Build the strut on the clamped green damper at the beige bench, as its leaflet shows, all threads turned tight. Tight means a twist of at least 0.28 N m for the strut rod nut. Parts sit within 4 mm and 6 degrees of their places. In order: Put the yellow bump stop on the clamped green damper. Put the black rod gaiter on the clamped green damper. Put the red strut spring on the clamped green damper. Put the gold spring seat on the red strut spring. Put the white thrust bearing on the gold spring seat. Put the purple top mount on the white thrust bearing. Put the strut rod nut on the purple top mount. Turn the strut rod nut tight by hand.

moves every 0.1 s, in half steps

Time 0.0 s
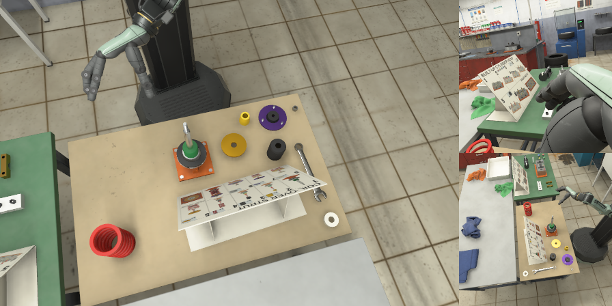C569 R438668350501565424405478480115t519487648i527625649m505626650r484626645e452690472

hold
Rm500498500
Ri497500500m500477498r500488501
Ri495500500m501448482r500451492
Ri493500499m502435455r502430465
Rm502453449r503440438
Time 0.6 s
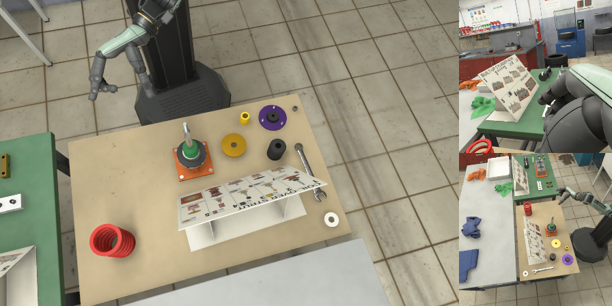C569 R438668350501565424405478480086t519487648i521622649m506563619r484564625e452690472

Rm502479464r504471444
Rm501495486
Rm500498492r500500491
Ri500501500m500500494r500500498
R512510504t500503501i500497500
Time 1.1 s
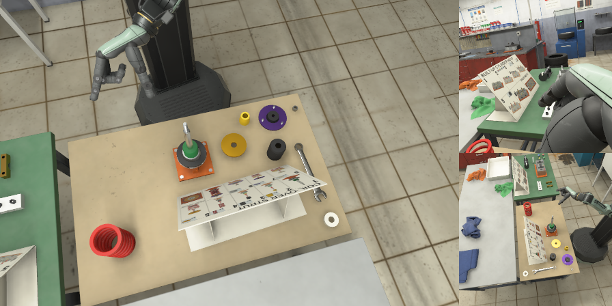C569 R438668350501565424405478480080t520487647i520621650m508552591r487548580e452690472

R530526510502502499500t500507501i500494500
R548542517503502498500t500510501i500491500
R563556522506502499500t500511500i500490500
R571562526508502497500t500510500i500490500
R575562529508502495500t500510500i500489500
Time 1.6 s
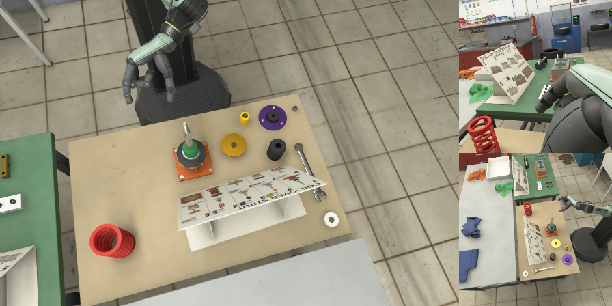C569 R454682356500568426404480482058t520502649i520606650m508553590r487548580e450689476

R573562530508502495500t500511500i500489500
R574562532510500496500t500512500i500495500
R574562532511498495500t500504500i499500500
R574562532510496494500t500507500i500490499m500500498r500500498
R574560532512494493500t499500500i500498500m500500499r500500499
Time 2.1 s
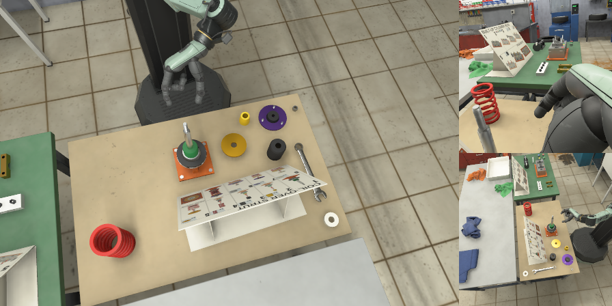C569 R475699365503573432403485480040t520514649i520594650m508553589r487548579e448689475

R574562532513490494500t500503500i500499500m500500501
R571562531513488494500t500501500m500500501r500500501
R570564532511484495500
R569566535511482495500
R566566537513480494500
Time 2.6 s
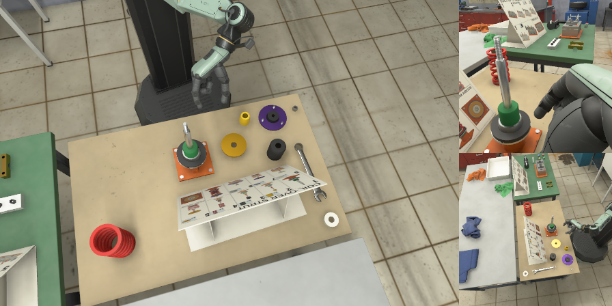C569 R495717374514579440406491467040t519516649i520596650m508553590r487548580e448689474

R562566539514476496500
R560568540512474497500
R560568540511476498500
R560568540511476498500
R559568541510476496500
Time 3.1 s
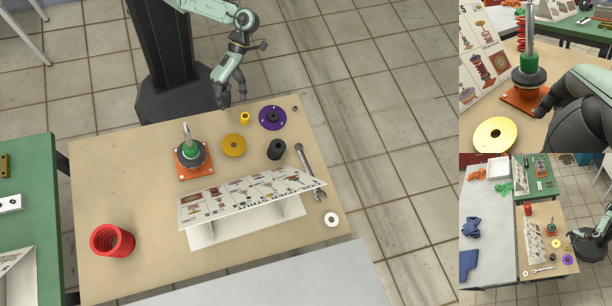C569 R513736386527584452416496446040t519516649i520596650m508553590r487548580e446689474

R557568542510478496500
R549558538509480499500
R538544531506486499500
R523528518503492498500
hold
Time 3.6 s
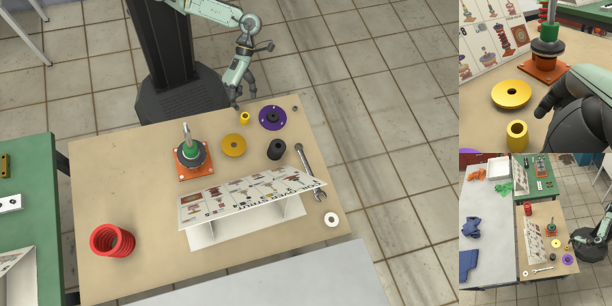C569 R523748394533585459423499436040t519516649i520596650m508553590r487548580e447689473

hold
R499502498
R496514486t500504500i500496500
R493526474t500505500i500495500
R496538467t500505500i500495500
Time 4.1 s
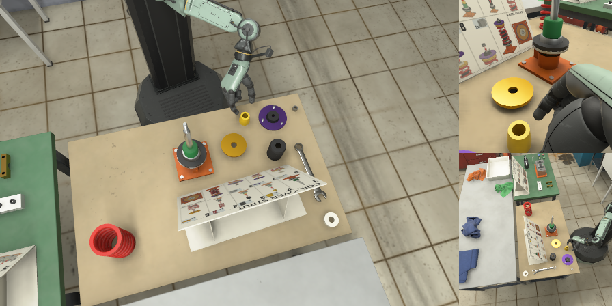C569 R522753390533586460423500436034t519519649i520593650m508553590r487548580e448689473

R499544465501500502500t500504500i500496500
R504540472t500512498i501488498m500500497r500500497
R507532481500500500500t500499500i500499500m500499500r499500500
R505518492t500498500m500500501r500500501
R502504499i499506501
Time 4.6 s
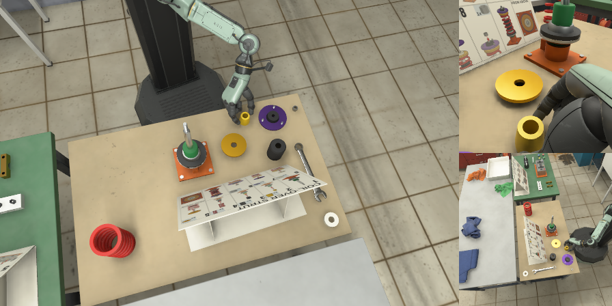C569 R523761385533586461423500436029t519522649i520589650m508552589r487548580e454690470

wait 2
Rt500502500i500498500
Rt500506500i500495500
Rt500505500i500495500
Rt500504500i500495500
Rt500504500i500495500
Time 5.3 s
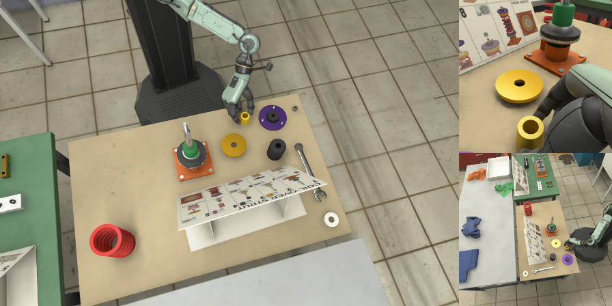C569 R523761385533586461423500436023t519527649i520586650m508552590r487548580e454690470

Ri500495500
Rt500504500i500494500
Rt500501499i500497499
Rt500507498i501491498m500500497r500500497
Rt501513497i502486496m500499496r500500496
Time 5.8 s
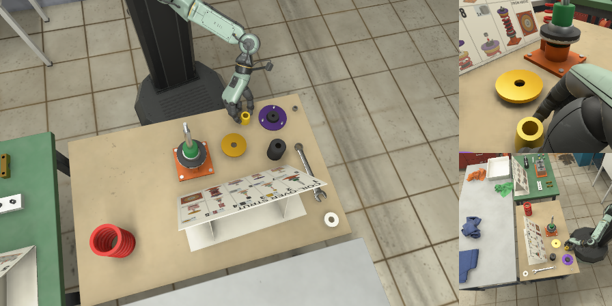C569 R523761385533586461423500436020t519528648i520582650m508553589r487548580e454690470

Rt501516497i502486497
Ri502486497m500500496r500500496
Rm500500496
Rm500500496r500500497
Rm500500496r500500497
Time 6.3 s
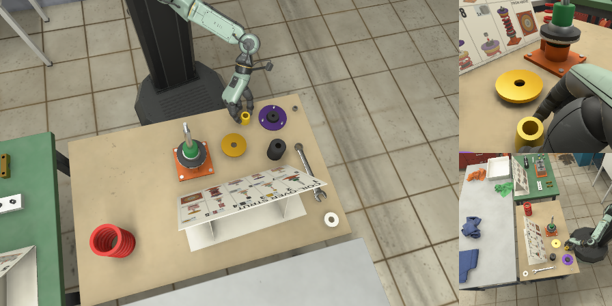C569 R523761385533586461423500436018t519530648i520582650m508552583r487548574e454690470

R499496498
R498476497m500500496r500501497
R494450494
R484428486t502514497m500501497r500501497
R475414478
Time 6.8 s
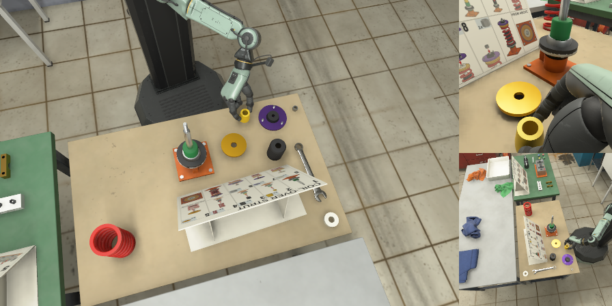C569 R522751383533586461423500436018t519530648i520582650m508552577r487549570e451690471

R469410472m500502498r499501498
R464412468500498500500
R462414465r500502499
R461414463
R459416464
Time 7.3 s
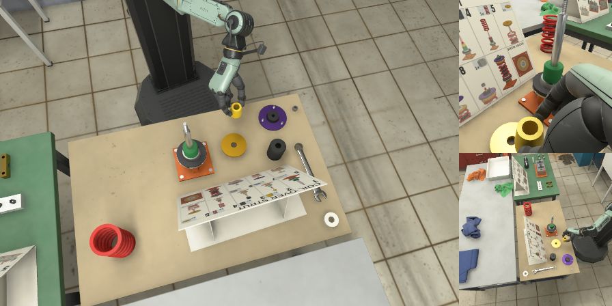C569 R511726374534586462424501435019t520530648i520582650m508554575r486551567e448689474

R459416464
R459414464
R457416465
R456418464
R455418462
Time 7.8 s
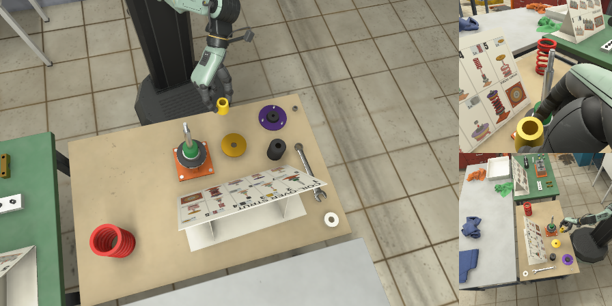C569 R499702364534586462424501435019t520530648i520582650m508554575r487552567e452690471

R453420459
R449424456
R448430455
R445434450
R441446443498502501500
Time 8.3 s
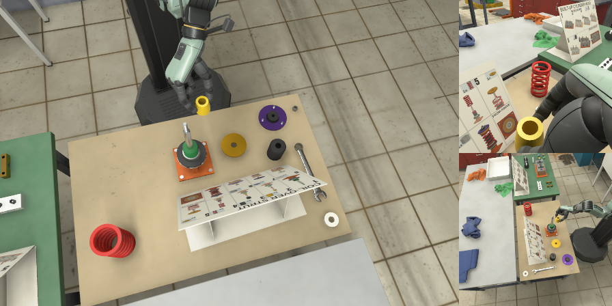C569 R485681352534586462424501435019t520530648i520582650m508554575r487552567e458689457

R442466442
R457496454500502500500
R475518471
R490516487498502501500
R497506499
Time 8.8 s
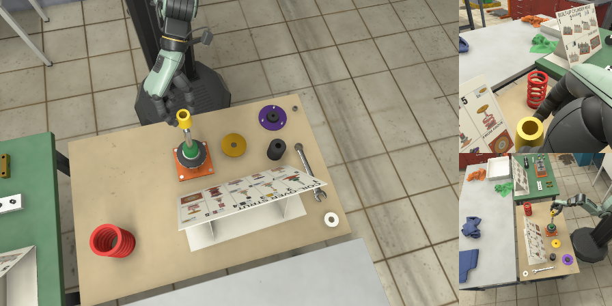C569 R475680341534586461424501435019t520530648i520582650m508554575r487552567e458687450

hold
hold
R499512498
R497524499
R498534501
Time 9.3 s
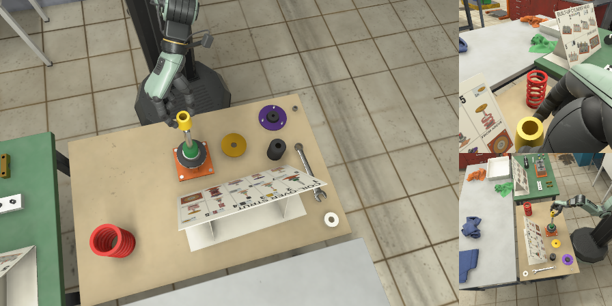C569 R475683341533586461423500436019t520530648i520582650m508554575r487552567e458688452

R499542503
R501546502
R500544500
R500542500
R500542500
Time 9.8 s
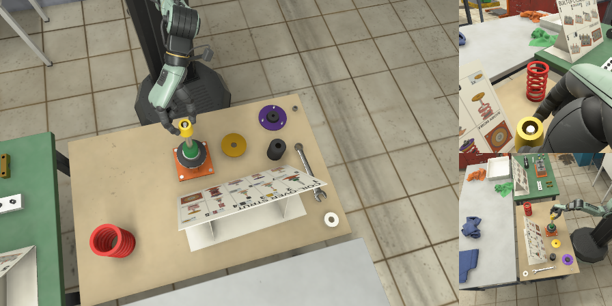C569 R475694341533586461423500436019t520530648i520582650m508554575r487552567e456689459

R498554501
R498566501
R500576500
R500578500
R500572500
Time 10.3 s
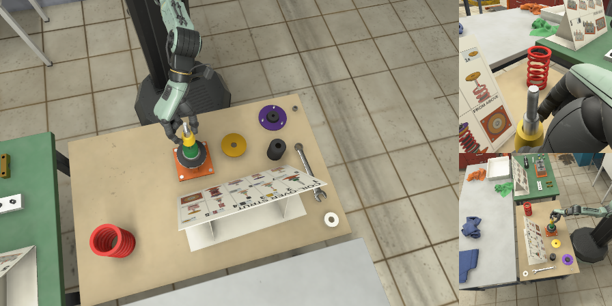C569 R475713341533586461423500436019t520529648i520581650m508554575r487552567e453689466

R500564500
R500548500
R500532500
R500516500
hold
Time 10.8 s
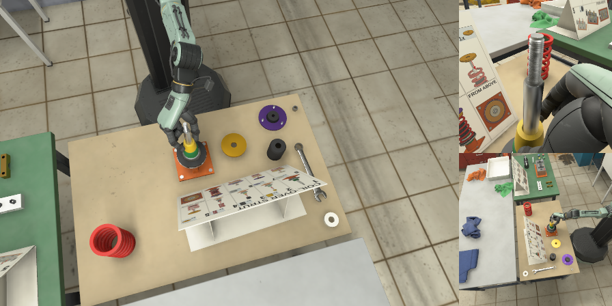C569 R475725341533586460423500436019t520529648i520581650m508554575r487552567e453689468

hold
Rt500511498i501489498
R500502500t500504499i500496499
R500500500t500499500i500501500
hold
R500498500t500499500i500501500
R498494501i500501500
R493476511t500497500i500503500
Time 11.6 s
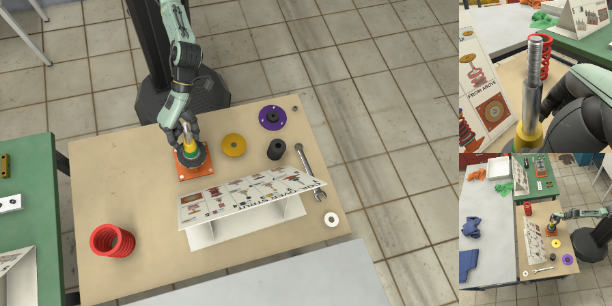C569 R474724342533586461423500436023t520527649i520584650m508554575r487552567e453690468

R487454525t500494500i500507500m500499504r500499503
R488434538500502500500t500491500i500510500m500498508r500499506
R494420551500504500500t500489500i500511500m500498509r500499506
R509420560500508500500t500489500i500511500m500499508r500499507
R525426562500510500500t500488500i500511500m500500506r500499506
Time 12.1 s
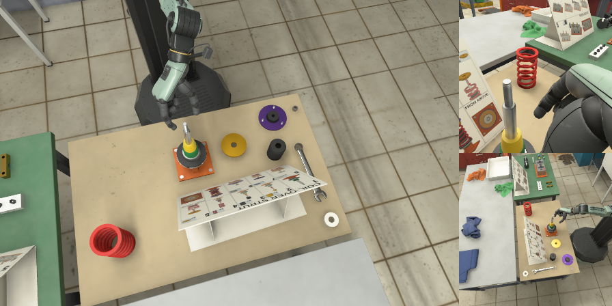C569 R474704355531585458420500440043t520514649i520599650m508552586r487550575e451689475

R549448559499512498500t500490500i500509500r500498505
R572472552499510498500t500494500i500506500m500501502r500499503
R587502533500508500500
R593528517m500500501
R594546507501498497500
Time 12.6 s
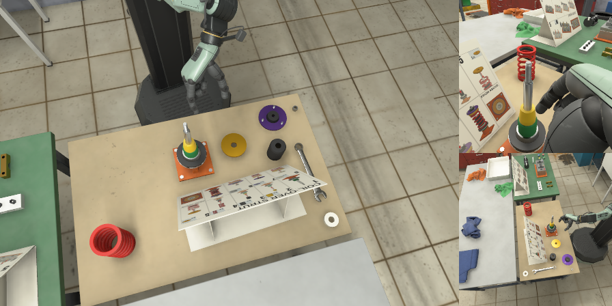C569 R495703365528585455416499446054t520506649i520606650m508552589r487549579e451690472

R593554501500492496500
R589556499498486497500
R586556498499480498500
R585558496501472497500
R586562494501468497500
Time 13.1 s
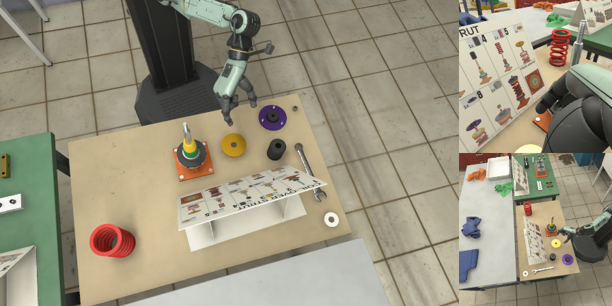C569 R519719364537584460427500432054t520506649i520606650m508552589r487549579e455689468

R581562487498464497500
R578562482498462497500
R573566478500464496500
R568564474500468496500
R555554475499474498500
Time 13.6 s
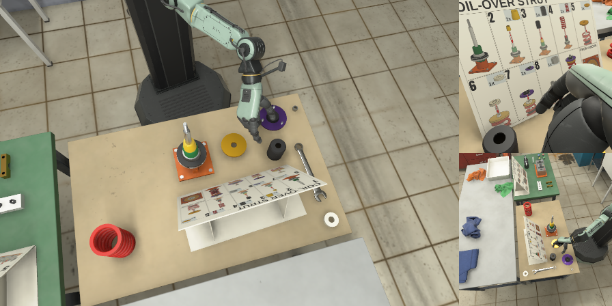C569 R540736359549583473452500412054t520506649i520606650m508552589r487549579e460689463

R539540480499482498500
R521522492499490498500
R506506499
R500500500
hold
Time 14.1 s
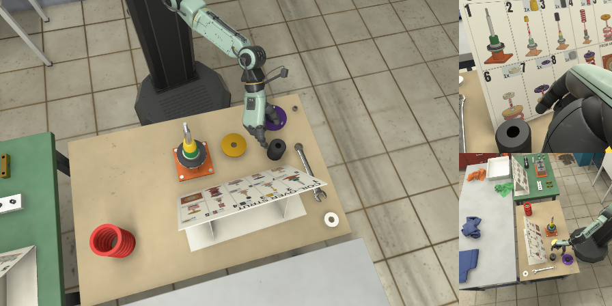C569 R544740357551582476457500410054t520506649i520606650m508552589r487549579e463688460

R502502499t500502500
R507514489t500506500i500497500
R512528478
R517540475i500496500
R522544475t500501500i500501500
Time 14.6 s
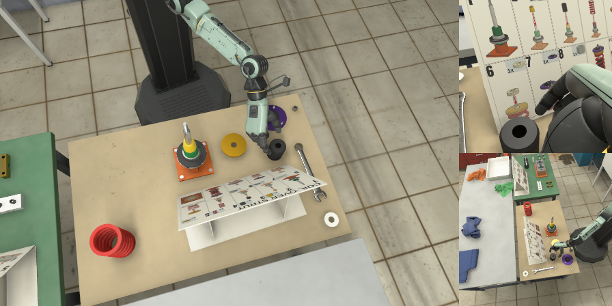C569 R548747353551582476458500409047t520511649i520603650m508552589r487549579e467687456

R521540480t500505500i500496500m500500499r500500499
R518532487t499500500i499500500m499500500r500500501
R510518494t500501500m500500501
R503504498t500498500i500499500m500500501r500500501
hold
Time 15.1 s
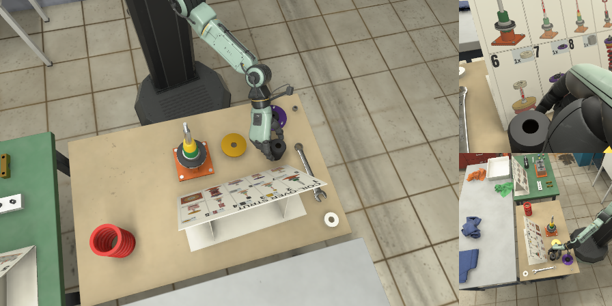C569 R551753350551582476457500410045t519513649i519602650m508552590r487549580e472686451

hold
Rt500502500i500500499
Rt500505500i500497500
Ri500495500
Rt500505500i500494500
Rt500504500i500495500
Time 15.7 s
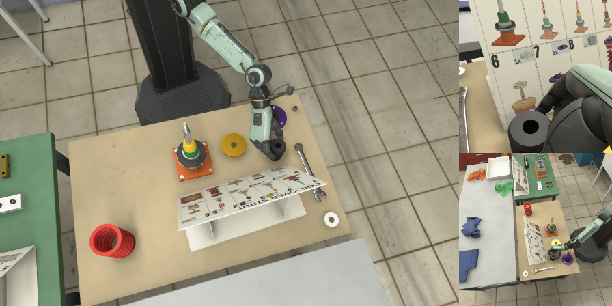C569 R551753350551582476457500410037t520517649i520595650m508552590r487549580e472686451

Rt500504500i500495500
Rt500504500i500495500
Rt500502500i500497500m500500499r500500499
Rt501508499i501492499m500500497r500500497
Rt501514498i502486498m500499496r500500496
Rt501515498i502485498m500500496
Rt501516498i502484498m500500496r500500497
Rm500500496r500500497
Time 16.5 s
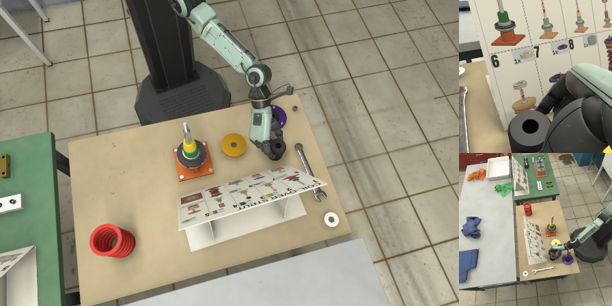C569 R551753350551582476457500410033t520520649i520592650m508552585r487549576e472686451

Rm500500496r500500497
Rm500500496r500500497
R500498500m500500496r500501497
R496478500
R490454499m500501497r500501497
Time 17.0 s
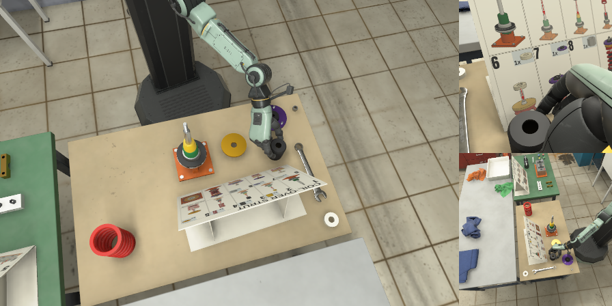C569 R551751350551582476457500410033t520520649i520592650m508552579r487550571e471686452

R479434497
R466420495500502500500m500501498r500501497
R456416494
R451416493500502500500
R445418492500504500500
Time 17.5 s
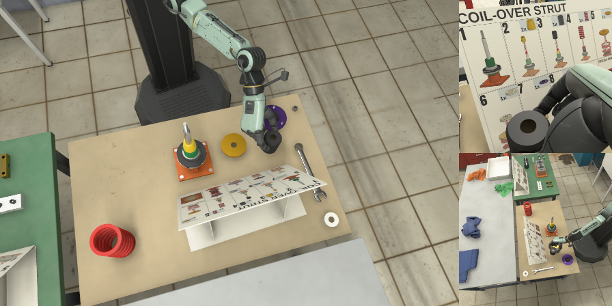C569 R541729349551582475456500410034t520520649i520592650m508553576r487551568e465688456

R443420491500506500500
R440422490500508500500
R440424490500508500500
R439426489501512502500
R439426489501514502500
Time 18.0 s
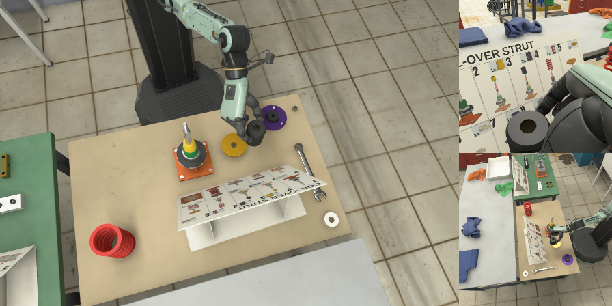C569 R524708346549582471449500414034t519520649i520592650m508553576r487551567e461688458

R437424490500516500500
R435426491500520500500
R435428491501522502500
R435426491501524502500
R435428491500526500500
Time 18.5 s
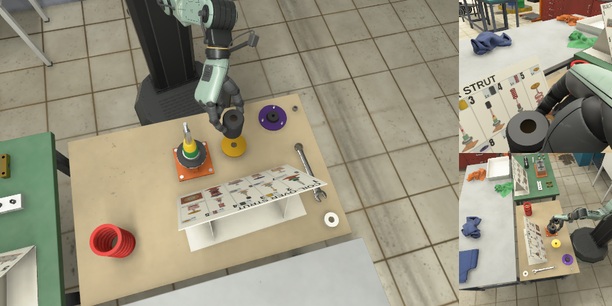C569 R506687344543582463434500425034t519520649i520592650m508553576r487551567e462688454

R435430494500524500500
R430432494501524502500
R426438495501522502500
R419454494499518503500
R417474495501514502500
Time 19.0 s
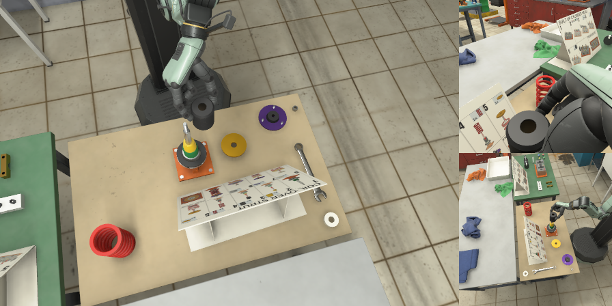C569 R485670342535582455420500440034t519520649i520592650m508553576r487551567e463686445

R436498495500510500500
R460518497
R482520497
R496508500
hold
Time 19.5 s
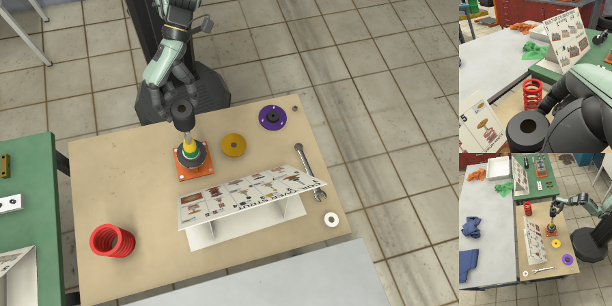C569 R475672341533582453418500443034t519520649i520592650m508553576r487551567e460687448

hold
R498504501
R497508502497500499500t502516498i501485498m500501499r499501500
R498520504
R499534503
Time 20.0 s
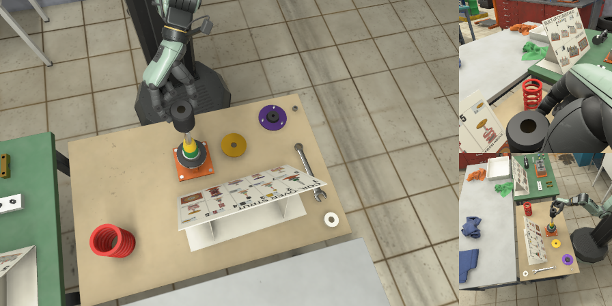C569 R475674342533582452418500443034t520520649i519592650m508554575r486552567e459687450

R500550500
R500562500
R500568500
R498566501
R499556503
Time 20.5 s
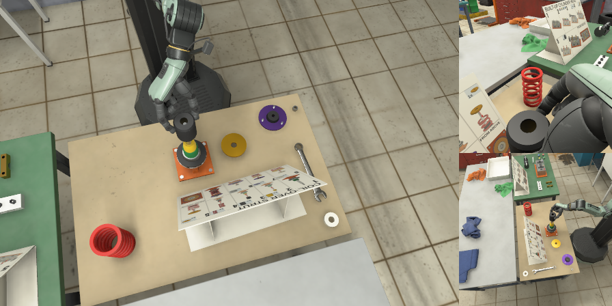C569 R475691342533582453418500443034t520520649i519592650m508554575r486552567e455689460

R501548502
R500546500
R500546500
R498546501
R498550501
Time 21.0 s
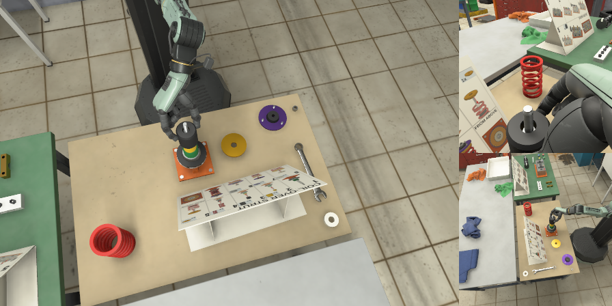C569 R475704342533582452418500443034t520520649i519592650m508554575r486552567e454689466

R500556500
R500562500
R500562500
R500554500
R498542501
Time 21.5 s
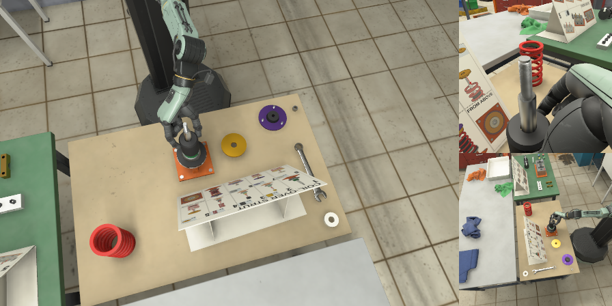C569 R475721342533582452418500443034t520520649i519592650m508554575r486552567e452690470

R498530501
R500516500
R500504500
hold
Rt500516498
Rt500512498i502489498
R500502500t500504500i501496500
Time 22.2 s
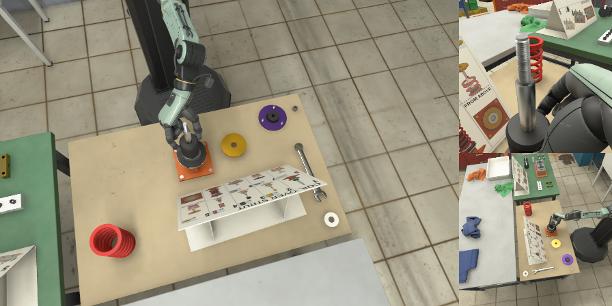C569 R475724342533581452418499443034t520520649i519592650m508554575r486552567e452690471

Rt500499500i500501500
R500500500
Rt500499500i499501500
R500498500i500501500
R498494501t500497500i500503500
R489476509t500494500i500506500m500499504r500499503
R474460519t499492500i500509500m500498508r500499506
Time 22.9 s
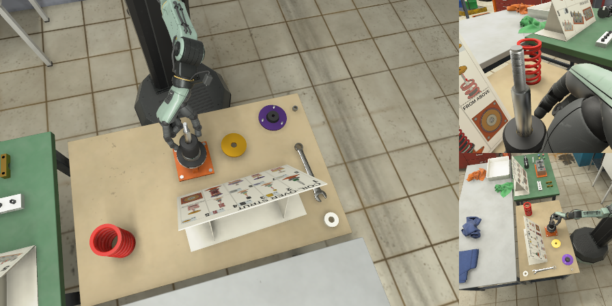C569 R473721343533581452418500443043t520514649i519598650m508553577r486551569e452690472

R451450519500498500500t499490500i500510500m500499510r501499506
R429448511499496498500t499490500i500510500m500499509r501499507
R415460492499496498500t500489500i500510500m500500506r500499506
R410476469498496501500t500489500i500511500r500498505
R413488448498496501500t500489500i500510500m500500502
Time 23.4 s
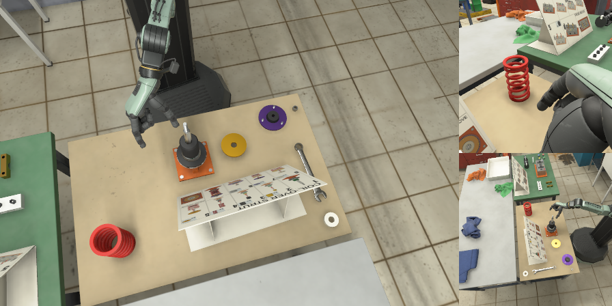C569 R451710341535581453420500440068t520497649i519615650m508552588r486549579e452690473

R424494435499496498500t500491499i501509499
R437498422m500500501
R446502414498500501500
R453506409498502501500i500503499
R458508406497506499500
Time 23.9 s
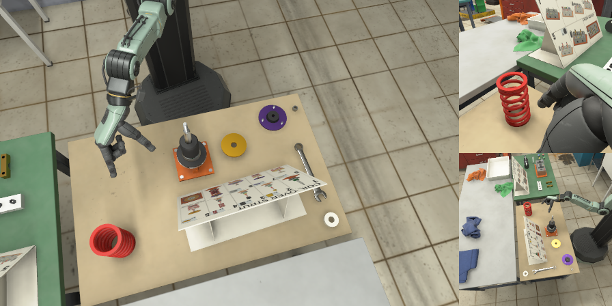C569 R435710318537580453421500439076t520490648i520619650m508552590r487548579e449688452

R462510406497508499500
R467512405497510499500
R468514404497510499500
R471518408498512501500
R473518411498512501500
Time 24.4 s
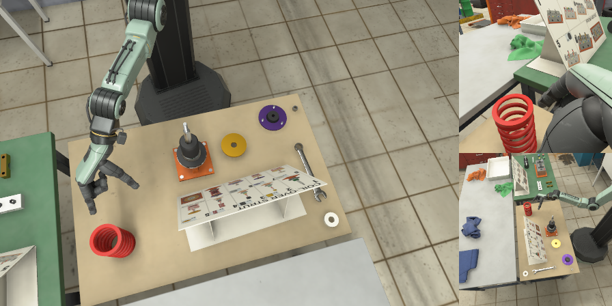C569 R425715292534579448416501446077t520490648i520620650m508552590r487548579e444680428

R476518416498510501500
R480516430498508501500
R487514445498506501500
R494508468
hold
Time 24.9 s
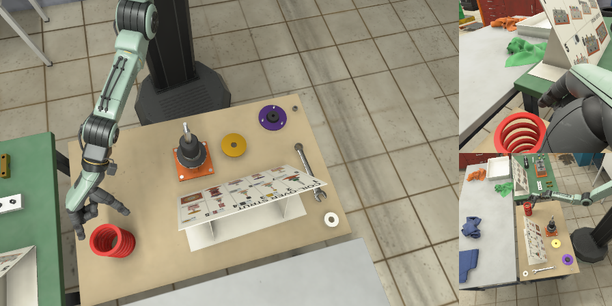C569 R420718277532578446414500449077t520490648i520620650m508552590r487548579e441669411

R504500500500502500500
hold
hold
R496512490
R490524480
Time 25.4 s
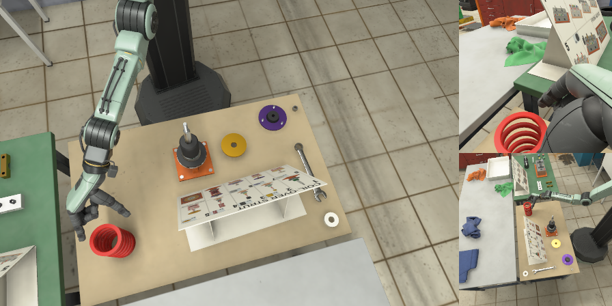C569 R420720275531578446413500450077t520490648i520620650m508552590r487548579e441669409

R489530471
R494536468
R499534472498502501500
R505530478
R506520487
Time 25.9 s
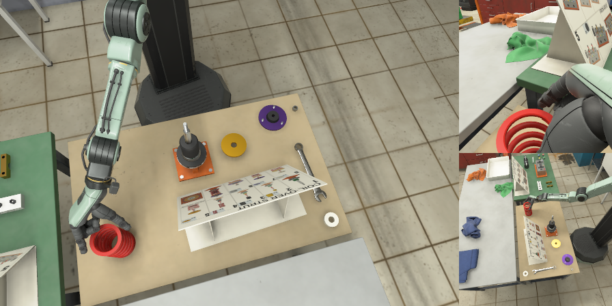C569 R419728268531578445413500450077t520490648i520620650m508552590r487548579e439658398

R504506495
hold
hold
Rt500501500i500501499
Rt500506501i500498500
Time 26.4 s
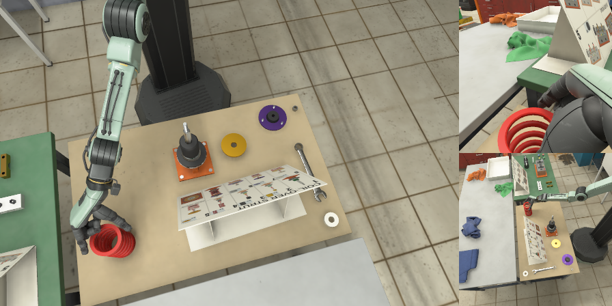C569 R419729268531578445413500451075t520491648i520618651m508552590r487548579e439656396

Rt500507501i500497500
Rt500506500
Rt500504500i499503498
Rt499503500i499509498
Rt500505500
hold
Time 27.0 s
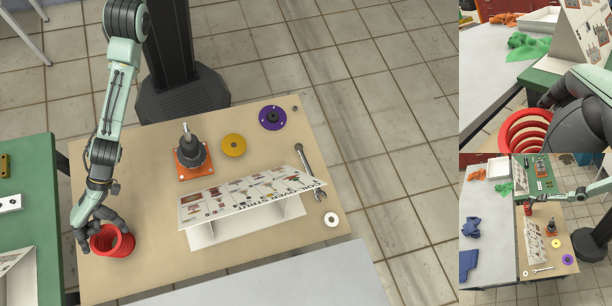C569 R419729268531578445413500451065t519500649i519617651m508552590r487548579e439656396

hold
Rt500504500
Ri500498501
Rt500515501i500486503m500500497r500500498
Rt501528499i501473503m500500496r500500496
Rt502535497i502467502
Rm500500496r500500496
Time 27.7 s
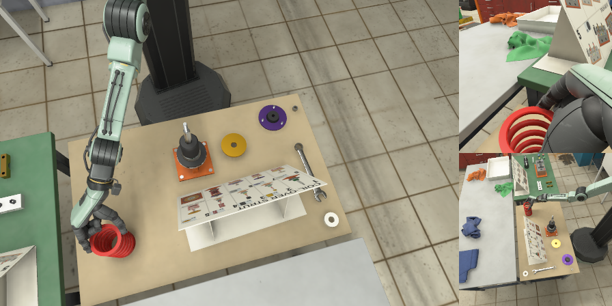C569 R420729268531578445413500451054t520507649i519609652m508552586r487548576e440656396

Rt502535496i502472500m500500496r500500497
Rm500500496r500500497
Rm500500496r500501497
Rm500500496r500501497
hold
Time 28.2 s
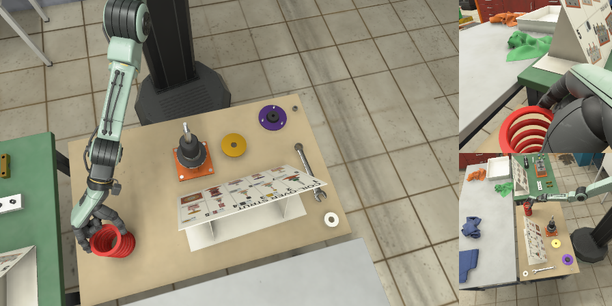C569 R420729268531578445413500451053t520508649i520609652m508552580r487549571e440656396

R498486501i502471500m500501497r500501497
R500466504500500500500
R505446508500498500500
R512432516498496501500t505533496m500501498r500502499
R517426527497494499500
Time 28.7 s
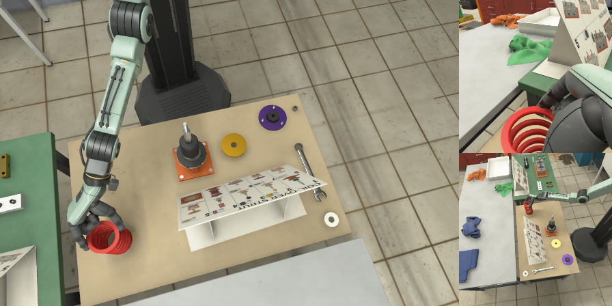C569 R421721270531578446414500450054t516509649i519610652m508554577r486551568e441663403

R521426534497492499500
R525428536498492501500
R527430540500490500500t506532496
R531424546499488498500
R537420555499488498500
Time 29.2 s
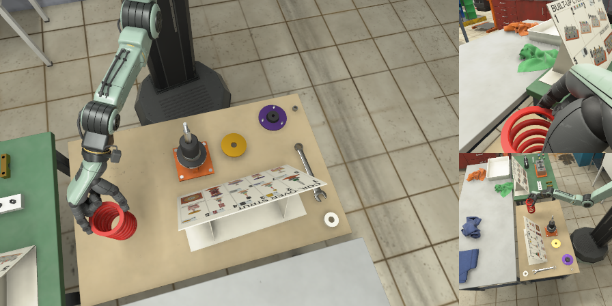C569 R428703280536578449418500443054t517509649i519610652m508554575r486552568e444673415

R540418560500486500500
R541416562500486500500
R543416561499486498500
R543418561499486498500
R543418561500488500500t506532496i502470500
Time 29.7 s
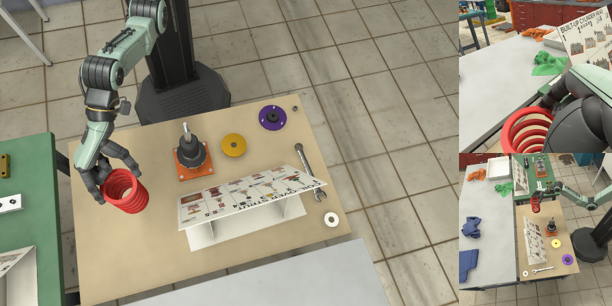C569 R440682297541578453425500434054t518509649i519610652m508554575r486552568e446678424

R544416560500488500500
R544418560502488499500
R544418560501490497500
R547420560499492498500
R548422562500492500500
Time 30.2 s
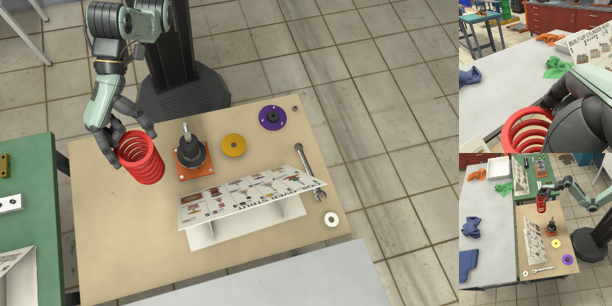C569 R453662314545578456431499428054t519509649i518610652m508554575r486552568e449679426

R551424563502492499500
R552428564502494499500
R557438568500496500500
R558450570500496500500
R553472566502496499500
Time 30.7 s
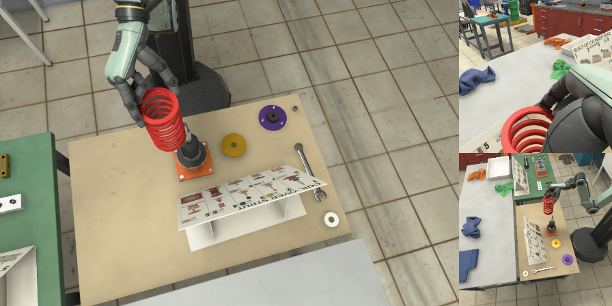C569 R468646332547578458434499425054t519509649i518610652m508554575r486552568e455678424

R544492555
R529508539
R517516523
R506510510
R499498503499498498500
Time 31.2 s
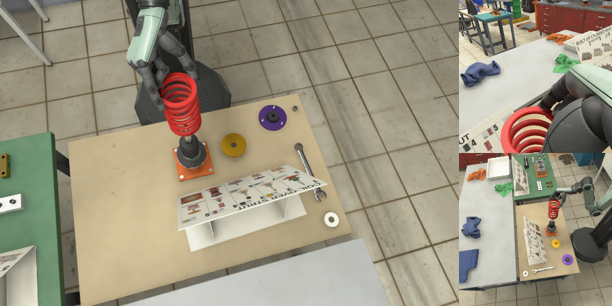C569 R476648341548578459435500424054t520509649i518610652m508554575r486552568e459682431

hold
hold
hold
Rt503532496
R499492506
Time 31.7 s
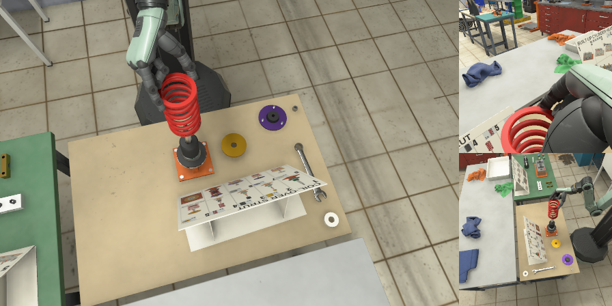C569 R476648341548578459436500424054t519509649i518610652m508554575r486552568e458682431

hold
hold
R499496503
R501510502
R503528501501500502500
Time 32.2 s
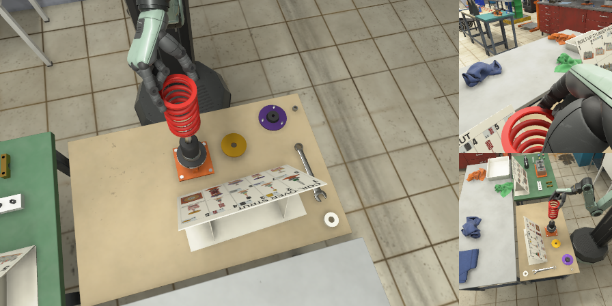C569 R476651341548578460436500424054t518509649i518610652m508554575r486552568e458682433

R501550502
R499566503
R498576504
R498578504
R498576504
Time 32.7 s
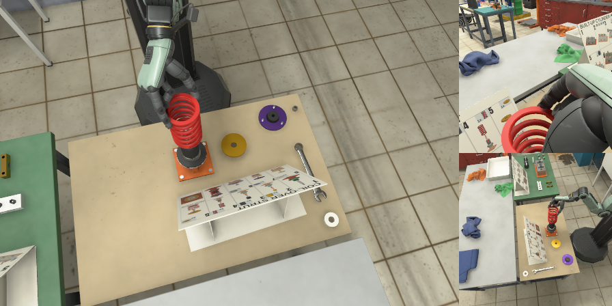C569 R476672341548578460436501423054t518509649i518610652m508554575r486552568e456687450

R498572504
R498562504
R498556504
R498560504
R498566504
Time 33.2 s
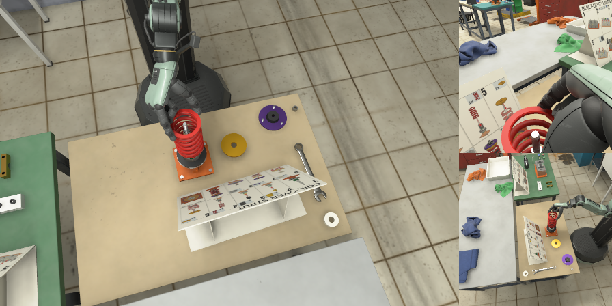C569 R476691341548578460436501423054t518509649i518610652m508554575r486552568e453689464

R498564504t506532497
R498558504
R498544504
R499530503
R499518503
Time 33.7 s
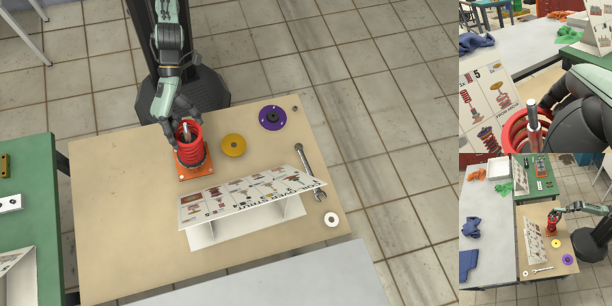C569 R476706341548578460436500424054t518509649i518610652m508554575r486552568e452690471

R498514504
R498506504
hold
hold
R502508499t501525498i501478501
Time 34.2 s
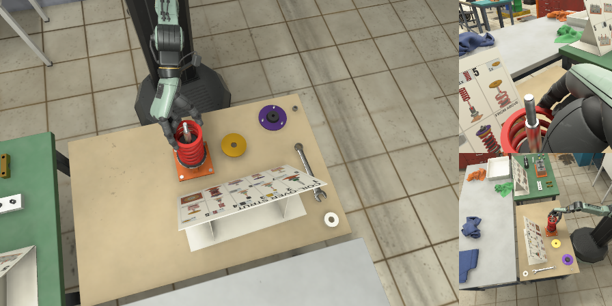C569 R476707341548578460436500424054t521509649i519610652m508554575r486552568e452689472

R502506499t500508500i500492501
Rt500499500i500501500
R502504499
R502502499
Rt500499500i500500501
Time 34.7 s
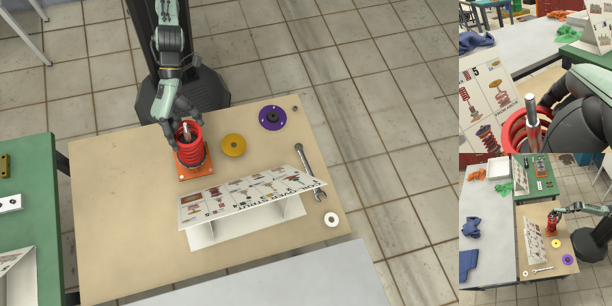C569 R476707341548578460435500424058t521506649i519612651m508554575r486552568e452690471

R501498502t500498500i500502500
R499494503t500491500i501507499m500499504r500498503
R497476507t499485499i501509497m500498508r500499506
R494452513t499486499i501512497m500499510r500499506
R498428520501504502500t499491499i500508498m500499508r500499507
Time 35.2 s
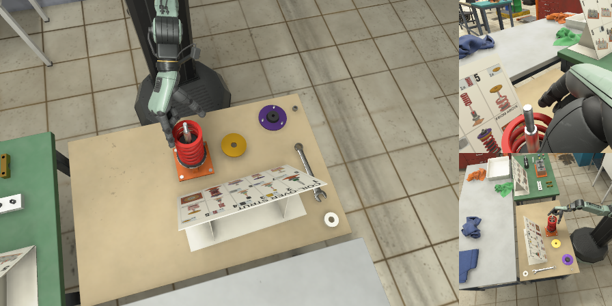C569 R475700344547578459435500424078t520491648i520623649m508552584r487550573e452690471

R504412526501506502500m500500506r500499506
R520408532501508502500m500500504r500498505
R535414537503508501500
R552436545504506502500
R564464554504506502500
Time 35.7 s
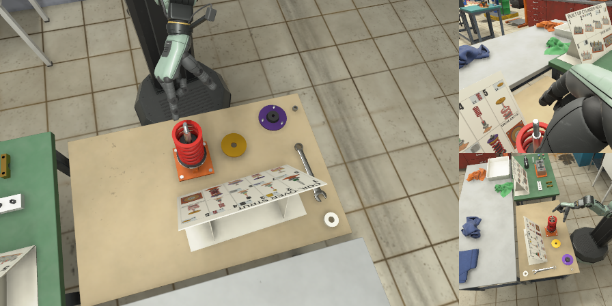C569 R482679353543579457430500429080t520489648i520623649m508552589r487548579e454689466

R573498556504508502500i500501500
R576530554504506502500i500501500
R571554545503504501500i500499500
R563570536503504501500i500499500
R556582526504502502500
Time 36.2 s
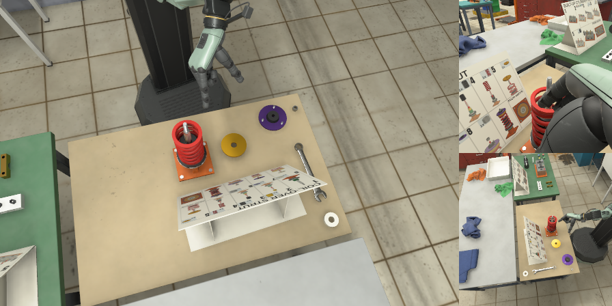C569 R503691367538581456425499434077t520489648i520619650m508552589r487548579e452690470

R549590519
R541594512503498501500
R532594506503498501500
R524598501504496502500
R517600497
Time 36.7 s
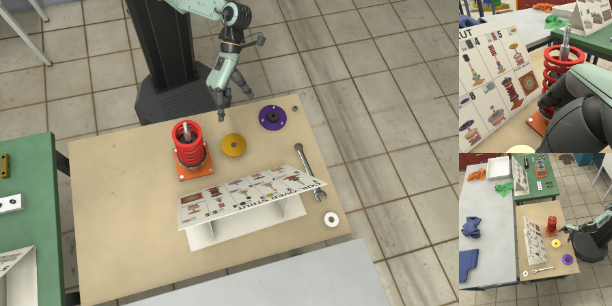C569 R512717369537583459426499433077t520489648i520618650m508552589r487548579e450689473

R507600493503496501500
R501600490503494501500
R493598488503496501500
R485594488501496502500
R482576490
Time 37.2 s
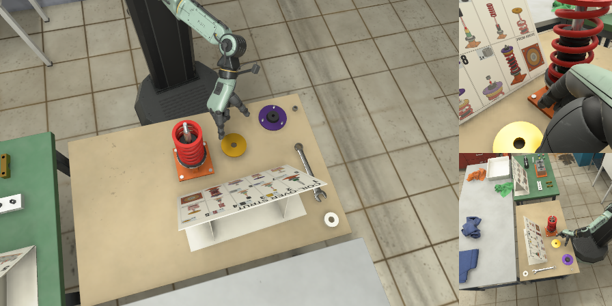C569 R511745366537584462429500430077t520489648i520618650m508552589r487548579e449689473

R481556493500498500500
R488528496
R494508499
R500500500
hold
hold
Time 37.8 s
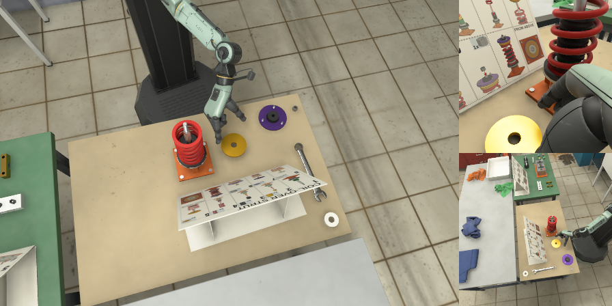C569 R509750365538584462429500430077t520489648i520618650m508552589r487548579e449689474

hold
R499500498
R501500497
hold
hold
hold
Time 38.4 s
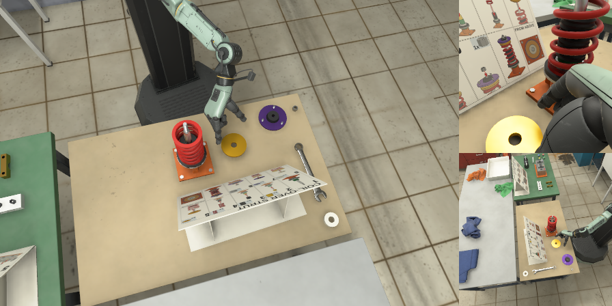C569 R509750365538584462429500430077t520489648i520618650m508552589r487548579e450689473

R500516488
R504532476
R508542471
R510546470
R511542476
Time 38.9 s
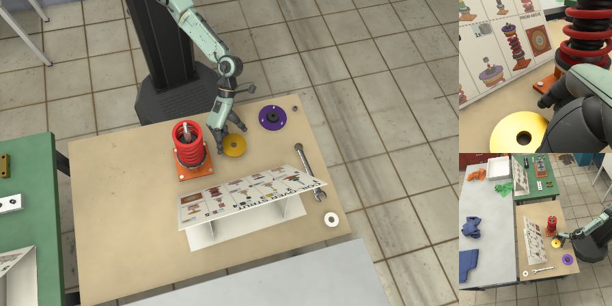C569 R511760358538584462429500430077t520489648i520618650m508552589r487548579e455689468

R512530485
R507516493
hold
hold
hold
Rt500504501i500502500
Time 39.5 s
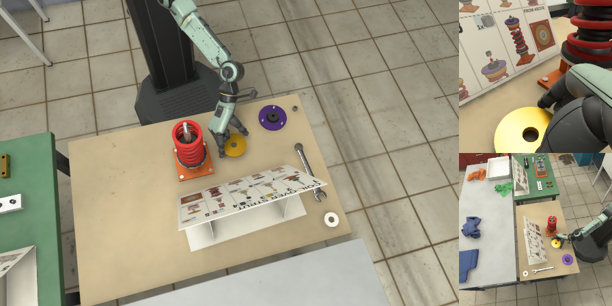C569 R512763357538584462429500430077t520489648i520618650m508552589r487548579e457689465

Rt500507501i500498500
hold
Rt500504500i500496500
Rt500503499i500497499
Rt500503499i500497499
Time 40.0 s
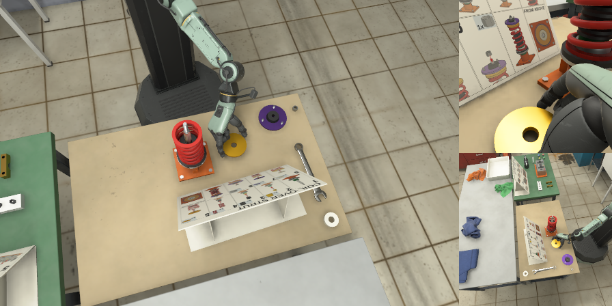C569 R512763357538584462429500430066t520498649i520614650m508552589r487548579e457689465

Rt500504500i500496500
Rt500506500i500494500
Rt500507500i500494500
Rt500506501i500495501
Rt500516501i500485501m500500497r500501497
Rt501526501i502475501m500500496r500500496
Rt501528500i502472500
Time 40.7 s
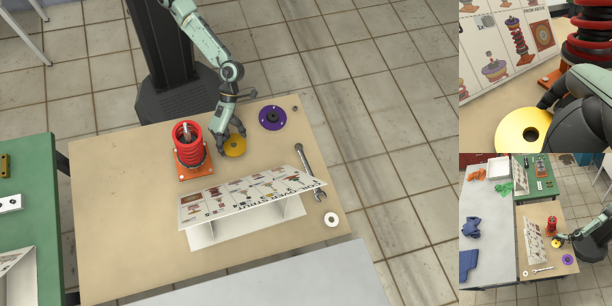C569 R512763357538584462429500430060t520502649i520610650m508552586r487549576e457689465

Rt501528499m500500496r500500497
Rm500500496r500500497
Rm500500496r500500497
Rm500500496r500501497
R500496500i502472499m500500496r500501497
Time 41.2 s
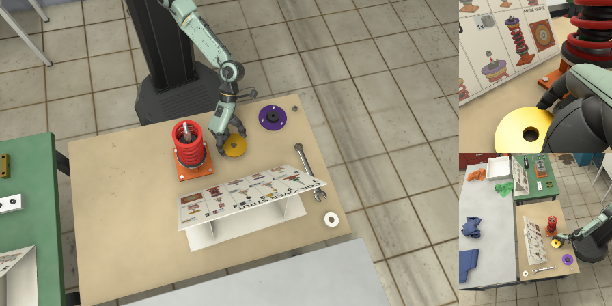C569 R512763357538584462429500430060t520502649i520610650m508553580r487549572e457689465

R502476499
R504450500m500501497r500501497
R509426504502498499500
R511408507
R513400506500496500500m500501499r500502498
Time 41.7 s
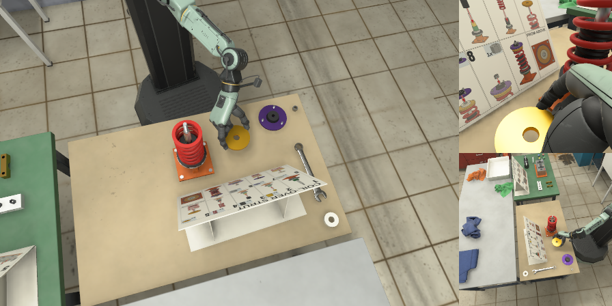C569 R515745358538584463430500429060t519502649i520610650m508554577r486550568e455689467

R514400503
R510402501500496500500
R504400495
R491402489
R480402484
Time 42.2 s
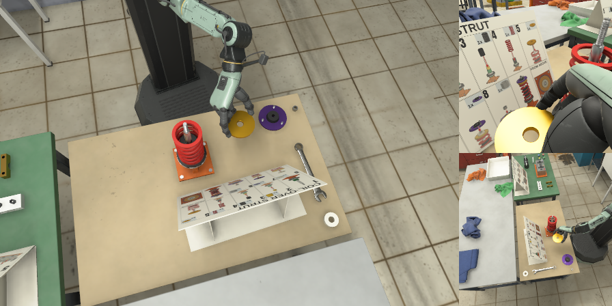C569 R515718357539584464431500427061t519502649i520610650m508554576r486552567e456689467

R471404480
R464408480501502502500
R456414478501504502500
R453416478500506500500
R445420480500508500500
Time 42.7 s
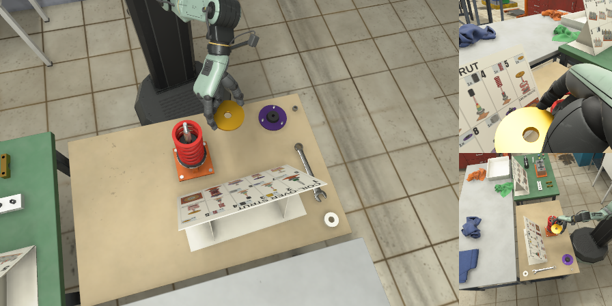C569 R503693351538585463429501429061t519502649i520610650m508554576r486552567e459689460

R438422480500508500500
R431432480498510501500t502528499i501473499
R424446477498510501500
R418466471500508500500
R419488468500506500500
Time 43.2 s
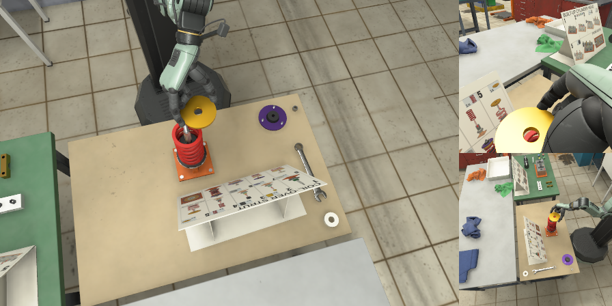C569 R482679344535585460424501435061t519502649i519610650m508554576r486552567e460688452

R437510475
R462522484
R484516493499502503500
hold
hold
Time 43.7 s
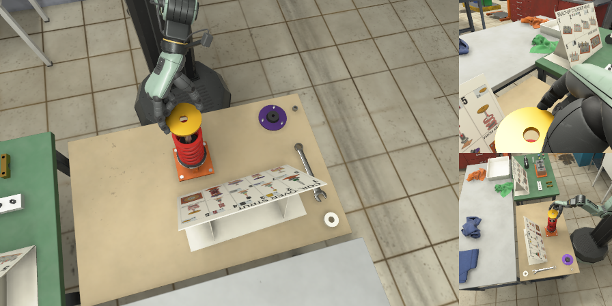C569 R475682341534585460423500436061t519502649i519610650m508554576r486552567e457688452

R500500500
R498502501
R498510501
R500520500
R500530500
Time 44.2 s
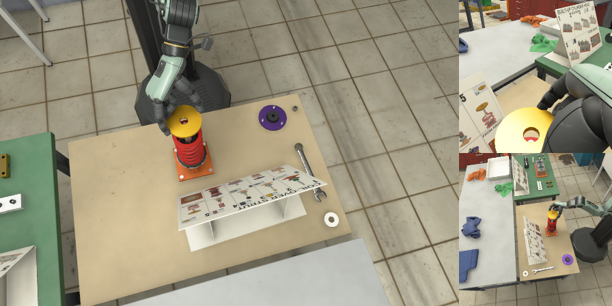C569 R475686341534585459423500436061t519502649i519610650m508554576r486552567e457688454

R501536502
R501540502499502498500
R500540500
R498536501
R498528501
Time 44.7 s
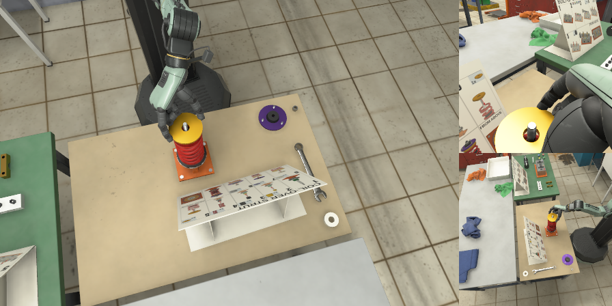C569 R475696341534585459423500436061t519502649i519610650m508554576r486552567e455689460

R500522500
R500520500
R499520503
R499518503
R500518500
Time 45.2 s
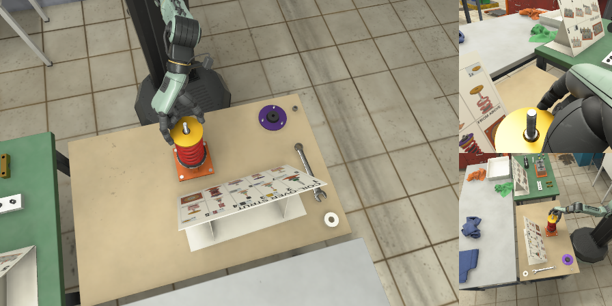C569 R475702341534585459423500436061t519502649i519609650m508554576r486552567e454689463

R502516499
R500508500
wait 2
R500502500t500521500i502479500
Rt500507501i501493501
R500500500t500499500i500501500
R500498500
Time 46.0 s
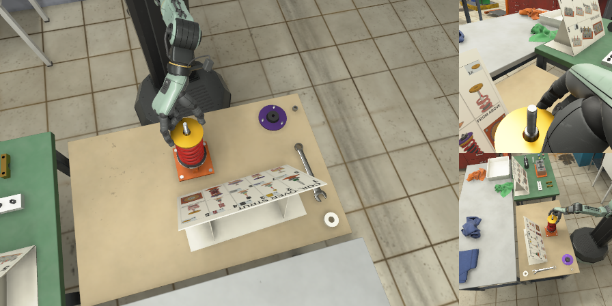C569 R475704341534584459423500437063t520500649i520611650m508554576r486552567e454689464

Ri499501500
R500494500t500499500
R496474505t500497500i500502500
R494452509500502500500t500494500i500506500m500499504r500498504
R502430503500514500500t500492500i501508500m500498508r500498506
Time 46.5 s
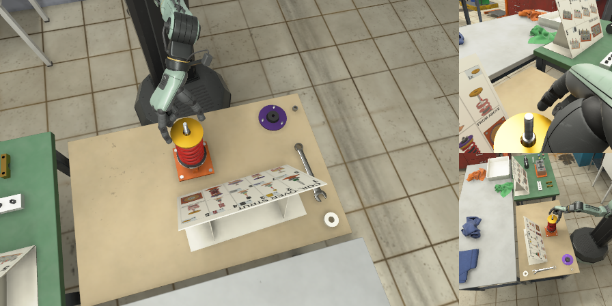C569 R474698342534584458422500437069t519496649i519615650m508554577r487552568e454689462

R515418493499524498500t500493500i500508500m500498509r500499506
R529420479497530499500m500499508r500499507
R540430470497530499500i500501500m500500506r500499506
R539446471499524498500r500498505
R528460478500516500500r500499503
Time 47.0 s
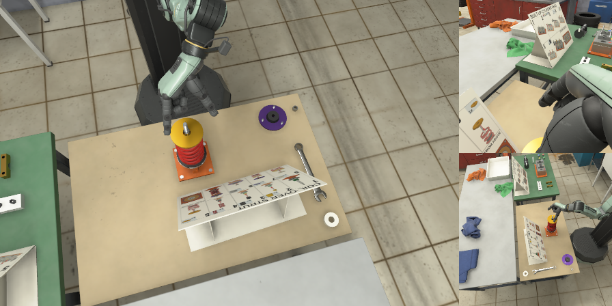C569 R481678337523583449409500458078t519489648i519622649m508552589r487549578e465685444

R513478487500508500500
R504492495
R500498500
hold
hold
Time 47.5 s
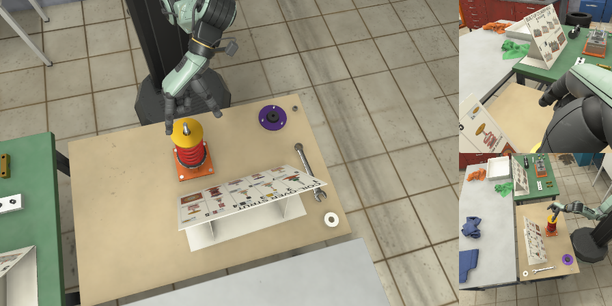C569 R483676335522583449408500462078t519489648i519622649m508552589r487548579e467684440

hold
B502500503
B508500511
B517500523
R505502497 B526501535
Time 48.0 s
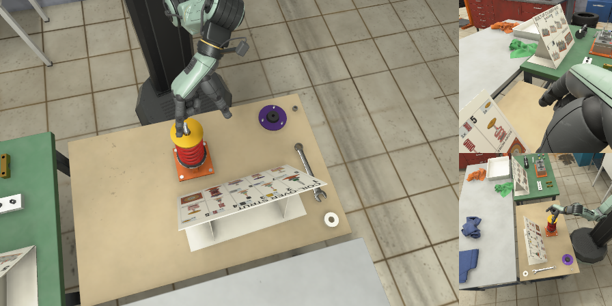C569 R492675333524583449410500457078t519489648i519622649m508552589r487548579e471684437

B533501545
R507504496 B538502551
B541502556
B543502557
B543502557
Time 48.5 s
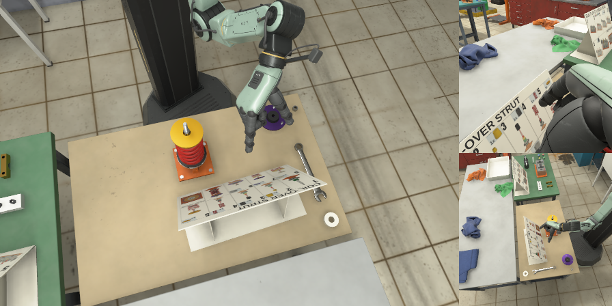C569 R531676327533583455419500441078t519489648i519622649m508552589r487548579e491684425

R501500502 B540502555
B536502549
B531501541
B523501530
R496498500 B514501520
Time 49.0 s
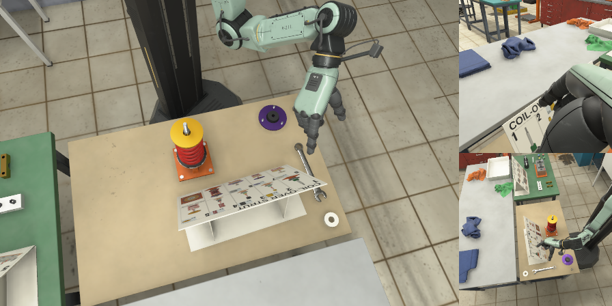C569 R569676329540583462431500427078t519489648i519622649m508552589r487548579e511684419

B506500508
R493496500
hold
hold
hold
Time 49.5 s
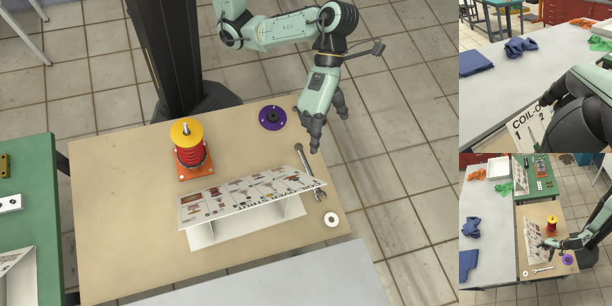C569 R570675329541583462432500427078t519489648i519622649m508552589r487548579e512684418

hold
hold
hold
R515500486500506500500t500504501i500497501
R533500470499514498500t500507501i500494501
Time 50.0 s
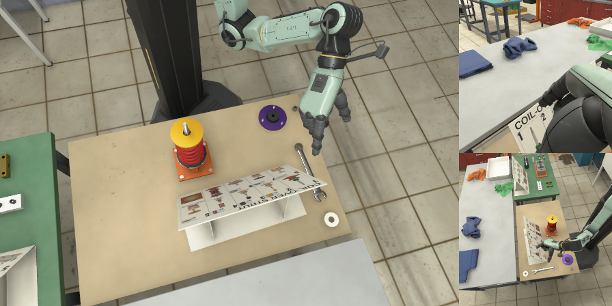C569 R572675327540583461429500429076t519491649i519621650m508552589r487548579e514683417

R549500458499522498500t500510500i500491500
R556502453497526499500t500511500i500490500
R554500454497530499500t500509499i500490499
R551498457497532499500t500509500i500490500
R550498455496530498500t500504500i500495500
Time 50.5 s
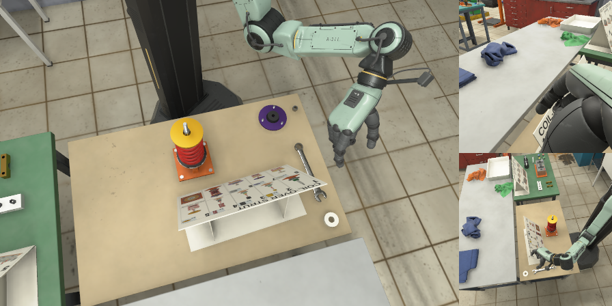C569 R584676315529582450414500449054t520505649i519605650m508552589r487548579e531673407

R550500455496528498500t500501500i500499500
R547500459499526498500t500506500i500494500r500500499
R542498462499524498500t499500500i500499500r500500501
R539498464497520499500t500502500i500499500
R534498467499514498500r500500501
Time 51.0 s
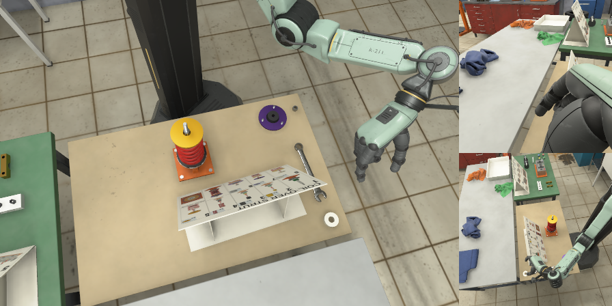C569 R598676302516580442404500473048t519509649i519602650m508552589r487548580e548656396

R525498475499510498500
R511498488
hold
hold
R500500500
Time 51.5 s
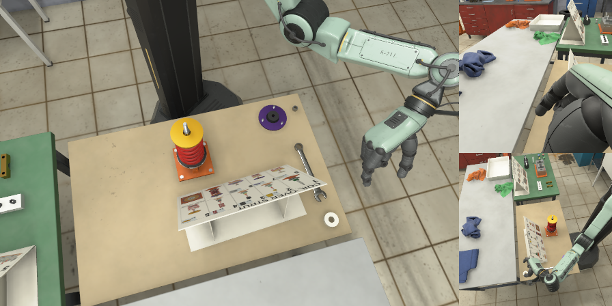C569 R600675300515580441403500476048t520510649i519602650m508552589r487548580e552649393

hold
hold
hold
R498506501e502504499
R498514501e502512499
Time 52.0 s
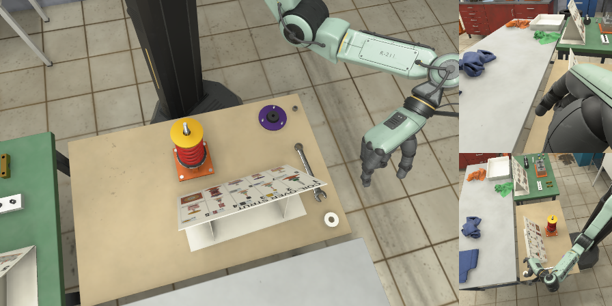C569 R600676299515580441403500476048t520510649i519602650m508552589r487548580e552650393

R500522500e502522499
R502530499e502530499
R500536500e502536499
R500542500e500538500
R500546500e500538500
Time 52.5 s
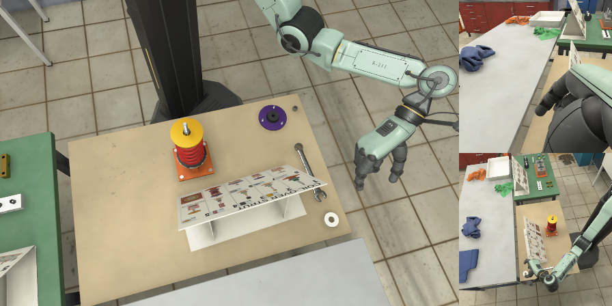C569 R600685299515580441403500476048t520510649i519602650m508552589r487548580e552658393

R500542500e500538500
R500538500e500538500
R498534501e502538499
R498536501e502538499
R500540500e502538499
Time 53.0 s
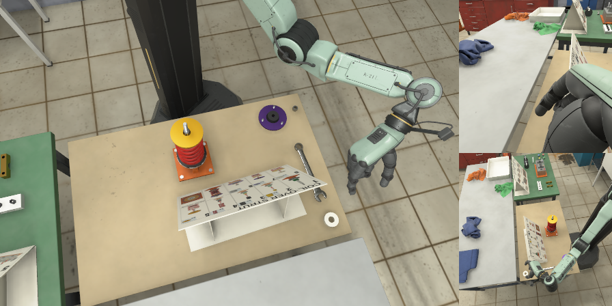C569 R600698299515580441403500476048t520510649i519602650m508552589r487548580e552669393

R500538500e502538499
R500538500e502538499
R501538502e502538499
R501538502e502538499
R500536500e502538499
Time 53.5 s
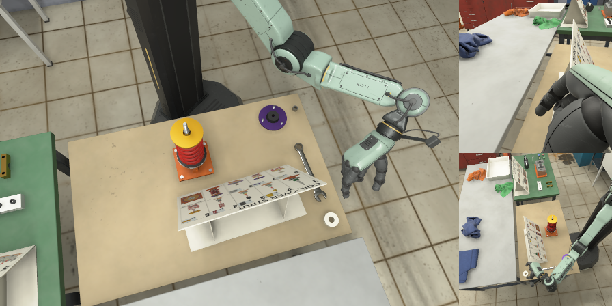C569 R600708299515580441403500476048t520510649i519602650m508552589r487548580e552680393

R500540500e500538500
R500536500e502536499
R500534500e502536499
R498536501e502538499
R498536501e500538500
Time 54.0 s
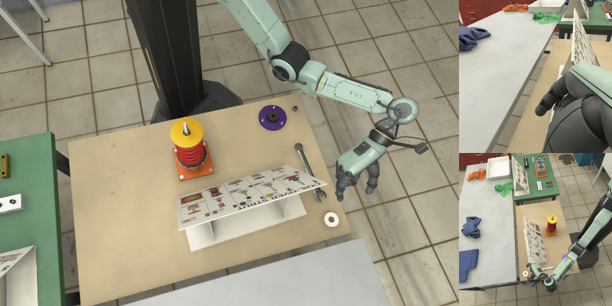C569 R600719300515580441403500476048t520510649i519602650m508552589r487548580e552690393

R500536500e502536499
R500536500e502536499
R500536500e502536499
R500538500e502536499
R500538500e502536499
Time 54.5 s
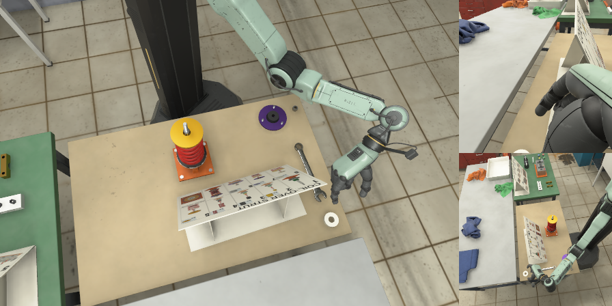C569 R600729299515580441403500476048t520510649i519602650m508552589r487548580e552701393

R500534500e502536499
R500534500e502536499
R500536500e502536499
R500538500e500538500
R500538500e500538500
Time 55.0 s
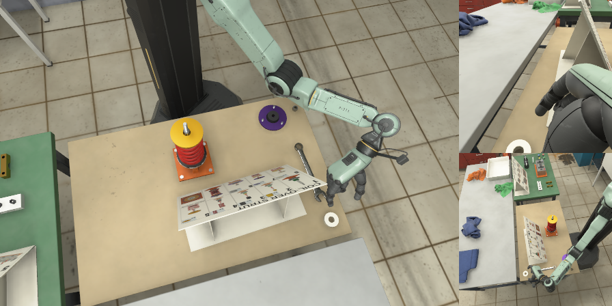C569 R600740299515580441403500476048t520510649i519602650m508552589r487548580e552711393

R498536501e500538500
R498534501e502536499
R500536500e502536499
R500536500e502536499
R500528500e502534499
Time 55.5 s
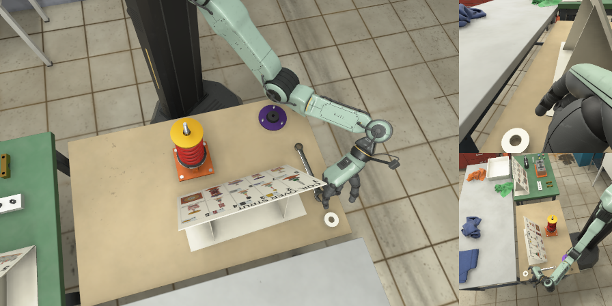C569 R600749299515580441403500476048t520510649i519602650m508552589r487548580e552721393

R500518500e503528498
R500510500e502516499
Re502504499
R500502500
hold
hold
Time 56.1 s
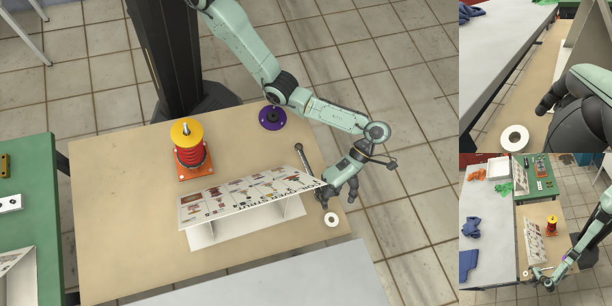C569 R600751299515580441403500476048t520510649i519602650m508552589r487548580e552725393

hold
R494516487t500503500i500497500
R487530472t500505500i500495500
R485540465501502502500t500505500i500495500
R488544462t499500500i500499500
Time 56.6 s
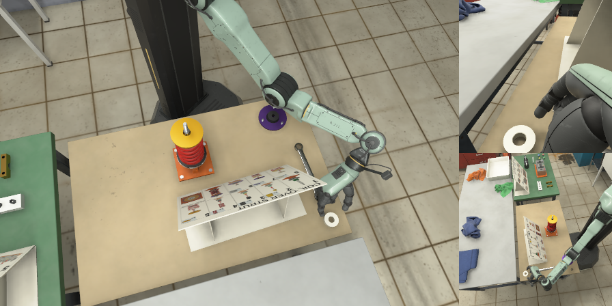C569 R597758293513580442403499477041t520514649i519597650m508552589r487548580e551724390

R496540467t500506500i501493500m500500499r500500499
R501532476t500501500i500499500m500500501
R501518487t500503500i500497500
Ri500502500m500500501
Rt499500500i500501500
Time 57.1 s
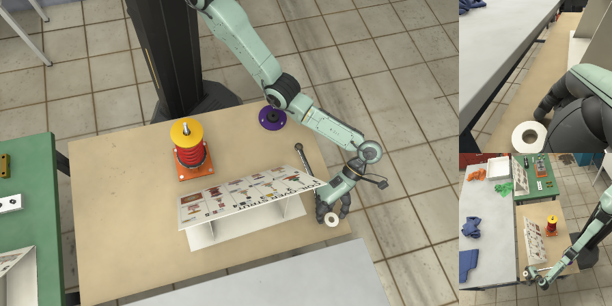C569 R597764289514580441403500477037t521517649i520595650m508552590r487548579e552720387

R500502500
Rt499501500i500498500
Rt499505500i500495500
hold
Ri500495500
Rt499504500i500495500
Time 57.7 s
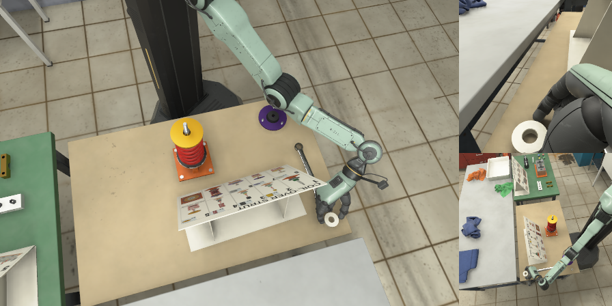C569 R598764289514580441403500477032t521520649i520590650m508552590r487548579e552720387

Rt499504500i500495500
Rt499504500i500495500
Rt499501500i500499500
Rt499507499i501494499m500500498r500500499
Rt499512498i501489498m500499496r500500496
Rt499515497i501486497
Rm500500496r500500496
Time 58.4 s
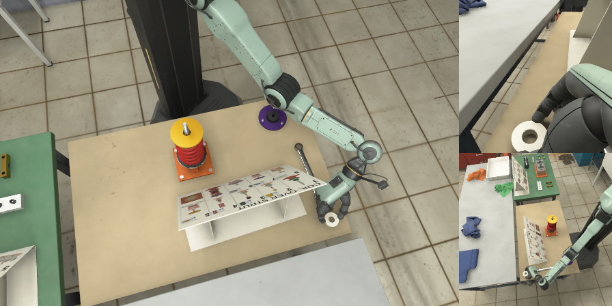C569 R597764289514580442403500477027t521523649i519586650m508551586r487549576e552720387

Rt499516497i502485497m500500496r500500497
Rm500500496r500500497
Rm500500496r500501497
Rm500500496r500501497
R500498500
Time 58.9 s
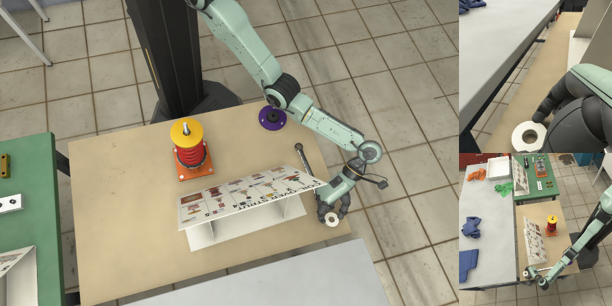C569 R597764289514580442403500477027t521523649i519586650m508552580r487549571e552720387

R500490500m500501497r500501497e498492501
R500480500e498480501
R500470500e500470500
R500464500t502515497m500501498r500502498e500466500
R500458500e500464500
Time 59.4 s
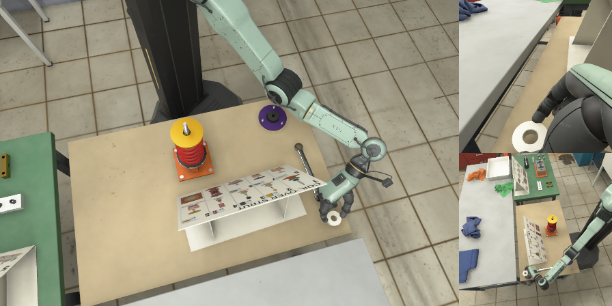C569 R597757289514580441403499477027t520523649i519586650m508553576r487551568e552715387

R500452500e498464501
R500458500e498464501
R500464500e500464500
R500464500e500464500
R500464500e498464501
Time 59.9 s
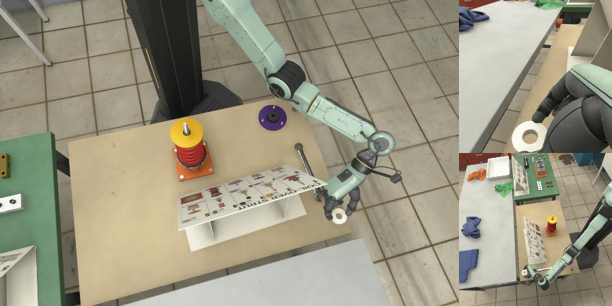C569 R597745289514580442403499477027t520523648i519586650m508553576r487552567e552705387

R500462500e498464501
R500464500e498464501
R500464500e500464500
R500466500e498464501
R500464500e498464501
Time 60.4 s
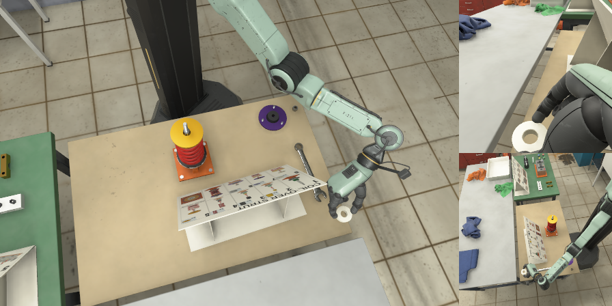C569 R597735289514580441403499477027t520523648i519586650m508553576r487552567e552694387

R500464500e498464501
R500462500e498464501
R500462500e498464501
R500466500e498464501
R500466500e498464501
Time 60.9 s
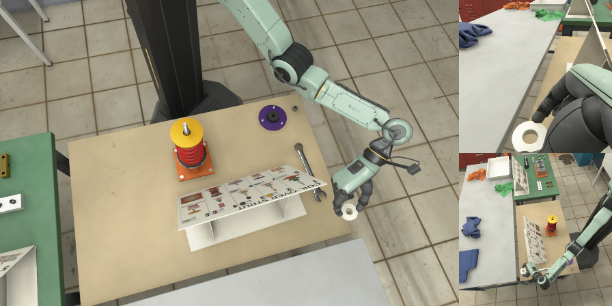C569 R597725289514580442403499477027t520523648i519586650m508553576r487552567e552684387

R500464500e498464501
R500462500e498464501
R500464500e498464501
R500464500e498464501
R500464500e498464501
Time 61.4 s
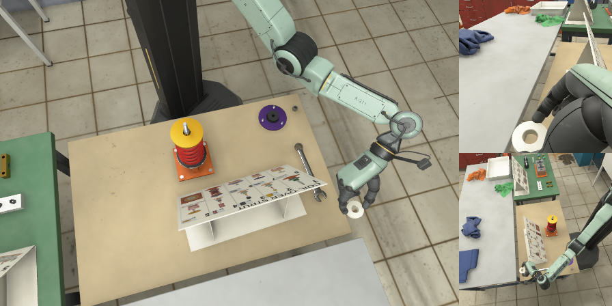C569 R597715289514580441403499477027t520523648i519586650m508553576r487552567e552674387

R500464500e498464501
R500464500e498464501
R500466500e498464501
R500464500e498464501
R500464500e498464501
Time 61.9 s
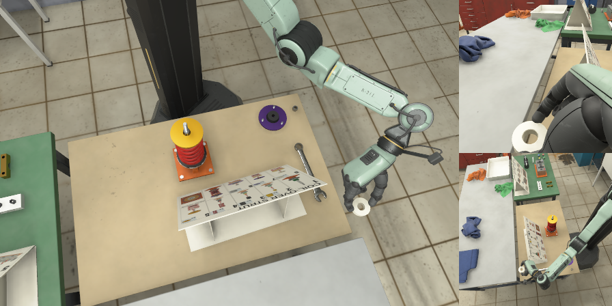C569 R597706289514580441403499477027t520523648i519586650m508553576r487552567e552664387

R500464500e498464501
R500464500e498464501
R500462500e498464501
R500462500t503515498m500501500e498464501
R500466500e498464501
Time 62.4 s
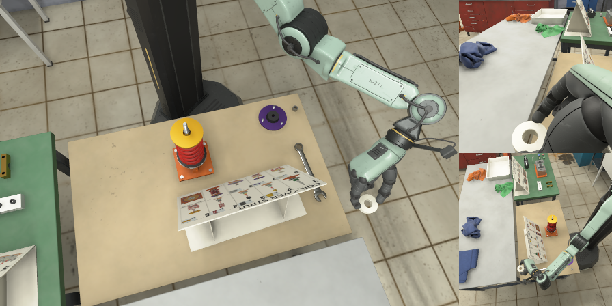C569 R597695289514580442403499477028t521523649i519586650m508554576r487552567e552654387

R500468500e498464501
R500470500e498464501
R500476500e498466501
R500484500e498478501
Rt500515497e498490501
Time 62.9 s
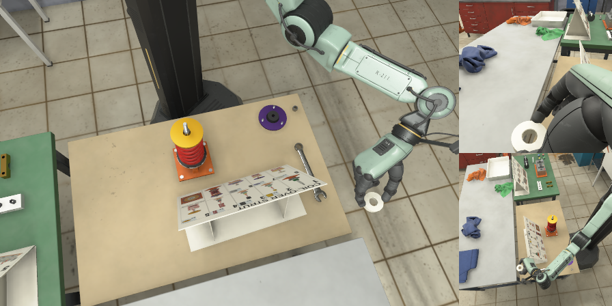C569 R597689289514580442403499477028t522523649i519586650m508554576r487552567e552645387

hold
hold
hold
B496500495
B489500485
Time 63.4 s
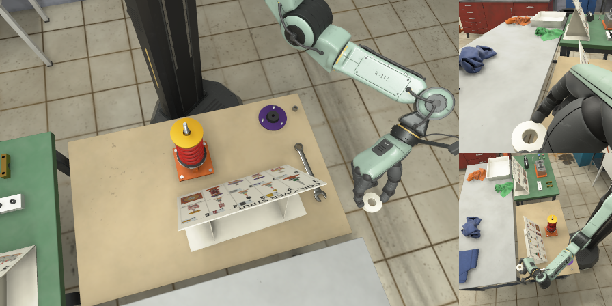C569 R595689288513580441403499478028t521523649i519586650m508554576r487552567e551645387

R497496502 B480501473
R491494501 B472501461
B465502453
B460502446
R498498501 B457502444
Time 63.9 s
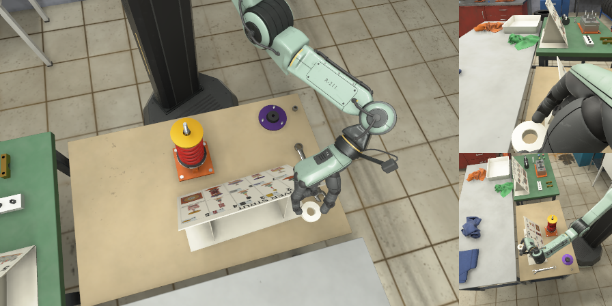C569 R552689282503580440400499495028t521523649i519586650m508554576r487552567e528645387

B456502442
B457502442
B460502447
B465502454
B472501463
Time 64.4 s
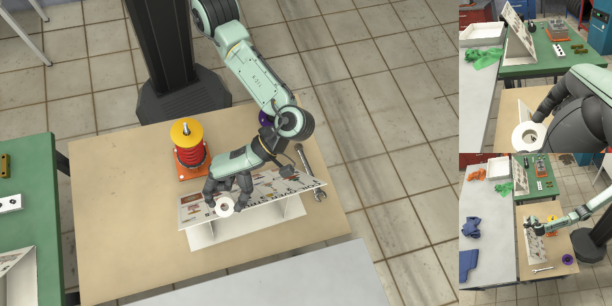C569 R500688285491580441401500515028t521523649i519586650m508554576r487552567e497645393

R504502500500500500500 B480501475
B489501486
R506502499
hold
hold
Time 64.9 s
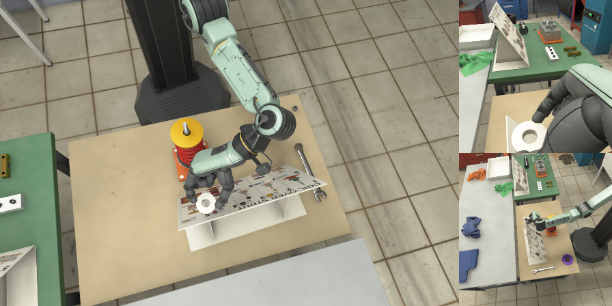C569 R492689287489580441402500518028t521523649i519586650m508554576r487552567e490645395

R500500500
Rt499515497
hold
hold
hold
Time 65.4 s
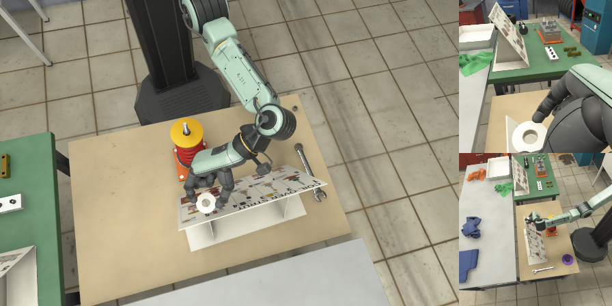C569 R492689287489580441402500518028t520523648i519586650m508554576r487552567e490645395

R499476506 B500500500
R494452513500498500500
R492452524500494500500
R487464532500490500500t502515498
R486472535500488500500
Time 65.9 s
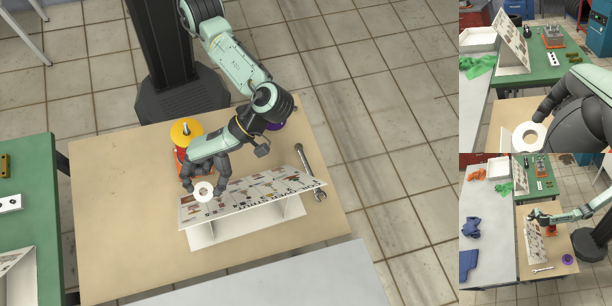C569 R490678293493580441401500513028t520523649i519586650m508554576r487552567e488653400

R485474536500488500500
R483478544498484501500
R479484553498482501500
R479488558501482502500
R479490560501480502500
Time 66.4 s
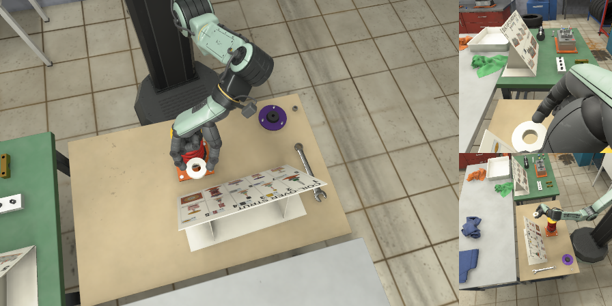C569 R486673305501580440400500498028t520523649i519586650m508554576r487552567e481667413

R476494567500476500500
R473496574500474500500
R471504582500472500500
R467514591500472500500
R467526591500474500500
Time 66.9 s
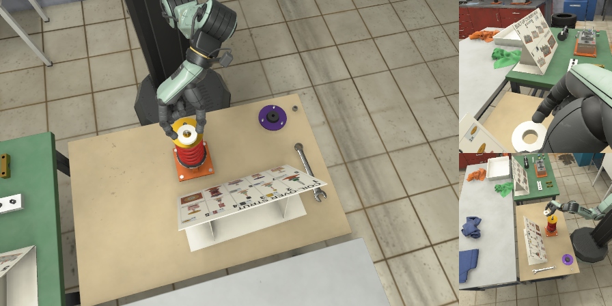C569 R478674330518580442405500470028t520523649i519586650m508554576r487552567e469682435

R471534582500476500500
R481542559500482500500
R489540535500488500500
R495526515
R499510503
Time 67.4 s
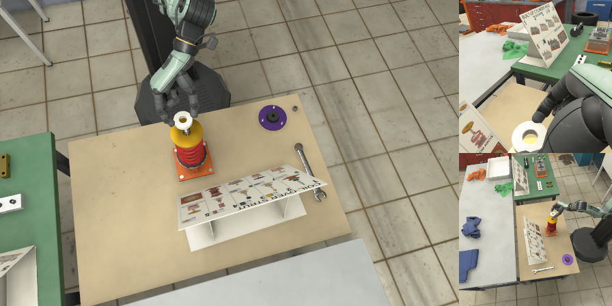C569 R474683342525580445409500458028t520523649i519586650m508554576r487552567e459688455

hold
hold
R503502501502500499500
R506506501
R504514500
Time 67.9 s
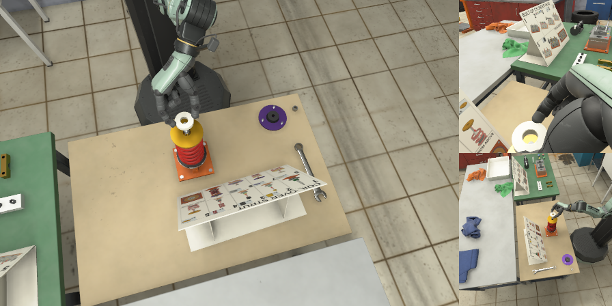C569 R475684342526580446409501458028t520523649i519586650m508554576r487552567e459688454

R502524499
R500532500
R498538501
R498540501
R500540500
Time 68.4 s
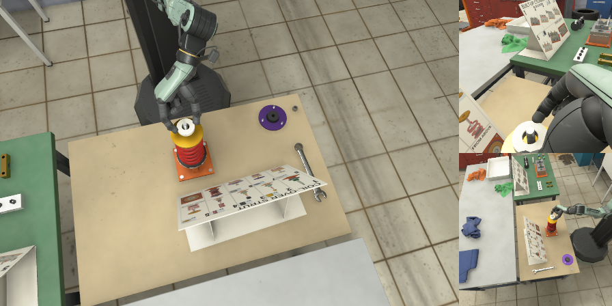C569 R475694342525580446409501458028t520523649i519586650m508554576r487552567e457689459

R501534502
R501526502
R500520500
R500518500
R500510500
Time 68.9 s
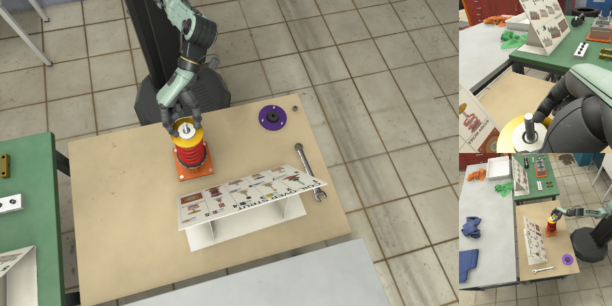C569 R475700342526580445409501458028t521523649i520586650m508554576r487552567e456689462

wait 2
Rt501508499i501493499
Rt500501500i500500501
R500502500t500499500i500501500
hold
R501500497t500499500i500501500
R500496500t500499500i500501500
R499478513t500495500i500505500m500500501r500500501
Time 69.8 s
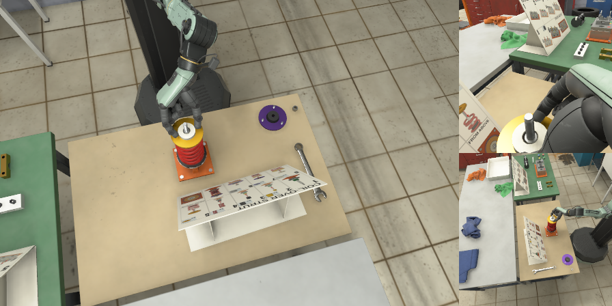C569 R475700342525580446409501458031t521521649i520588650m508554576r487552567e456689462

R497460530t500493500i500509500m500499506r500498505
R507464560t499491500i500511500m500499507r500496508
R520480582503498501500t499495500m500500507r500497508
R544504581503496501500m500500507r500499507
R562526570503496501500m500499506r500500505
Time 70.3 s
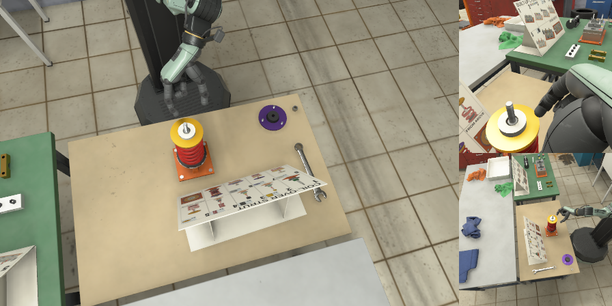C569 R480693358526580446410501457045t520512649i520600650m508554585r487549576e452690470

R576540554503494501500m500499505
R584544544503492501500
R584548537503490501500
R585554534503486501500
R581558535504484500500
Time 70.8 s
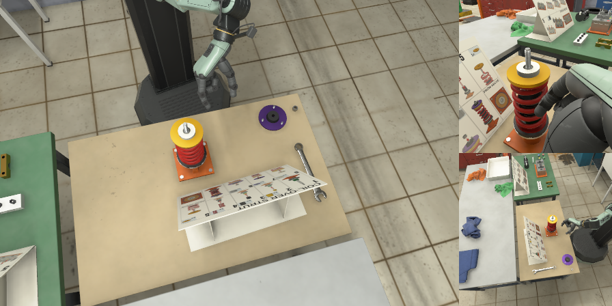C569 R502706371528582450413499450045t520512649i520600650m508553589r487549579e450690472

R575562533504482500500
R571568534503478501500
R567570536503474501500
R566570537503472501500
R566572537503472501500
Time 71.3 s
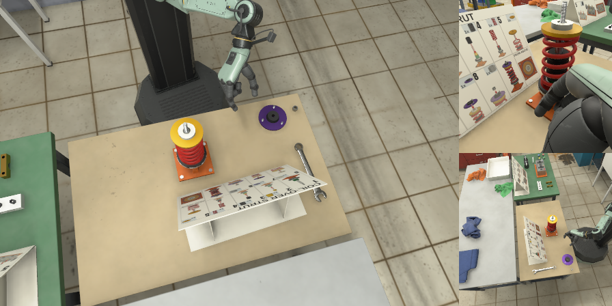C569 R522724381536583458425499434045t520512649i520600650m508553589r487549579e449690472

R566572537503470501500
R566572537503470501500
R564572538503474501500
R563568536503476501500
R552554531503480501500
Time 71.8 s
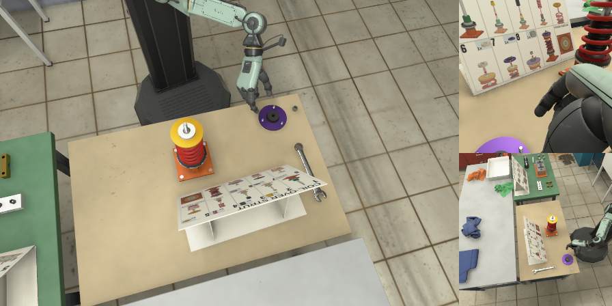C569 R540744391544584469444499417045t520512649i520600650m508553589r487549579e451690471

R538540523502486499500
R520522513502492499500
R507506503
hold
R500500500
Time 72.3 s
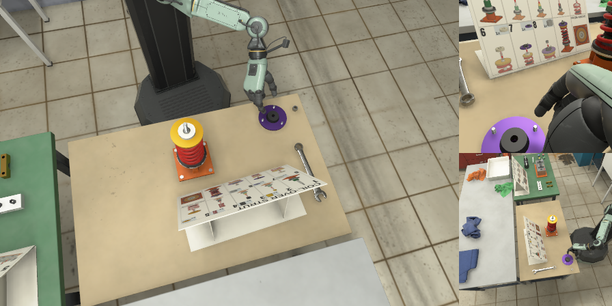C569 R545749395546585473449500414045t520512649i520600650m508553589r487549579e453690470

R502504499t500501500i500499500
R505516490t500505500i500495500
R509530480
R513542475t500505500i500495500
R517546475t500501500i500499500
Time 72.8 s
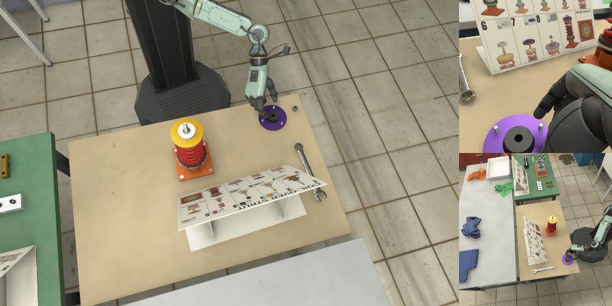C569 R547756391546585473449500414038t520517649i520595650m508553589r487549579e457690468

R519540481t500505499i500494499m500500499r500500499
R516532488t500502500i500499500m499500500r500500501
R507518493t500504500i500495500m500500499r500499500
Rt499499500i500502500m500500501r500500501
R498504501
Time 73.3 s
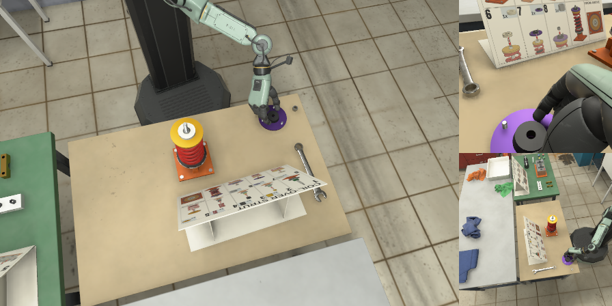C569 R551762388546584473450500414033t521520649i520591650m508553589r487548580e463689466

Rt497498500i499503500
Rt498501500i499499500
Rt498504500i499496500
Rt499505500
Ri500495500
Rt498504500i500495500
Rt498504500
Ri500495500
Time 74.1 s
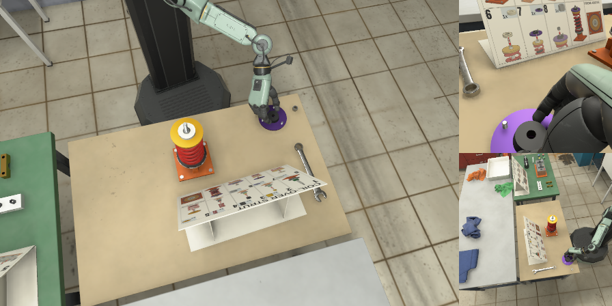C569 R551762388546584473449500414027t521524649i519588650m508552590r487548580e463689466

Rt499505500i500501500
Rt499505500
Rt499505500i500501500
Rt499510498i501488498m500500498r500500498
Rt500521494i503475494m500499496r500500496
Rt501531490i505467490
Ri505469491m500500496r500500496
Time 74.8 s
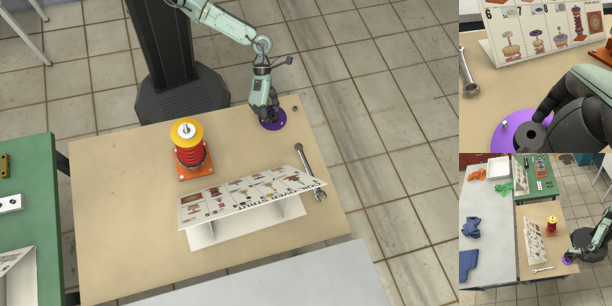C569 R551762388546584473450500414021t521528649i520586649m508552586r487549576e463689466

Rt501531491i505469491m500500496r500500497
Rm500500496r500500497
Rm500500496r500501497
Rr500497501
Rt501531490
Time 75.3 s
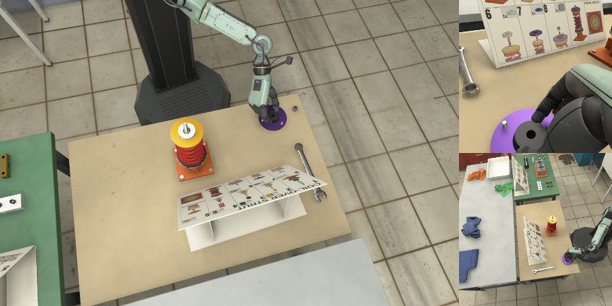C569 R551762388546584473449500414021t521528649i520585650m508552580r487547573e463689466

hold
Rr500497502
Rr500497502
Rr500497502
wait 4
R497496499
R497488499
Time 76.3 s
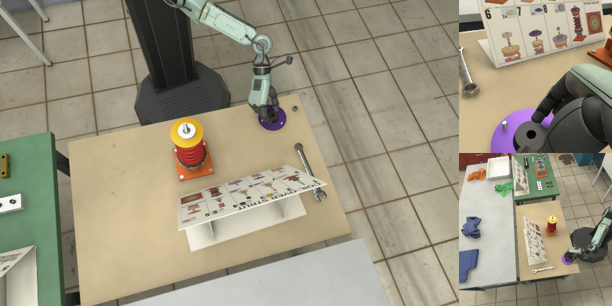C569 R551762388546585473449500414021t521529649i520586650m508552580r487542577e463689466

R500484500
R500488500
Rt502523492r501498503
hold
Rr500498503
hold
Rt501518494i502483494r500500501
R500500500t501506498i501494498r501500500
R500498500t500499500i500501500r501500499
hold
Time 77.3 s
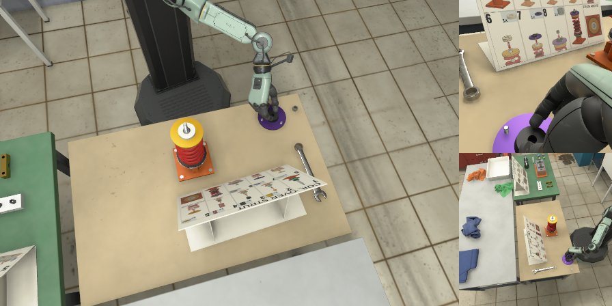C569 R551760388546585473449500414010t520535647i522578649m508552580r488540580e462689466

R500496500t500499500i500501500
Rt500498500i500502500
R500496500t500493501i499507501m500500504r499504500
R493492504t499489501i498511501m500500506r499505501
R485486510t499487501i498514501m500500507r499506501
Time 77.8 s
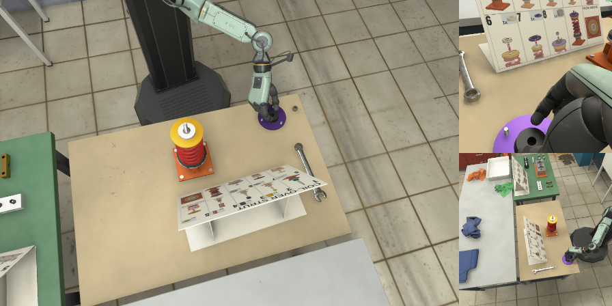C569 R550758388546585473449500414020t520529648i521585649m508552584r487543580e461689466

R481484512t500488501i499512501m500500505r499505500
R485486510i499507500
Ri500502500m500501502
R498500501
hold
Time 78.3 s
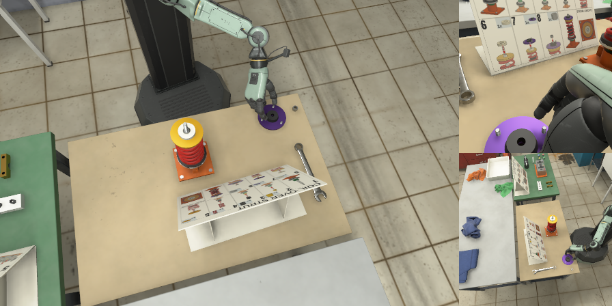C569 R547756390546585473449500414038t520517649i520596650m508553589r486548580e457690468

hold
R502504499500508500500t500502500i500498500
R503510501500516500500t500504500i500497500
R507512503500520500500t500508499i500493499m500500498r500501498
R508514502500522500500t500501500i500499500m500499500r500501500
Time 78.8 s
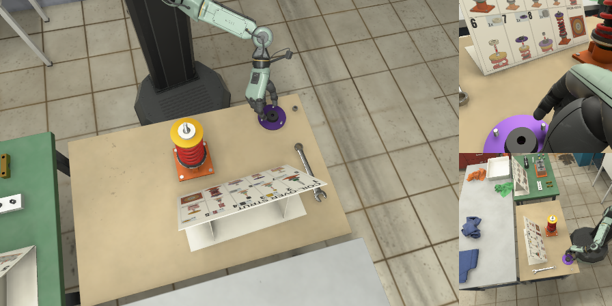C569 R547757390544585469443500418034t520520649i520593650m508553589r486548580e461689467

R510520496500514500500t500498500m500500501
R511524491m500500501r500500501
R509520492
R506512494
hold
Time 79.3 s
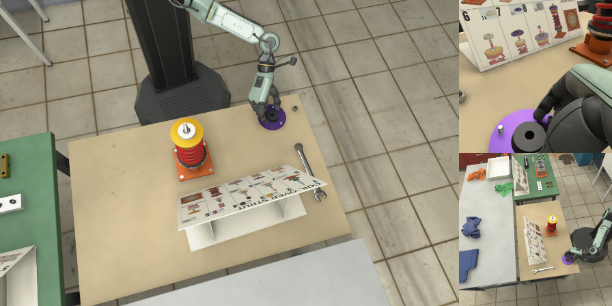C569 R550762388541584466436500423035t520519649i520593650m508553589r486549580e468688464

R500504500t499500500
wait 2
Rt499504500i500497500
Rt499505500i500495500
hold
Rt499504500i500495500
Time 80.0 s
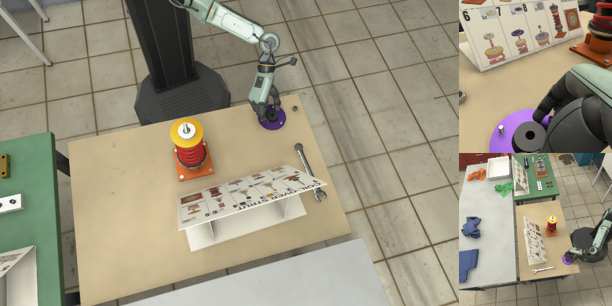C569 R550762388542584466436500423030t521522649i520590650m508553589r486549580e468688464

Rt499504500i500495500
Rt499504500i500495500
Rt499505500i500495500
Rt498505500i499500500
Rt499501500i500498500
Rt499513497i501486497m500500498r500500498
Rt501524494i504474493m500500496r500500496
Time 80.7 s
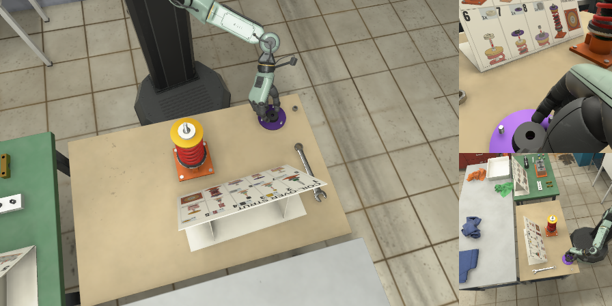C569 R550762388541584466436500423023t521526649i520585650m508553588r486549579e468688464

R500504500t501533490i505467489
Rm500500496r500500497
Rt501533490i505467489m500500496r500500497
Rm500500496r500500497
Rm500500496r500501497
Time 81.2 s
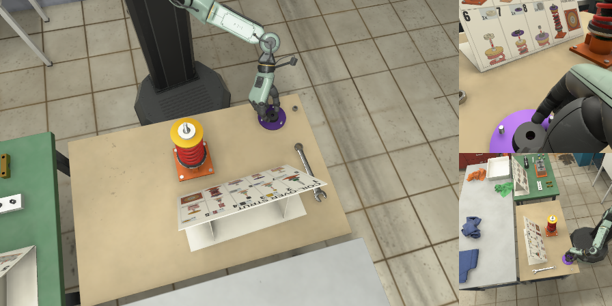C569 R550762388541584466436500423022t521527649i520584650m508553582r486549573e468688464

Rm500500496r500501497
Rr500497502
Rm500500499r500497502
Rr500497502
Rr500497502
hold
Rr501497503
hold
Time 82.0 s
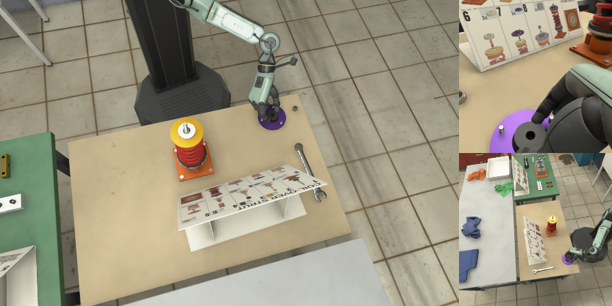C569 R550762388541584466436500423022t521527649i520584650m508553579r487543577e468688464

hold
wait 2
R500496500
R500488500
R500484500
R500488500
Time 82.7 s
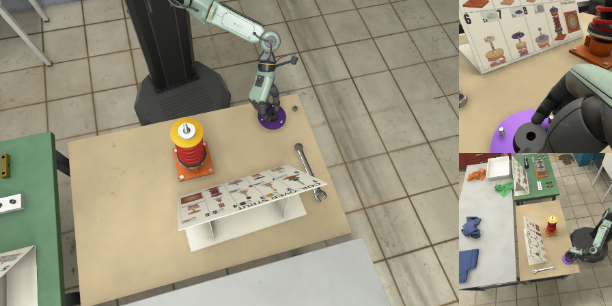C569 R550760388541585466436500423022t519527649i520583650m508553579r487543577e467689464

hold
R500496500
hold
hold
R498490501
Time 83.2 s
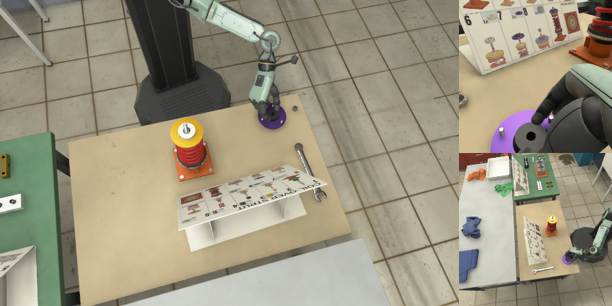C569 R550760388541585466436500423022t519527649i520583650m508553579r487543577e467688464

R497480499
R494472499
R491466496
R486456492
R482450486
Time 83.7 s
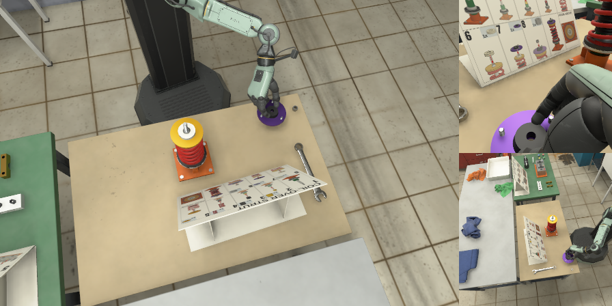C569 R548750387541585466436500423022t519527649i520583650m508553579r487543577e464689466

R472446482
R467440478
R460432473
R453428470
R447426467498502501500
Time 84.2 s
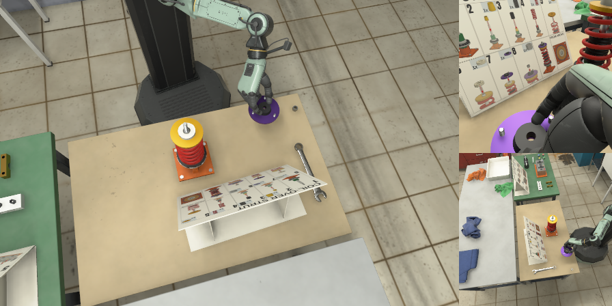C569 R537732380541585466436501423022t519527649i520583650m508553579r487543577e456690468

R443424465498504501500
R442422463500506500500
R440424464500506500500
R440424464498508501500
R438424465498512501500
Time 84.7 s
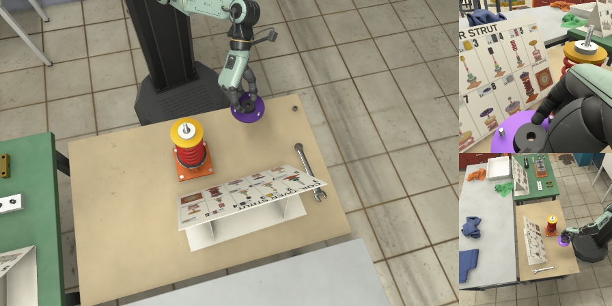C569 R520711370539585464432501427022t519527649i520583650m508553579r487543577e453690469

R438424465498516501500
R438426465498520501500
R438430465498524501500
R436432462500526500500
R434434459500528500500
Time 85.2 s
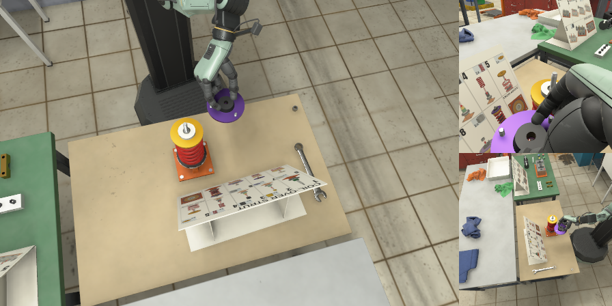C569 R501691360532585457419501442022t518527649i520583650m508553579r487543577e458689463

R434440459498530501500
R437448459498528501500
R437458459501526502500
R442470461501522502500
R448482462498520501500
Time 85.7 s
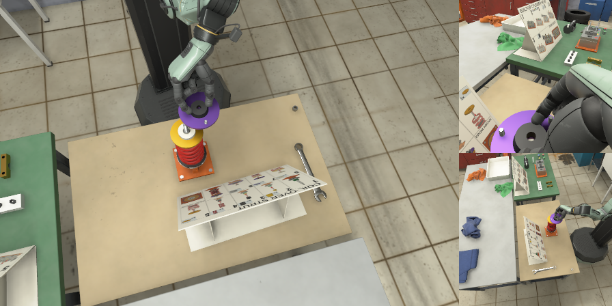C569 R484680348521585451407501463022t518527649i520583650m508553579r487543577e464687450

R453494466498516501500
R461502472498512501500
R474510481498510501500
R484516489500508500500
R492512495
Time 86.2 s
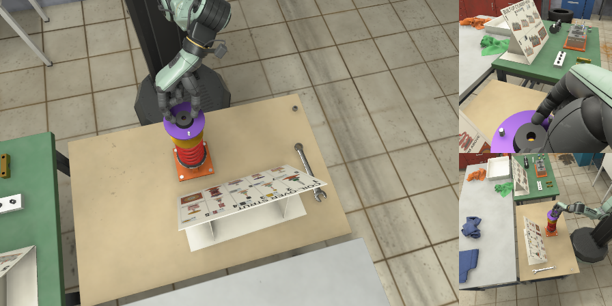C569 R475682342516585449404501472022t518527649i520583650m508553579r487543577e464686446

hold
R500498500498500501500
hold
hold
R500506500
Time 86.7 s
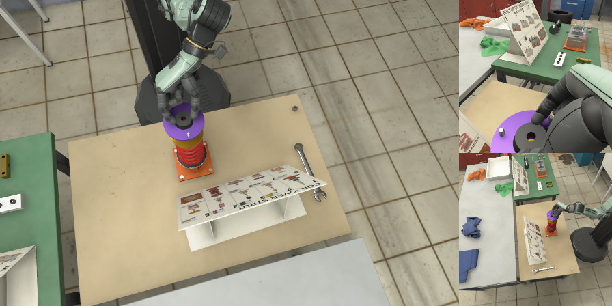C569 R475682342515584449404500472022t518527649i520583650m508553579r487543577e464686446

R500514500497500499500
R500516500
R501512502
R501506502
R500502500
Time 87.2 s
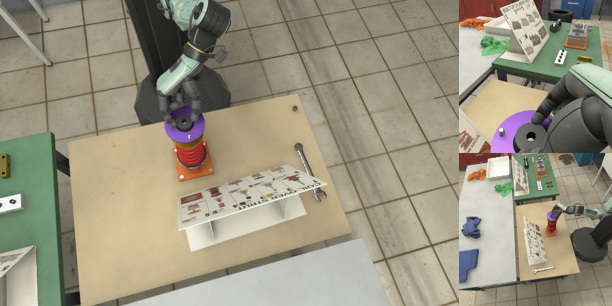C569 R475686342515584448404500472022t518527649i520583650m508553579r487543577e463687449

hold
hold
R499510503
R499522503
R500528500
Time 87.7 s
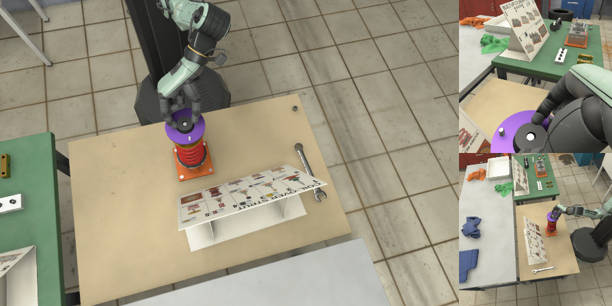C569 R475689342515584448404500472022t518527649i520583650m508553579r487543577e462687450

R500530500
R498526501
R499520503
hold
R500502500
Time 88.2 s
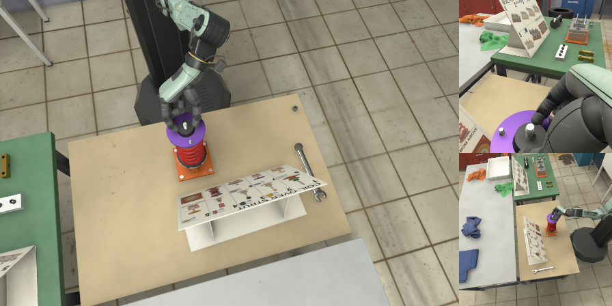C569 R475695342515584447404500472022t519527649i520583650m508553579r487543577e461688453

R500502500
hold
Rt502525494i504475493r500498502
Rt500509498i501491498r500499501
R500500500t500499500i500501500r500500499
hold
R500498500r500501499
Rt500499500i500501500
R501494502t500498500i500502500
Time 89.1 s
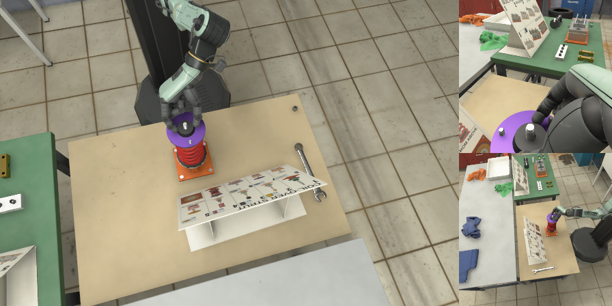C569 R475695342515584448404500472025t519525649i520586650m508553579r487543577e461688453

R499476513t501494500i500507500m500500503r500502501
R501458528500498500500t501492500i500509500m500499507r500504502
R513464555500490500500i500508500m500500507
R529482576502484499500m500500507r499503502
R547506579500482500500r499502501
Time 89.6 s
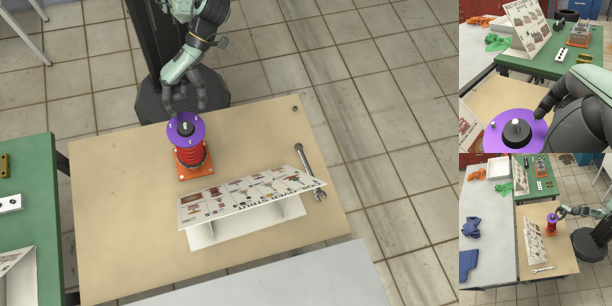C569 R478687353519584449406500466038t519517649i520595650m508552586r487547579e459689459

R563526571500478500500
R575538559502474499500
R580542552502474499500m500500501
R581544546502472499500
R581546543502470499500
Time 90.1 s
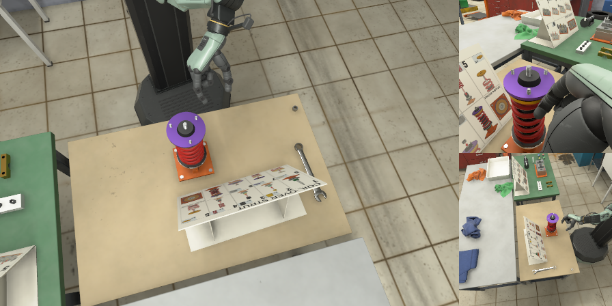C569 R499696370530584454416500445039t520516649i520596650m508552589r486548580e452690471

R582548541502470499500
R583550538502468499500
R580554537501468497500
R578558538501468497500
R575562538500470500500
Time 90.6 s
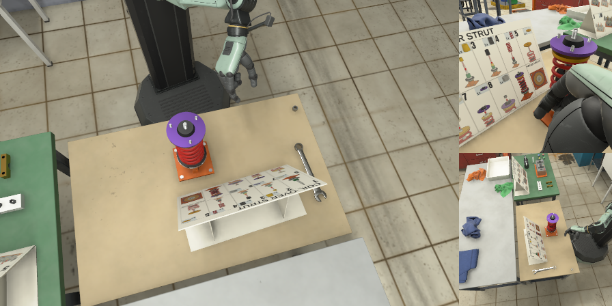C569 R522711381541584465435500424039t520516649i520596650m508552590r486548580e447690474

R572566535500470500500
R572568535501470497500
R572568535501472497500
R570570536502476499500
R570570536502478499500
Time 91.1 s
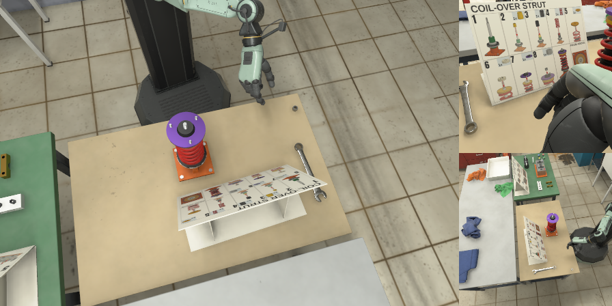C569 R542729391549584476456499410039t520516649i520596650m508552590r486548580e448690473

R573568534501482497500
R574566536501488497500
R573564537502494499500
R569564535
R559552529
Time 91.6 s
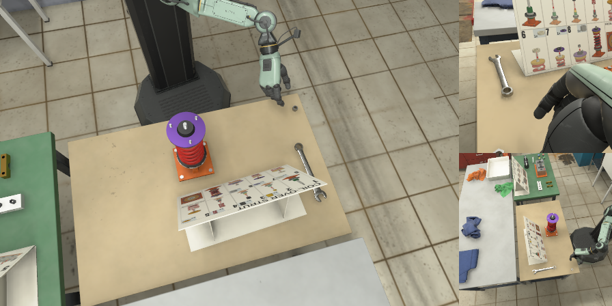C569 R562747401551584480465500406039t520516649i520596650m508552590r486548580e459690468

R543538523
R522520512
hold
hold
hold
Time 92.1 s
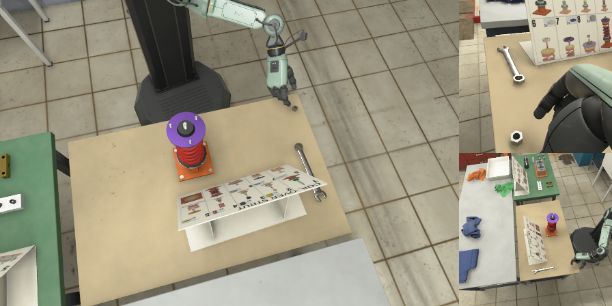C569 R568752404551584481465500406039t520516649i520596650m508552590r486548580e465689467

R505512490500502500500t500502500i500498500
R512526481500504500500t500505500i500495500
R518536477500506500500t500509500i500492500
R520542476500506500500t500511500i500490500
R520536483t500511500i501490500
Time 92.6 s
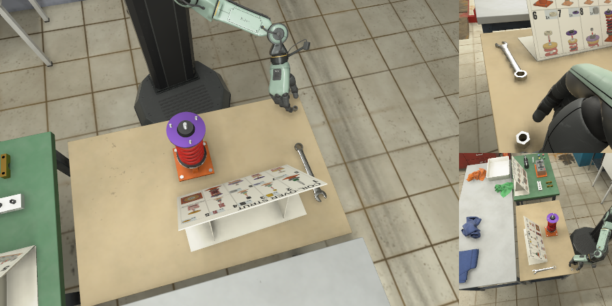C569 R572760399551584479461500408027t520524649i520588650m508552590r486548580e473687464

R515526490t500502499i500496499
R508514497t501513497i502486497m500500497r500501497
Rt500499500i500498500m499500500r500501500
R500500500t500501501r500500501
Rt500503500i500497500m500500501r500500501
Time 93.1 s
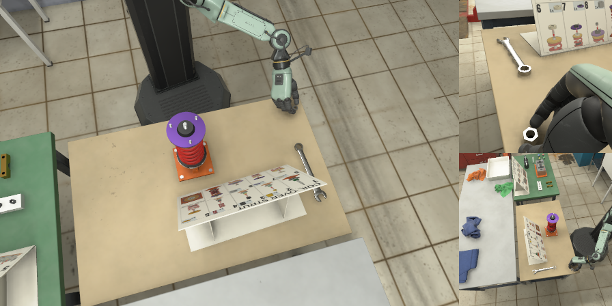C569 R574764398551584479461500408015t520531648i521579650m508552589r486549579e477686463

Rt500499501i500501501m500500501r500500501
Rt500502500i500498500
Rt499503501i500498501
Ri500495500
Rt499505500
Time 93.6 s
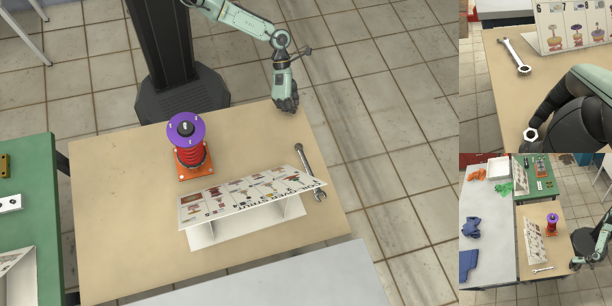C569 R574764398551584479461500408008t520536649i521575650m508552590r486549580e477686463

Rt500506500i501494500
Rt500506500
Rt500501499i500499499
Rt500507497i500493497m500500498r500500498
Rt501513496i502488496m500499496r500500496
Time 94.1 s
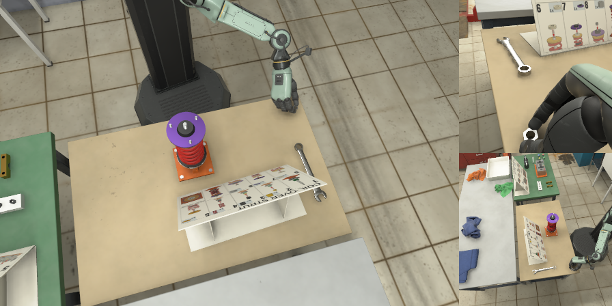C569 R574764398551584479461500408005t520539648i521572650m508552589r486549579e477686463

Rt501512497i502489497
Rt500507498i501494498m500500496r500500496
Rm500500496r500500497
Rm500500496r500500497
Rm500500496r500501497
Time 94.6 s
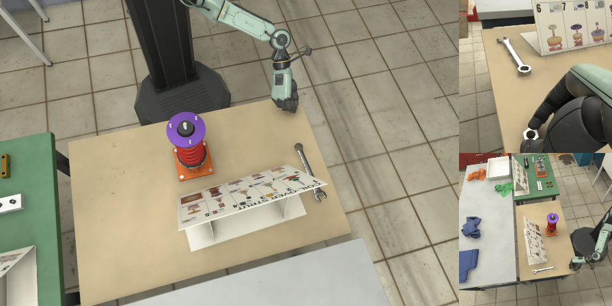C569 R574764398551584479461500408004t520539648i521573650m508552583r486549574e477686463

R499496498
R493474497m500500496r500501497
R487450494
R472432485500502500500t502507498i501493498m500501497r500501497
R458422474t502509498i501491498m500501498
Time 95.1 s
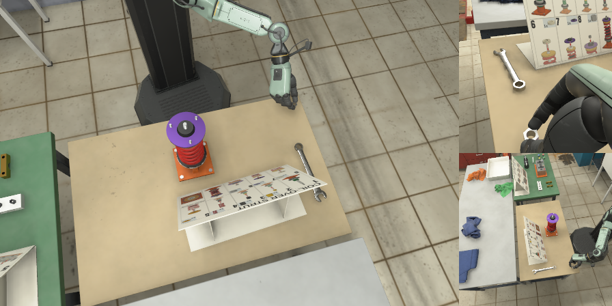C569 R569752395550584478461500408004t520539648i521573650m508553578r486550569e471688464

R448422469500502500500t502511497i502489497m500501498r500501498
R441424466500504500500t502512497i502488497m500501499r500501499
R440428464t501514496i502486495m500501499
R437430464500504500500t502515496i502485495
R434432463
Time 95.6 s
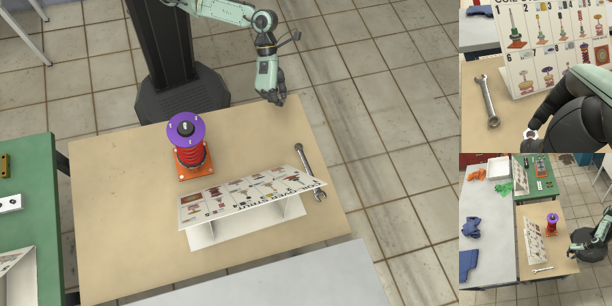C569 R552731386550584478458501409004t520539648i521572650m508554576r486552568e458690467

R435432460498504501500
R433434461498506501500
R435434460
R435434460498504501500
R435432460498504501500t502513496i502488496
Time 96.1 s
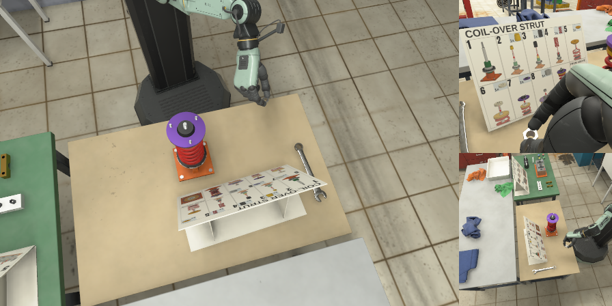C569 R534712375549584476455500411004t520539648i521572650m508554576r486552568e452690470

R436432462500504500500t502515495i502486495
R437432464500504500500t502513496i502488496
R434430463498504501500t502514495i502486495
R433432461498504501500t502513497i502487496
R430440459500504500500t502511497i502489496
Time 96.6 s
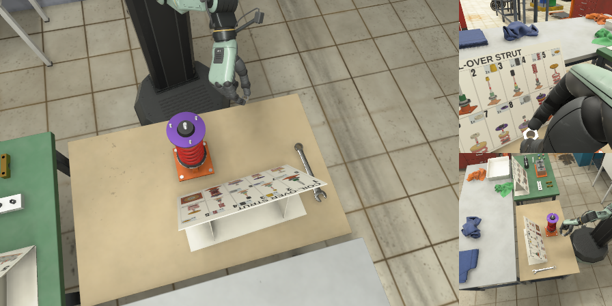C569 R515693364549583474453500412004t520539648i521572650m508554576r486552568e454690468

R426448457500504500500t502513497i502488496
R422458454t501508498i501493498r500500499
R418466452499504503500t501510497i501491497
R414474453t501512497i501489497
R413482451500504500500t502513496i502487496
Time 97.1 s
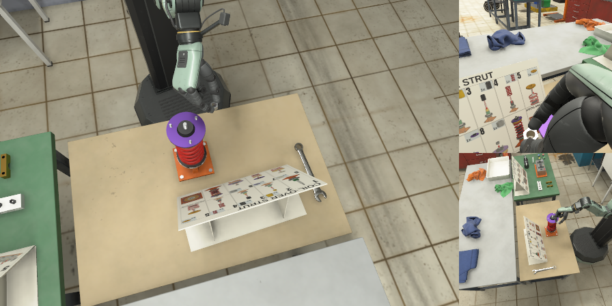C569 R495683353548584473451500413005t520539648i521572650m508554576r486552567e455689461

R414490450t502515495i502485495
R421496453
R437506464
R456514475
R479512489
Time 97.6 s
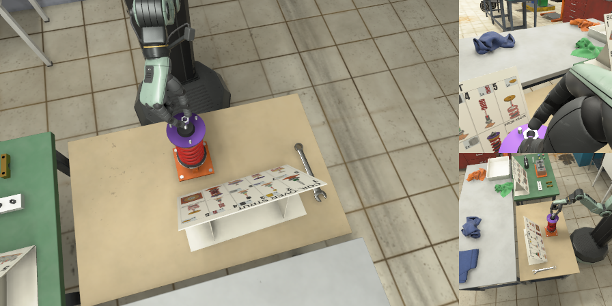C569 R475684341548584473450501413004t520540648i521572650m508554576r486552567e453689454

hold
R500500500t502512497i502487496
Rt501507498i501492497
R500502500t501505499i501493498
R501508502498502501500
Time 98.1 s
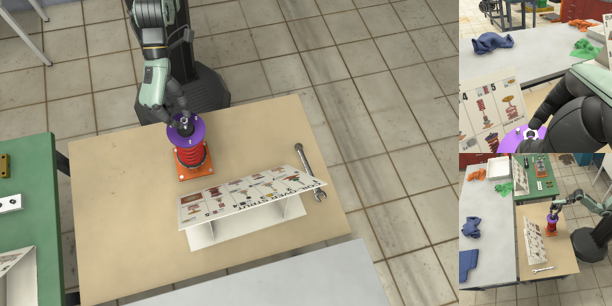C569 R475684341547584472450500414005t520539648i521572650m508554576r486552567e453689455

R501516502r500500501
R501518502t501507498i501494498
R500514500
R500510500
hold
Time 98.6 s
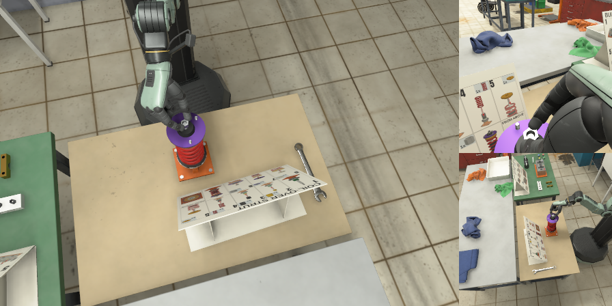C569 R475688341547584472449500414005t520539648i521573650m508554576r486552568e453689458

R500500500
hold
R500500500
R500506500
R500510500
R500510500
R500508500
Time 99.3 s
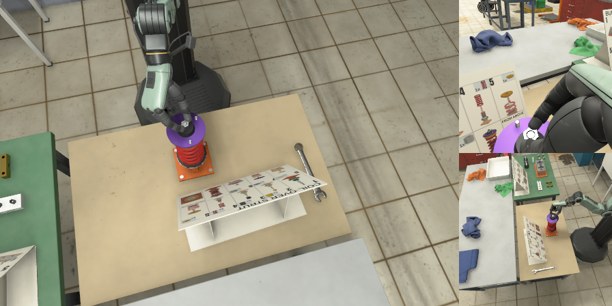C569 R475690341547584472449500414005t520539648i521573650m508554576r486552568e453689459

R500506500
hold
Rt501508498i501491498
Rt501509497i502490497
Rt501508498i501492498
R500502500t500503499i500497499
R500500500t500499500i500501500
Ri500501500
R500498500t500499500i500501500
Rt500499500i500501500
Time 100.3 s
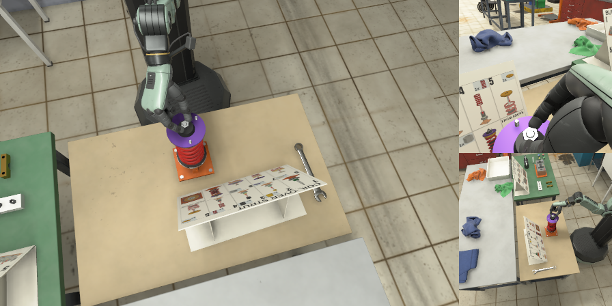C569 R475690341547584472449500414007t520538648i521574650m508554576r486552568e453689459

R502496499501498502500t500497500i499503500
R503496498505494511500t500495500i499505500m500499503r500499503
R503498498508490521500m500500505r500499506
R505498497511488526500t499497500i499503500m500499509r500499506
R507498496514486529500m500499508r500499507
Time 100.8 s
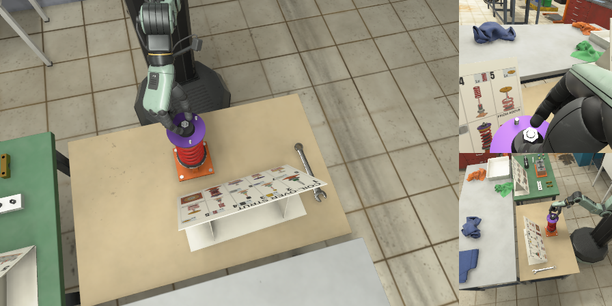C569 R475690341537591479455498411015t520533648i520580650m508553581r486550573e454688453

R506498494514486529500i500501500m500501505r500499506
R507500496514486529500m500500503r500498505
R505500497514486529500m500500503
R505500497513486528500m500500503
R505498497511488529500
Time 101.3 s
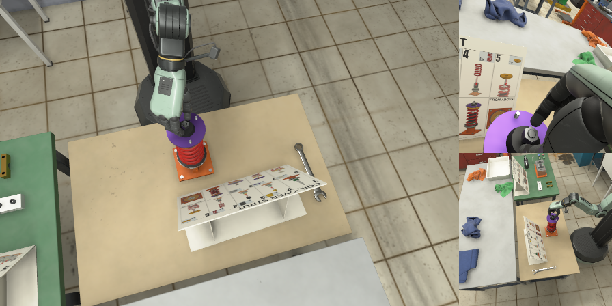C569 R475690341512599495468499405015t519532648i520581650m508552588r486548579e458685441

R506500501510490524500m500500502
R496500519507492515500
R482500535
R482500535
R489500528
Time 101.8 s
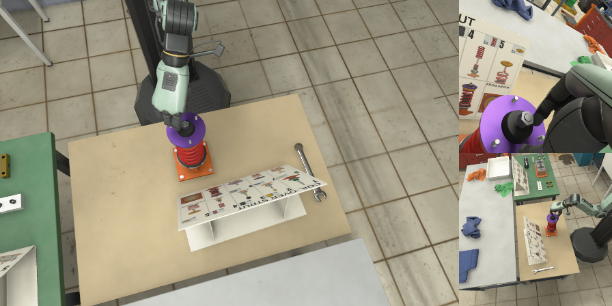C569 R473690346500600500474500404016t519532648i520582650m508552590r486548580e459686443

R504500518
R516502511
R527500505500498500500
R532500499
R540500492i500499500
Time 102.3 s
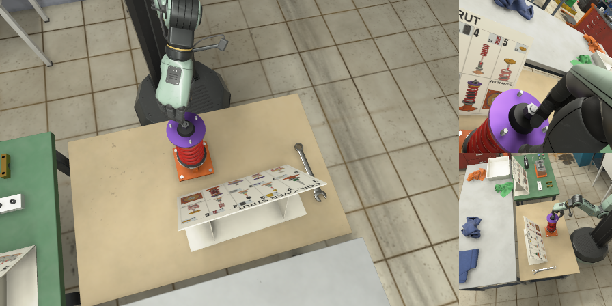C569 R476690350500600500473500404013t519532648i521577649m508552590r486548580e460686445

R542502481500496500500
R531504474i499506501
R513504475i499507501
R493500481502498499500
R481498488i500501500
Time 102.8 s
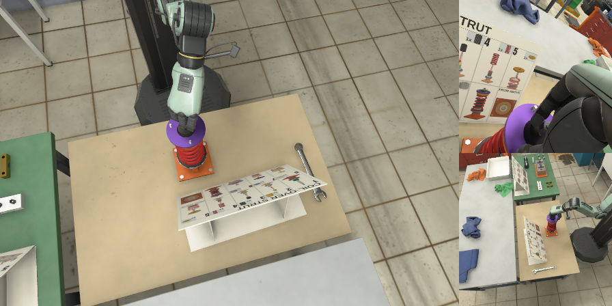C569 R482691345499600500475500403016t519532648i520581650m508553590r486548580e462685440

R475498494499498498500i500499500
R468500499
R462500507500498500500i499498500
R461500517
R471500525i500493499
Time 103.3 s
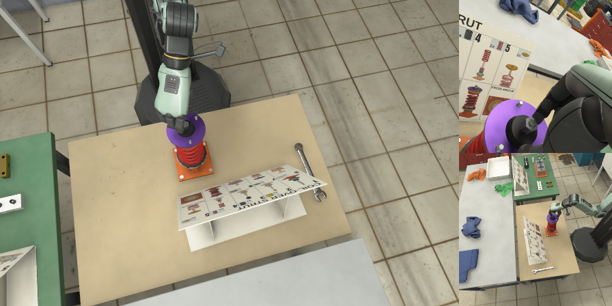C569 R474691345500600500478500403017t519532648i520585651m508552590r486548580e459685441

R486500523i500493499
R497500511i500498499
Ri500501500
hold
R498500501500498500500
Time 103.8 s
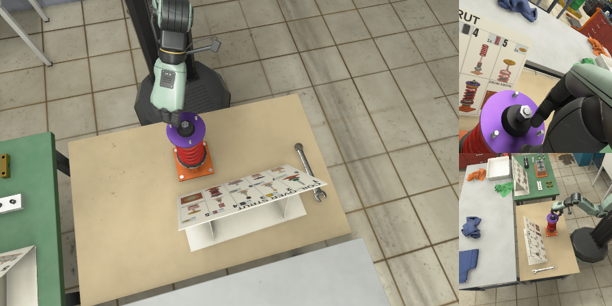C569 R472691347500600500477500403015t519532648i520580650m508553590r486548580e458686444

hold
hold
R508500505
R515500509
R524500508
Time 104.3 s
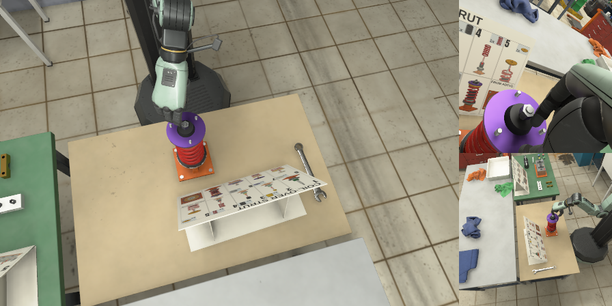C569 R473691349500600500478500402016t519532648i520581650m508553590r486548580e458686445

R534500502500498500500
R541500493
R542502483500496500500
R530504476500496500500i499507501
R513504475i499507501
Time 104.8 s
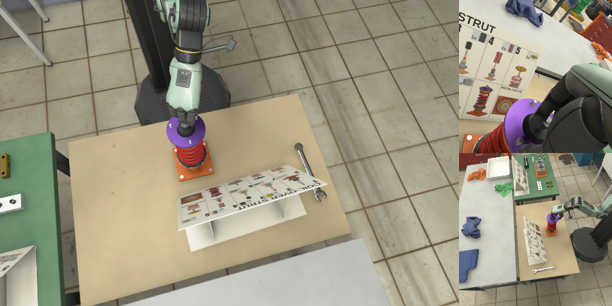C569 R482691347499600500480500402015t519532648i520579650m508553590r486548580e461685442

R494500483500498500500i499502500
R483498487
R477500493499498498500i500499500
R468500499500498500500
R459500507
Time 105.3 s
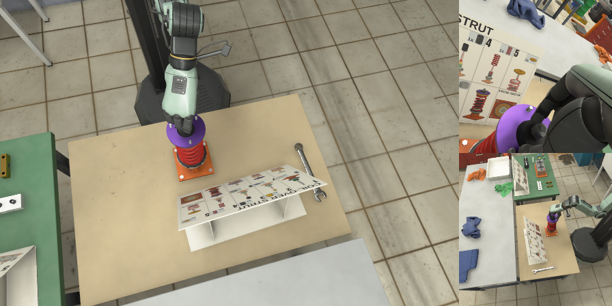C569 R478691343500600500482500402017t519532648i521584651m508553590r486548580e460685440

R457502515500500500500i499496499
R471500521i500493499
R489498524i500494499
R504500518501498502500i500499500
R515502512
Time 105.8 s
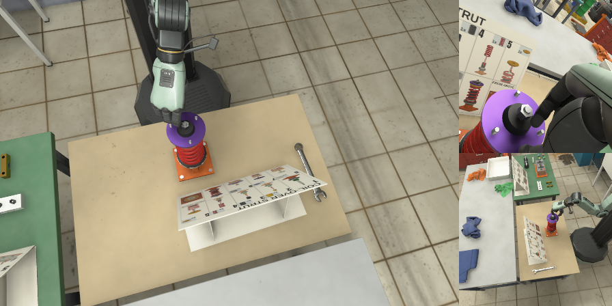C569 R472691348500600500483500401015t519532648i520580650m508552590r486548580e458686445

R523502507500498500500
R533502503
R540502496
R543502485500496500500i499505501
R531504478i499507501
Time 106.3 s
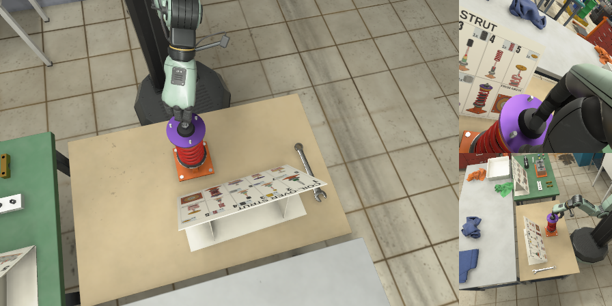C569 R480691349500600499484499401013t519532648i521576649m508552590r486548580e460686444

R514502477i499508501
R496500482502498499500i500503500
R484498486i500499500
R477498493500498500500
R467500497498498501500
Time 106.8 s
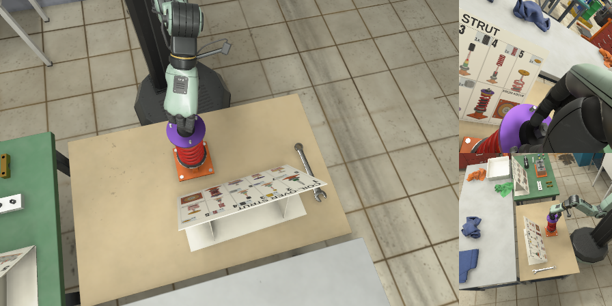C569 R480691344500600500486500401016t519532648i521582650m508553590r486548580e460685441

R460502504
R458500512500500500500i499496499
R471500521i499493499
R486500523i500494499
R503500520i500499500
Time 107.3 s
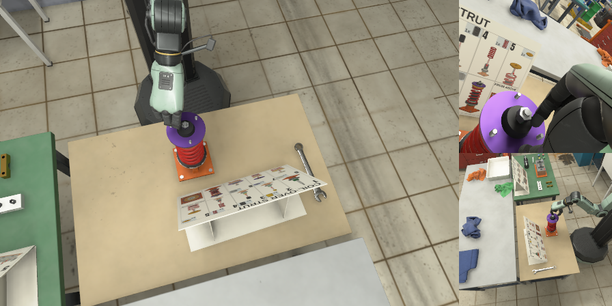C569 R471691347500600500487500401015t519532648i520580650m508552590r486548580e457686444

R513500513500498500500
R521502508
R531502504
R541502498502496499500i500501500
R545502489
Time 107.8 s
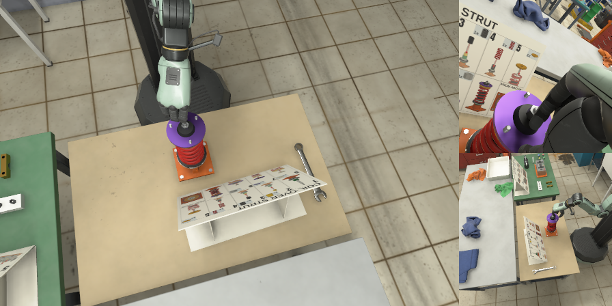C569 R477691350500600500488500401013t519532648i521575649m508552590r486548580e459686446

R532504480i499507501
R516502476500498500500i499507501
R496498482i499502501
R484498486500498500500
R476498492500498500500i500498500
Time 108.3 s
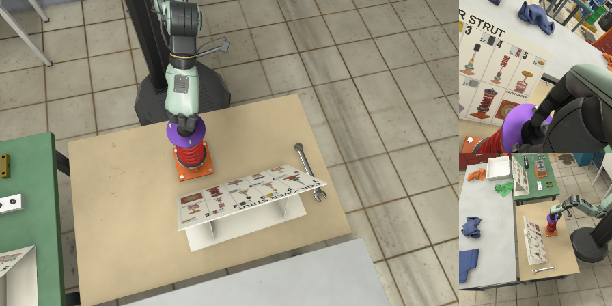C569 R480691345500600500490500400015t519532648i520581650m508552590r486548580e460685441

R468500494500498500500
R461500501
R458500512500500500500
R469500519i500494499
R485498521i500494498
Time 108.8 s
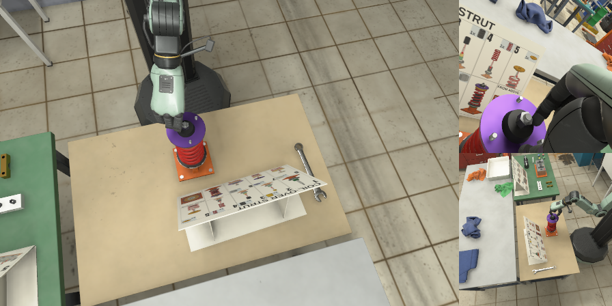C569 R471691345500600500492500400016t519532648i520581650m508552590r486548580e457686443

R496500512i500498499
Ri500501500
R499502498500498500500
hold
hold
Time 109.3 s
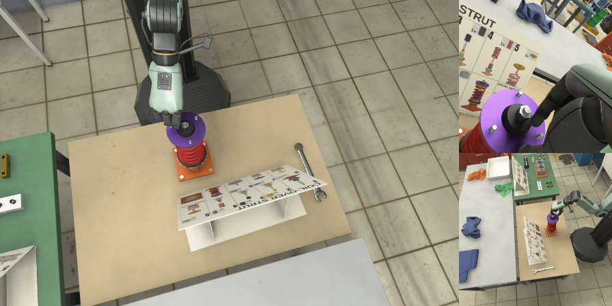C569 R471691347500600500493500400015t519532648i520581650m508552590r486548580e456686445

hold
hold
R506500506
R513500513
R525500513
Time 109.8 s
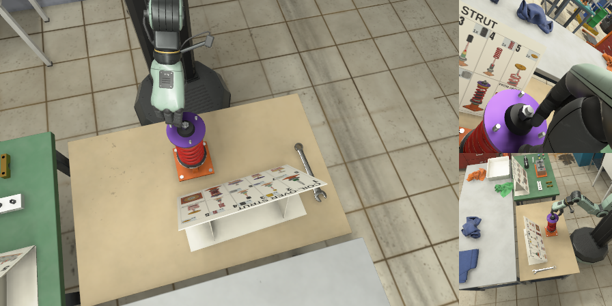C569 R472691348500600500492500400016t519532648i520582650m508553590r486548580e457687446

R533500508
R541500498500498500500
R545502489500496500500
R532504480i499506502
R515502479i499506502
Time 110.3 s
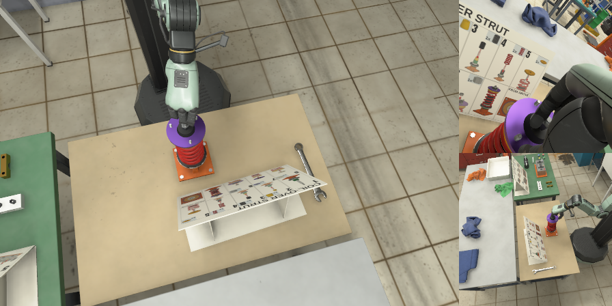C569 R480691349499600500493500400014t519532648i521578649m508553590r486548580e459686444

R498500482500498500500i500502500
R484500486i500500499
R475498490499498498500i500499499
R468498494
R463500502500500500500
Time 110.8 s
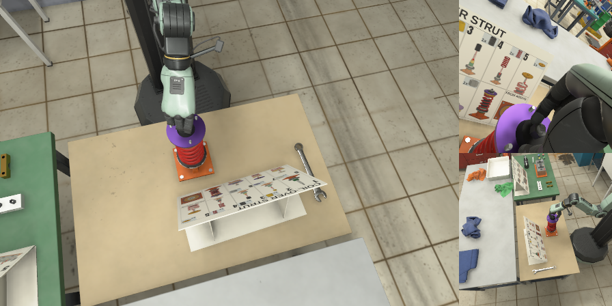C569 R478691344500600500495500400017t519532648i521584650m508553590r486548580e458685441

R459500509i499495500
R468500517500500500500
R483500522i500493499
R500500519501498502500i500498499
R513500513i500501500
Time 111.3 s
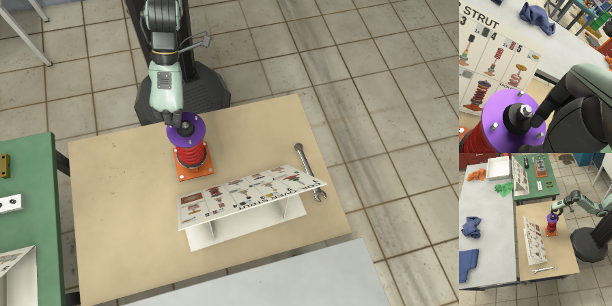C569 R471691348500600500496500400014t519532648i520579650m508552590r486548580e456686445

R522500510
R531500509
R542502500
R546502490500496500500i499504501
R533504482i499508501
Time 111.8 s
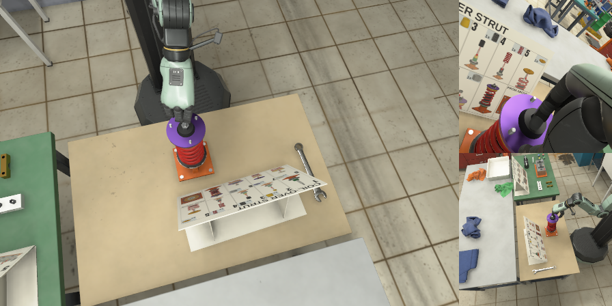C569 R479691349499600500496500400013t519532648i521577649m508553590r486548580e459686445

R517504478i499507501
R497500480i500502500
R485498488499498498500i500499500
R478498490
R470500493
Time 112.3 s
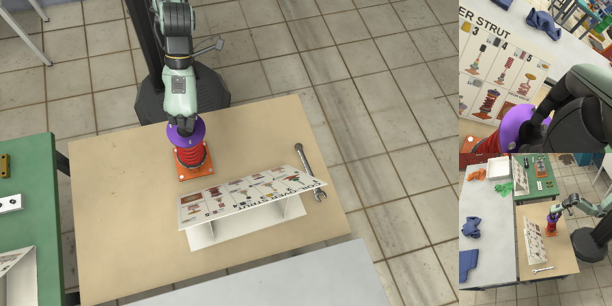C569 R479691344500600500498500400016t519532648i521583651m508553590r486548580e459685442

R462500500500500500500i499497499
R458500508i499495499
R467500516500500500500i500492499
R482498521
R494500513i500498500
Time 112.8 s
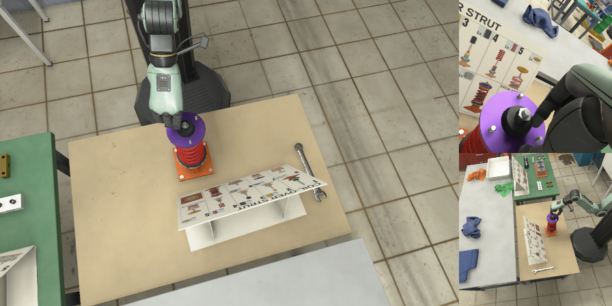C569 R470691347500600500498500400015t519532648i520579650m508552590r486548580e456686444

Ri500501500
Ri500502500
hold
hold
R503498505
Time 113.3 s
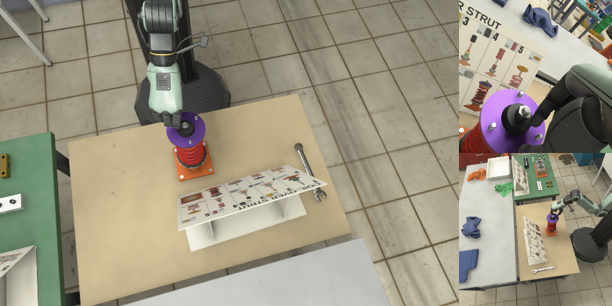C569 R470691347500600500498500400015t519532648i520580650m508553590r486548580e456686445

R506500510
R512500511
R515500509
R520500506502498499500
R528502504
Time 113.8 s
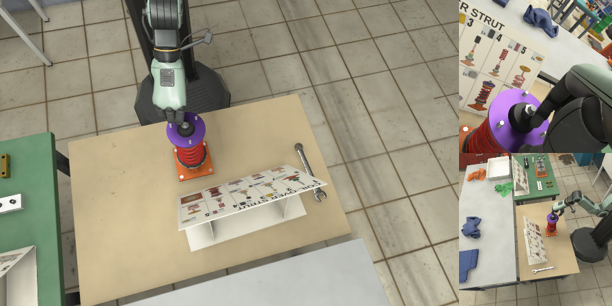C569 R473691349500600500498500400014t519532648i521578649m508552590r486548580e457687446

R532504499
R532504494i499506501
R526504489i499508502
R518502487i499508501
R511500488500500500500i499507501
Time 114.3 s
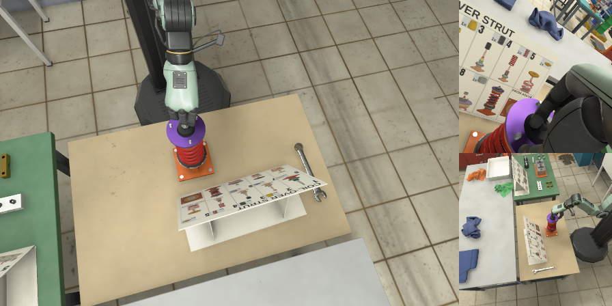C569 R480691348500600500499500400015t519532648i521580650m508553590r486548580e459686444

R507498489i499505501
R500500488i500499500
R494500487i500497499
R488500489i500496499
R483500492
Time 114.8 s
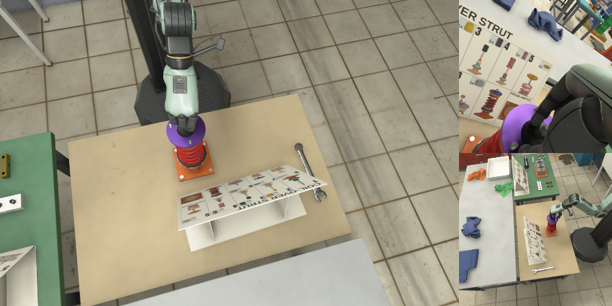C569 R480691345500600500499500400016t519532648i520581650m508552590r486548580e459685442

R480500494
R473500498
R471500502
R471500506
R473498510i500493499
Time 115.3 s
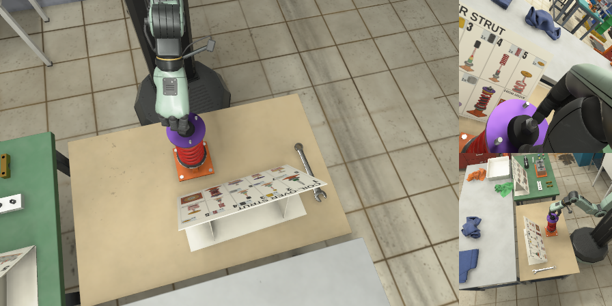C569 R474691344500600500499500400018t519532648i520585651m508552590r486548580e457686442

R481498512i500492499
R489500512
R493502511i500499500
Ri500502500
hold
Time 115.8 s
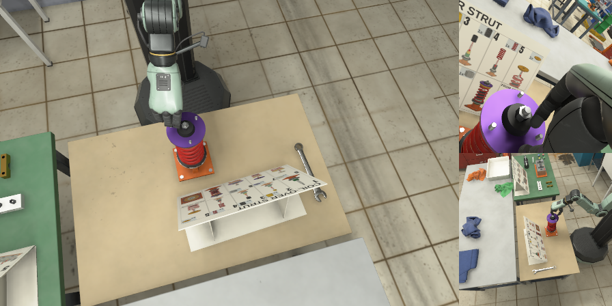C569 R470691347500600500499500400014t519532648i520579650m508552590r486548580e456686444

hold
hold
R504500507
R507500512
R510500513
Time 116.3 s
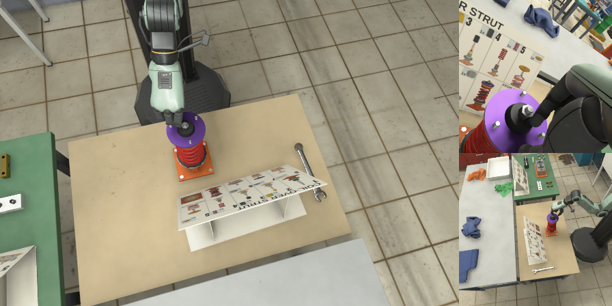C569 R471691348500600500499500400015t519532648i520580650m508553590r486548580e456687445

R515500509
R523502507
R528502504i500502501
R531504500i499504501
R531504493i499507502
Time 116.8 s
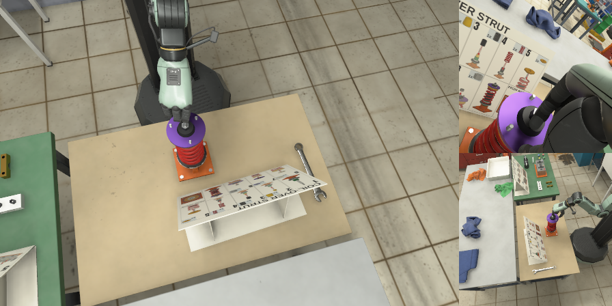C569 R476691350500600500498500400013t519532648i521575649m508552590r486548580e457687446

R526504489
R518502487i499507501
R510500486i499507501
R504498488i500501500
R501500490i500498499
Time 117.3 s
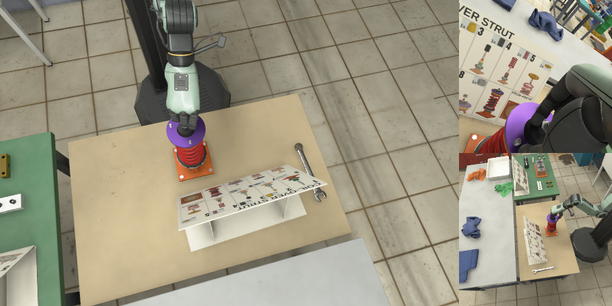C569 R481691347500600500499500400017t519532648i520583651m508553590r486548580e459686443

R495500489
R488500489
R485500491
R479500492
R471500495i499502501
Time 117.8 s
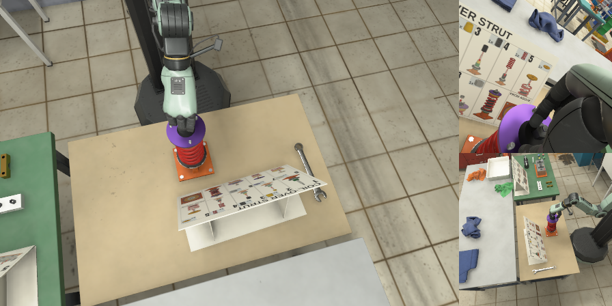C569 R479691344500600500500500400014t519532648i522579649m508553590r486548580e458685441

R464500499i498503501
R457500503
R452500506i496502500
R453502511i495497499
R476500515i498493499
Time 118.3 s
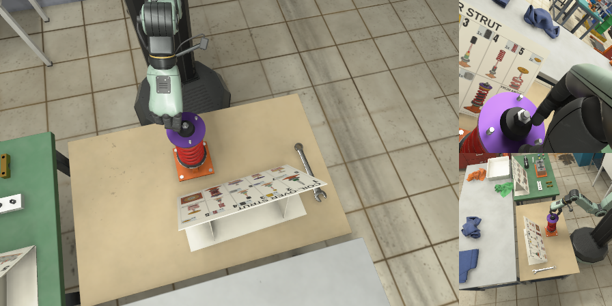C569 R470691345500600500499500400016t519532648i520583650m508552590r486548580e456686443

R497500514i500497499
R507500507i500498500
R506500501
hold
hold
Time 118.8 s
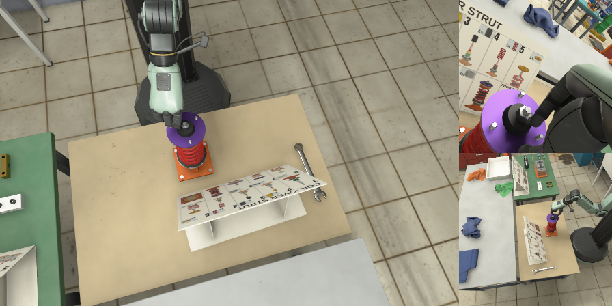C569 R470691347500600500499500400015t519532648i520581650m508552590r486548580e456686444

R498500501
hold
hold
R500500500
hold
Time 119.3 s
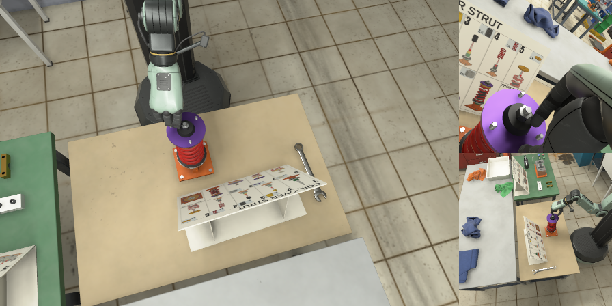C569 R471691347500600500499500400015t519532648i520581650m508552590r486548580e456686444

hold
hold
R500502486500496500500
R499502472500492500500
R507500470500492500500
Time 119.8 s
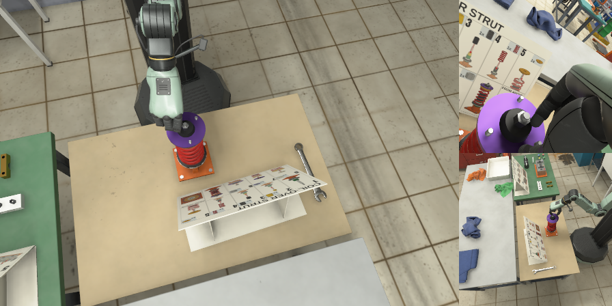C569 R471692343500600500503500400015t519532648i520581650m508552590r486548580e456686442

R517500475500492500500
R525500487500490500500
R525500499498492501500
R515500502
R506500501499498498500
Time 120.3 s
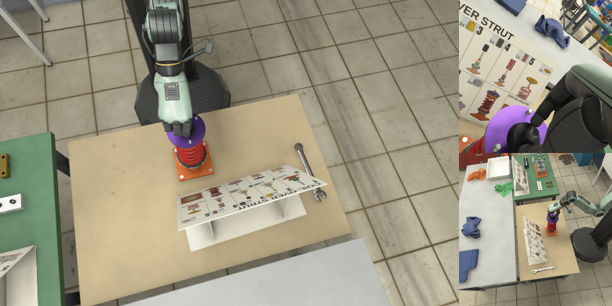C569 R476692341499600500509500400015t519532648i520581650m508552590r486548580e457685439

hold
R497500499
hold
hold
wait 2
R499500498
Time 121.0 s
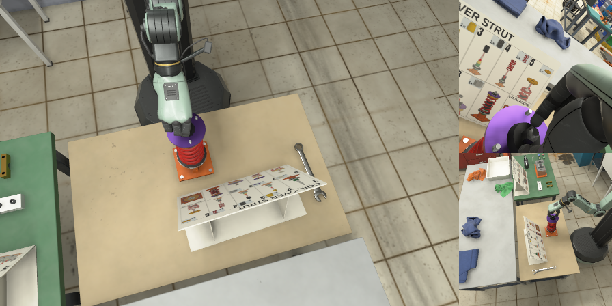C569 R476692341500600500509500400015t519532648i520581650m508552590r486548580e457685439

hold
hold
hold
Rt500502501i501495500
Rt500504501i501493500
Rt500504500i501493500
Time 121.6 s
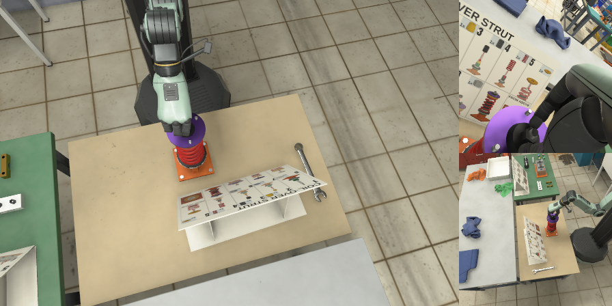C569 R476692340500600500509500400011t519534649i521576651m508552590r486548580e457685439

Rt500506500i501493500
Rt500506500i501493500
R499502503t500505500i500497499
Rt500502499i500495498
R499502503501502502500t501513495i503483494m500500498r500500498
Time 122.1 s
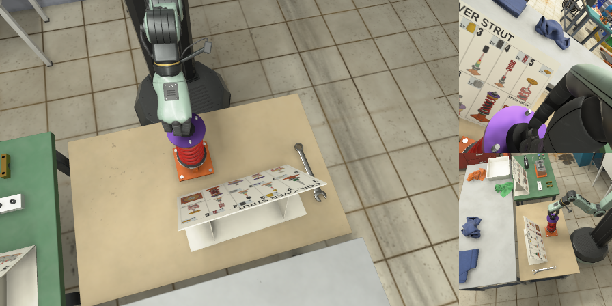C569 R476692341500600500509500400005t520539649i521574651m508552590r486548580e457685439

R500502500501514502500t502524491i505470489m500499496r500500496
R500502500500526500500t503532487i507462483
R502502503500532500500i504464483m500500496r500500496
R502502503500532500500t505533486m500500496r500500497
R498502504503532501500t509532487m500500496r500500497
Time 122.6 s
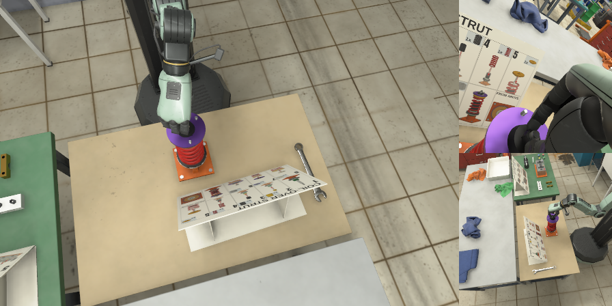C569 R476692340500600499484499401001t513541648i523570650m508552583r486548574e459685439

R494502506503534501500t513533487i505467484m500500496r500501497
R493502504501534502500
R494502506501534502500t515532487m500500496r500501497
R494502506501534502500
R494502506503534501500m500501497r500501497
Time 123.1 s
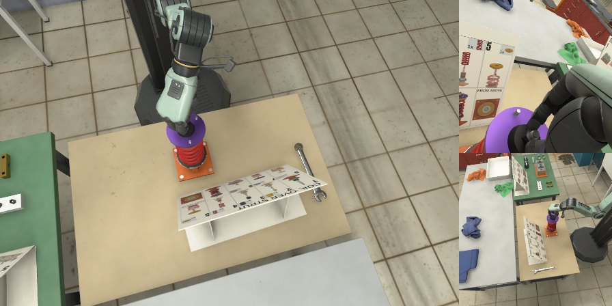C569 R476692340500600499454499411001t513541648i523570650m508552578r486549570e463684437

R494502506503534501500t516533486m500501498
R495502508501532502500
R495502508501520502500t517533486m500501499r500502499
hold
R495502508503504501500
Rt518533486
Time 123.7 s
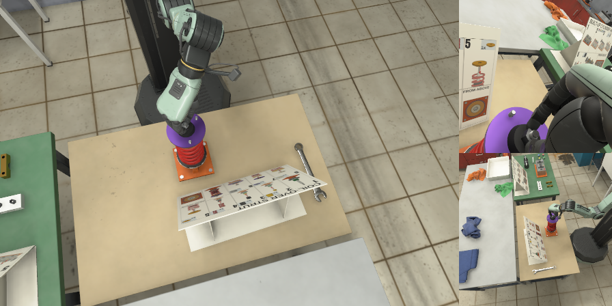C569 R476692340500600499439499421002t513541648i523570650m508554576r486552567e465682435

Rt515525491i503475489
Rt505509498i500491497
R499500506t499500500i498500500
Rt496499500i493501500
R499500503t498499499i498499499
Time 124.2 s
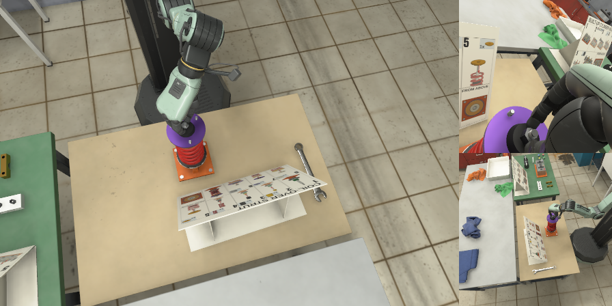C569 R476692340500600499439499421005t513539648i524573651m508554576r486552567e465682434

Rt500499499i499500499
Rt500497500i499501499
Rt502494501i498505499m500499504r500498503
Rt504491501i497508499m500498508r500497507
Rt505493501i497509499m500498509r500497508
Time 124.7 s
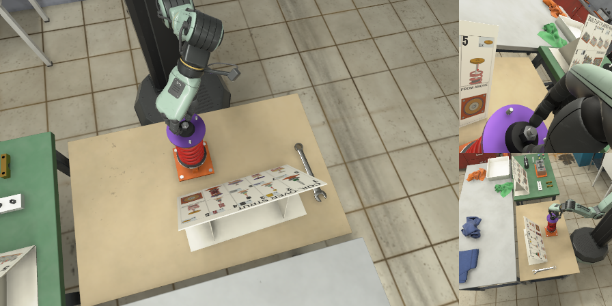C569 R475692341500600500438500421015t515532648i521580650m508552582r486549572e465682435

Rt504496501i498504500m500500507r500498508
Rt503499500m500501505
Ri500498500m500500503r500500504
R500500500500498500500m500500503
R501500497500484500500
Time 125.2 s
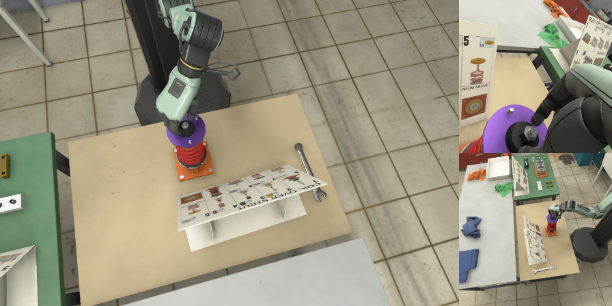C569 R476692341500600500440500420018t519530648i520582650m508552589r486548579e465682435

R501500497500472500500
R499500498500468500500
R499500498499466498500
R500498500499466498500
R500500500500466500500
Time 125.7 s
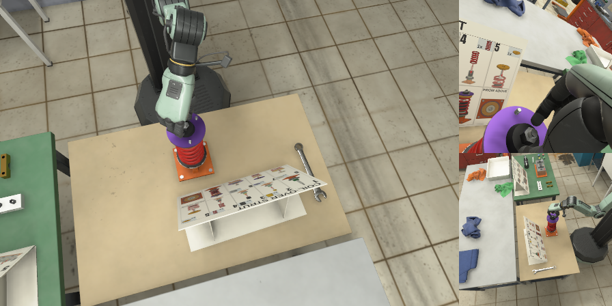C569 R476691340500600500469500405018t519530648i520582650m508552589r486548580e462684438

R500500500500466500500
R500500500500466500500
R498500501500466500500
R500500500499466498500
R499500498501468497500
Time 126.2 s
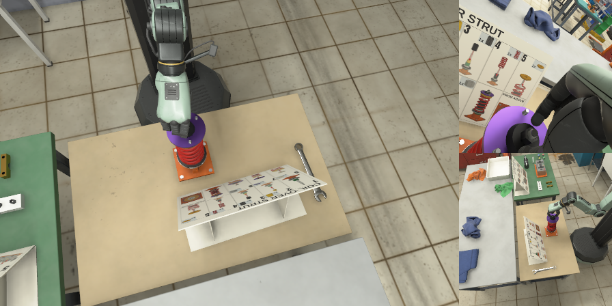C569 R476691340500600500499500400018t519530648i520582650m508552589r486548580e458685439

R499500498502466499500
R500500500500466500500
R500500500500466500500
R500500500500466500500
R500500500499468498500
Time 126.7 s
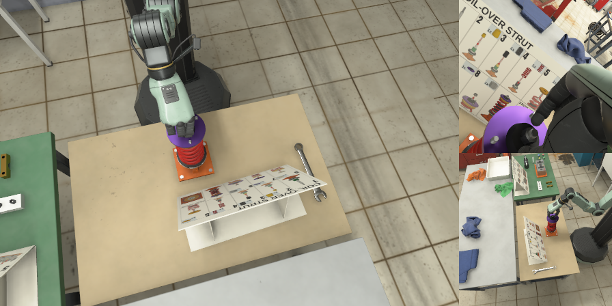C569 R476692340499600500534500406018t519530648i520582650m508552589r486548580e455684437

R500500500501468497500
R500500500502466499500
R500500500500466500500
R501500497500466500500
R500500500500466500500
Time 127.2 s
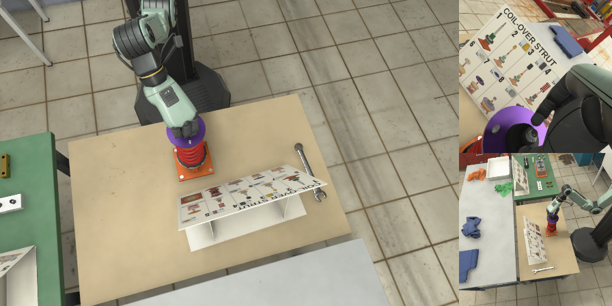C569 R476692340500600500563500422018t519530648i520582650m508552589r486548580e452682432

R500500500502466499500
R500498500502468499500
R500500500500470500500
R500500500500480500500
hold
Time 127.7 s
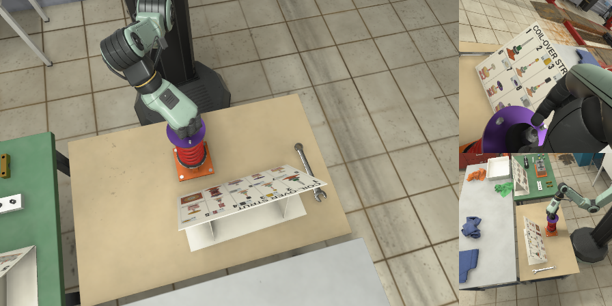C569 R476691340500600500580500440018t519530648i520582650m508552589r486548580e450680427

hold
R500502500t500501500
R500504500t500504500i500496500
hold
Rt500504500i500496500
Rt500503500i500496500
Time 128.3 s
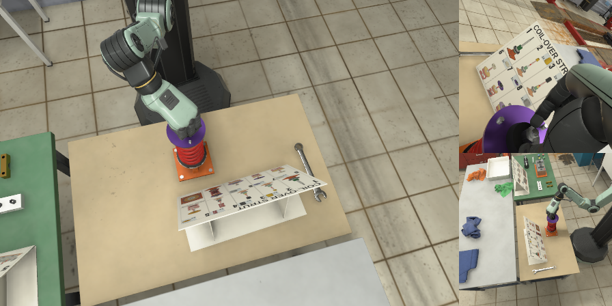C569 R476692340500600500580500440012t519534648i520579650m508552589r486548580e450680427

Rt500503500i500496500
Rt500503500i500496500
R501500502500502500500t500503500i500498500
R500500500500514500500t500503500i500501500
R500502500500524500500t500504500i500501500
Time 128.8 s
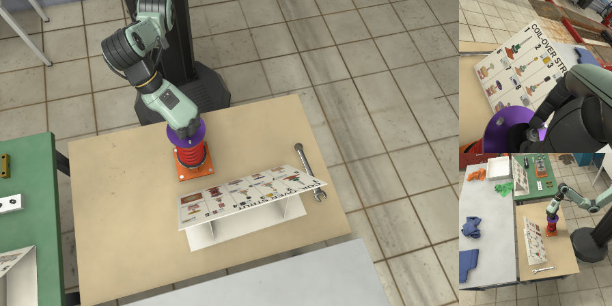C569 R476692340500600500577500437008t519537649i521576650m508552589r486548580e451680428

R501502502500528500500t501505499i501493499
R501502502500530500500t501506498i501491498m500500498r500500498
R500502500500530500500t502506498m500500497r500500497
R500502500500530500500t502508498i501490497m500500497
R498502501500530500500t503509498m500500497r500501497
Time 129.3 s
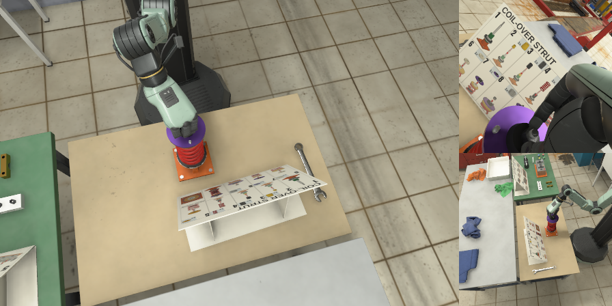C569 R476692340500600500557500418007t518538648i521575650m508552587r486548577e453683433

R499502503500530500500t502506499i501493498
R499502503501530502500t503504499
R498504501501528502500t503505499
R500504500500518500500t503506498i501493498
Rt504508498
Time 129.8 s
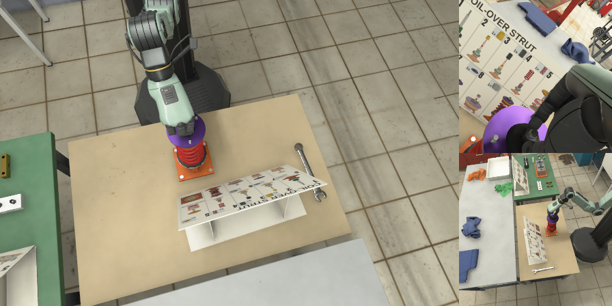C569 R476692340501600500535500406005t516538648i521573650m508552585r486549575e454684437

R499502503501500502500t504509498i501492498m500500499
hold
Rt504510498i501489497m500500498r500500499
Rt504508498i501492498m500500499
R500502500t501503499i500497499m500500501
R500500500t500499500i500501500m500500501r500500501
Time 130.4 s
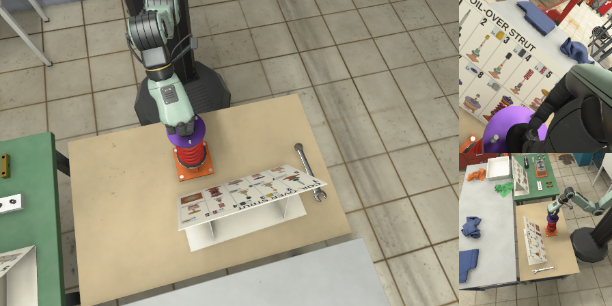C569 R476692340500600500535500406005t516539648i521574650m509552584r486549574e454684437

Rr500500501
Rt500499500i500501500
Rt501499500i500501500
Rt501497500i500503500
Rt501494500i499506500m500500502r500500501
Rt502494500i499506500m500500503r500499503
Ri499504500r500499504
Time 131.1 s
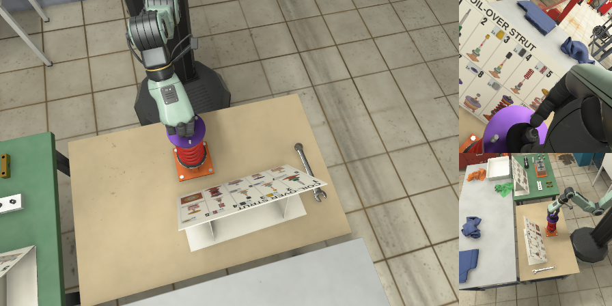C569 R476692340500600500535500406015t517532648i520581650m509552586r486549576e455684437

Rt502498501m499500503
hold
hold
R500498500498484501500t501500500m500500501
R501498502498468501500
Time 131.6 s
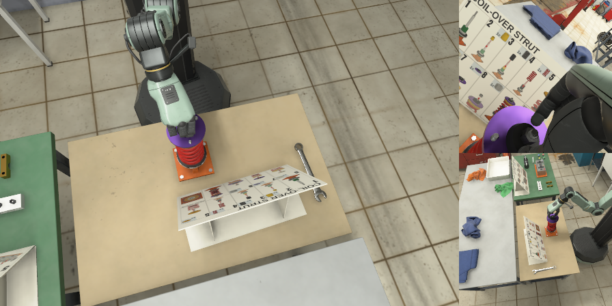C569 R476692340500600500543500410018t519530649i520582650m508552589r486548579e454684436

R498498501500464500500
R500500500500464500500
R500500500500464500500
R500500500502462499500
R500500500502462499500
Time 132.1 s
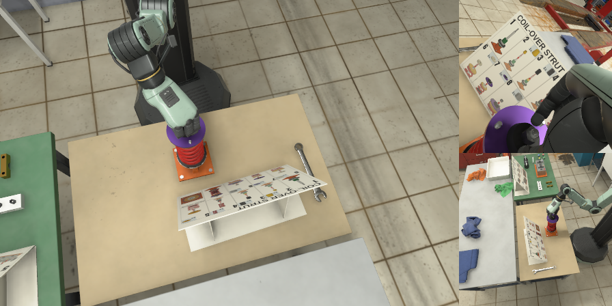C569 R476692340500600500572500431018t519530649i520582650m508552589r486548579e452682431

R499498498500466500500
R500500500500480500500
hold
hold
hold
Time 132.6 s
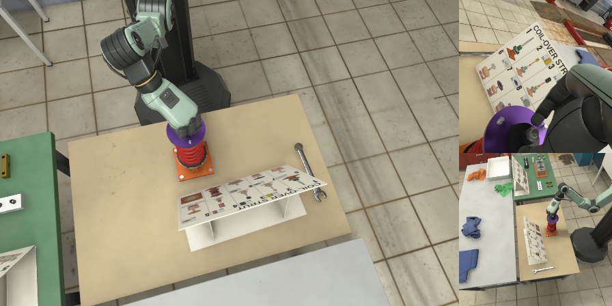C569 R476691340500600499580500440018t519530649i520582650m508552589r486548579e451680427

Rt500504500i500497500
Rt500505500i500495500
Rt500505500
Rt500505500i501495500
Rt500504500i501495500
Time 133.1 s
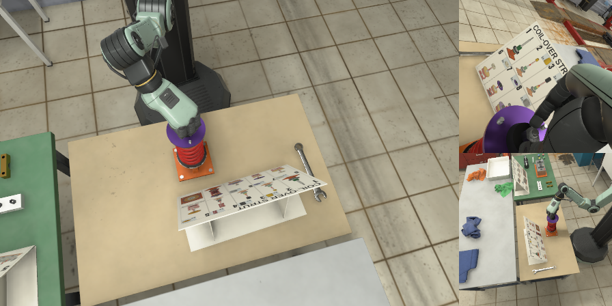C569 R476692340500600500580500440009t520537649i521577650m508552589r486548579e451680427

Rt500504500i501495500
Rt500505500i500495500
Rt500505500i499500500
Rt501511496i502488496m500500498r500500499
Rt502523491i504476491m500500496r500500497
Rt504532486i507467485r500500496
Ri506468486m500500496
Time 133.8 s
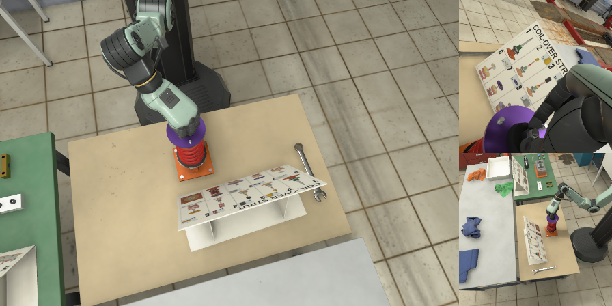C569 R476692340500600500580500440002t520541648i521573650m508553586r486548577e451680427

R500498500t503532487i506468486m500500496r500500497
Rm500500496r500500497
Rm500500496r500501497
Rm500500496r500501497
hold
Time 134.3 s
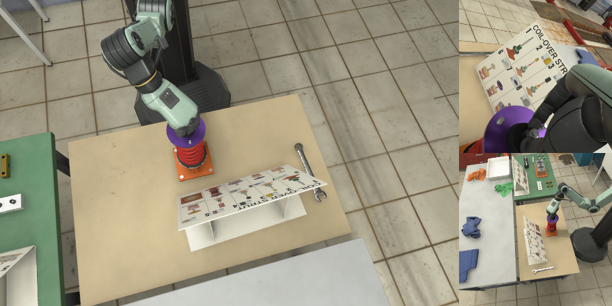C569 R476692340500600500580500440002t520541648i522572650m508553580r486549572e451680427

R500498500500506500500m500500497r500501497
R500500500502520499500
R500500500502530499500t504532486m500501497r500501497
R500500500500532500500
R500500500498530501500
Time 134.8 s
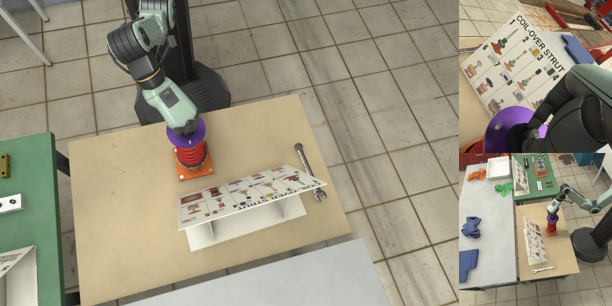C569 R476692341500600500567500425002t517541648i522572650m508554576r486551568e452682431

R497500499498530501500
R497500499500532500500
R497502499500532500500t510532487r500501500
R496502498500532500500
R494502499501532502500
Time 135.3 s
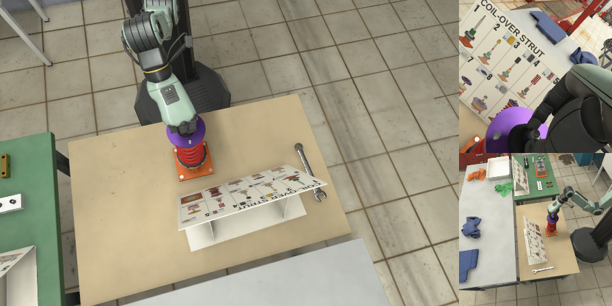C569 R476692341501600500542499409002t513541648i523571650m508554576r486551568e454684436

R494502499499532503500t514532487i504470486
R494502499499532503500
R494500499501526502500
R494500499500514500500t517532486
hold
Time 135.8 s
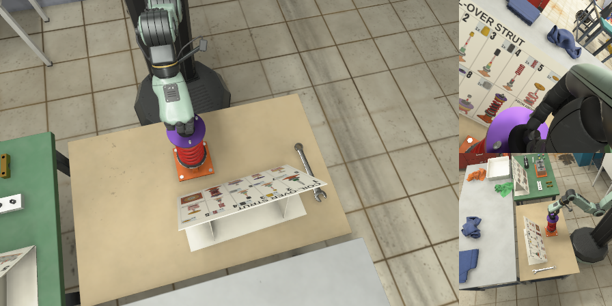C569 R476692341501600500520500402001t511542647i524571650m508554576r486552568e456685439

R493500500
Rt518533486
R498500501500500500500
Rt518533486
hold
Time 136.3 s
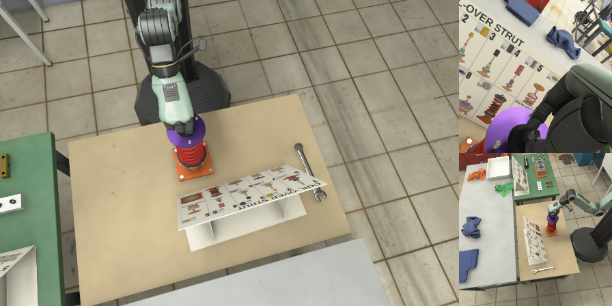C569 R476692341501600499520499402002t513541648i524571650m508554576r486552568e456685439

Rt519533486
R500500500500500500500
Rt520534486i503471487
hold
Rt521534485
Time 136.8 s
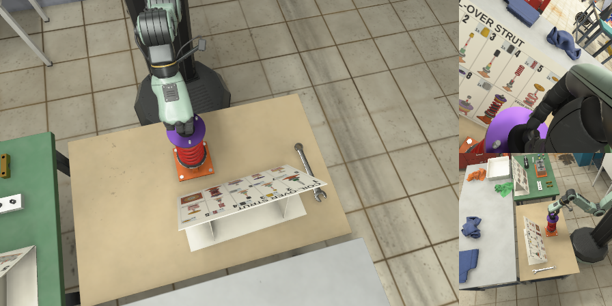C569 R476692341501600499521499402002t514541648i524571650m508554576r486552568e456685439

Rt514524491i501478491
R497500499501502502500t504507498i499494498
R496500500502504503500t499500500i500501500
R496500500t500499500
hold
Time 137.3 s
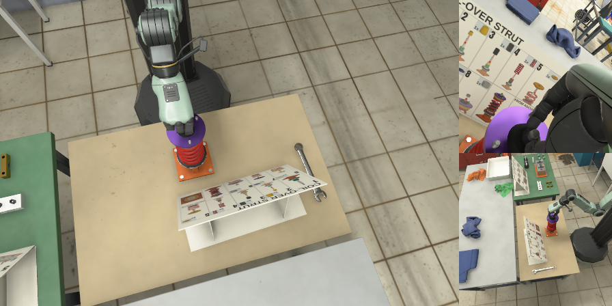C569 R476692340500600500520500402005t513539648i524573650m508554576r486552568e456685438

Rt501499500i500500499
Rt501497500i500502500
Rt502492500i498507500m500499505r500498504
Rt504490501i496512500m500498508r500497507
Rt504489500i495517499m500498509r500497508
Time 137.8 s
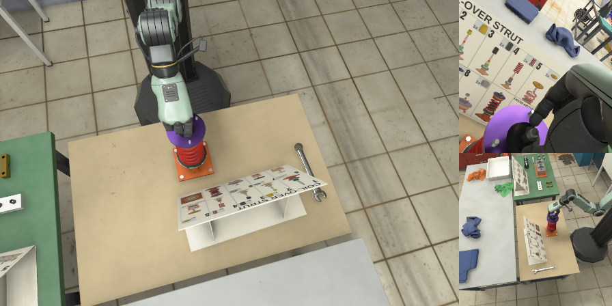C569 R476692341500600500519500402018t516531648i522583650m508552582r486549573e456685438

Rt504489501i497513500m500500507r500499507
Rt502489500i499510500m500501506r500500505
Rt501491500i500506500
Ri500502500r500500502
hold
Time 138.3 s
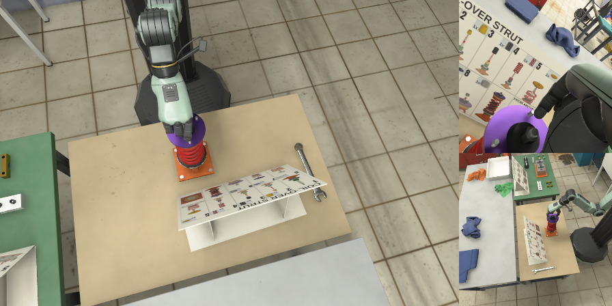C569 R476692341500600500519500402037t519517648i520596650m508553589r486548579e456685438

hold
Rt501499500
R500498500
hold
R500498500
R500492500
R500474500
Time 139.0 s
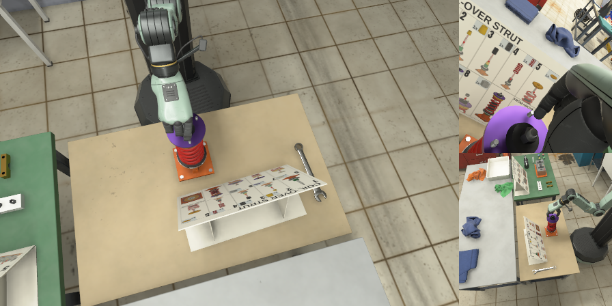C569 R476691341500600500519500402038t520517648i520595650m508553589r486548580e456684438

R499458503501502497500
R496450509500506496500
R495450515500512493500
R494462518500520486500
R495478515498526482500
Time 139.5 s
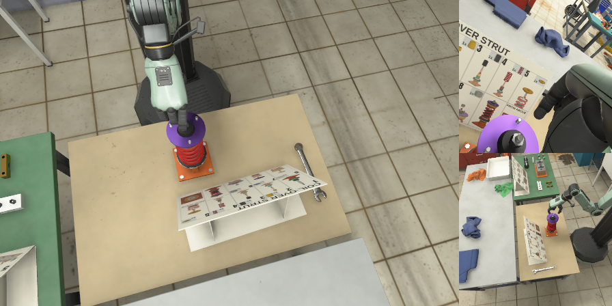C569 R475679343507600499510498400038t520517648i520595650m508553589r486548580e456683434

R493484516498528482500
R494482518500528481500
R494482520500528481500
R492484521499528484500
R494484520499526484500
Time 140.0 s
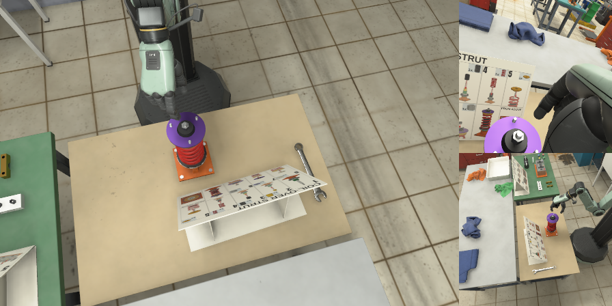C569 R474674348523597493482498402038t520517648i520595650m508553589r486548580e455685439

R496484519499524484500
R496488517500520486500
R497492511501514490500
R498496504
hold
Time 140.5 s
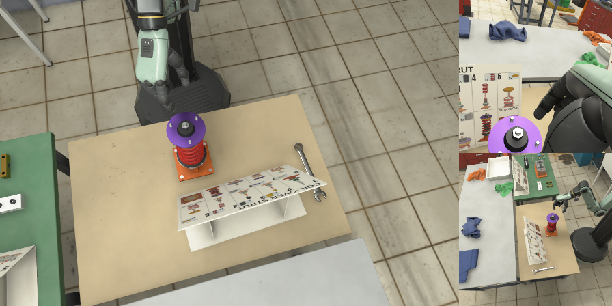C569 R473671352533594488466500406038t520517648i520595650m508553589r486548580e455686441

hold
hold
hold
hold
hold
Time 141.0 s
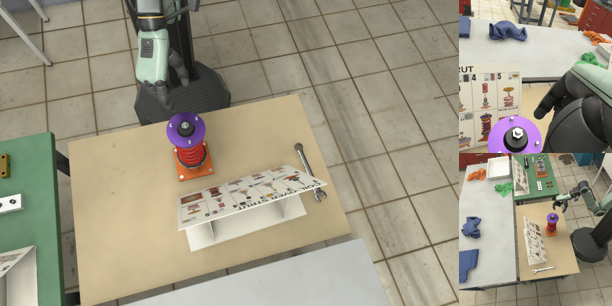C569 R473671352532594489466500406038t520517648i520595650m508553589r486548580e455685441

hold
hold
hold
hold
hold
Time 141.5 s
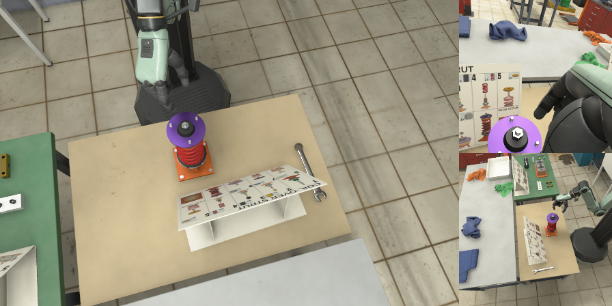C569 R473671352532594489466500406038t520517648i520595650m508553589r486548580e455685441

done
